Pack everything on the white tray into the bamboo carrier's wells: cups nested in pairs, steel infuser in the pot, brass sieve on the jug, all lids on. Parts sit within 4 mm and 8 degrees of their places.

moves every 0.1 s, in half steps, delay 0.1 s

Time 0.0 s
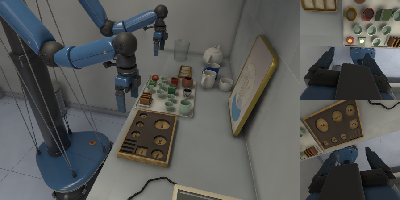C536 R483617404500600500464500407094e410580431 L516623546500600500464500407094e440589549

hold
B501499500
B504497500
R500500500 B508494500
L501500497 B513491500
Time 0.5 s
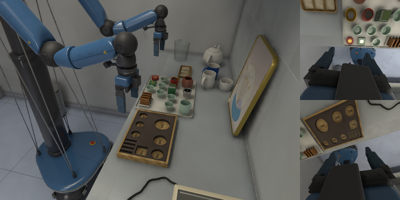C536 R484617403500600500464500407094e411580429 L517623544500600500464500407094e441589547

B517488500
B520485500
B523483500
B526482500
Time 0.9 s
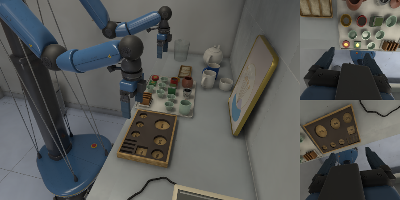C536 R490617393500600500464500407094e417580420 L523623535500600500464500407094e447589538

B528481500
B529479500
B530478500
B531477500
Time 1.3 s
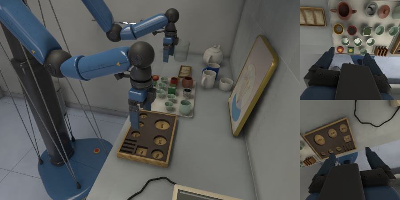C536 R499617380500600500464500407094e426580407 L532623522500600500464500407094e456589525

B532477500
B532478500
B530479500
B528479500
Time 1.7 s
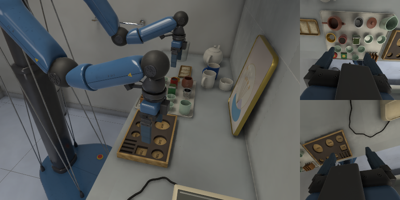C536 R508617365500600500464500407094e436580392 L541623507500600500464500407094e465589511

B526481500
B524483500
B521485500
B518487500
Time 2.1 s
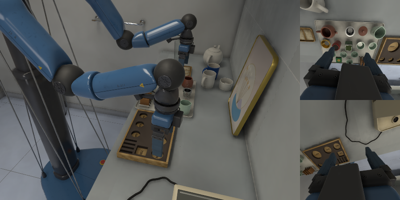C536 R515617354500600500464500407094e443580381 L548623496500600500464500407094e472589499

B514490500
B510493500
B506496500
hold
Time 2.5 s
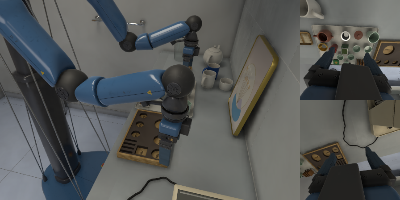C536 R519618349500600500464500407094e446580376 L552623490500600500464500407094e476589494

hold
hold
hold
hold
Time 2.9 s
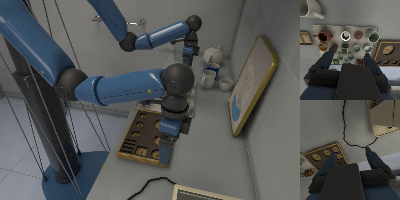C536 R518617350500600500464500407094e446580376 L551623491500600500464500407094e476589494

hold
R469506497499500498500 L485506493501506497500
R435510497498500494500 L468512489500512494472
R411514497496500489500 L456516486500522496500
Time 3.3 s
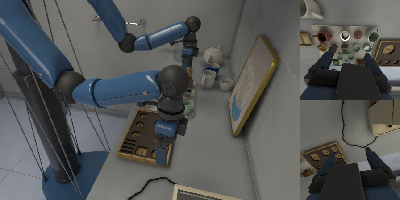C536 R512619349502600499464500407094e440585377 L549625489502600500459501409094e471591494

R402514496495500487500 L452514486499532498500
R400516495494500489500 L454516485500534500500
R404518493495500493500 L456518485500534500500
R404520493497500497500 L458520484501536502500
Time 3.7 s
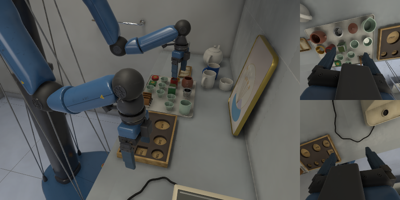C536 R490622348511599495464499407094e418596383 L538628486503600500438502422070e461596493

R404518495 L458520484501534502500
R402518496499500503500 L458518484501534502500
R400518495497500503500 L456516485501536504500
R400518495 L454516485501534504500
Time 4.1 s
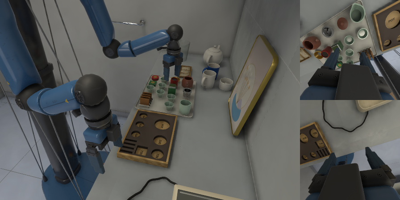C536 R468626347510599493464498407094e400601390 L529633482501600500419501442066e453598493

R400516495500500504500 L454518485501534502500
R402516496503500507500 L456518485501534502500
R409516498503500507500 L458518486500534500500
R427514498503502507500 L458520484500534500500
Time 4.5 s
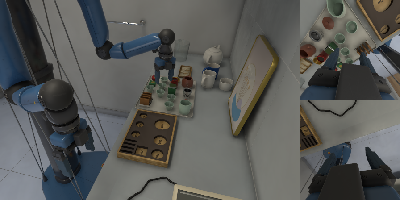C536 R447630346507600495464498407094e388601399 L519637479500600500406501465066e443600494

R448510498 L456522485500534500500
R474504499 L458520484500536500500
L458520484498536501500
L456524485499534503500
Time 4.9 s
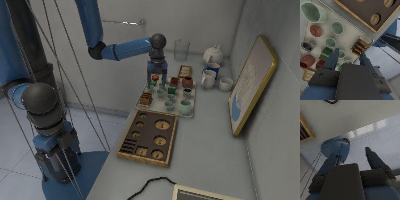C536 R439631346505600495463498407094e385601402 L509641475500600500400500492066e434601495

L456526485500534500500
R500500500 L458528484500534500500
L458532486500532500500
L466534489500518500500
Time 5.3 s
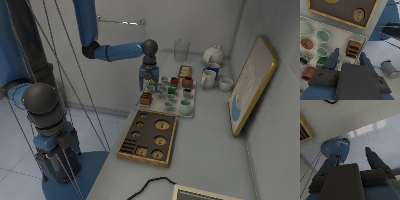C536 R440631346505600495463497407094e385601402 L500648472500600500402500518066e425601498

L476534492500506500500
L490524495
L497514499
hold
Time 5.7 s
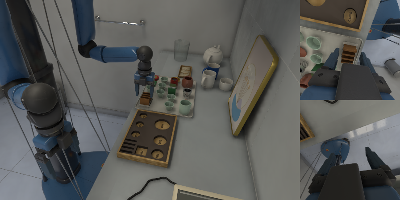C536 R440631346505600495463497407094e385601402 L496654471500600500402500520066e422601500

hold
hold
hold
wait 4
L501518502500502500500
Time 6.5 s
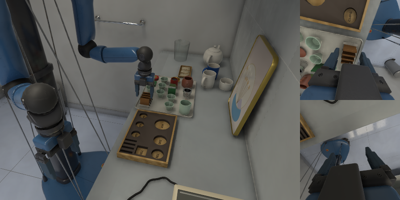C536 R440631346505600495463497407094e385601402 L496654471500600500402500520066e422601500

L501536502498504501500
L498538501
L500532500
L500518500
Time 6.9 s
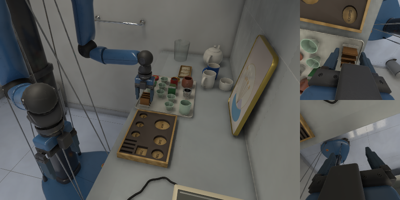C536 R440631346505600495463497407094e385601402 L496661471500600499402500522066e422601500

hold
hold
L500500500500500500473
hold
hold
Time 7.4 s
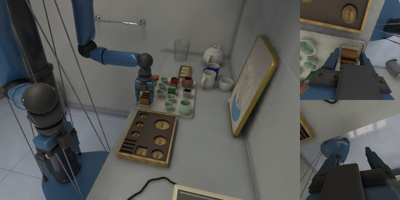C536 R440631346505600495463497407094e385601402 L497662471500600499402500522066e422601499

hold
hold
hold
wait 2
L500476500
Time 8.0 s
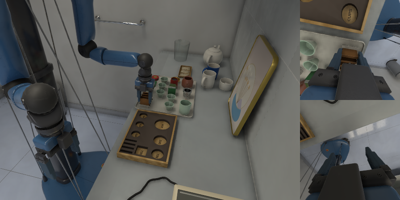C536 R440631346505600495463497407094e385601402 L497662471500600499402500522049e422601499

L498454494
L493452464
L487460430
L483470408
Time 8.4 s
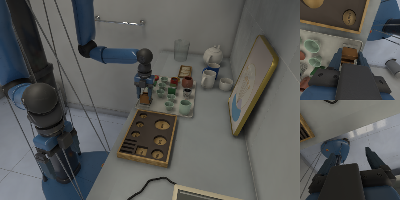C536 R440631346505600495463497407094e385601402 L496654466500600500402500522049e424601499

L479480397
L479486393
L479488393
L479490393
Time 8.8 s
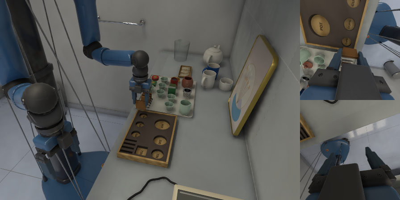C536 R440631346505600495463497407094e385601402 L491649443500600500402500522049e433601494

L479490393
L479492393
L481494392
L481494392
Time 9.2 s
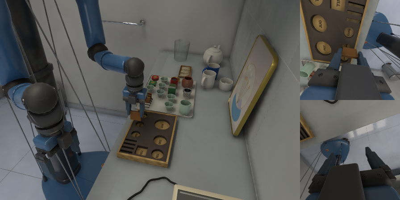C536 R440631346505600495463497407094e385601402 L486647419500600500402500522049e441599481

L479496393500500500500
L480500396
L481504403
L485510426
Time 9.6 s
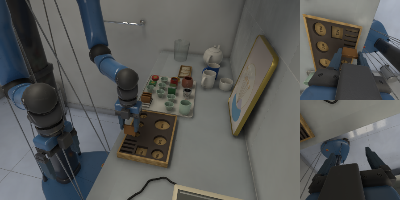C536 R440631345505600495463497407094e385601402 L482647396500600501402500522049e446594464

R500500500 L492518456
L497518482
L500512496
L500508500
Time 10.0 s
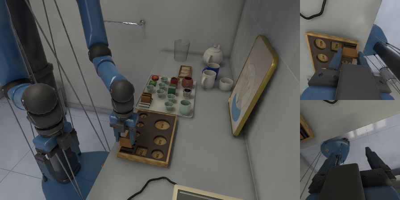C536 R440631345505600495463497407094e385601402 L480651387500600500402500522049e447592460

hold
hold
L500500500
hold
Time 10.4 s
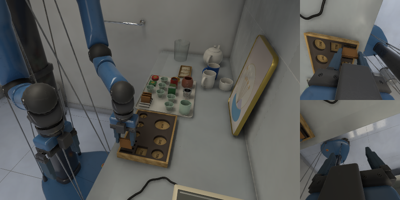C536 R440631345505600495463497407094e385601402 L480651387500600500402500522049e447592460

hold
L501520502
L500538500
L500532500
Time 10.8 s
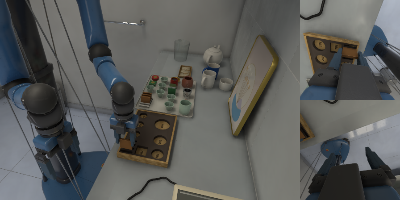C536 R440631345505600495463497407094e385601402 L480655387500600500402500522049e447592459

L500518500
L500508500
L498502501
hold
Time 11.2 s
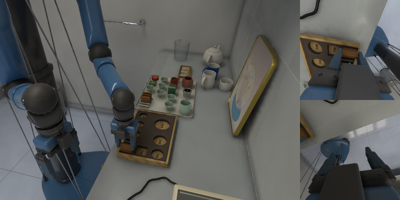C536 R440631345505600495463497407094e385601402 L480658387500600500402500522049e447592459

hold
L500508500
L500518500500500500511
hold
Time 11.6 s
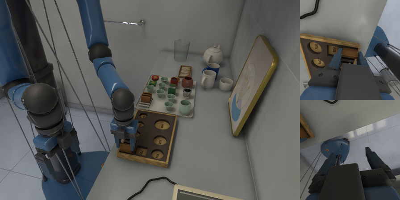C536 R440631345505600495463497407094e385601402 L480660387500600500402500522049e447592459

hold
L500500500
hold
L500500500
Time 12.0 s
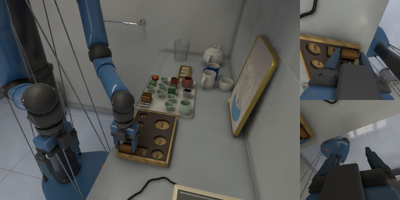C536 R440631345505600495463497407094e385601402 L480661387500600500402500522060e447592459

hold
hold
hold
hold
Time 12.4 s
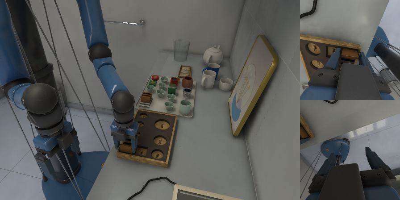C536 R440631345505600495463497407094e385601402 L480661387500600500402500522060e447592459

L500478500
L502456506500500500506
L505454530
L510460560
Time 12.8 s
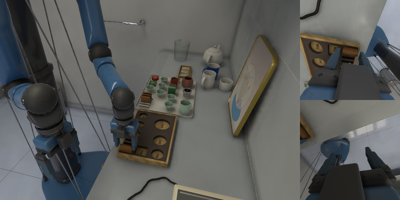C536 R440631345505600495463497407094e385601402 L481655388500600500402500522060e446593462

L516470584
L519482596
L519492602
L519496602
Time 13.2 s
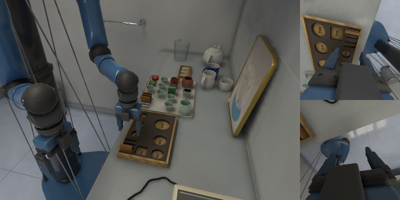C536 R440631346505600495463497407094e385601402 L484649407500600499402500522066e442598477

L518496600
L520498599
L521500601
L519500602
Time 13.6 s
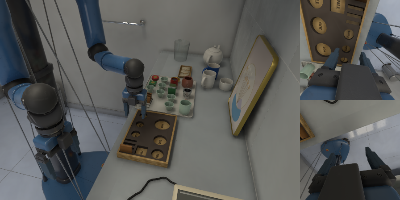C536 R440631345505600495463497407094e385601402 L489648429500600499402500522066e436601491

L518502600
L518504600
L521504601
L521506601
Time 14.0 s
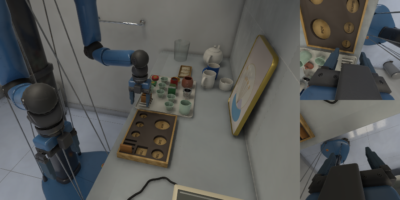C536 R440631346505600495463497407094e385601402 L493648452500600499402500522066e427601498

L519508597
L518512589
L514516567
L508520544
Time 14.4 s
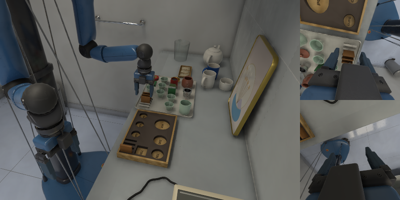C536 R440631345505600495463497407094e385601402 L497650472500600499402500522066e422601499

L506516521
L502510506
L500506500
L500502500
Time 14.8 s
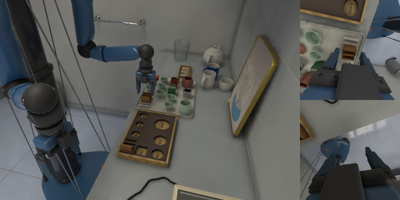C536 R440631345505600495463497407094e385601402 L497654476500600500402500522066e421601499

hold
hold
L500518500
L500536500
L499538498
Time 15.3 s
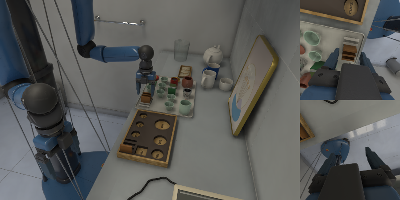C536 R440631345505600495463497407094e385601402 L497657476500600500402500522066e421601499

L499532498
L500518500
hold
hold
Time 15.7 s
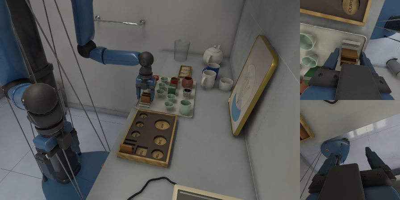C536 R440631345505600495463497407094e385601402 L498662476500600500402500522066e421601499

L500500500500500500473
L500500500
hold
hold
hold
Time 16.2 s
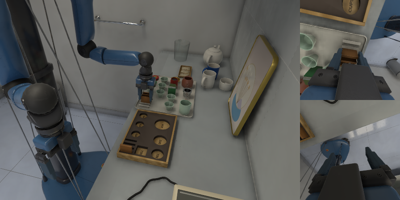C536 R440631345505600495463497407094e385601402 L498662476500600500402500522049e421601499

hold
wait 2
L500476500
L498454494
L493452464
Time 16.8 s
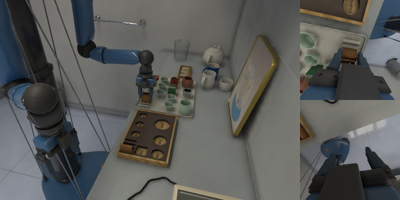C536 R440631345505600495463497407094e385601402 L497657476500600500402500522049e421601499

L487460430
L483470408
L481480398
L480486394
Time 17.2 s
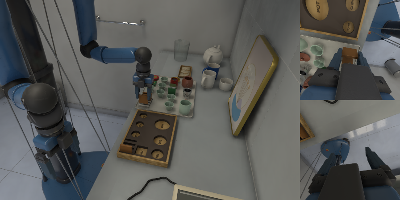C536 R440631346505600495463497407094e385601402 L494650457500600501402500522049e427601499

L479488393
L479490393
L479490393
L479492393
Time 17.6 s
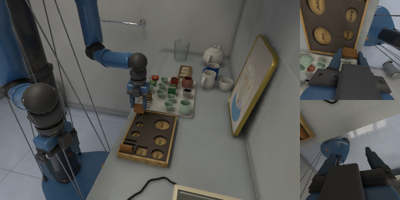C536 R440631346505600495463497407094e385601402 L489648433500600501402500522049e435601491

L479494393
L481494392
L482496394
L480500396
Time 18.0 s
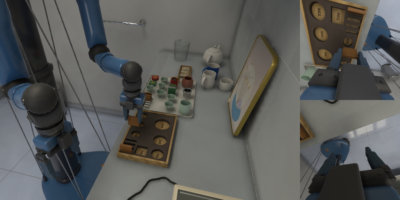C536 R440631345505600495463497407094e385601402 L485647410500600501402500522049e443598476

L481504403
L485510426
L491518454
L497518480
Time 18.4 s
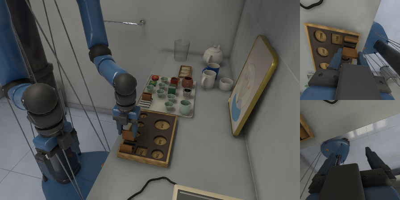C536 R440631345505600495463497407094e385601402 L482649393500600501402500522049e446594464

L500512496
L500506500
L501504502
hold
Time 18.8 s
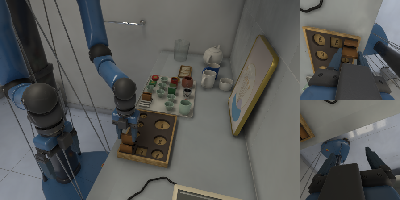C536 R440631346505600495463497407094e385601402 L482651392500600500402500522049e446594464

L500502500
hold
hold
L500518500
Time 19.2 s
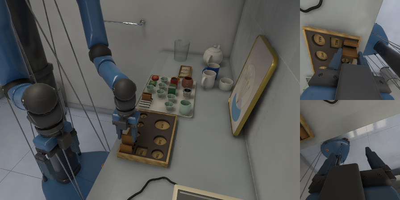C536 R440631345505600495463497407094e385601402 L482652392500600500402500522049e446594464

L500534500
L498532501
L500520500
L500510500
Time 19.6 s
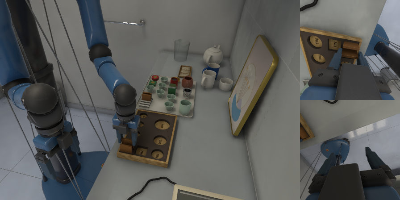C536 R440631345505600495463497407094e385601402 L482658392500600500402500522049e446594464

hold
hold
L500508500
L500516500500500500511
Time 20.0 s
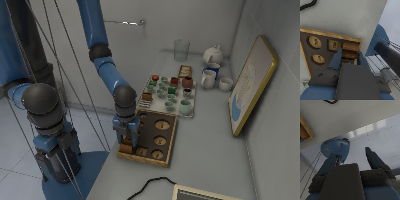C536 R440631345505600495463497407094e385601402 L482659392500600500402500522049e446594464

L500512500
hold
hold
hold
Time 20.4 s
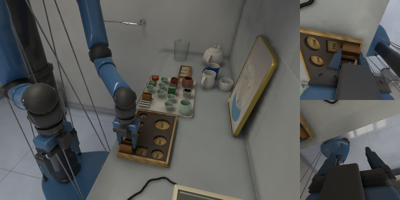C536 R440631345505600495463497407094e385601402 L482661392500600500402500522060e446594464

hold
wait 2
L500478500
L500458506500500500506
L505454530
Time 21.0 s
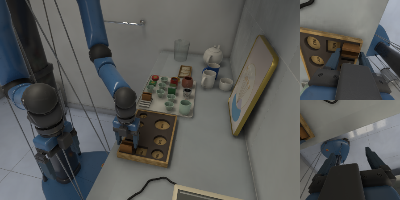C536 R440631345505600495463497407094e385601402 L482657392500600500402500522060e446594464

L511458558
L516470582
L519482596
L521490601
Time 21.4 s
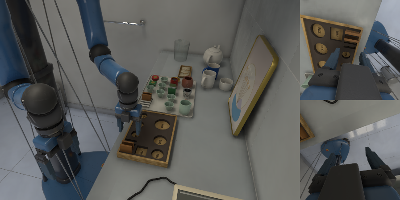C536 R440631345505600495463497407094e385601402 L484650406500600500402500522066e443598477

L519494602
L518498600
L518498600
L520500599
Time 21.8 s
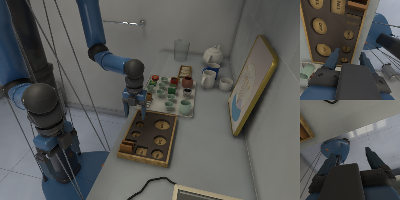C536 R440631345505600495463497407094e385601402 L489648429500600499402500522066e436601490

L521500601
L519502602
L519504602
L521504601
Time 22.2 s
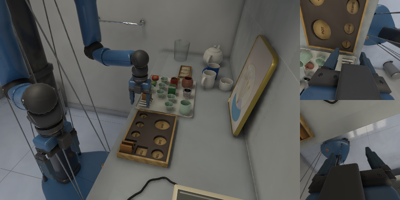C536 R440631345505600495463497407094e385601402 L493648451500600499402500522066e428601498

L520504599
L519508596
L518512589
L515518569
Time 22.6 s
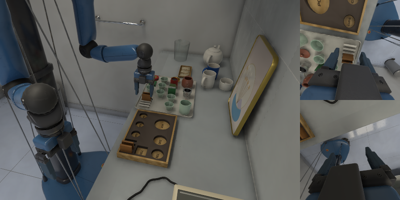C536 R440631345505600495463497407094e385601402 L497650473500600499402500522066e422601499

L510520545
L506516521
L502510506
L500506500
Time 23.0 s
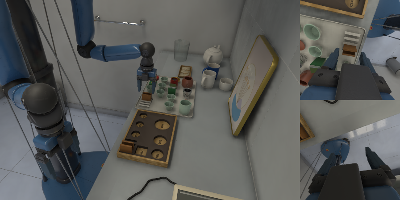C536 R440631346505600495463497407094e385601402 L499653481500600500402500522066e421601498

hold
hold
hold
L500518500
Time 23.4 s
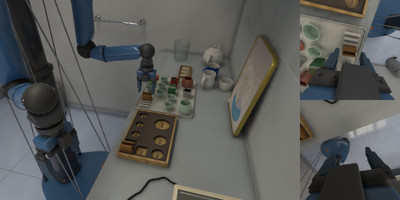C536 R440631345505600495463497407094e385601402 L499654481500600500402500522066e421601498

L500536500
L500538500
L500530500
L500518500
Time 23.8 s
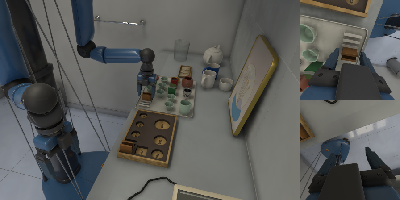C536 R440631345505600495463497407094e385601402 L499661481500600500402500522066e421601498

hold
hold
L498498501500500500473
hold
L500500500
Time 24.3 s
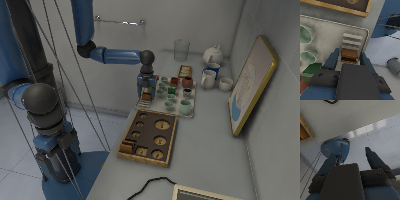C536 R440631345505600495463497407094e385601402 L499662481500600500402500522066e421601499

hold
hold
hold
hold
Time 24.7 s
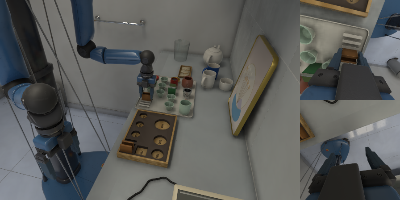C536 R440631345505600495463497407094e385601402 L499662481500600500402500522049e421601499

hold
L500476500500500500490
L500454494
L493452464
L485460431
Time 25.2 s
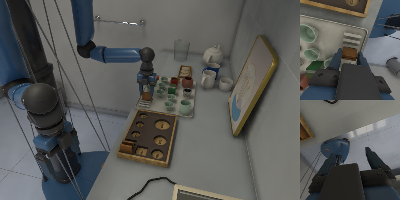C536 R440631346505600495463497407094e385601402 L498656479500600500402500522049e421601499

L483470408
L481480398
L480486394
L480488394
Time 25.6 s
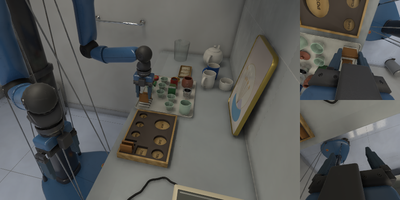C536 R440631345505600495463497407094e385601402 L494650459500600501402500522049e427601498

L479490393
L479490393
L479492393
L479494393
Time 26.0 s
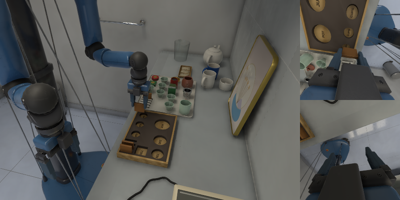C536 R440631346505600495463497407094e385601402 L490647436500600501402500522049e436601490

L481494392
L481496392
L480500394
L481504403
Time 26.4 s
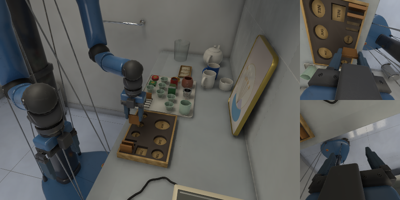C536 R440631345505600495463497407094e385601402 L485647412500600501402500522049e443598476

L486512428
L491518454
L497518480
L500512496
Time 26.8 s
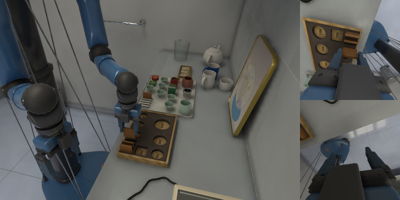C536 R440631345505600495463497407094e385601402 L483650397500600500402500522049e445595468

L501508502
hold
L500502500
hold
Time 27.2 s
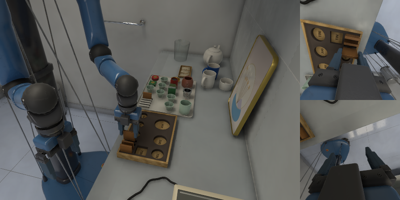C536 R440631346505600495463497407094e385601402 L483651398500600500402500522049e445595468

hold
hold
L498518501
L498536501
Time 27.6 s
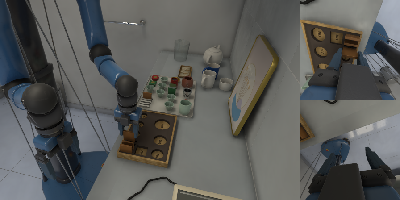C536 R440631345505600495463497407094e385601402 L483652397500600500402500522049e445595468

L500534500
L500520500
L500508500
hold
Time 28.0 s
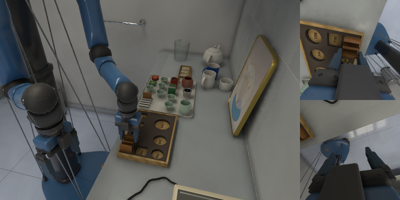C536 R440631345505600495463497407094e385601402 L483658397500600500402500522049e445595468

hold
hold
L500508500
L500516500500500500511
L500512500
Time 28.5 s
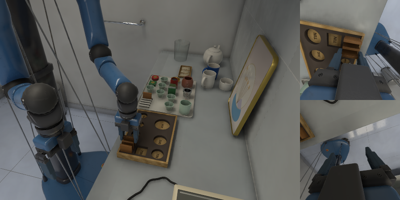C536 R440631345505600495463497407094e385601402 L483660397500600500402500522049e445595468

hold
hold
hold
hold
L500480500
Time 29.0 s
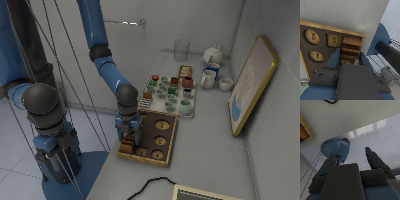C536 R440631345505600495463497407094e385601402 L483661397500600500402500522060e445595468

L500458504500500500506
L505452530
L512460560
L516472582
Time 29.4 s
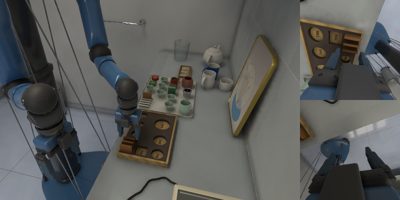C536 R440631345505600495463497407094e385601402 L484652402500600500402500522060e444597473

L519482596
L518490600
L519494602
L520496599
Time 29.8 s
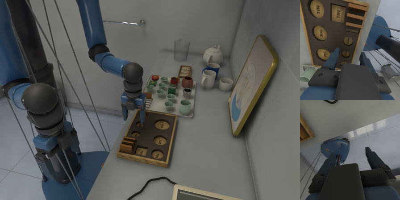C536 R440631346505600495463497407094e385601402 L488649423500600499402500522066e438600487

L520498599
L518500600
L518500600
L521502601
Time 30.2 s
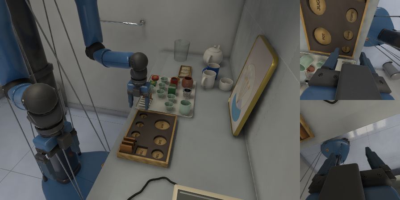C536 R440631345505600495463497407094e385601402 L492648445500600499402500522066e430601496

L521504601
L519504602
L520506599
L521508595
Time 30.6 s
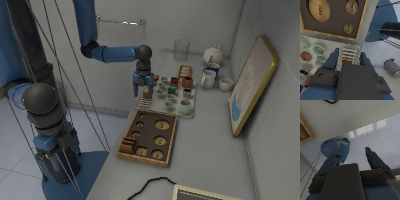C536 R440631346505600495463497407094e385601402 L496649467499600499402500522066e423601499

L518512589
L513516570
L508520544
L506516521
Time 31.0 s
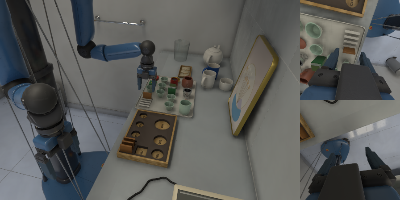C536 R440631346505600495463497407094e385601402 L499652484500600499402500522066e421601498

L503510507
hold
hold
hold
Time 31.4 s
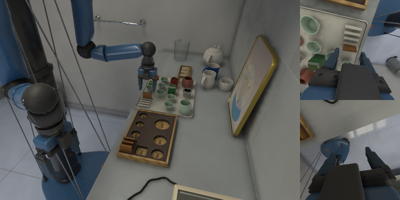C536 R440631345505600495463497407094e385601402 L500654486500600500402500522066e421601498

L502500499
hold
L500500500
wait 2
L500518500
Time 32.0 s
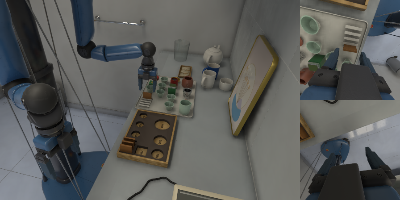C536 R440631345505600495463497407094e385601402 L500654486500600500402500522066e421601498

L500536500
L500538500
L500532500
L500518500
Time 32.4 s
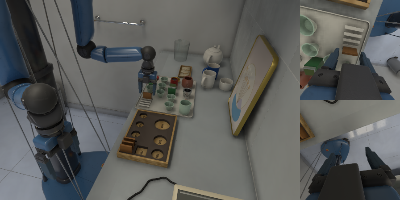C536 R440631345505600495463497407094e385601402 L500661486500600500402500522066e421601498

hold
hold
L498500501500500500473
hold
L500500500
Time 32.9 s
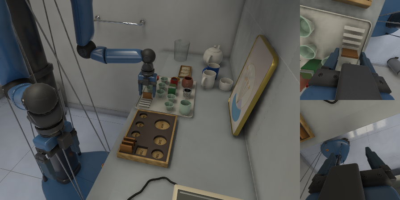C536 R440631345505600495463497407094e385601402 L500662486500600500402500522066e421601498

hold
hold
hold
hold
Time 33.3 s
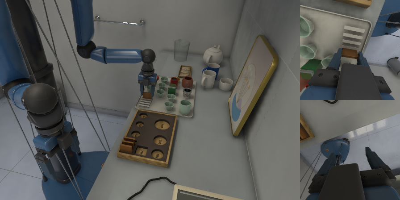C536 R440631345505600495463497407094e385601402 L500662486500600500402500522049e421601498

hold
L500476500
L500454494
L493452464
L485460431
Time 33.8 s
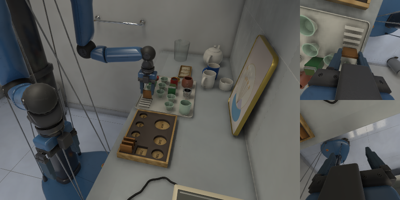C536 R440631346505600495463497407094e385601402 L500656484500600500402500522049e421601498

L481470409
L481478398498500501500
L482484394
L480488394
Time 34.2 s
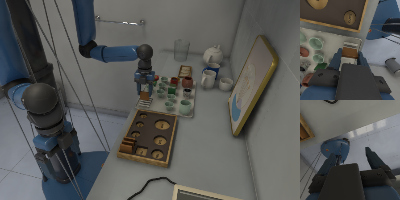C536 R440631345505600495463497407094e385601402 L496650464500600500402500522049e425601499

L479490393
L479492393
L479494393
L479494393
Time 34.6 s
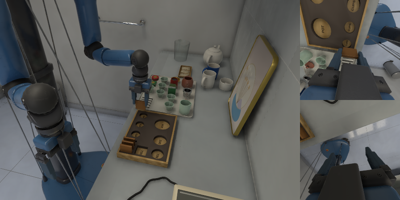C536 R440631346505600495463497407094e385601402 L491648440500600500402500522049e434601493

L482494394
L482496394
L480500396
L481504403
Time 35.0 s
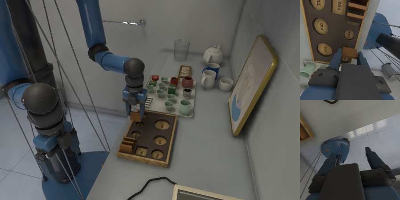C536 R440631345505600495463497407094e385601402 L487647417500600500402500522049e442599480

L485512426
L491518454
L496518478
L500512496
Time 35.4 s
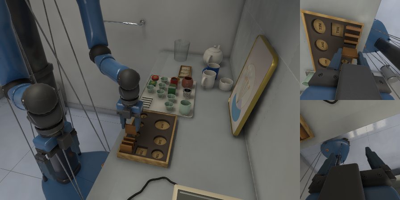C536 R440631345505600495463497407094e385601402 L484650403500600500402500522049e444597472

L501508502
hold
L500502500
hold
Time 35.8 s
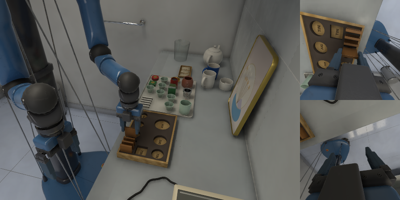C536 R440631346505600495463497407094e385601402 L484651403500600500402500522049e444597472

hold
hold
L500518500
L500536500
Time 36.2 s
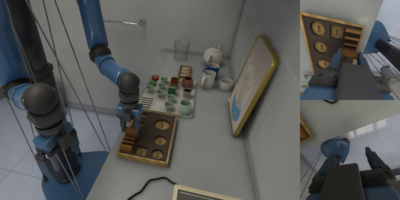C536 R440631345505600495463497407094e385601402 L484652402500600500402500522049e444597472

L498532501
L500520500
L500510500
hold
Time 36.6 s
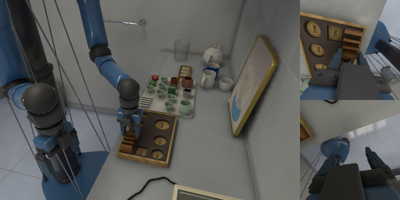C536 R440631345505600495463497407094e385601402 L484658403500600500402500522049e444597472

hold
L500508500
L500516500500500500511
L500512500
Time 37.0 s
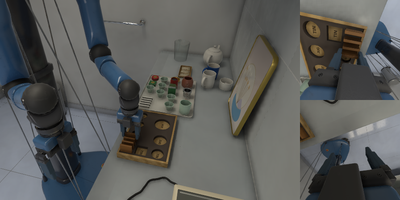C536 R440631345505600495463497407094e385601402 L484660403500600500402500522049e444597472

hold
hold
hold
hold
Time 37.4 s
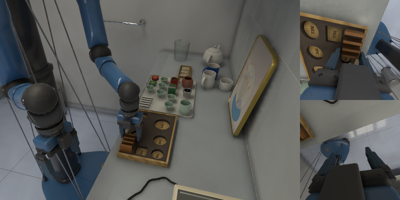C536 R440631345505600495463497407094e385601402 L484661403500600500402500522060e444597472

hold
hold
L500478500
L501458504500500500508
L517454523500496500500
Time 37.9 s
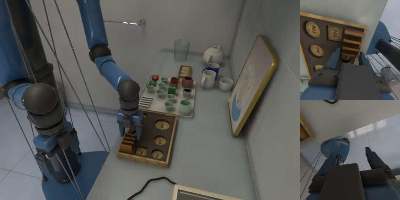C536 R440631345505600495463497407094e385601402 L484656403500600500402500522060e444597472

L535460547500492500500
L549474567500486500500
L555488580500480500500
L558496581500480500500
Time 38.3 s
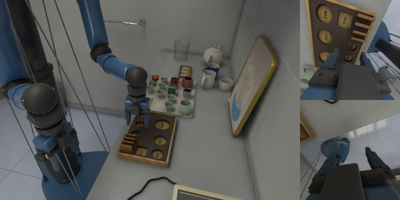C536 R440631345505600495463497407094e385601402 L494650416500600499401500512068e444598479

L559500583502480499500
L558502581502480499500
L558504581502478499500
L560504580501478497500
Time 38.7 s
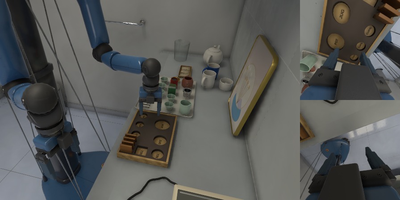C536 R440631345505600495463497407094e385601402 L507650435500600499400500496068e445599485

L560506580499480498500
L558508581500480500500
L558508581502480499500
L557512577502480499500
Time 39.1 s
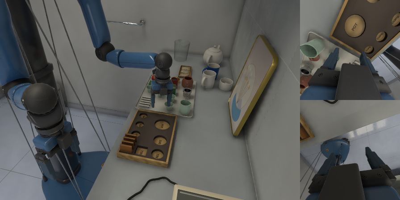C536 R440631346505600495463497407094e385601402 L520652453500600499402500480068e448599488

L552516570502482499500
L537520554502488499500
L525520533
L512514515
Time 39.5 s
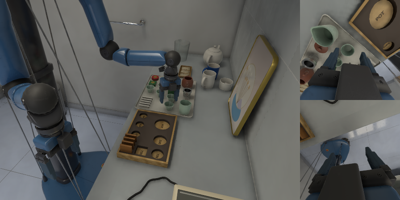C536 R440631346505600495463497407094e385601402 L529656465500600500404500471068e453598489

L503508503
L497504499
hold
L500500500
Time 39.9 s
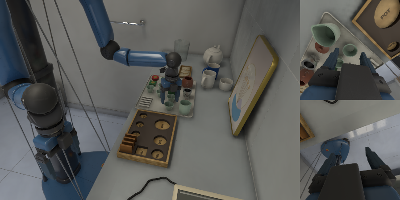C536 R440631345505600495463497407094e385601402 L529658465500600500404500471068e453598489

hold
L500502500
L500514500
L498526501
L498528501
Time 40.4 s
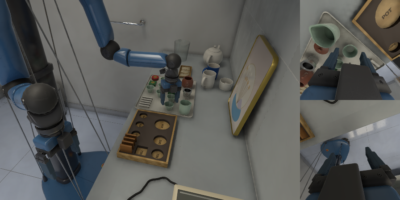C536 R440631345505600495463497407094e385601402 L529661465500600500404500471068e453598489

L500524500
L500514500
hold
hold
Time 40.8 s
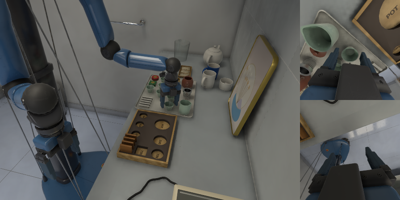C536 R440631345505600495463497407094e385601402 L529664465500600500404500471068e453598489

L499498498500500500473
hold
L500500500
hold
hold
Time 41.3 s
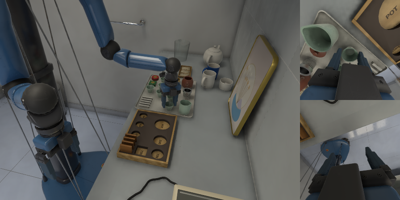C536 R440631345505600495463497407094e385601402 L529664465500600500404500471051e453598489

hold
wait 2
L498488501
L497476499
L488466485
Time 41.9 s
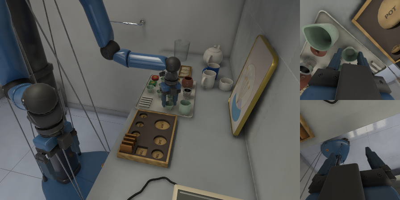C536 R440631345505600495463497407094e385601402 L529661465500600500404500471050e453598489

L475460469
L458462445
L442470426
L435478418
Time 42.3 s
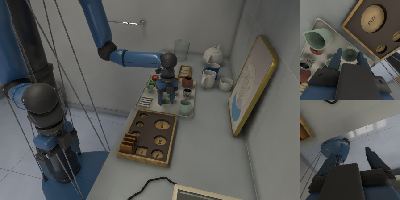C536 R440631346505600495463497407094e385601402 L520654454501600500404501471050e448599488

L436484415
L434488416
L434492416
L434494416
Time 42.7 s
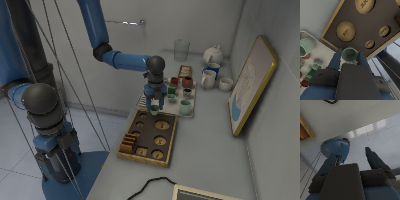C536 R440631345505600495463497407094e385601402 L506651435501600501404501471050e444600485

L434496416
L437504417498498501500
L441512422
L457520443
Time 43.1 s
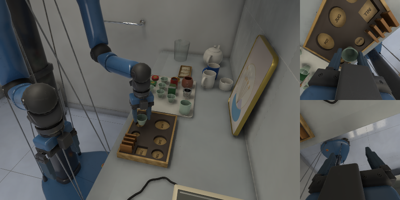C536 R440631345505600495463497407094e385601402 L492652417501600500405501470050e443599480

L475526467
L491522486
L499512496
L501504502
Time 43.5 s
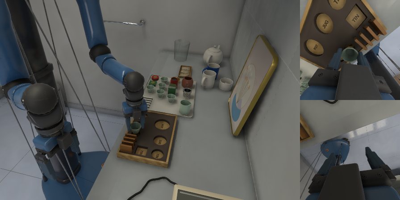C536 R440631345505600495463497407094e385601402 L488656412500600500405500470050e443599478

L501502502
hold
hold
L500506500
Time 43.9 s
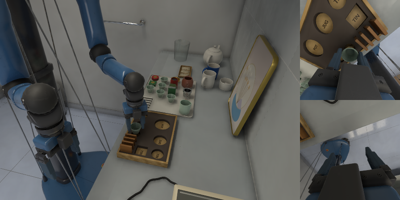C536 R440631345505600495463497407094e385601402 L488656413500600500405500470050e443599479

L500514500
L500516500
L500516500
L500518500
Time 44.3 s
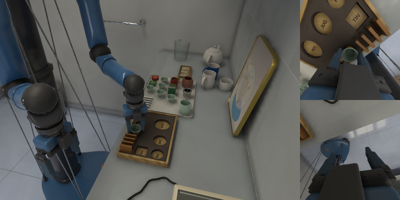C536 R440631345505600495463497407094e385601402 L488660413500600500405500470050e443599478

L500518500500500500512
L500512500
hold
hold
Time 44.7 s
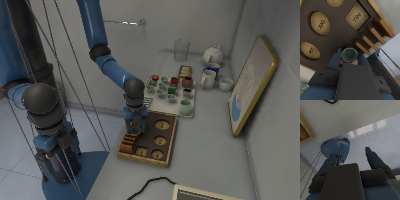C536 R440631345505600495463497407094e385601402 L488663413500600500405500470063e443599478

hold
hold
L500486500
L501472504500500500506
L511466517
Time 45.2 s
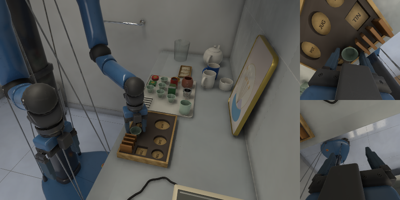C536 R440631345505600495463497407094e385601402 L489660413500600500405500470062e443599479

L522466535
L536472557
L547480574
L552488581
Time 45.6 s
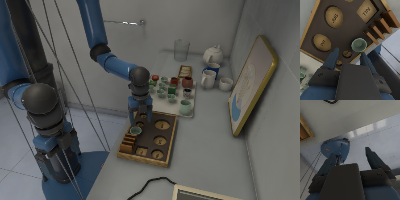C536 R440631345505600495463497407094e385601402 L496653425500600499405500470068e442600484

L550492584
L552494583
L552498583
L552500583
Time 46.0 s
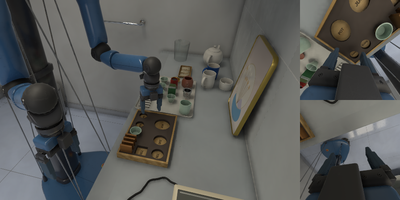C536 R440631345505600495463497407094e385601402 L508652443500600499405500470068e442600488

L552500581
L554500582
L555502584
L552504583
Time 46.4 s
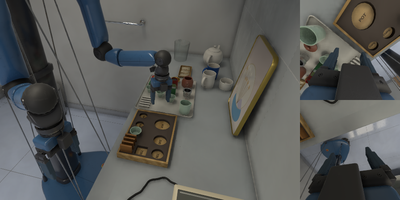C536 R440631345505600495463497407094e385601402 L519652462500600499405500470068e445600491

L552504581
L550506577
L546512572
L536516555
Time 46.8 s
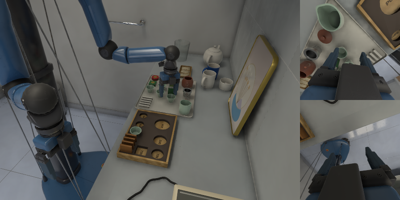C536 R440631345505600495463497407094e385601402 L530654479500600499405500470068e452599493

L522518535
L510514515
L503508503
L499504498
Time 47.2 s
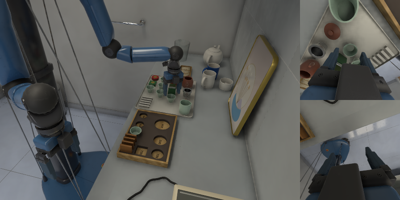C536 R440631346505600495463497407094e385601402 L534658484500600500405500470068e454598494

hold
hold
hold
L500514500501502502500
L500528500
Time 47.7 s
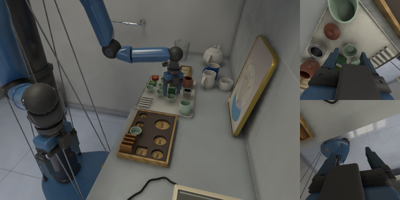C536 R440631345505600495463497407094e385601402 L534658484500600500404500470068e454598493

L500528500500500500500
L500522500
L498514501
L500504500
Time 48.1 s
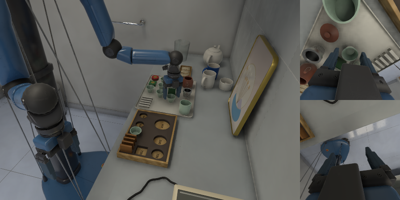C536 R440631345505600495463497407094e385601402 L533664484499600500404500471068e455598493

hold
L500498500500500500473
hold
hold
hold
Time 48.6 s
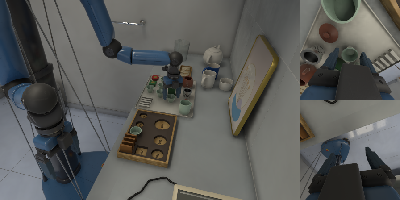C536 R440631345505600495463497407094e385601402 L533664484500600500404500471063e455598493

hold
hold
hold
hold
L500488500
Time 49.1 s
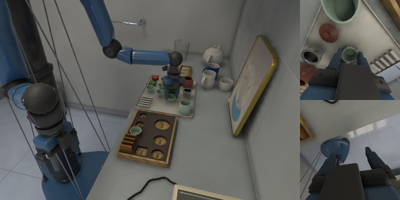C536 R440631345505600495463497407094e385601402 L533664484500600500404500471051e455598493

L499476496
L489470483
L477468466
L463470446
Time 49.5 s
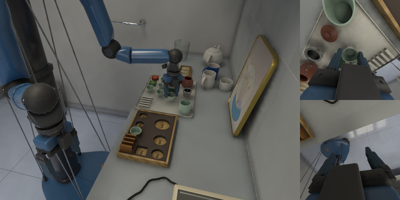C536 R440631346505600495463497407094e385601402 L531658480500600500404500471051e452598493

L454474428
L448478419
L448480417
L446484418
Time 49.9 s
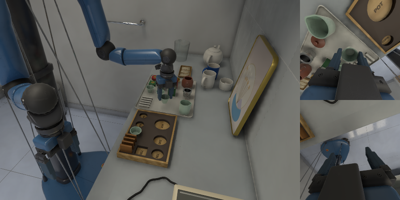C536 R440631345505600495463497407094e385601402 L520653463500600501404500471051e446600491

L448486419
L448486417
L448486417
L448488417
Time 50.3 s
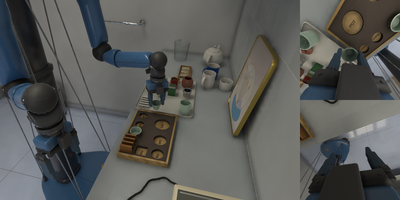C536 R440631346505600495463497407094e385601402 L508650444500600501404500471051e442600488

L447488415
L447490415
L448492417
L449494421
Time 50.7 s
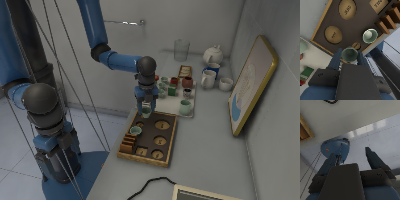C536 R440631345505600495463497407094e385601402 L497648426500600501404500471051e442599483

L453500426
L466508444
L479514467
L490514485
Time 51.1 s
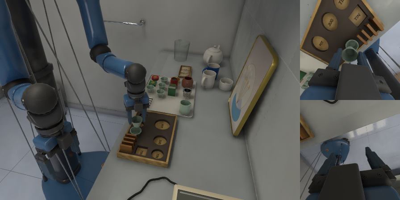C536 R440631345505600495463497407094e385601402 L489649413500600501404500471051e443598478

L499510496
hold
hold
hold
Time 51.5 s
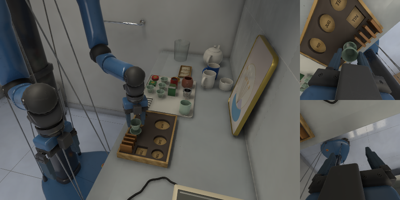C536 R440631346505600495463497407094e385601402 L488651413500600500404500471051e443598478

L500510500
L498520501502500499500
L498522501
L500518500
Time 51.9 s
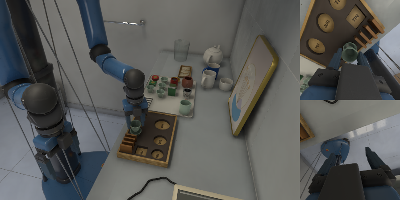C536 R440631345505600495463497407094e385601402 L488654413500600501404500471051e443598478

L501522502
L500524500
L500520500
L500512500500500500512
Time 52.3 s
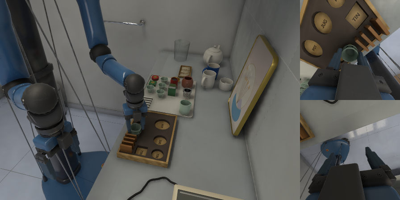C536 R440631345505600495463497407094e385601402 L488659413500600501404500471051e443598478

hold
hold
hold
hold
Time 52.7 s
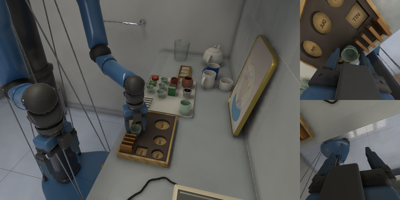C536 R440631345505600495463497407094e385601402 L488660413500600501404500471063e443598478

hold
L500486500
L501472504
L508466521500504500503
L515468541500508500500
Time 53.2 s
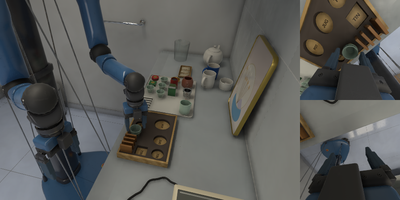C536 R440631345505600495463497407094e385601402 L489655415500600501404500472063e442599479

L525476567500516500500
L530484587500524500500
L533492594500526500500
L536496597500528500500
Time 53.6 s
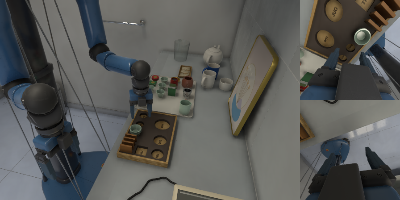C536 R440631346505600495463497407094e385601402 L495651432500600500401500487066e439600488

L536498596500528500500
L534500596502528499500
L534504596502528499500
L536504596502528499500
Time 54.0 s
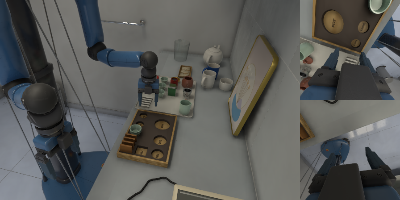C536 R440631345505600495463497407094e385601402 L503651454500600500400500509066e435601494

L536504596502528499500
L536506597500528500500
L536508597500528500500
L536510596502526499500
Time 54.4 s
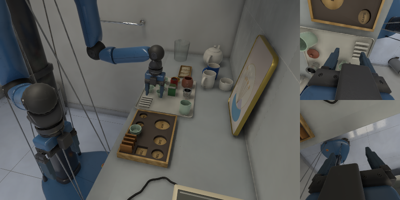C536 R440631345505600495463497407094e385601402 L511652475499600499405500530066e434601495

L534512592502526499500
L533514584501524497500
L526518565502516499500
L515520541502508499500
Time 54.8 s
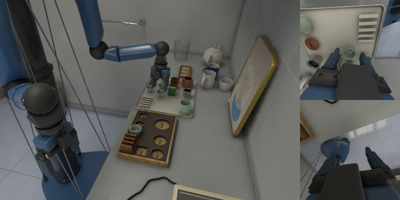C536 R440631346505600495463497407094e385601402 L518655493500600500411500546066e438601496

L508516521
L504510505
L502504499500500500500
hold
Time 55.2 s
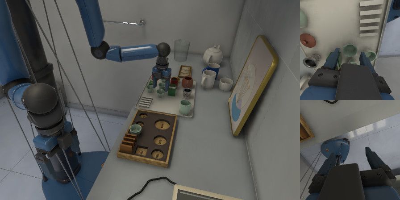C536 R440631345505600495463497407094e385601402 L519658496500600500412500547066e439601496

hold
L500514500
L500528500
L500530500
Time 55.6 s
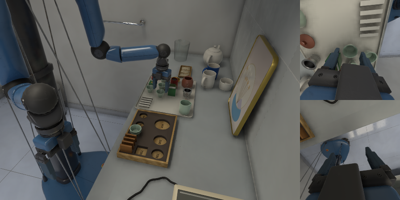C536 R440631345505600495463497407094e385601402 L519661496500600500412500547066e439601496

L500524500
L500512500
hold
L500500500
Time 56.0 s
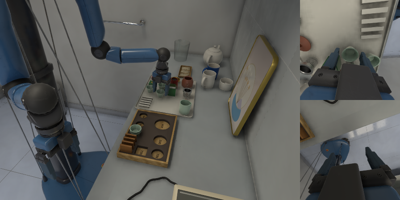C536 R440631345505600495463497407094e385601402 L519664496500600500412500547066e439601496

L500500500500500500476
hold
hold
hold
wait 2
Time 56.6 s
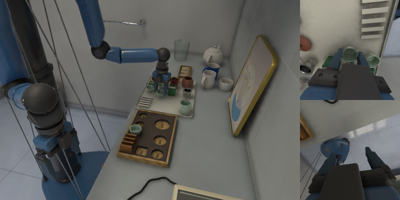C536 R440631345505600495463497407094e385601402 L519664496500600500412500547049e439601496

hold
hold
L498500501500500500490
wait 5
L500488500
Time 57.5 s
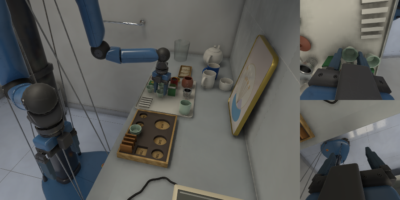C536 R440631345505600495463497407094e385601402 L519664496500600500412500547049e439601496

L499476496
L493470481
L484470463
L476474441
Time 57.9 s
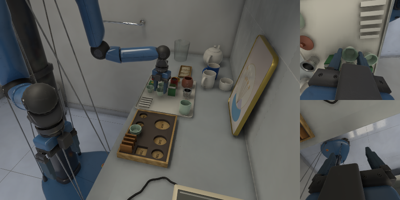C536 R440631346505600495463497407094e385601402 L518659493500600500412500547049e437601496

L469478422
L465482413
L464486411
L464490411
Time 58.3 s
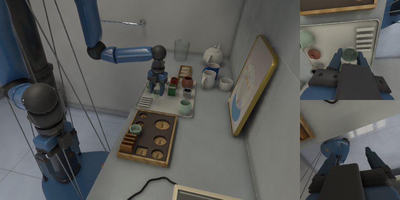C536 R440631345505600495463497407094e385601402 L511654475500600500412500547049e433601495

L464492411
L464492409
L464492409
L464494409
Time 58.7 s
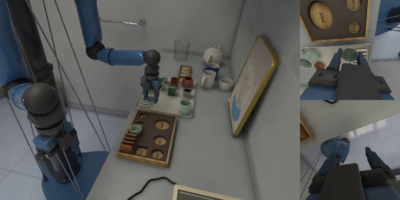C536 R440631346505600495463497407094e385601402 L503653455500600500412500547049e434601494

L464498409
L465502413
L469506422
L478512442
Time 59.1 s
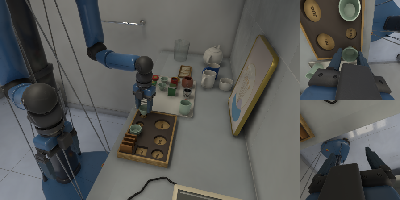C536 R440631345505600495463497407094e385601402 L495653436500600500412500547049e437601490

L487518464
L494516483
L499510496
L500504500
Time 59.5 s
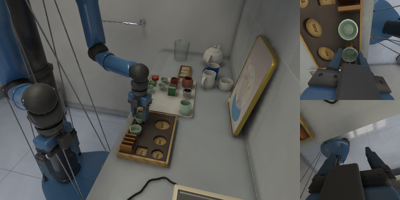C536 R440631345505600495463497407094e385601402 L492656429500600500412500547049e438601488

hold
hold
L500506500501500497500
L500514500500500496500
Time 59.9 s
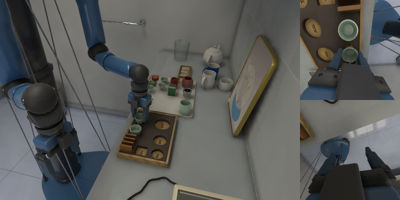C536 R440631345505600495463497407094e385601402 L492657429501600500412500547049e438601488

L500518500
L500518500
L500518500
L500518500500500500513
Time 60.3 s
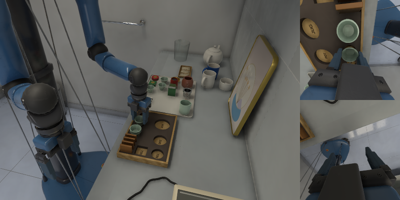C536 R440631345505600495463497407094e385601402 L492661429502600500412501547049e437601488

L500510500
L500502500
hold
hold
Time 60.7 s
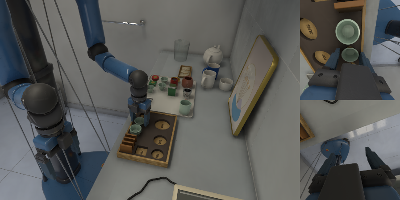C536 R440631345505600495463497407094e385601402 L492663429502600500412501547062e437601488

hold
L500486500
L501472504500500500506
L504464522
L506464545
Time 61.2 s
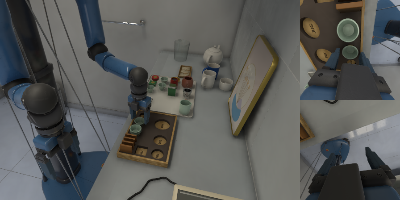C536 R440631345505600495463497407094e385601402 L493657431502600500412501547062e437601489

L510472573
L514480595
L513488604
L515494603
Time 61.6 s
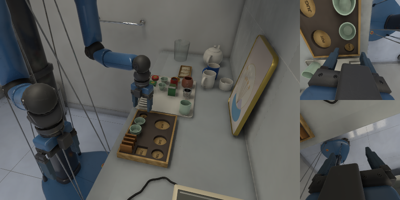C536 R440631346505600495463497407094e385601402 L495653450501600500412502547068e430601497

L515498603501500502500
L515498603
L515500603
L515502603
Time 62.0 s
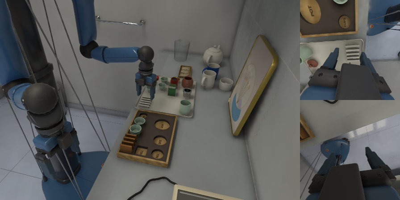C536 R440631345505600495463497407094e385601402 L499652473501600499412501547068e423601499

L516504605
L516506605
L516508601503500501500
L516512594
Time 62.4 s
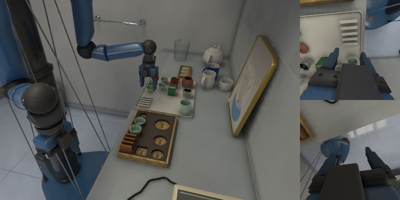C536 R440631346505600495463497407094e385601402 L502653496500600499412500547068e422601496

L512518572
L507520547
L504516522
L502510506
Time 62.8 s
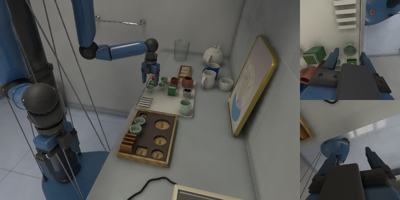C536 R440631346505600495463497407094e385601402 L504657507500600500412500547068e425601496

hold
L500502500
hold
hold
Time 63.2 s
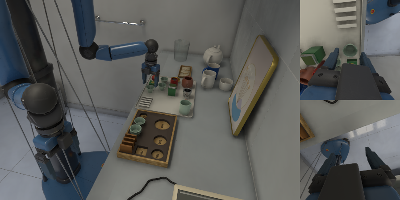C536 R440631345505600495463497407094e385601402 L504658507500600500412500547068e425601496

L500514500
L500528500
L500528500
L500522500
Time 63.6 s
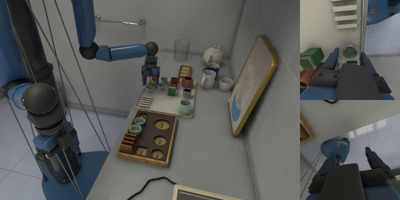C536 R440631345505600495463497407094e385601402 L504662507500600500412500547068e425601496

L500512500
L500504500
hold
L500500500500500500473
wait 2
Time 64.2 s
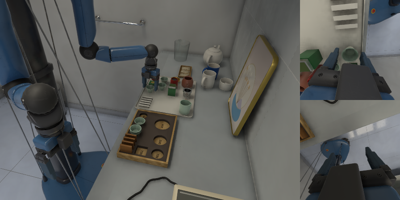C536 R440631345505600495463497407094e385601402 L504664507500600500412500547068e425601496

hold
hold
hold
hold
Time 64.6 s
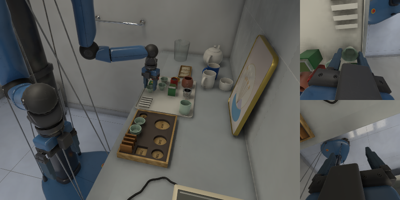C536 R440631345505600495463497407094e385601402 L504664507500600500412500547049e425601496

hold
L498488501500500500490
L499474496
L496468478
L494468455
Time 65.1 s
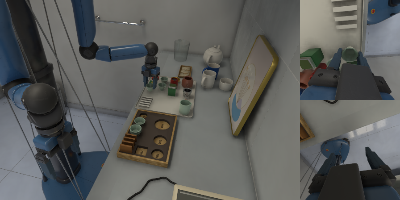C536 R440631346505600495463497407094e385601402 L503660505500600500412500547049e424601496

L489468430
L485472409
L484476399
L485480397
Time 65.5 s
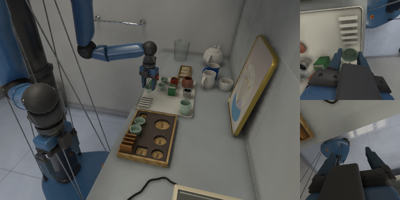C536 R440631345505600495463497407094e385601402 L501653487500600501412500547049e422601498

L485482397
L485484397
L484484395
L484486395
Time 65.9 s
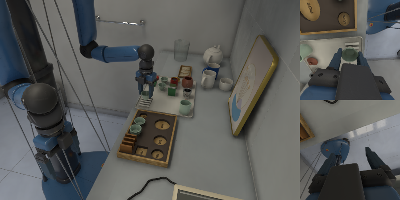C536 R440631346505600495463497407094e385601402 L497650464500600501412500547049e426601498

L484488395
L486488394
L485492397
L486498405
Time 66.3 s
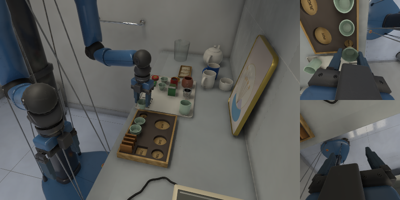C536 R440631345505600495463497407094e385601402 L494647441500600501412500547049e434601493

L490508427
L495516453
L499514479
L500508496
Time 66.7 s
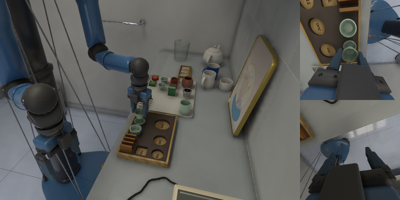C536 R440631345505600495463497407094e385601402 L492650429500600500412500547049e438600487

L498506501
hold
hold
hold
L500508500
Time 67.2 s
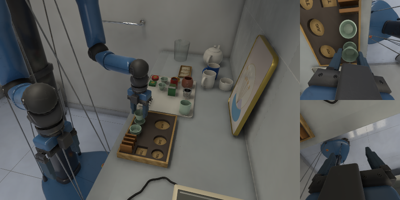C536 R440631345505600495463497407094e385601402 L492651429500600500412500547049e438600488

L501518502501500497500
L501522502
L500520500
L500522500
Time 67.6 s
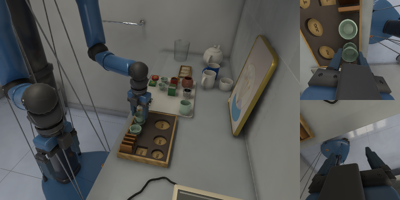C536 R440631345505600495463497407094e385601402 L492655429501600501412500547049e438601488

L500524500
L500518500
L500512500500500500513
hold
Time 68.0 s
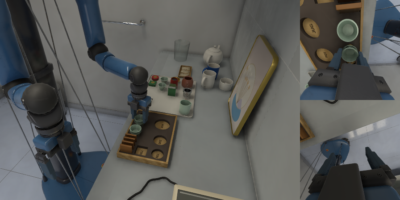C536 R440631345505600495463497407094e385601402 L492659429501600501412500547049e438601488

hold
hold
hold
L500500500
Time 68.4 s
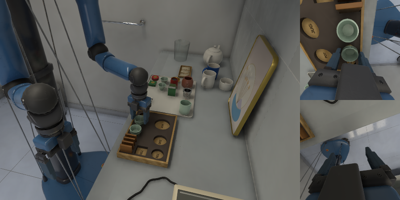C536 R440631345505600495463497407094e385601402 L492660429501600501412500547062e438601488

hold
hold
L500486500
L501472504500500500503
L508464522500496500500
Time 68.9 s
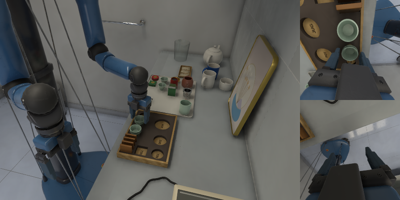C536 R440631345505600495463497407094e385601402 L492657430501600501412501547062e438601488

L515464546500490500500
L525470572500484500500
L531478593500476500500
L533484599500472500500
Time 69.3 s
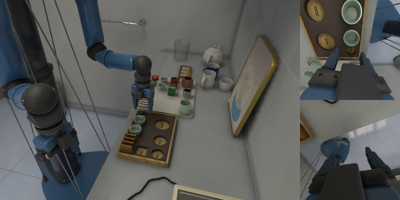C536 R440631345505600495463497407094e385601402 L497650444501600500407501536065e434601493

L535488600500472500500
L536492602500472500500
L535494600502472499500
L535496600503472501500
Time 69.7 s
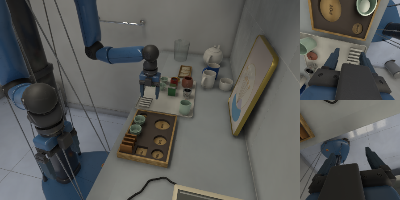C536 R440631345505600495463497407094e385601402 L505648467501600500401501515065e431601496

L536498602501472502500
L536500602500470500500
L536502602502470499500
L538506601502472499500
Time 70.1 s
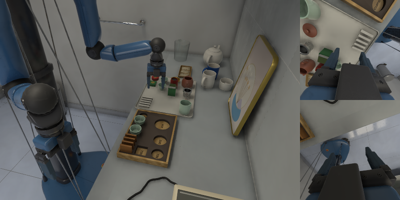C536 R440631345505600495463497407094e385601402 L513648489500600500400500492065e434601496

L537510599502472499500
L536518596502474499500
L530528587500476500500
L521536563500486500500
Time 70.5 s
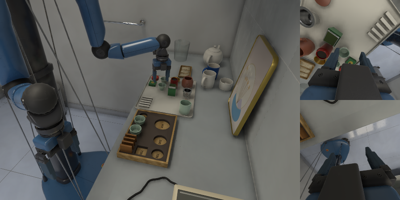C536 R440631345505600495463497407094e385601402 L520652510500600499404499473065e442600498

L514536533
L507526512
L501512504
L500504500
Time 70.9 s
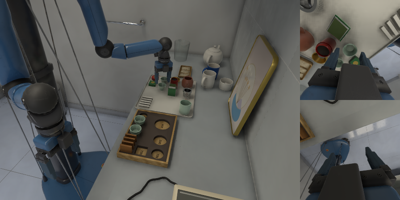C536 R440631346505600495463497407094e385601402 L522657515500600499404500471065e444600499

hold
hold
hold
L500514500500498500500
L499528498
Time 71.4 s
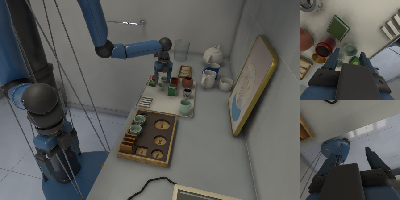C536 R440631346505600495463497407094e385601402 L522658515500600500404500471065e444600499

L499530498
L500524500
L500512500
hold
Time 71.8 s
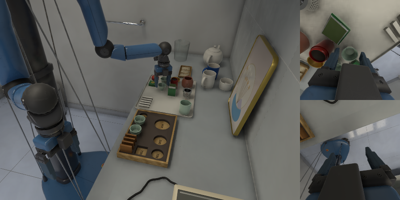C536 R440631345505600495463497407094e385601402 L522664514500600500405500470065e444600499

hold
L498500501502500499476
hold
hold
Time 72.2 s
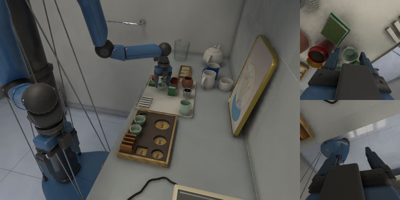C536 R440631345505600495463497407094e385601402 L522664514500600500404500470065e443600499

hold
hold
hold
hold
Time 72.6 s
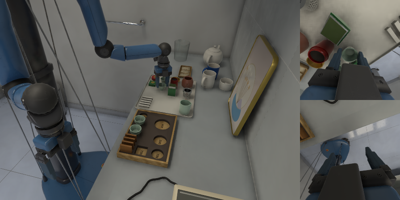C536 R440631345505600495463497407094e385601402 L522664514500600500405500470050e443600499

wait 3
L500488500
L499476498
L493470481
L485470461
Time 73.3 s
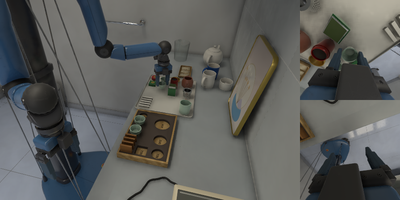C536 R440631346505600495463497407094e385601402 L521660513500600501405500470050e442600499

L476474436
L469478418
L464484411498500501500
L466486408
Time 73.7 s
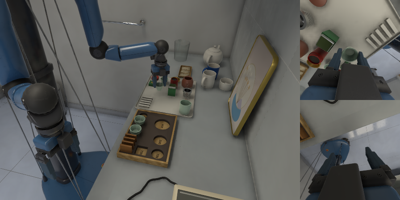C536 R440631345505600495463497407094e385601402 L515655496500600501405501470050e435601496

L465490406
L465492406
L465492406
L464494404
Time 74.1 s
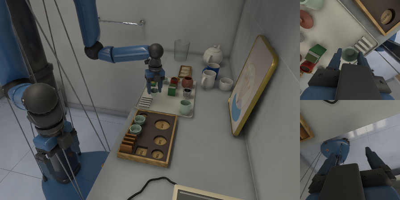C536 R440631346505600495463497407094e385601402 L507653475500600501405501470050e430601496

L464496404
L465496406
L466500410
L468506416
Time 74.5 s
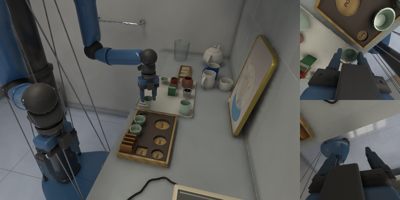C536 R440631345505600495463497407094e385601402 L499652455500600501405500470050e431601496

L477514438
L488520462
L496516482
L500510494
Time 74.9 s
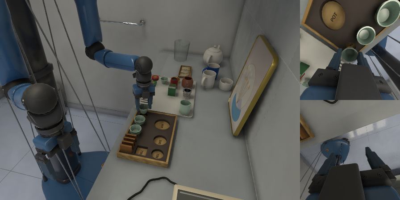C536 R440631345505600495463497407094e385601402 L496656445500600500405500470050e433601494

hold
hold
hold
L498508501
L498516501
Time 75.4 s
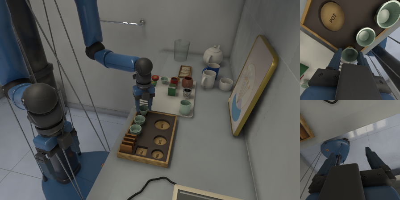C536 R440631345505600495463497407094e385601402 L496656445500600500405500470050e433601494

L500518500
L500518500
L500518500
L500518500500500500512
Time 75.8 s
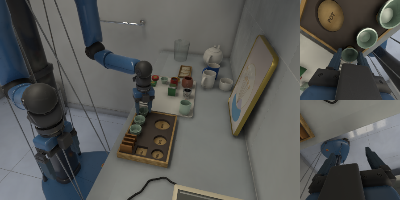C536 R440631345505600495463497407094e385601402 L496661445500600500405500470050e433601494

L500512500
hold
hold
hold
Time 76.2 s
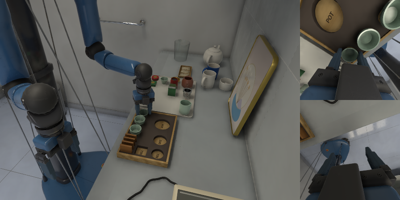C536 R440631345505600495463497407094e385601402 L496663445500600500405500470060e433601494

hold
hold
hold
L500484500
L501470504500500500506
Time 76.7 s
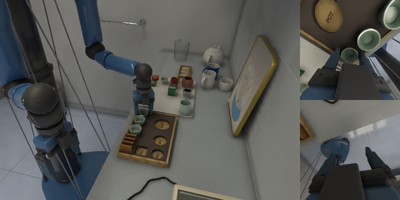C536 R440631345505600495463497407094e385601402 L496663445500600500405500470062e433601494

L508464522
L516462548
L525468574
L532476592
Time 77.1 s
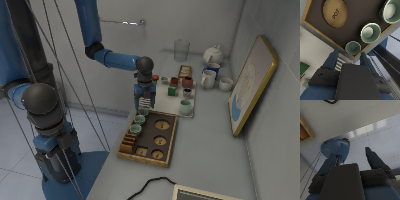C536 R440631345505600495463497407094e385601402 L499654453500600500405500470068e431601496

L533484601
L534488603
L536490602
L536494602
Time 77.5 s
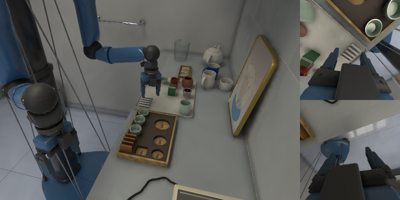C536 R440631346505600495463497407094e385601402 L506651475500600499405499470068e430601496

L537496604
L537496604
L537496604
L537498606
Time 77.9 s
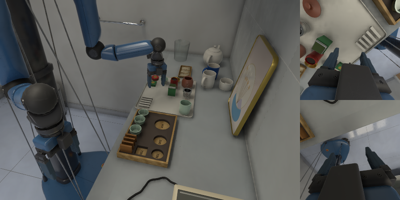C536 R440631345505600495463497407094e385601402 L514650498500600499405500470068e436601497

L537502606
L537506604
L535512600
L532520592
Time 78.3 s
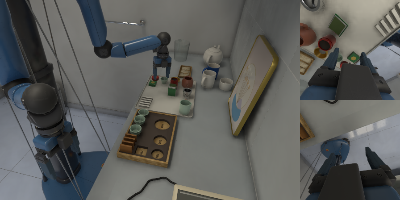C536 R440631345505600495463497407094e385601402 L522651521500600499405499470068e446600501

L525528567
L515530539
L506522517
L501512504
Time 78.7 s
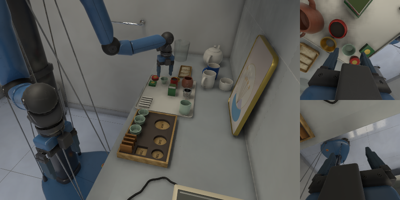C536 R440631346505600495463497407094e385601402 L526657533500600499405499470068e452598505

hold
hold
hold
hold
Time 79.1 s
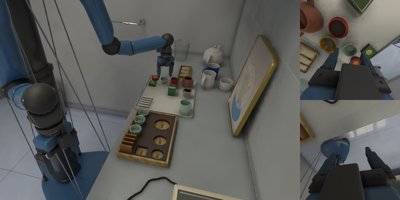C536 R440631345505600495463497407094e385601402 L526658533500600500405500470068e452598505

L500514500500502500500
L499528498
L499530498
L500524500
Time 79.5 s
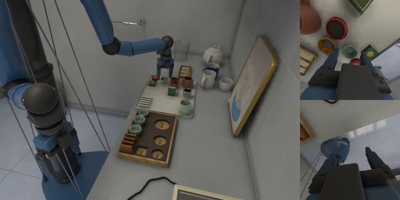C536 R440631345505600495463497407094e385601402 L526663533500600500404500471068e452598505

L500512500
hold
L500500500
L500500500500500500473
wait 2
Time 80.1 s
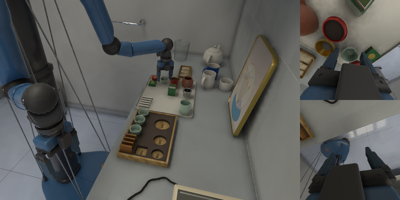C536 R440631345505600495463497407094e385601402 L526664533500600500404500471068e452598505

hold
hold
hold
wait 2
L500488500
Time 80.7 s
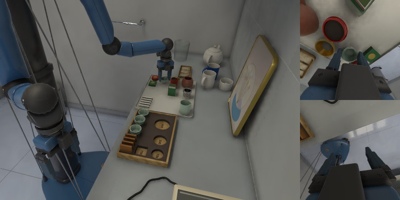C536 R440631345505600495463497407094e385601402 L526664533500600500404500471051e452598505

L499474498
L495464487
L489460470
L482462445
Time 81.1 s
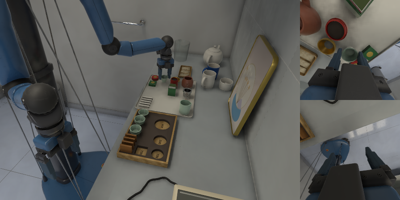C536 R440631346505600495463497407094e385601402 L525658531500600500404500471051e450599503

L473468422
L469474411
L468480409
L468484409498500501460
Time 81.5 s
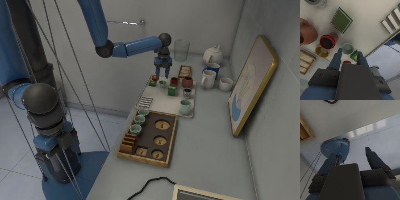C536 R440631345505600495463497407094e385601402 L520651514500600501404500471041e440601498

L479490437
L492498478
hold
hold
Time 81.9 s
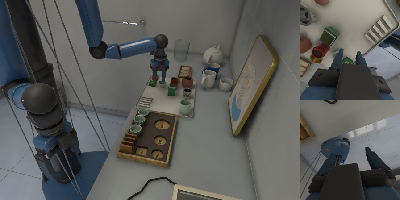C536 R440631345505600495463497407094e385601402 L516650503500600500404500471029e437601497

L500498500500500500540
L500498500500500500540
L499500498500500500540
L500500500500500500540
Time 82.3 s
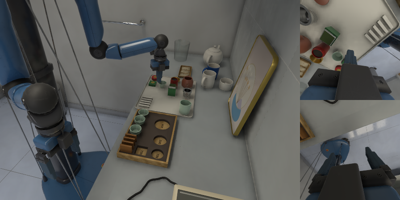C536 R440631346505600495463497407094e385601402 L516650503500600500404500471000e437601497

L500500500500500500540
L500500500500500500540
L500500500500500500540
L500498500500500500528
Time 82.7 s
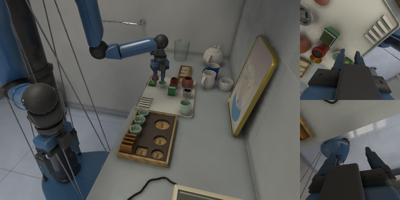C536 R440631345505600495463497407094e385601402 L516650503500600500404500471040e437601497

hold
L500500500
hold
hold
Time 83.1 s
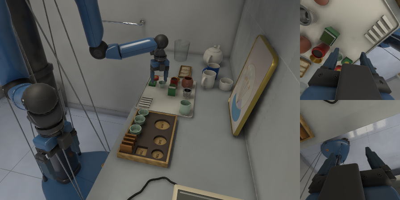C536 R440631345505600495463497407094e385601402 L516650503500600500404500471068e437601497

hold
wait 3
L504500511500506500500
L508502522500516500500
L508502522500524500500
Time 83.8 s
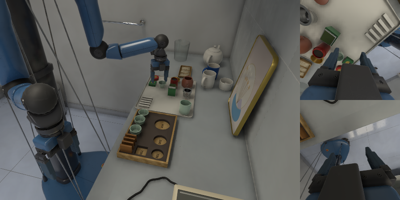C536 R440631345505600495463497407094e385601402 L517650506500600500403500477068e438601497

L507502519500532500500
L506502517500536500500
L506502515500536500500
L506502515500536500500
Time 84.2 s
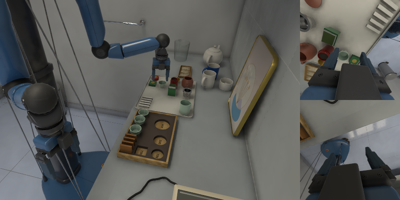C536 R440631346505600495463497407094e385601402 L518651510500600500400500503068e440601498

L504502516502536499500
L506502517502536499500
L506502517500534500500
L506502517500534500500
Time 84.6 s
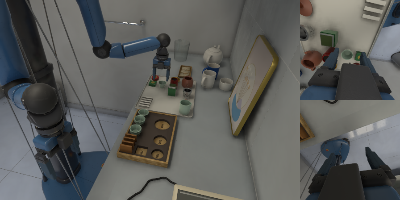C536 R440631345505600495463497407094e385601402 L519651513500600500405500530068e442600499

L506502515500536500500
L506504515500536500500
L506504515500536500500
L506504515500536500500
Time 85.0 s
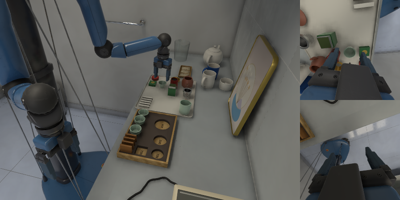C536 R440631345505600495463497407094e385601402 L521652517500600500417500555068e443600499

L506508517500532500500
L505518519500520500500
L507526519500508500500
L504522511
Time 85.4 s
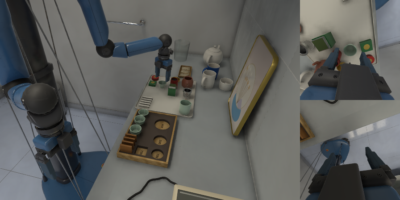C536 R440631345505600495463497407094e385601402 L522656521499600500427500568068e445600500

L501512504
L500504500
hold
hold
hold
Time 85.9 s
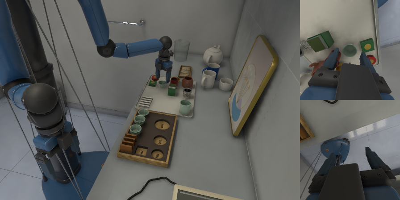C536 R440631345505600495463497407094e385601402 L522658521499600500427500568068e446600500

L500516500
L500530500499500498500
L498528501
L497522499
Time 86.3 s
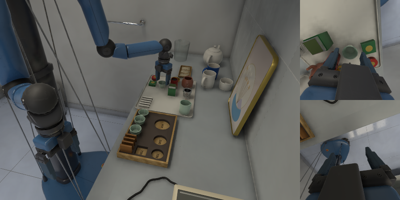C536 R440631345505600495463497407094e385601402 L522662521500600500427500568068e445600500

L499512498
L500504500
hold
L500500500500500500473
hold
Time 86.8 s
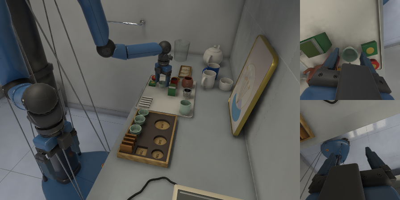C536 R440631345505600495463497407094e385601402 L522664521500600500427500568068e445600500

hold
hold
hold
hold
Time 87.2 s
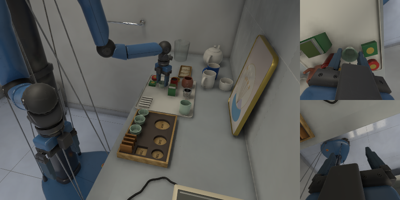C536 R440631345505600495463497407094e385601402 L522664521500600500427500568050e445600500

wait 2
L500488500
L499474496
L492468479
L484466457
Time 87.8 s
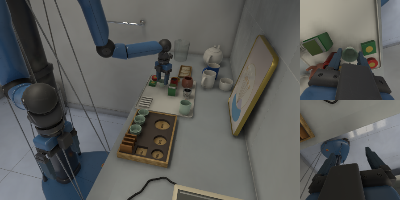C536 R440631346505600495463497407094e385601402 L522660519500600500427500568050e444600500

L474468431
L469472411
L465476402
L465480400
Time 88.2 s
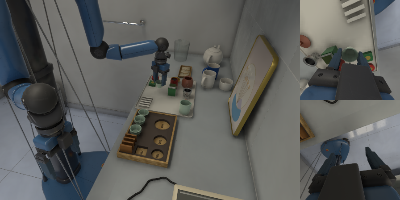C536 R440631345505600495463497407094e385601402 L515653501500600500427500568050e435601497

L465482400
L465484400
L467486399
L464486398
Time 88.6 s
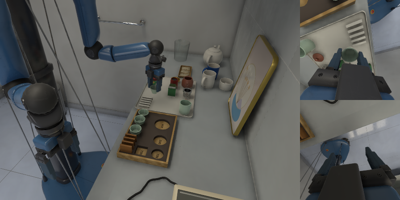C536 R440631346505600495463497407094e385601402 L507650479501600500427500568050e430601496

L464488398
L466490397
L467492401
L469498407
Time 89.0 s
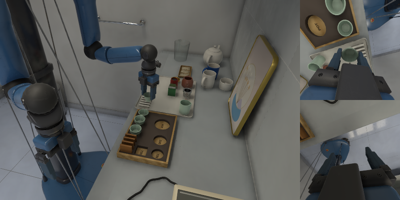C536 R440631345505600495463497407094e385601402 L500647456501600500427500568050e431601496

L476508430
L485516454
L494516479
L500510494
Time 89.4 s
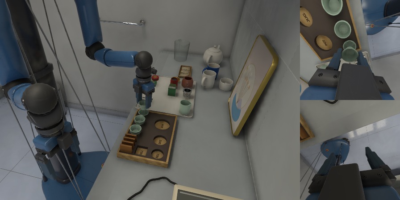C536 R440631345505600495463497407094e385601402 L496650445500600500427500568050e433601494

hold
hold
L500500500
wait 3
L498510501
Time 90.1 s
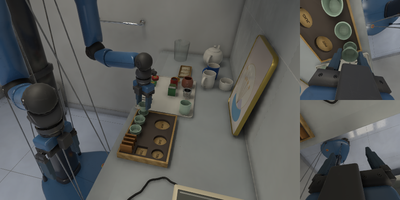C536 R440631345505600495463497407094e385601402 L496651445500600500427500568050e433601494

L498520501502500499500
L500522500
L500520500
L500522500
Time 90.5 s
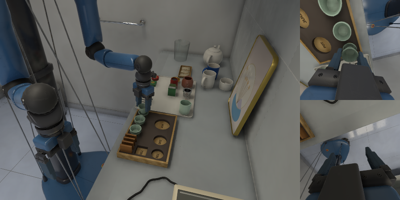C536 R440631345505600495463497407094e385601402 L496655445500600501427500568050e433601494

L500524500
L500518500
L500512500500500500512
hold
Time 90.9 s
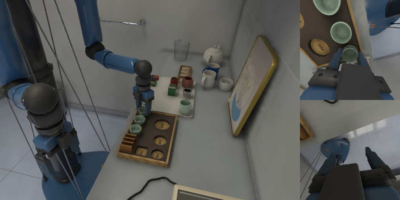C536 R440631345505600495463497407094e385601402 L496659445500600501427500568050e433601494

hold
hold
hold
hold
L500486500
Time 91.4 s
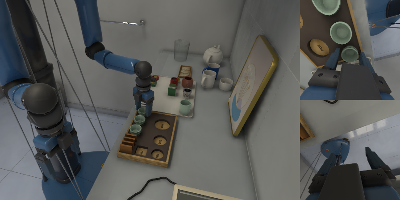C536 R440631345505600495463497407094e385601402 L496660445500600501427500568062e433601494

L501472504
L509468514500494500500
L519472527500486500497
L523478532500476500500
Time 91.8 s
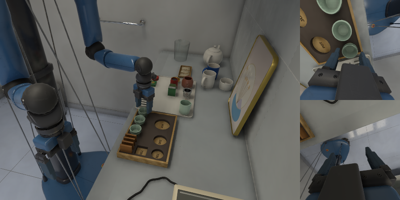C536 R440631345505600495463497407094e385601402 L497654447500600501424500566062e433601494

L523486532500466500500
L523490532500464500500
L523492532500464500500
L523492532502462499500
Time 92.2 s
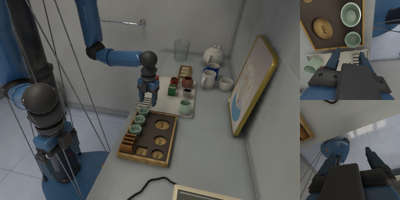C536 R440631345505600495463497407094e385601402 L502651455500600500411500545059e434601494

L523492532502464499500
L523494532500464500500
L523494532500464500500
L523494532500464500500
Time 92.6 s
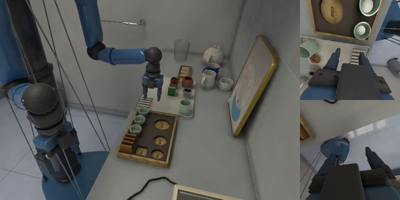C536 R440631345505600495463497407094e385601402 L508650462500600500402500518059e435601494

L523496532500464500500
L523496532500464500500
L523496532500464500500
L523496532502462499500
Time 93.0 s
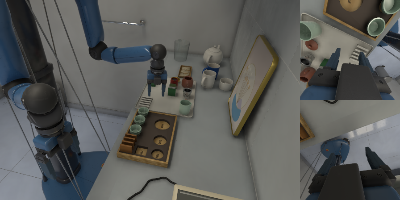C536 R440631345505600495463497407094e385601402 L513649469500600500401500489059e438601494

L523496532502462499500
L523496532500464500500
L523496532500464500500
L523496532500464500500
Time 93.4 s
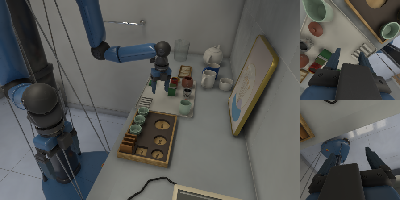C536 R440631345505600495463497407094e385601402 L518648476500600500408500461059e441601494

L523496532500464500500
L523496532500464500500
L523498532500464500500
L523498532502464499500
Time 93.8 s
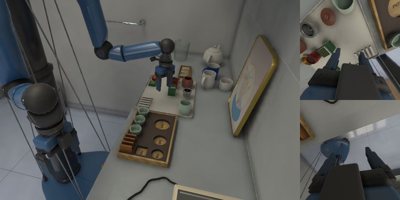C536 R440631345505600495463497407094e385601402 L523647484499600500422499437059e445600494

L523498532502464499500
L523498532500464500500
L523498532499464498500
L522500530500464500500
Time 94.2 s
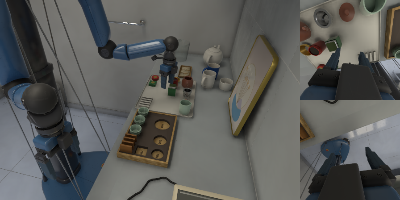C536 R440631345505600495463497407094e385601402 L528647491500600500443500418059e450599495

L523500532500464500500
L523500532500464500500
L522504530502466499500
L522510530502476499500
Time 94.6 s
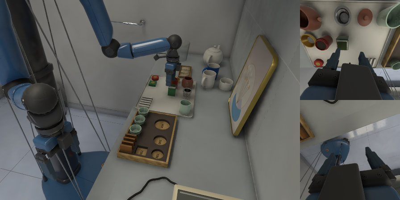C536 R440631345505600495463497407094e385601402 L533647498500600500468500405059e455598497

L518514525500486500500
L510512515
L502510506
hold
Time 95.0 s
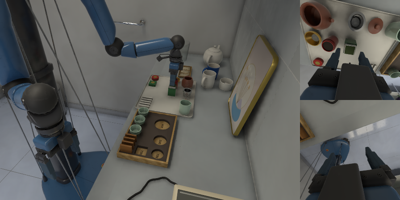C536 R440631346505600495463497407094e385601402 L536650502499600500477500403059e457597498

hold
L499500498
hold
hold
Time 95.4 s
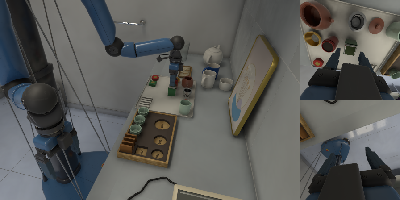C536 R440631345505600495463497407094e385601402 L536651502500600500477500403059e457597498

hold
L500512500
L500528500
L500540500500498500500
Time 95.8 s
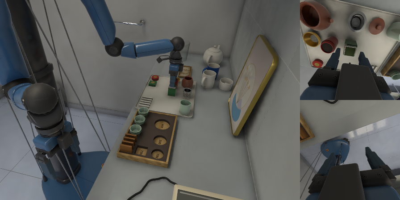C536 R440631345505600495463497407094e385601402 L536654502500600500477500403059e457597498

L500544500
L500536500
L500524500
L500512500
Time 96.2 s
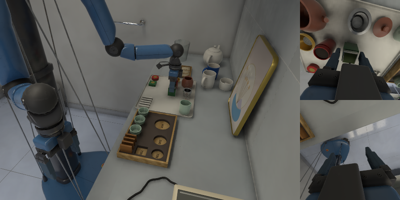C536 R440631345505600495463497407094e385601402 L536662502500600500478500402059e457597498

hold
hold
L498498501499500498474
hold
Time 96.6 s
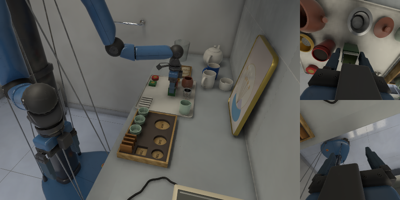C536 R440631345505600495463497407094e385601402 L536662502500600500478500403059e457597498

L500500500
hold
hold
hold
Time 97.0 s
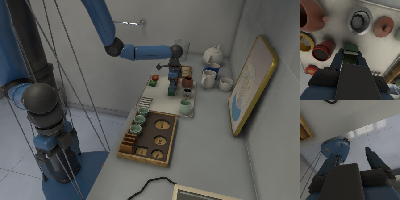C536 R440631345505600495463497407094e385601402 L536662502500600500478500402043e457597498

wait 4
L501500497
hold
hold
L500500500
hold
L500498500
L500488500
L499478496
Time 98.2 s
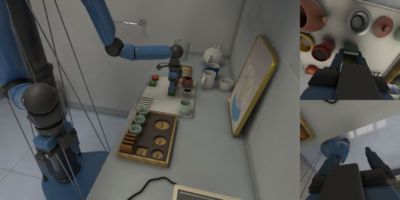C536 R440631345505600495463497407094e385601402 L537662502500600500478500402043e457597498

L492470479
L485468459
L475472434
L468476414
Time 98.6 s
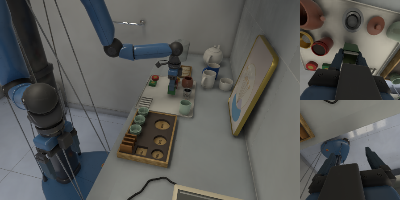C536 R440631346505600495463497407094e385601402 L534656496501600500478500402043e453598496

L464480404
L464482404
L464486404
L467488406
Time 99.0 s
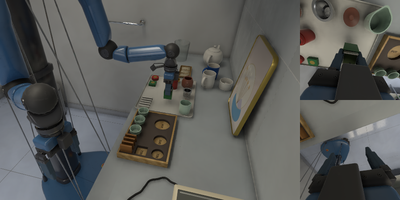C536 R440631345505600495463497407094e385601402 L526651475501600500478500403043e448599492

L466488404
L464488403
L466488404
L466488404
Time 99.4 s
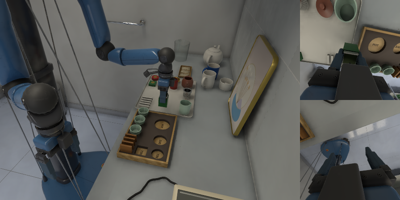C536 R440631346505600495463497407094e385601402 L519649453501600500478500402043e447599487

L465490402
L465490402
L466488404
L466488404
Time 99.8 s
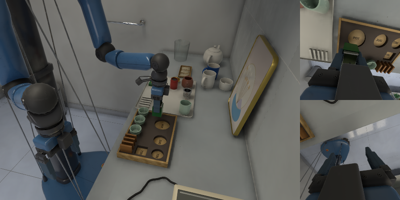C536 R440631345505600495463497407094e385601402 L511647431501600500478500402043e449598480

L464492404
L464494404
L466498404
L466502404
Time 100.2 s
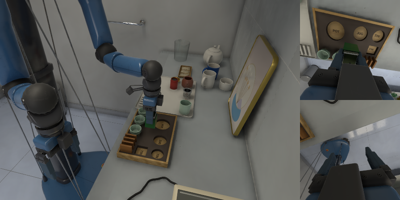C536 R440631345505600495463497407094e385601402 L503645410501600500478500402043e452594469

L468512408
L471522417
L480530446
L490534474
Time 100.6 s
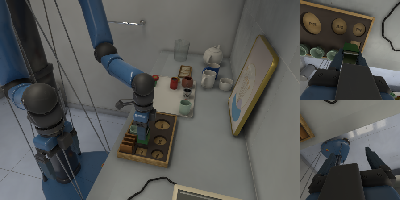C536 R440631345505600495463497407094e385601402 L496649391500600500478500403043e454589458

L497526493
L500514500500502500500
L501506502
L500504500
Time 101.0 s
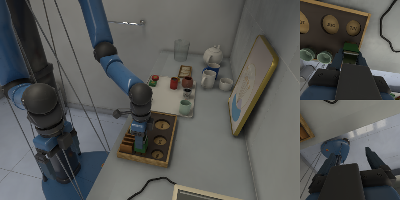C536 R440631346505600495463497407094e385601402 L496654389500600500477500403043e454589457

hold
hold
hold
hold
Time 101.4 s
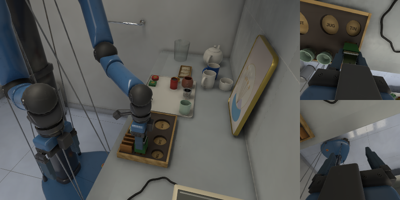C536 R440631345505600495463497407094e385601402 L496655389500600500477500403043e454589457

hold
hold
L500508500498498501500
L500516500
L498518501
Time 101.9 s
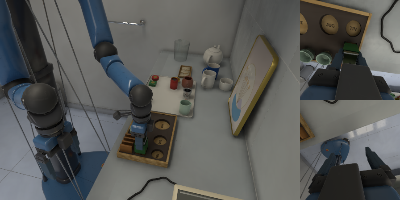C536 R440631345505600495463497407094e385601402 L496657389500600500478500402043e454589457

L500514500
hold
L500502500
hold
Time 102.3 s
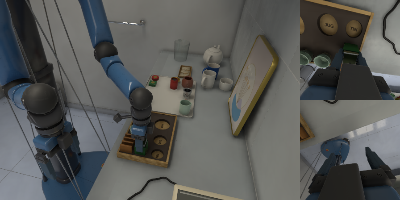C536 R440631345505600495463497407094e385601402 L496659389500600499478499402043e454589457

hold
L500508500
L500516500500500500511
L500512500
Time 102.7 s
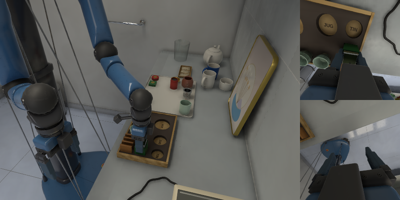C536 R440631345505600495463497407094e385601402 L496661389500600500478500402043e455588456

hold
hold
hold
hold
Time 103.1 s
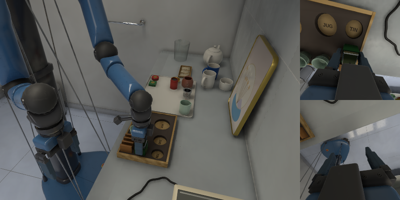C536 R440631345505600495463497407094e385601402 L496661389500600500478500402054e455588456

hold
hold
L498482501
L498464501
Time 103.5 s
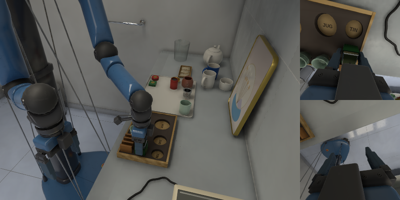C536 R440631345505600495463497407094e385601402 L496660389500600499478499402054e454588457

L500460500
L500460504500500500507
L503458526
L504460552
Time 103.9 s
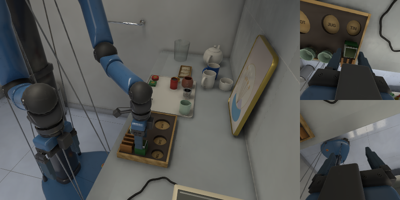C536 R440631345505600495463497407094e385601402 L496650391500600499478499402061e453590460

L506472579
L509484599
L511496609
L508502608
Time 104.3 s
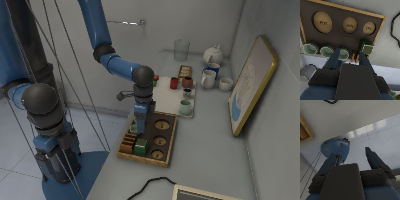C536 R440631346505600495463497407094e385601402 L498646411500600499478499403061e448597474

L508506608
L510508605503500501500
L510510605
L510510605
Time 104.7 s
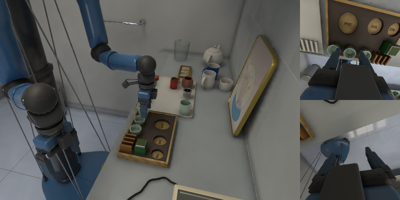C536 R440631345505600495463497407094e385601402 L500648435499600499478499402061e440600487

L510510607
L510510607
L510510605
L510510605
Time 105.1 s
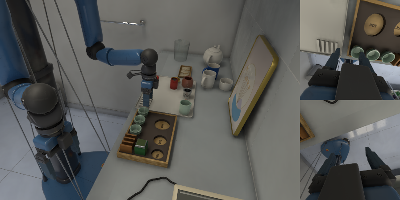C536 R440631346505600495463497407094e385601402 L502650458499600499478499403061e432601496

L510510605
L510512605
L510512605
L512510607
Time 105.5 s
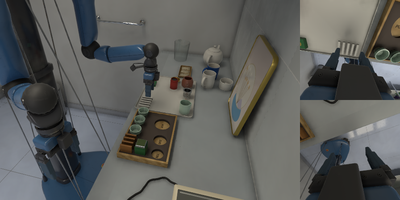C536 R440631345505600495463497407094e385601402 L503652482499600499478499402061e426601497

L512512607
L510514607
L510514607
L510514607
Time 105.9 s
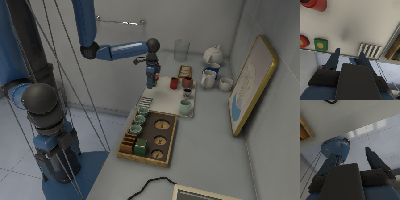C536 R440631345505600495463497407094e385601402 L505655505499600499478499402061e427601496

L511518603
L510522595
L508522574
L507522547
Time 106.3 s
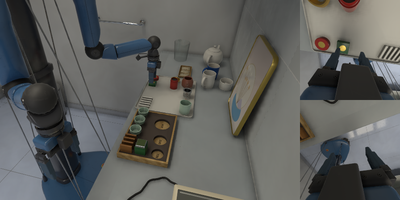C536 R440631346505600495463497407094e385601402 L507659525500600499478499402061e433601497

L505518524
L501510508
L500504500
hold
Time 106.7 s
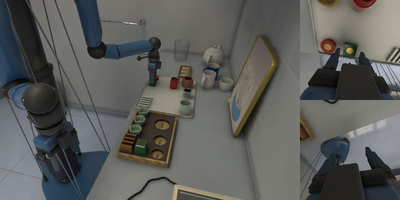C536 R440631345505600495463497407094e385601402 L508662528500600500478499402061e434601498

hold
hold
L500516500
L500532500
L500534500
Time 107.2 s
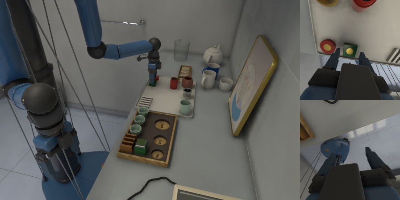C536 R440631345505600495463497407094e385601402 L508665528499600500478500402061e434601498

L500528500
L500516500
hold
hold
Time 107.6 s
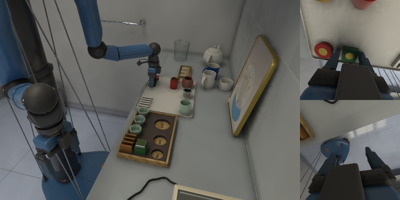C536 R440631345505600495463497407094e385601402 L508670528499600500478500402061e435601498

L500498500502500499473
hold
hold
hold
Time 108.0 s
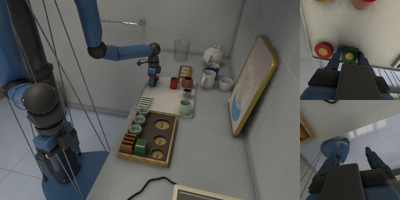C536 R440631345505600495463497407094e385601402 L508670528500600501478500402045e434601498

hold
hold
L500500500
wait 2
L500488500
L499476496
L498470477
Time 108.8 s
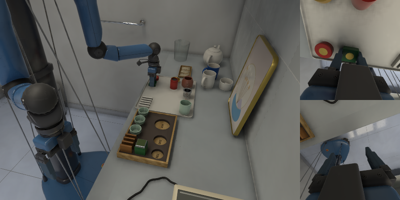C536 R440631346505600495463497407094e385601402 L508668528500600501478501402044e434601498

L495468453
L494468426
L493472407
L489478397
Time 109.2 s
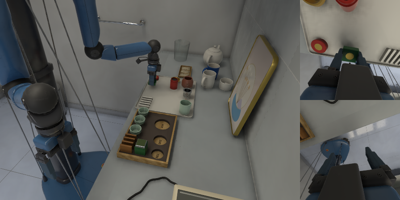C536 R440631346505600495463497407094e385601402 L507661515500600501478501402044e428601496

L490480395
L492482394
L490484393
L490486393
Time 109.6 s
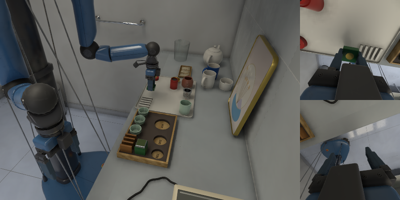C536 R440631345505600495463497407094e385601402 L505656492500600501478501402044e425601497

L492486394
L492484394
L492484392
L492486392
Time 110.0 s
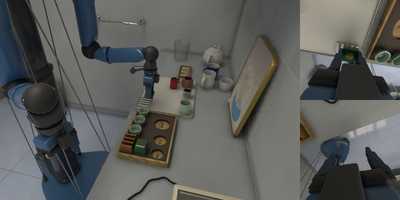C536 R440631346505600495463497407094e385601402 L503653469500600501478501402044e429601497

L492486392
L492484392
L492484392
L492486392
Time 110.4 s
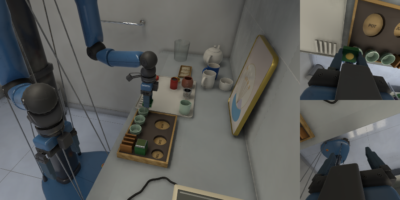C536 R440631346505600495463497407094e385601402 L500650445500600501478501402044e438601490

L492486392
L492486392
L492486392497500499500
L492486392
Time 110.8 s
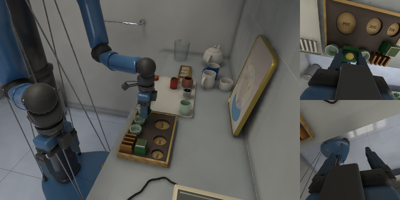C536 R440631345505600495463497407094e385601402 L498647421500600501478501402044e446598478

L492488392
L491492397
L491498403
L494506427
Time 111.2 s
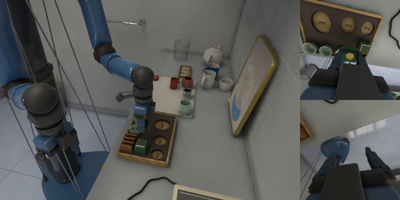C536 R440631345505600495463497407094e385601402 L496645398500600501478501402044e453591462

L496514455
L499514479
L500512496
L501508502
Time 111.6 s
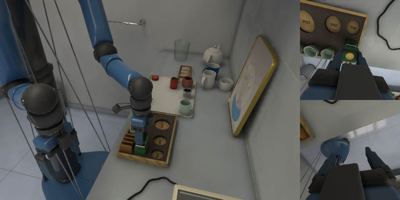C536 R440631345505600495463497407094e385601402 L496648388500600500478500402044e454589457

hold
L500502500
hold
hold
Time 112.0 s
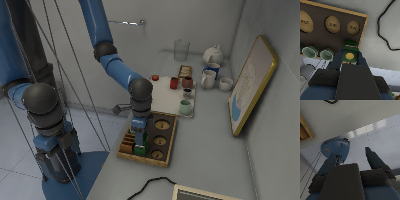C536 R440631345505600495463497407094e385601402 L496649389500600500478500402044e454589457

hold
L500508500499502503500
L498518501499504503500
L498520501
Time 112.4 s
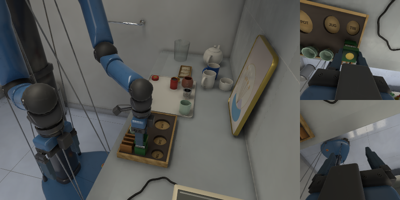C536 R440631345505600495463497407094e385601402 L496651389499600500477500403044e454589457

L499520498
L499520498
L498520501
L498524501
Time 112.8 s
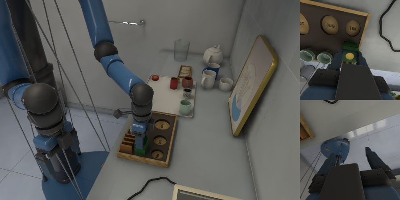C536 R440631346505600495463497407094e385601402 L496654389500600500476500403044e455588456

L498524501
L498522501
hold
hold
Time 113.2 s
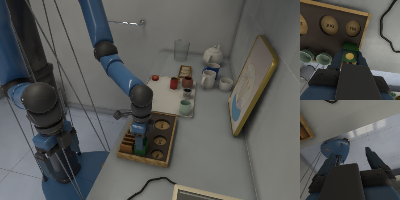C536 R439631346505600495463497407094e385601402 L496655389500600500476500403044e455588456

L498512501
L498504501
L498498501
L498494501
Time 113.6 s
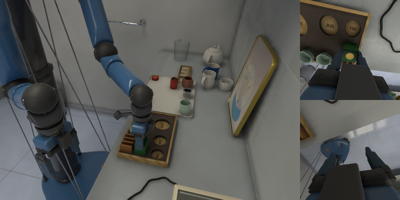C536 R440631345505600495463497407094e385601402 L496655389500600500476500403044e454589457

L498492501
hold
hold
hold
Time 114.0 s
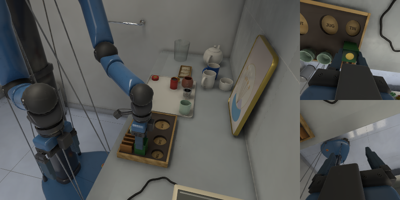C536 R440631345505600495463497407094e385601402 L496654389499600500476499403044e454588457

L500504500
L500508500500500500511
hold
hold
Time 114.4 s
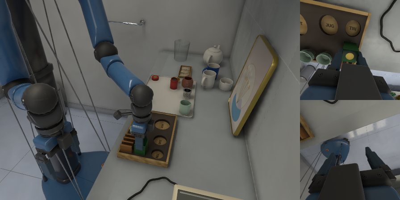C536 R440631345505600495463497407094e385601402 L496655389499600500476499403044e454588457

hold
hold
hold
L500482500
L501464504500500500509
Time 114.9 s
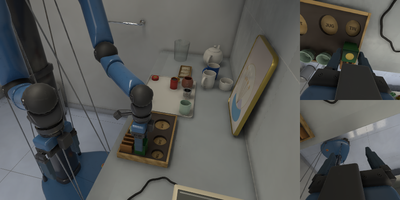C536 R440631345505600495463497407094e385601402 L496655389499600500476500403055e454589457

L508458527
L518460555
L528470579
L531482595
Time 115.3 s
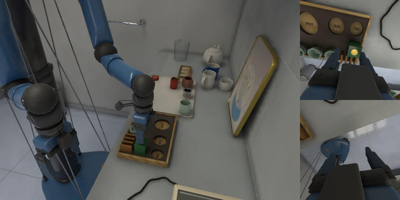C536 R440631345505600495463498407094e385601402 L499646397499600499476499403064e453592465

L533490601
L533494601
L533496601
L535498600
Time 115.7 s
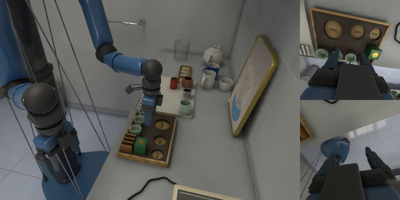C536 R440631346505600495463497407094e385601402 L506644419499600499476499403064e450597477

L535500600
L533500601
L533500601502498499500
L535500598
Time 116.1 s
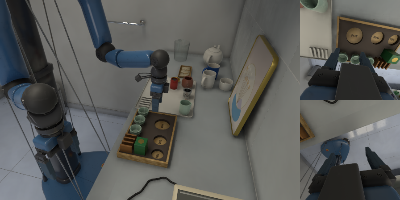C536 R440631345505600495463497407094e385601402 L513643441499600499476499403064e448599486

L535500598
L533500601
L535500600
L535500598
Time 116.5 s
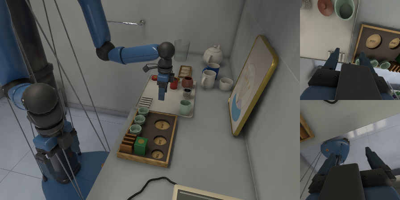C536 R440631345505600495463497407094e385601402 L521643464499600499477499403064e448599491

L535500598
L535500600
L535500600
L535502600
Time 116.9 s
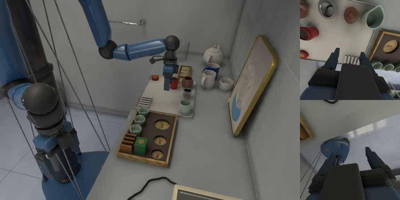C536 R440631345505600495463497407094e385601402 L529643486499600499477499403064e452599495

L535504600
L535506598
L533512594
L530516587
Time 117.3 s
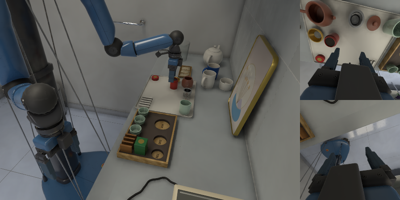C536 R440631345505600495463497407094e385601402 L536645508499600499477499403064e459596500

L523522566
L515524539
L506518517
L501510504
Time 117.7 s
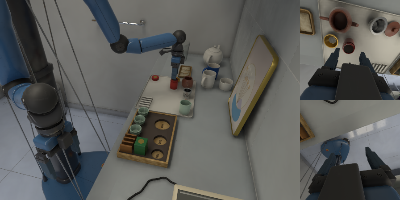C536 R440631346505600495463497407094e385601402 L541650520499600499477499403064e463595504

L500504500
hold
hold
hold
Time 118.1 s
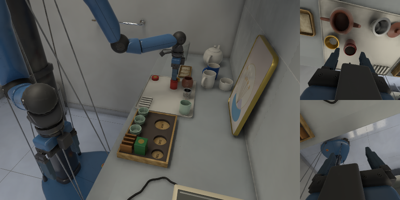C536 R440631345505600495463497407094e385601402 L541651521499600500477500403064e463595504

L499514498499498498500
L499530498
L498540501
L500542500
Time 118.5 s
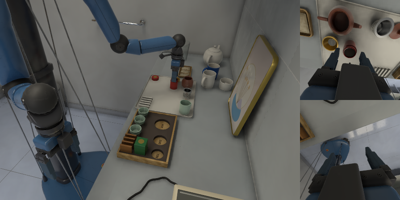C536 R440631345505600495463497407094e385601402 L541656521500600499478499403064e463595504

L500536500
L500524500
L500512500
hold
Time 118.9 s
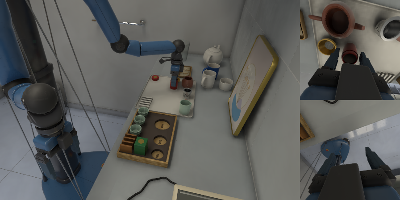C536 R440631346505600495463497407094e385601402 L541662521500600499478499403064e463595504

L500498500
L500498500500500500473
hold
hold
hold
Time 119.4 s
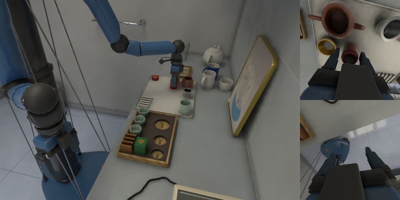C536 R440631345505600495463497407094e385601402 L541662520500600499478499403056e463595504

hold
hold
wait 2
L500488500
L499476496
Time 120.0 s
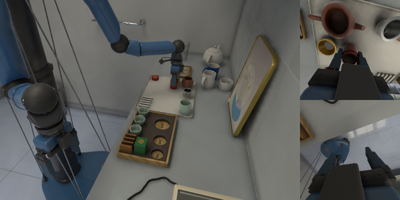C536 R440631345505600495463497407094e385601402 L541662520500600499478499403047e463595504

L494470479
L491470454
L485476426
L479482405
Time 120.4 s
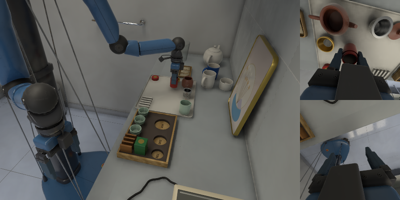C536 R440631346505600495463497407094e385601402 L539656513500600500478500402047e459596500

L477486398
L477488398
L479492397
L479492399
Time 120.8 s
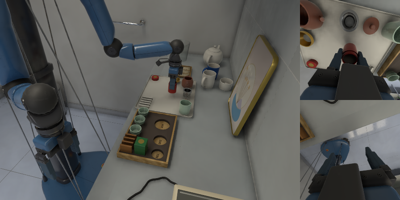C536 R440631345505600495463497407094e385601402 L534653491500600500478500402047e454598494

L479494397
L479494397
L479494397
L479494397
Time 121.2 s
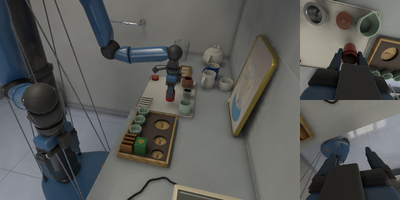C536 R440631346505600495463497407094e385601402 L530652468500600500478500402047e453598489

L479496397
L479494397
L479494397
L479494397
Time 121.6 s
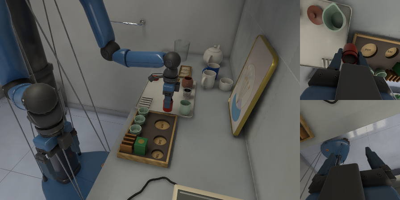C536 R440631345505600495463497407094e385601402 L525651445500600500478500402047e455597482

L479494397
L478494395
L479494397
L479496397
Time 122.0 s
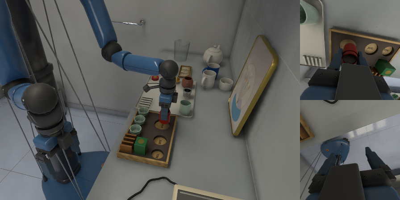C536 R440631345505600495463497407094e385601402 L520650422500600500478500402047e459593471

L479498397
L479498399
L478500401
L480506407
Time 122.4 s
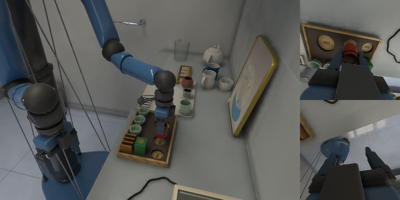C536 R440631345505600495463497407094e385601402 L515650399500600500478500402047e463585457

L485512431
L491516459
L496516482
L499512496
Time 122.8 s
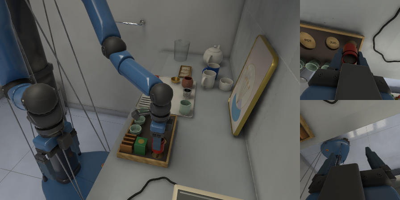C536 R440631345505600495463497407094e385601402 L512653385500600500478500402047e465579448

L501508502
L503504501
hold
hold
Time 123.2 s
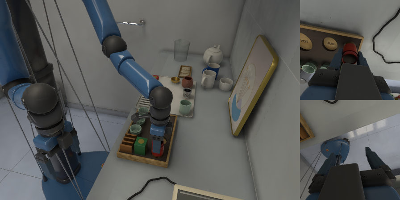C536 R440631346505600495463497407094e385601402 L512655385500600499478499402047e466579448

hold
hold
hold
hold
L498506501
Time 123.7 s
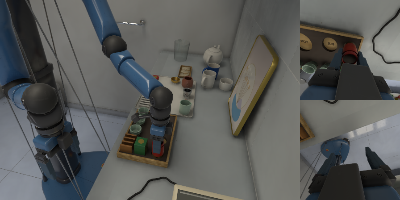C536 R440631345505600495463497407094e385601402 L512655385500600500478500403047e466579448

L498516501
L500520500
L500518500
hold
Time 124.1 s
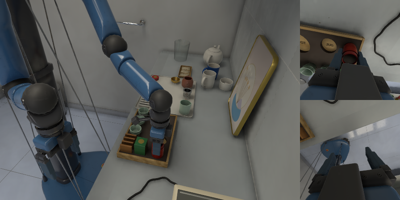C536 R440631345505600495463497407094e385601402 L512659385500600500478500403047e467578447

hold
L500500500
hold
hold
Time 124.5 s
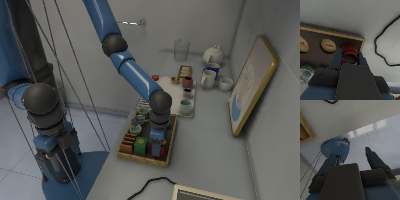C536 R440631345505600495463497407094e385601402 L512659385500600500478500403047e467577447

L500506500
L500512500500500500511
L500508500
L500502500
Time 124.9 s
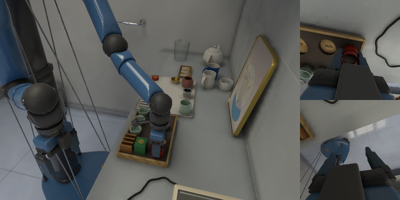C536 R440631345505600495463497407094e385601402 L512661385500600500478500403052e467577446

hold
hold
hold
L500482500
L500466500
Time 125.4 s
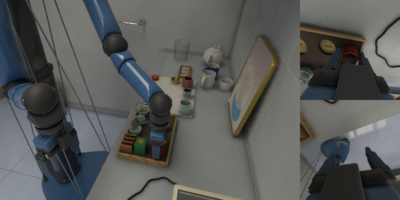C536 R440631345505600495463497407094e385601402 L512659385500600500478500403058e467577447

L500460500
L498460505
L499458526
L500460551
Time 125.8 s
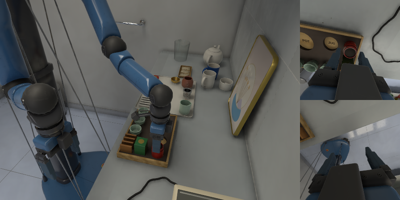C536 R440631345505600495463497407094e385601402 L512650387500600499478499402058e464581451

L500470579
L500482598
L499494605
L499500607
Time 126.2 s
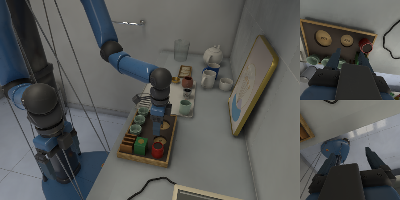C536 R440631346505600495463497407094e385601402 L512646407500600499478499402058e458591466

L499504607
L501506604
L499508607
L499508607
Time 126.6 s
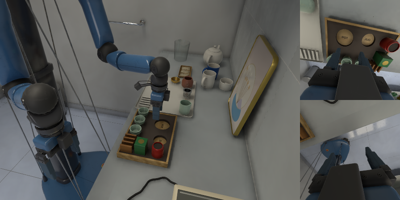C536 R440631345505600495463497407094e385601402 L512647431500600499478499403058e450598481

L499508605
L501510604
L501510604
L501508604
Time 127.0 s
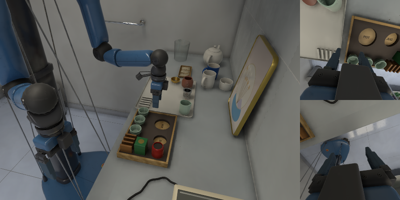C536 R440631346505600495463497407094e385601402 L512649454500600499478499403058e442600491

L501508604
L501508604
L501508604
L499508605
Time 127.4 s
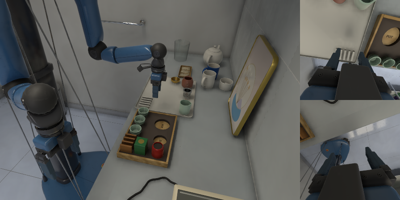C536 R440631345505600495463497407094e385601402 L512650477500600499478499403058e435601495

L501508604
L501508604
L501508604
L501510606
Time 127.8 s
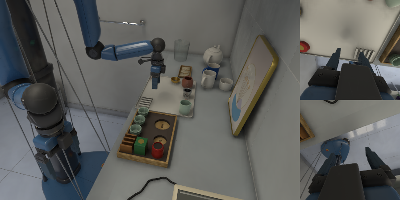C536 R440631345505600495463497407094e385601402 L512652500500600499478499403058e432601497

L503510606
L503510606
L501510606
L501512606
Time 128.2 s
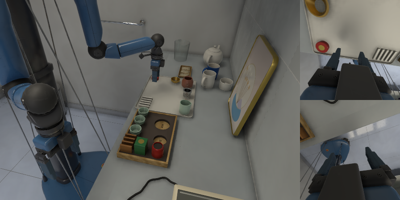C536 R440631345505600495463497407094e385601402 L512654524500600499478499403058e436601498

L502516604
L503518595504500500500
L503520571
L502522546
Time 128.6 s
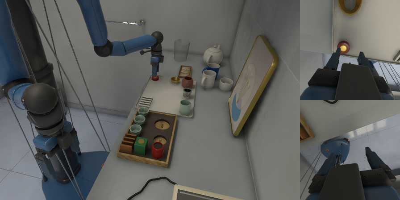C536 R440631346505600495463497407094e385601402 L512658543500600500478500403058e443600504

L502518523
L500512506
L500508500
L500504500
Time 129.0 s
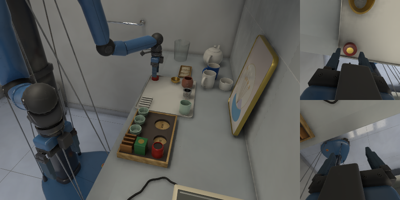C536 R440631345505600495463497407094e385601402 L512662546500600500478500403058e444600505

hold
hold
L502516499
L502532499
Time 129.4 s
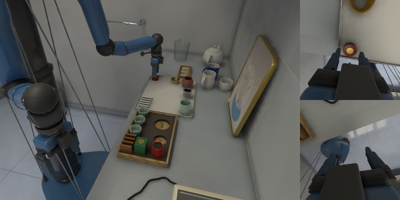C536 R440631346505600495463497407094e385601402 L512663546500600501478500403058e444600505

L500534500
L500528500
L500516500
hold
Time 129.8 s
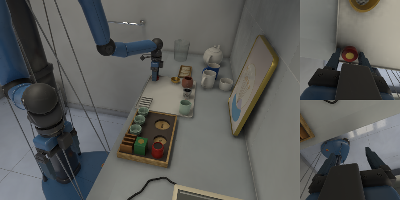C536 R440631345505600495463497407094e385601402 L512670546500600501478500403058e444600505

hold
L500500500499500498481
hold
hold
L500498500
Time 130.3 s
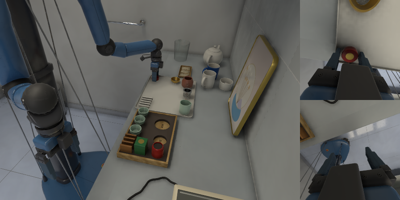C536 R440631345505600495463497407094e385601402 L512670546501600500478500403058e444600505

hold
hold
hold
hold
L500488500
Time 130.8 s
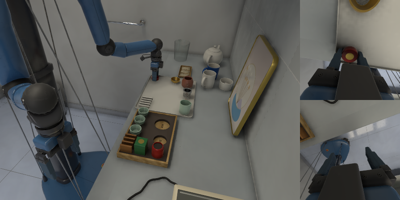C536 R440631345505600495463497407094e385601402 L512669546501600500478500403049e444600505

L499476496
L498470477
L500468453
L501472427
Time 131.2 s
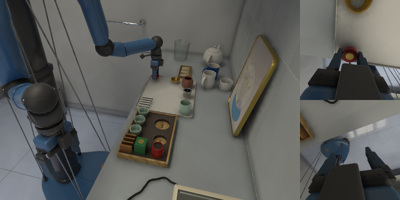C536 R440631346505600495463497407094e385601402 L512663541501600500478501403049e442600503

L500476408
L498478398
L499482396498500501500
L499484396
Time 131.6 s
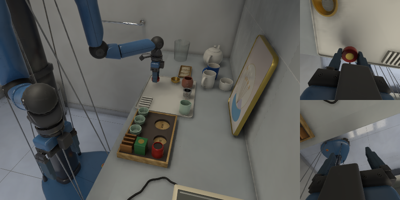C536 R440631345505600495463497407094e385601402 L512658519500600501478501403049e435601498

L501486395
L501488395
L501488393
L501488393
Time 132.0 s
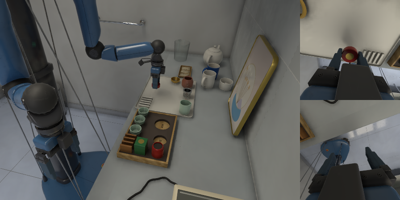C536 R440631346505600495463497407094e385601402 L512655496500600501478501403049e432601496

L501488393
L501486395
L501486395
L501488393
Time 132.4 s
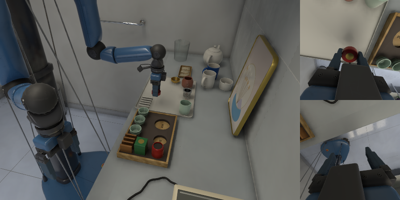C536 R440631345505600495463497407094e385601402 L512653473500600501478501403049e435601495

L501488395
L501488395
L502486392
L502486392
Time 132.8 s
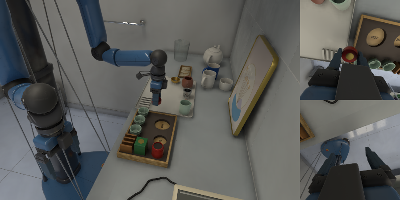C536 R440631345505600495463497407094e385601402 L512650449500600501478501403049e443600489

L501486393
L501486395
L501488395
L501488395
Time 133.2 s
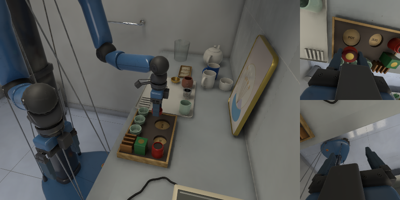C536 R440631345505600495463497407094e385601402 L512647426500600501478501403049e452597477

L501488393
L499490396
L499490396
L500494397
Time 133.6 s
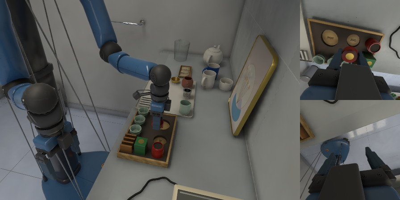C536 R440631345505600495463497407094e385601402 L512645402500600501478501403049e460589462

L500498404
L501508429
L501516457
L499516481498502501500
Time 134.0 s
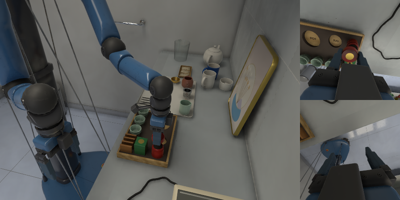C536 R440631345505600495463497407094e385601402 L512647386500600501478501403049e465580450

L500510496
L501508502
hold
L501502502
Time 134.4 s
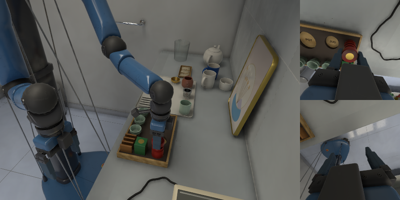C536 R440631346505600495463497407094e385601402 L512649385500600500477500403049e465579449

hold
hold
hold
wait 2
L498498501
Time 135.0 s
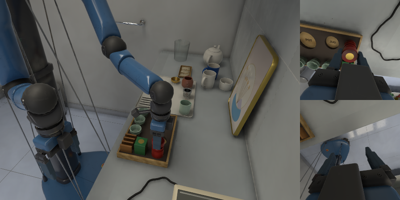C536 R440631345505600495463497407094e385601402 L512649385500600500477500403049e465580449

hold
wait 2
L500510500
L500522500
L500522500499500498500
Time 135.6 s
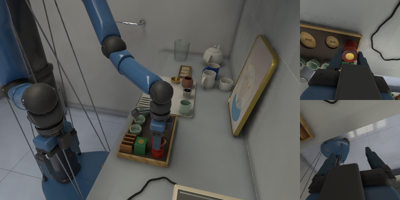C536 R440631345505600495463497407094e385601402 L512651385500600500477500403049e465579449

L500518500
L500520500
L500520500
L498526501
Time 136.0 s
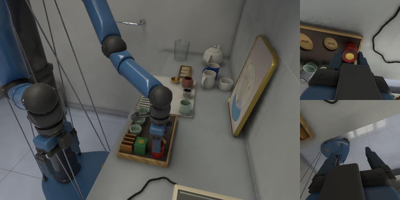C536 R439631346505600495463497407094e385601402 L512654385501600500477500403049e466578448

L498526501
L499522503
hold
hold
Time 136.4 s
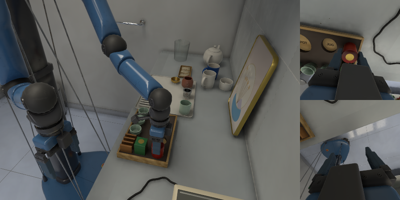C536 R439631346505600495463497407094e385601402 L512656385501600499477500403049e466578447

hold
L497508503
L497500503
L498494501
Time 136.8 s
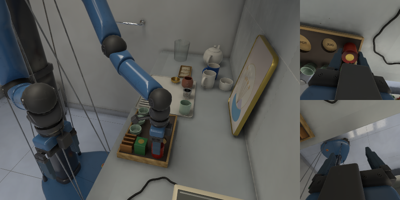C536 R440631345505600495463497407094e385601402 L512656385501600499477500403049e466579448

L500490500
L500490500
hold
hold
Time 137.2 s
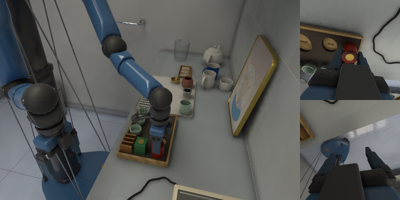C536 R440631345505600495463497407094e385601402 L512655385501600500477500403049e466579448

hold
L500504500
L500506500500500500511
L500504500
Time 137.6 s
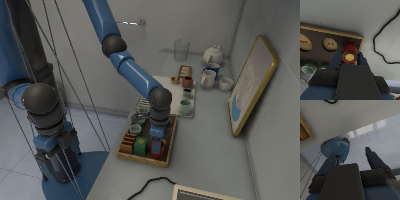C536 R440631345505600495463497407094e385601402 L512656385500600500477500403049e466579448

hold
hold
hold
hold
L498478501
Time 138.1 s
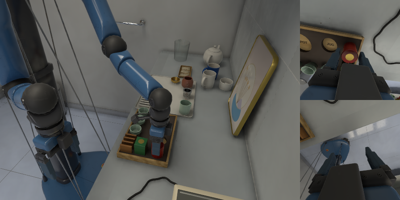C536 R440631345505600495463497407094e385601402 L512656385501600500477500403060e466579448

L501456504500500500512
L512450527
L525452555
L538466578
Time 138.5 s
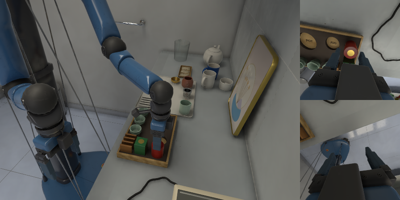C536 R440631345505600495463497407094e385601402 L514647389501600500477500403063e464583454

L546482594
L548492600
L549498597
L547502598
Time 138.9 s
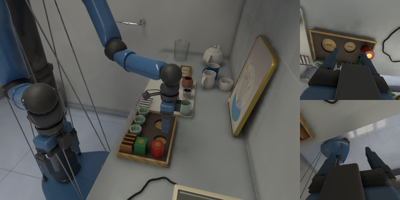C536 R440631346505600495463497407094e385601402 L524643409501600499477499403072e465588465

L546504596
L546504596
L547506598
L549506597
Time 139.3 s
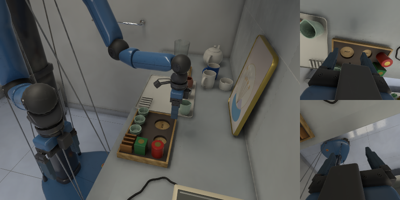C536 R440631345505600495463497407094e385601402 L535644431500600499477499403072e467591475

L549508597
L546514594503500501500
L543516586
L533518567
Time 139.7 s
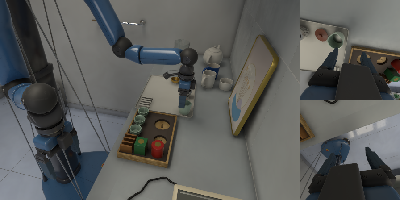C536 R440631346505600495463497407094e385601402 L545647452500600500477500403072e471590482

L520520542
L510516520
L502510506
hold
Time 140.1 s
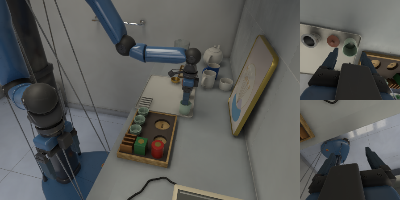C536 R440631346505600495463497407094e385601402 L549650460500600500477500403072e473590483

hold
hold
hold
L500522500498498501500
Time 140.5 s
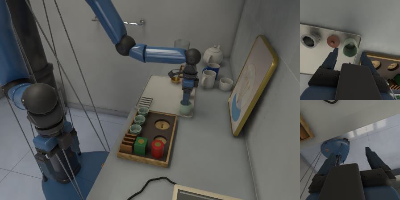C536 R440631345505600495463497407094e385601402 L549651460500600500477500403072e473590483

L499544498498496501500
L499546498500496500500
L500536500
L500520500
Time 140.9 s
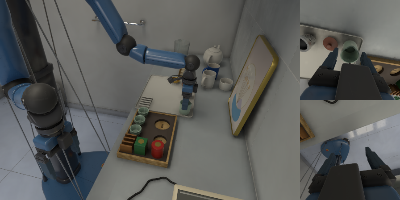C536 R440631345505600495463497407094e385601402 L549660460499600500479500402072e474589483

L500506500
hold
L498498501500500500473
hold
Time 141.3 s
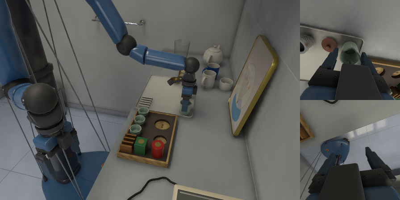C536 R440631345505600495463497407094e385601402 L549661460500600500479500402072e474589483

L500500500
hold
hold
hold
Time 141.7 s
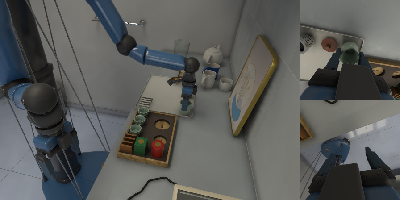C536 R440631345505600495463497407094e385601402 L549661460500600500479500402055e474589483

hold
hold
L500488500500500500490
L499474498
L490464485
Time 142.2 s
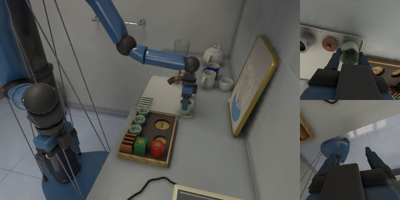C536 R440631345505600495463497407094e385601402 L549658460500600500479500402055e473589483

L479460467
L464464445
L452472424
L446480413
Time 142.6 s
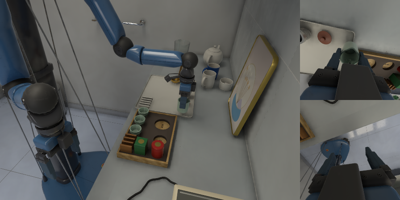C536 R440631346505600495463497407094e385601402 L542651448500600500479500402055e469591480

L445486410
L447490411
L447492411
L446494411
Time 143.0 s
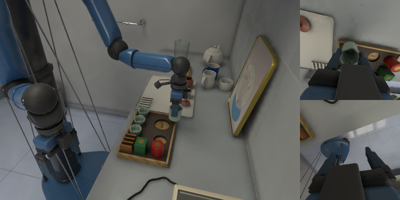C536 R440631345505600495463497407094e385601402 L530648428500600500479500402055e464591473

L446496411
L449500415
L451504420
L463514441
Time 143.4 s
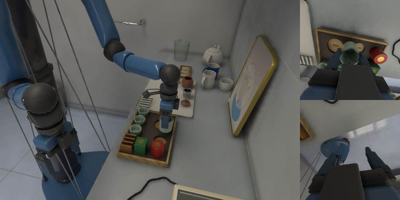C536 R440631345505600495463497407094e385601402 L518649409500600500479500402055e462590465

L478520463
L490518485
L499510496499502498500
L501506502
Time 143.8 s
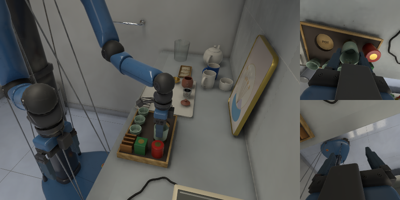C536 R440631345505600495463497407094e385601402 L515652404500600500479500402055e461589463

L501504502
hold
L500500500
hold
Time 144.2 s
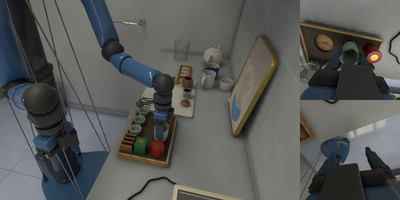C536 R440631345505600495463497407094e385601402 L515653404500600500478500402055e461589463

hold
L500506500
L500514500499500503500
L500518500
L500518500
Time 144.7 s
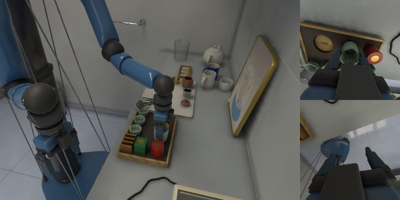C536 R440631345505600495463497407094e385601402 L515655404499600500478500402055e462589463

L500512500
hold
hold
hold
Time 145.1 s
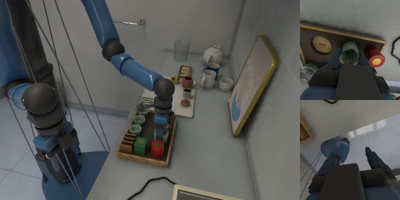C536 R440631345505600495463497407094e385601402 L516658404499600500478499402055e462588462

L498506501
L498512501500500500511
L500508500
L500502500
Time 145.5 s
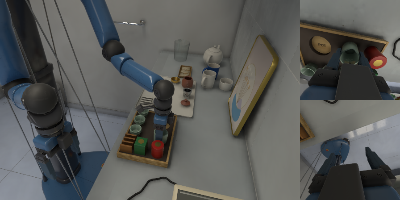C536 R440631345505600495463497407094e385601402 L515659404499600500478500402055e462588462

hold
hold
hold
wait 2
L500472500
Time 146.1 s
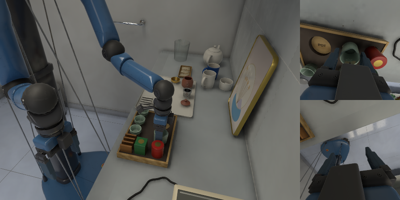C536 R440631345505600495463497407094e385601402 L515659404499600500478499402066e462588462

L502444506500500500509
L508440533
L513450563
L518468587
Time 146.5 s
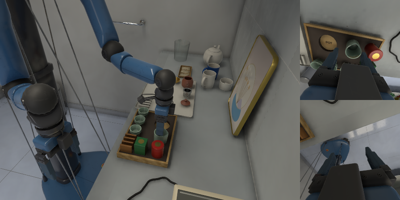C536 R440631345505600495463497407094e385601402 L517648411500600499478499402075e460591467

L520486599
L521496603
L523500602502500499500
L521504603
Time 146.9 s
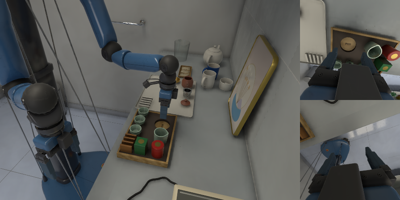C536 R440631346505600495463497407094e385601402 L522646434499600499478499402075e456596479

L521506601
L523506600
L523506600
L521506601
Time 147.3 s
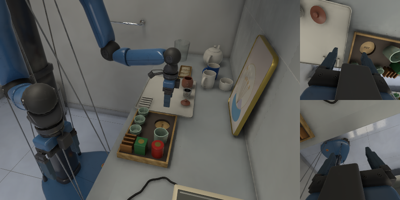C536 R440631345505600495463497407094e385601402 L527647456500600499478499402075e454598487

L521508601
L523508600
L523508600
L523508600
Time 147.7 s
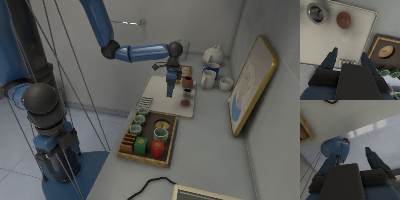C536 R440631345505600495463497407094e385601402 L532649479499600499478499402075e454598492

L523506600
L523506600
L523506600
L523508600
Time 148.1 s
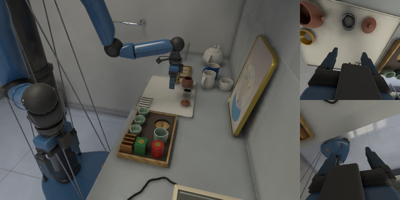C536 R440631345505600495463497407094e385601402 L537650501499600499478499402075e457597498

L523510600
L522512599502502499500
L522514599
L521518595
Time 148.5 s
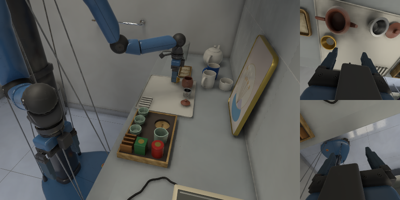C536 R440631345505600495463497407094e385601402 L542653524500600500477499403075e464594505

L518522587
L513526563
L508526538
L504520518
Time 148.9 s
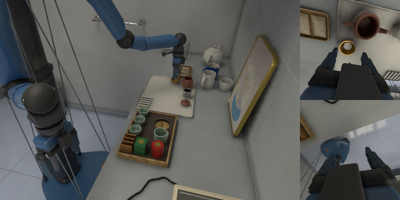C536 R440631346505600495463497407094e385601402 L545659538500600500477499403075e470591511

L501512504
hold
hold
hold
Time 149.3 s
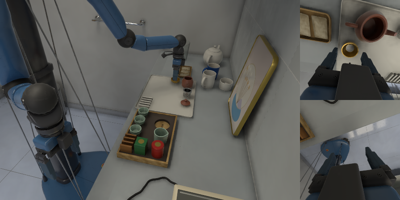C536 R440631345505600495463497407094e385601402 L545661539500600500477500403075e471590511

hold
L500514500
L500526500
L500526500
L500520500
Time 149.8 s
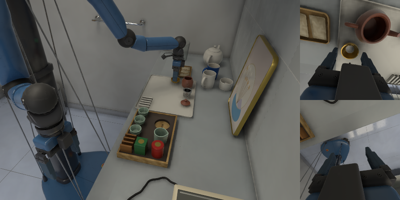C536 R440631345505600495463497407094e385601402 L545664539500600500477500403075e472590512

L499512498
hold
hold
L498500501500500500473
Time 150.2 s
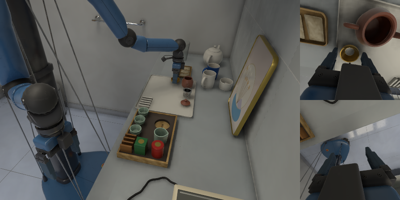C536 R440631345505600495463497407094e385601402 L545667539500600500477500403075e472590512

hold
L500500500
hold
hold
hold
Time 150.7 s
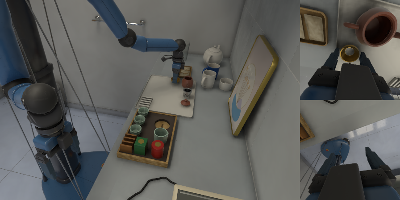C536 R440631345505600495463497407094e385601402 L545667539500600500477500403058e472590512

hold
hold
L500488500
L499476496
L494468479
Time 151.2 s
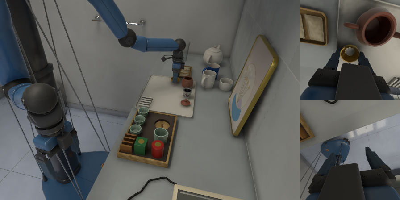C536 R440631346505600495463497407094e385601402 L545665539500600500478500403058e471590511

L490466457
L484470429
L480474407
L477478400
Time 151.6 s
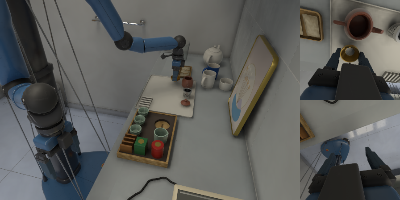C536 R440631346505600495463497407094e385601402 L542658527500600500478500403058e464594505

L477480400
L477482398
L477484398
L479486397
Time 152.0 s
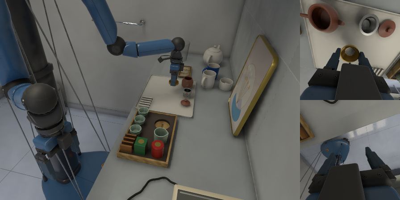C536 R440631345505600495463497407094e385601402 L537654504500600501478501403058e457597497

L479486397
L477486398
L477486398
L479486397
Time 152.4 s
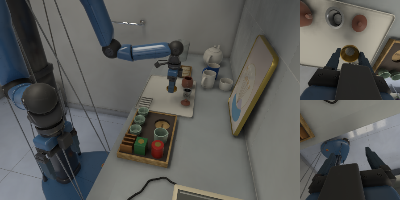C536 R440631345505600495463497407094e385601402 L532651481500600501478501403058e453598492

L479486399
L479486399
L477486398
L477486398
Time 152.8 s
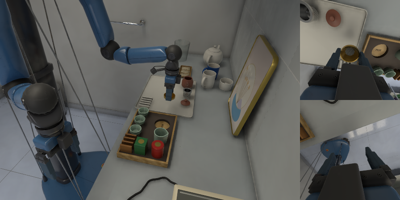C536 R440631345505600495463497407094e385601402 L527648458500600501478501403058e454598486

L479486397
L479486397
L479486397
L477488398
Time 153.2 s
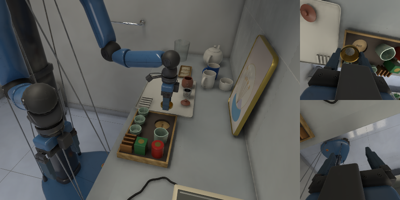C536 R440631345505600495463497407094e385601402 L522645435500600501478501403058e457595478

L477490400
L478494401
L480498407497500499500
L484508429
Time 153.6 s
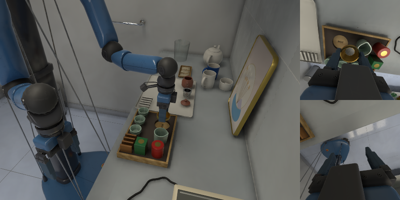C536 R440631345505600495463497407094e385601402 L517643413500600501478501403058e460591466

L490514457
L497514480
L500510496
hold
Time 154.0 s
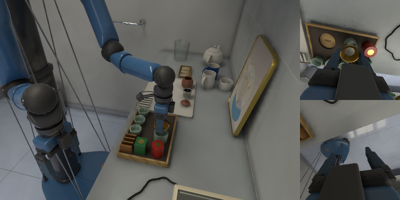C536 R440631345505600495463497407094e385601402 L515646404500600500478500403058e461589463

hold
hold
hold
L500510500501500502500
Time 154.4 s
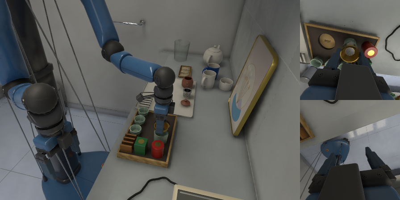C536 R440631345505600495463497407094e385601402 L516646404500600500478500403058e461589463

L498520501
L500522500
L501518502
L500516500
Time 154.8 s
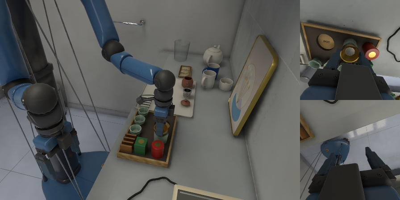C536 R440631345505600495463497407094e385601402 L515650404499600500478500403058e461589463

L498516501500500500511
hold
hold
L500500500
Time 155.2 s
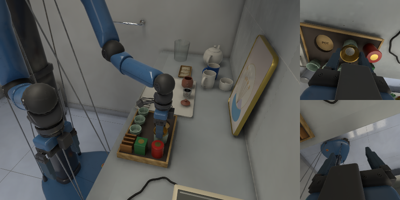C536 R440631345505600495463497407094e385601402 L515653404499600500478500403067e461589463

hold
hold
hold
L500486500
L501474504500500500519
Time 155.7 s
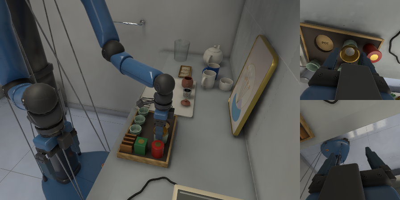C536 R440631345505600495463497407094e385601402 L515652404499600500478500403069e461589463

L508468522500498500500
L517466545500494500500
L527474571500488500500
L534482592500484500500
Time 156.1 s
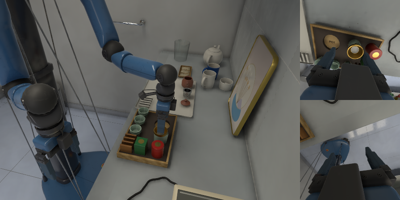C536 R440631345505600495463497407094e385601402 L519645414500600500482499402088e461591468

L538490601500482500500
L540496602502480499500
L540498600502480499500
L537500599502480499500
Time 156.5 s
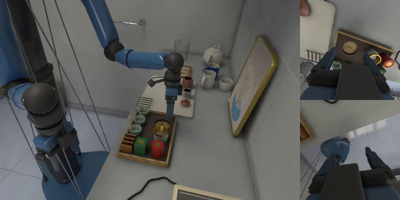C536 R440631346505600495463497407094e385601402 L528644436500600499497499400088e460594478

L538502601500480500500
L538502601500480500500
L538502601502480499500
L540502600502482499500
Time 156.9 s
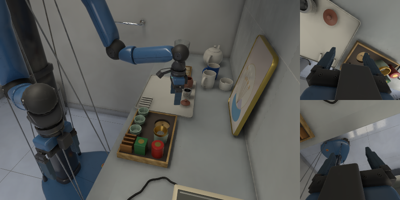C536 R440631345505600495463497407094e385601402 L536644459500600499513499401088e461595485

L540502600500482500500
L540502600500480500500
L540502600502480499500
L537502599502480499500
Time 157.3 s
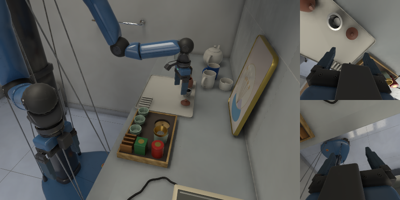C536 R440631345505600495463497407094e385601402 L545645481500600499527499404088e466594492

L537502599502480499500
L538504601502482499500
L540504600502482499500
L540506600500480500500
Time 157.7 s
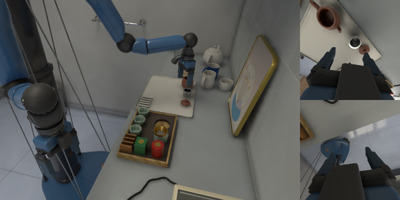C536 R440631345505600495463497407094e385601402 L554646504500600500541500409088e474590499

L538510597500480500500
L534512590502484499500
L526516569502490499500
L517518545502494499500
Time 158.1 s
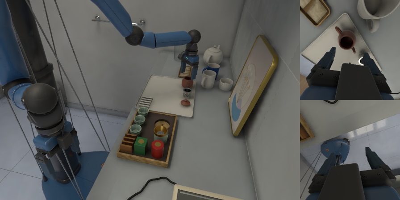C536 R440631346505600495463497407094e385601402 L561649523499600500552500414088e483583507

L508514521
L502508506
L502504499
L499502498
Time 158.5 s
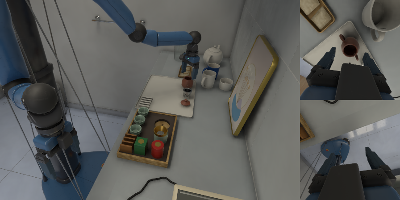C536 R440631345505600495463497407094e385601402 L562651526500600500553500415088e485582509

hold
hold
L500516500
L499536498500498500500
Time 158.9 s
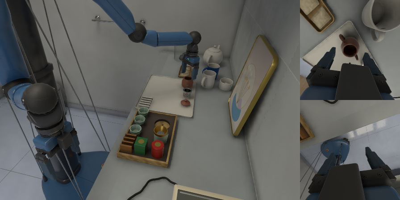C536 R440631346505600495463497407094e385601402 L562653526500600500553500415088e485582509

L500548500
L500552500
L500544500499500498500
L500532500
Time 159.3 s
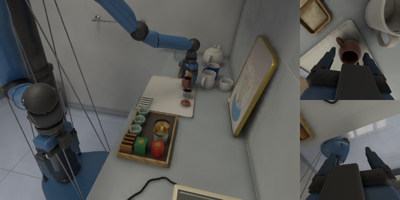C536 R440631345505600495463497407094e385601402 L562664526500600500554500416088e488579509

L500516500
hold
hold
L500498500500500500473
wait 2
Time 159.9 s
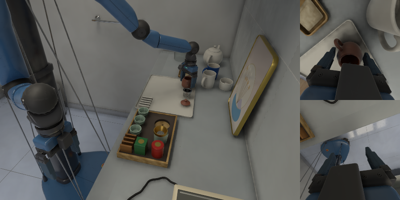C536 R440631345505600495463497407094e385601402 L562666526500600500554500416088e489578509

hold
hold
hold
hold
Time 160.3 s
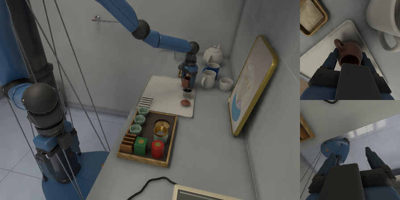C536 R440631346505600495463497407094e385601402 L562666526500600500554500416069e489578510

hold
L500488500
L499474498
L495458493
L489448481
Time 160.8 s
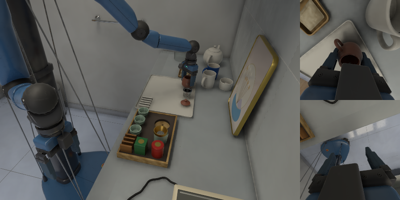C536 R440631346505600495463497407094e385601402 L562662525500600500554500416069e486581509

L479446455
L470452430
L462466416
L457480407
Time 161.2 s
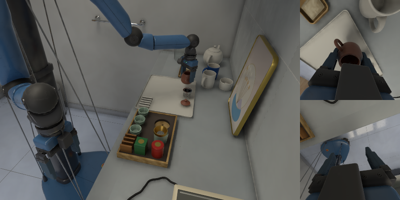C536 R440631346505600495463497407094e385601402 L557651514501600500554500416069e476589502

L457492407
L459498407
L459500407
L457500407
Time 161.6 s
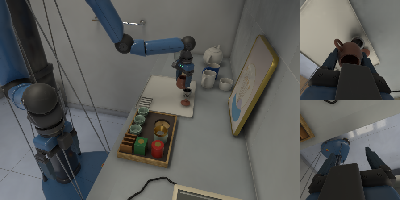C536 R440631345505600495463497407094e385601402 L548649493501600500554500416069e466594494

L457498407
L458498405
L459500407498502501500
L457500407
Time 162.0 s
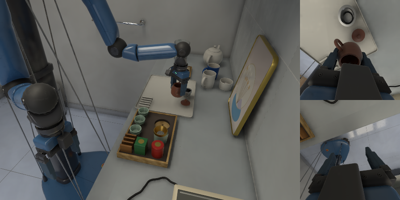C536 R440631345505600495463497407094e385601402 L538649472501600500553500415069e459596489

L459500407
L457502407
L457504407
L459506408
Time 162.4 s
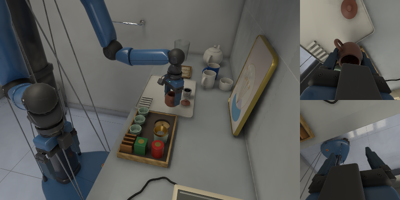C536 R440631345505600495463497407094e385601402 L529650451500600500553500415069e456597484

L461510412
L464516420
L474522441
L485526465
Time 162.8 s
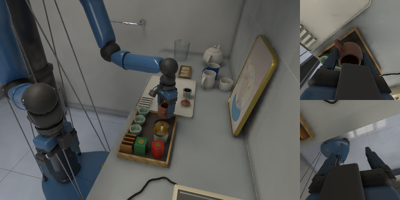C536 R440631345505600495463497407094e385601402 L520653433500600500553500415069e455596479

L494520485
L499512498
L501506502
L499504503
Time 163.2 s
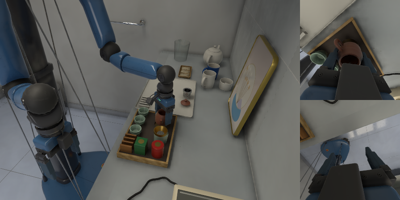C536 R440631345505600495463497407094e385601402 L519657430500600500553500415069e455596478

L498502501
hold
hold
hold
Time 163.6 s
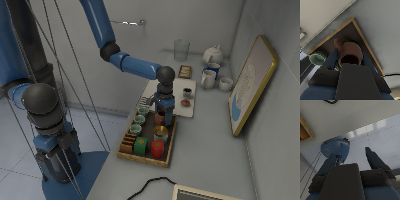C536 R440631345505600495463497407094e385601402 L519658430500600500553500415069e455596478

L500506500
L500512500
L500516500
L500518500
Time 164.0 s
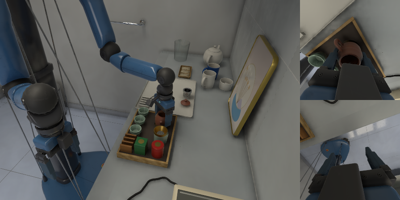C536 R440631345505600495463497407094e385601402 L519661430500600500553500415069e455596478

L500512500
hold
hold
L498506501
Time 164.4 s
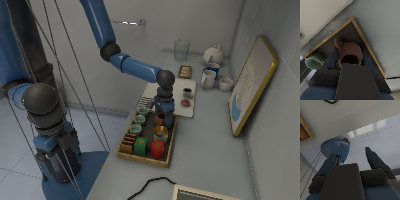C536 R440631345505600495463497407094e385601402 L519662430500600500553500415069e455596478

L498512501500500500513
L500508500
hold
hold
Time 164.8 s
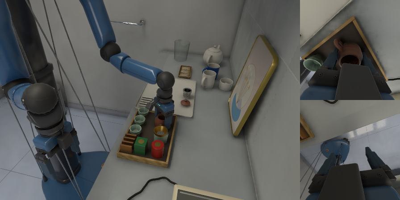C536 R440631345505600495463497407094e385601402 L519664430500600500553500415073e455596478

hold
hold
hold
hold
L498478501
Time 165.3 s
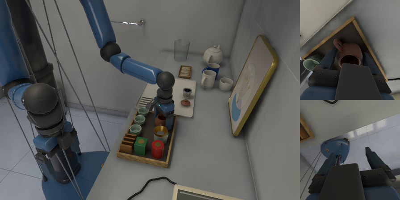C536 R440631345505600495463497407094e385601402 L519664430500600500553500415082e455596478

L498454501
L500446500
L504450505501500502485
L516454526
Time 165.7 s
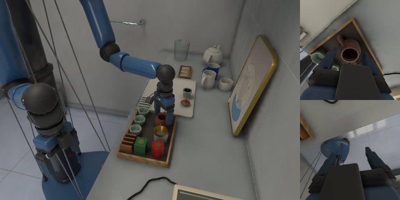C536 R440631345505600495463497407094e385601402 L519654430500600500553500415082e455596478

L529460549
L541474570
L548486582
L549492586
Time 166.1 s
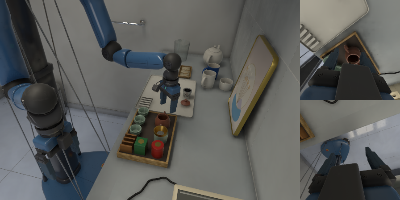C536 R440631345505600495463497407094e385601402 L528647445499600499553500415067e457596482

L549498586
L549502586
L549502584
L550504584
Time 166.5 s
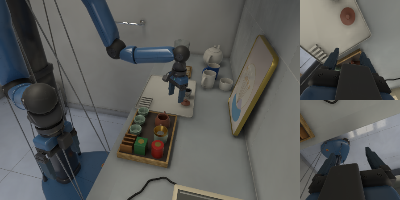C536 R440631345505600495463497407094e385601402 L539647464499600499553500415067e463595487

L551504585
L549506586
L549508584
L547512581
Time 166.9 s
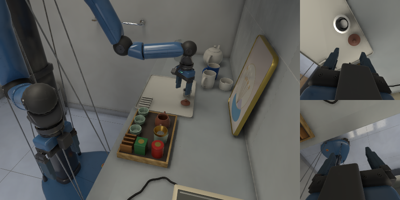C536 R440631345505600495463497407094e385601402 L550649483499600499553500415067e471591492

L543514574
L532518556
L520520535
L510514515
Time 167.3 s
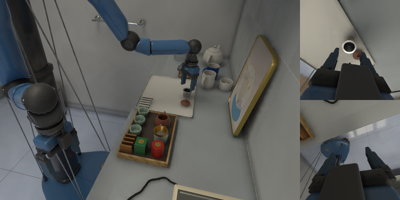C536 R440631346505600495463497407094e385601402 L557653496499600499553500415067e478588496

L501508504
L500504500
hold
hold
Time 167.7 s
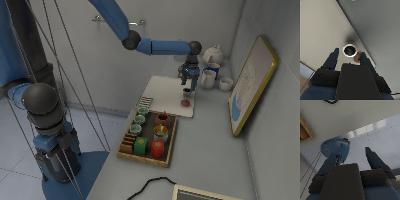C536 R440631345505600495463497407094e385601402 L558655496499600500553500415067e478587496

L500512500
L500526500
L500526500
L499520498
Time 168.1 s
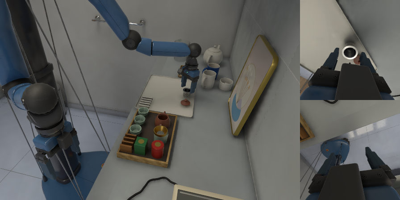C536 R440631346505600495463497407094e385601402 L558659496499600500553500415067e479587496

L497512499
hold
hold
L501500502501500497473
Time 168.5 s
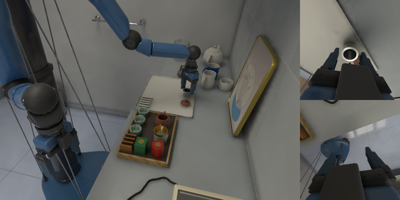C536 R440631345505600495463497407094e385601402 L557660496499600500553500415067e479587496

hold
L500498500500500500500
hold
hold
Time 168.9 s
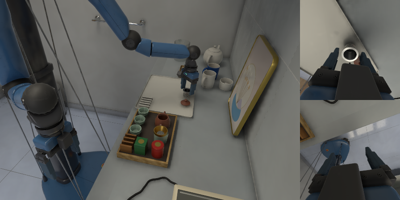C536 R440631345505600495463497407094e385601402 L557660496500600500553500415054e479587496

L500500500
hold
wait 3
L500488500
L499476498
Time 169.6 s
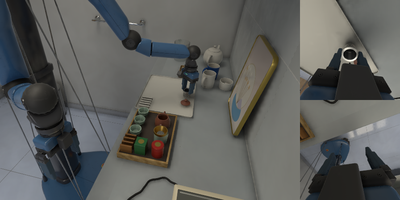C536 R440631345505600495463497407094e385601402 L557660496500600500553500415049e478587496

L493462486
L482454470
L467452446
L455454425
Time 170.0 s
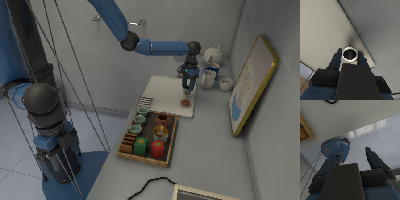C536 R440631346505600495463497407094e385601402 L555651492501600500553500415049e474590494

L449462415
L447470411
L447476409
L447478411
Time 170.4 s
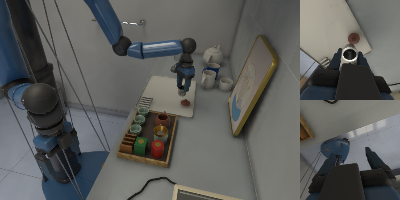C536 R440631345505600495463497407094e385601402 L544643472501600501553500415049e465594488

L447480411
L447480409
L447482409
L447484409
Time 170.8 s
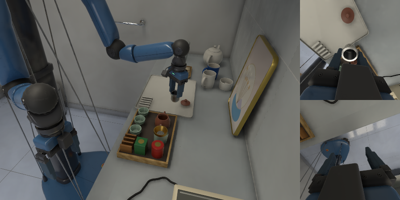C536 R440631346505600495463497407094e385601402 L532639452501600501553500415049e459595483

L449488410
L451494416
L464504437
L477514462
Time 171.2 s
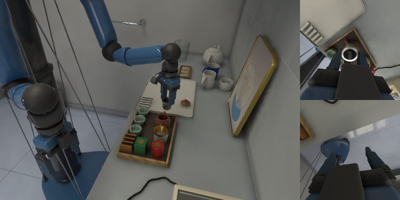C536 R440631345505600495463497407094e385601402 L521637433500600501553500415049e457595477

L489516483
L499512496
L501508502
L501504502
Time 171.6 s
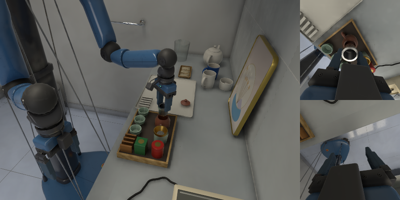C536 R440631345505600495463497407094e385601402 L519640430500600500553500415049e456595477

L500502500
hold
hold
hold
L500510500
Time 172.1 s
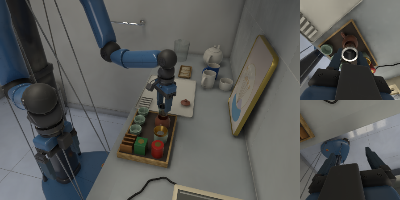C536 R440631345505600495463497407094e385601402 L519640430500600500553500415049e456595477

L500520500499500503500
L498520501
L500518500
L500524500
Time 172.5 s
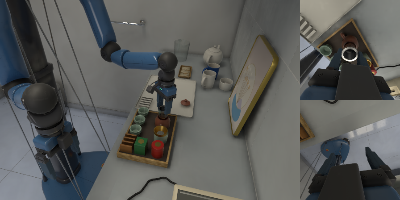C536 R440631345505600495463497407094e385601402 L519644430499600500553500415049e456595477

L500528500
L498532501
L498530501
L500522500
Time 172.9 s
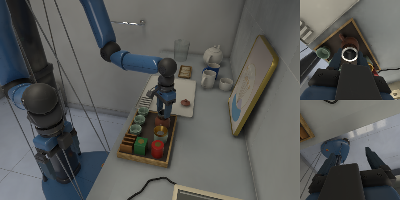C536 R440631345505600495463497407094e385601402 L519651430499600500553500415049e455596478

L500512500499500498512
L500504500
hold
hold
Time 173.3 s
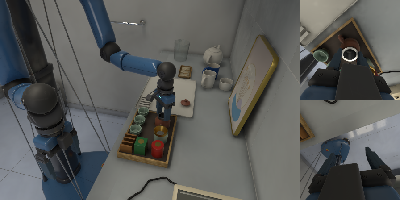C536 R440631345505600495463497407094e385601402 L519653430500600500553500415060e455596478

hold
hold
L500488500
L501476502
L509470514
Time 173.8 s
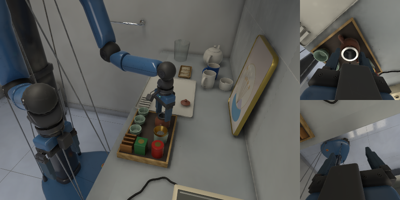C536 R440631345505600495463497407094e385601402 L519652430500600499553500415061e455596478

L519470529500500500470
L536480551
L549494569
L555504578
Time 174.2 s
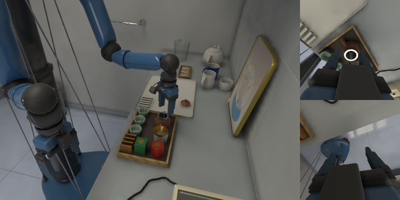C536 R439631345505600495463497407094e385601402 L525646438500600499553499415047e458595480

L555508580
L557510577
L557514577
L555518578502500499500
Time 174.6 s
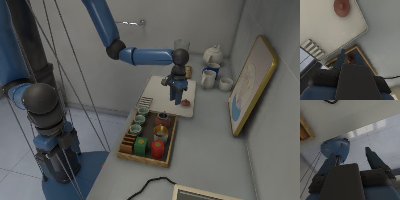C536 R440631346505600495463497407094e385601402 L538649456499600499553500415031e464594485

L554518576
L551522573
L548524565
L535526549
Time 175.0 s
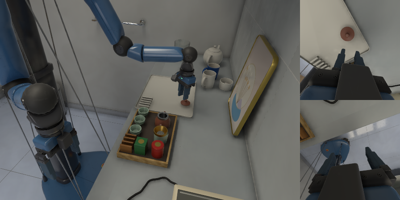C536 R440631345505600495463497407094e385601402 L549654472499600500553500415031e473590489

L519524529
L509516512
L501510504
hold
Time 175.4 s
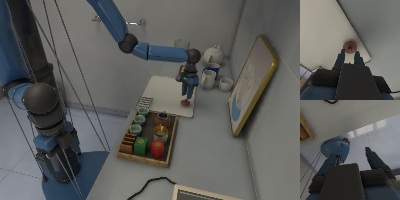C536 R440631346505600495463497407094e385601402 L553658478499600500553500415031e475589490

hold
hold
L500514500
L500528500
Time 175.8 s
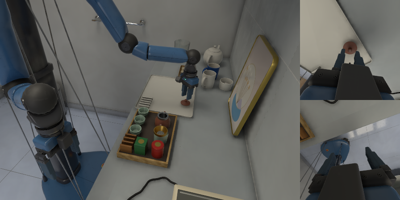C536 R440631345505600495463497407094e385601402 L553659478500600500553500415031e475589490

L499530498
L499524498
L500514500
hold
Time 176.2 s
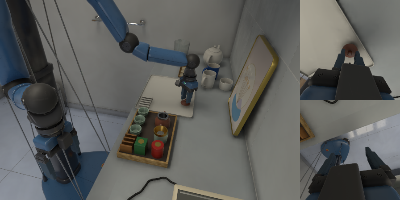C536 R440631345505600495463497407094e385601402 L553665478500600500553500415031e477588489

hold
L498498501500500500476
hold
hold
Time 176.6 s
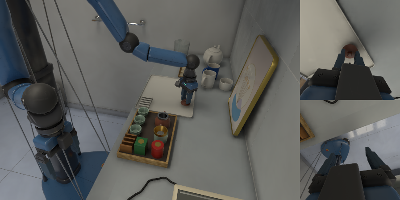C536 R440631345505600495463497407094e385601402 L553665478500600500553500415031e476588489

hold
hold
hold
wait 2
L500488500
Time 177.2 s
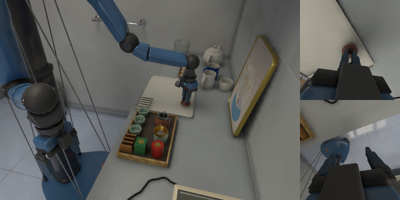C536 R440631345505600495463497407094e385601402 L553665478500600500553500415013e476588489

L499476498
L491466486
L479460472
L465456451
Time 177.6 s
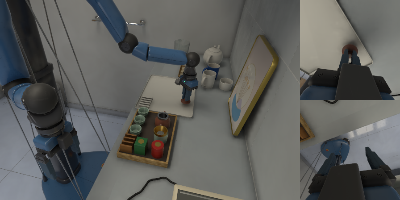C536 R440631346505600495463497407094e385601402 L552659476500600500553500415013e473590489

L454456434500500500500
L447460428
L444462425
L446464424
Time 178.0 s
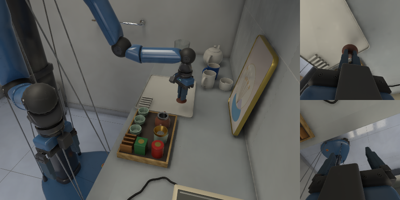C536 R440631345505600495463497407094e385601402 L542650461500600500553500415015e464594485

L446468424500500500485
L446470424
L446470424
L446474424
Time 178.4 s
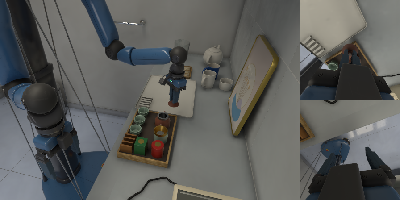C536 R440631345505600495463497407094e385601402 L529643444501600501553500415013e459595480

L450482429
L463496448
L477508468
L488514485
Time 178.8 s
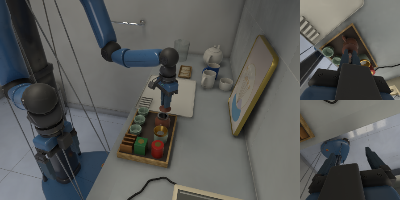C536 R440631345505600495463497407094e385601402 L520640431500600501553500415013e456595477

L497512497
L500508500
L500506500
L500502500
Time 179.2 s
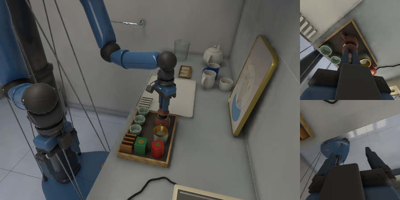C536 R440631346505600495463497407094e385601402 L519643430500600500553500415013e456595477

hold
hold
L498506501
L498512501
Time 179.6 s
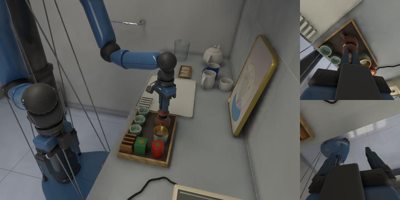C536 R440631345505600495463497407094e385601402 L519643430500600500553500415013e456596477

L498514501
L498516501
L500512500
L500508500500500500512
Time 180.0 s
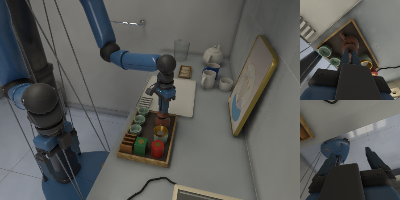C536 R440631345505600495463497407094e385601402 L519647430500600500553500415013e455596478

hold
hold
hold
hold
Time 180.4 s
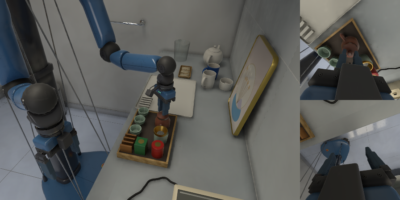C536 R440631345505600495463497407094e385601402 L519647430500600500553500415025e455596478

hold
L500472500
L497446503500500500540
L484438521500500500540
L469446544500500500540
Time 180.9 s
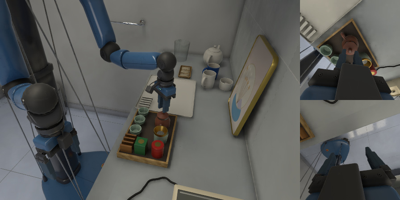C536 R440631345505600495463497407094e385601402 L518640431500600500553500415026e454596478

L459462560499500496540
L450478572495500493540
L450484572495500493533
L455486564495500493500
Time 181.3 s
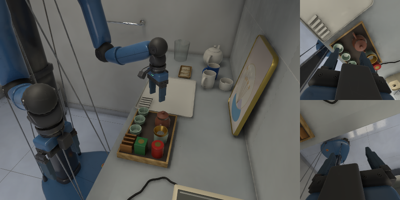C536 R440631345505600495463497407094e385601402 L508632444504600498553496415081e442600489

L466490547498500494500
L478494532
L489498515499500498500
hold
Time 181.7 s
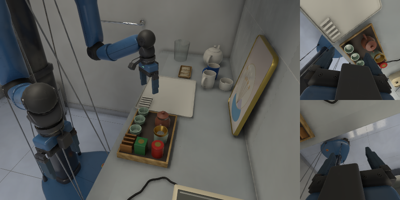C536 R439631346505600495463497407094e385601402 L502630454508600496553492415094e433601494

hold
hold
hold
hold
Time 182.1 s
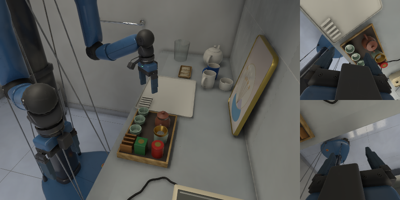C536 R440631345505600495463497407094e385601402 L502630454508600495553492415094e433601494

hold
hold
hold
hold
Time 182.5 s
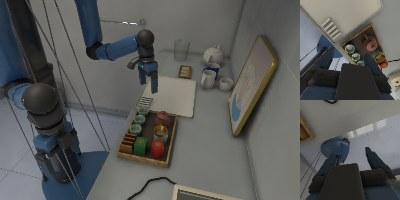C536 R440631345505600495463497407094e385601402 L502630454508600495553492415094e433601494

hold
hold
hold
hold
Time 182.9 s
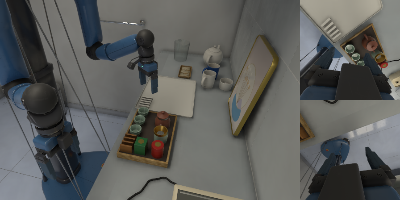C536 R440631345505600495463497407094e385601402 L502630454508600495553492415094e433601494

done
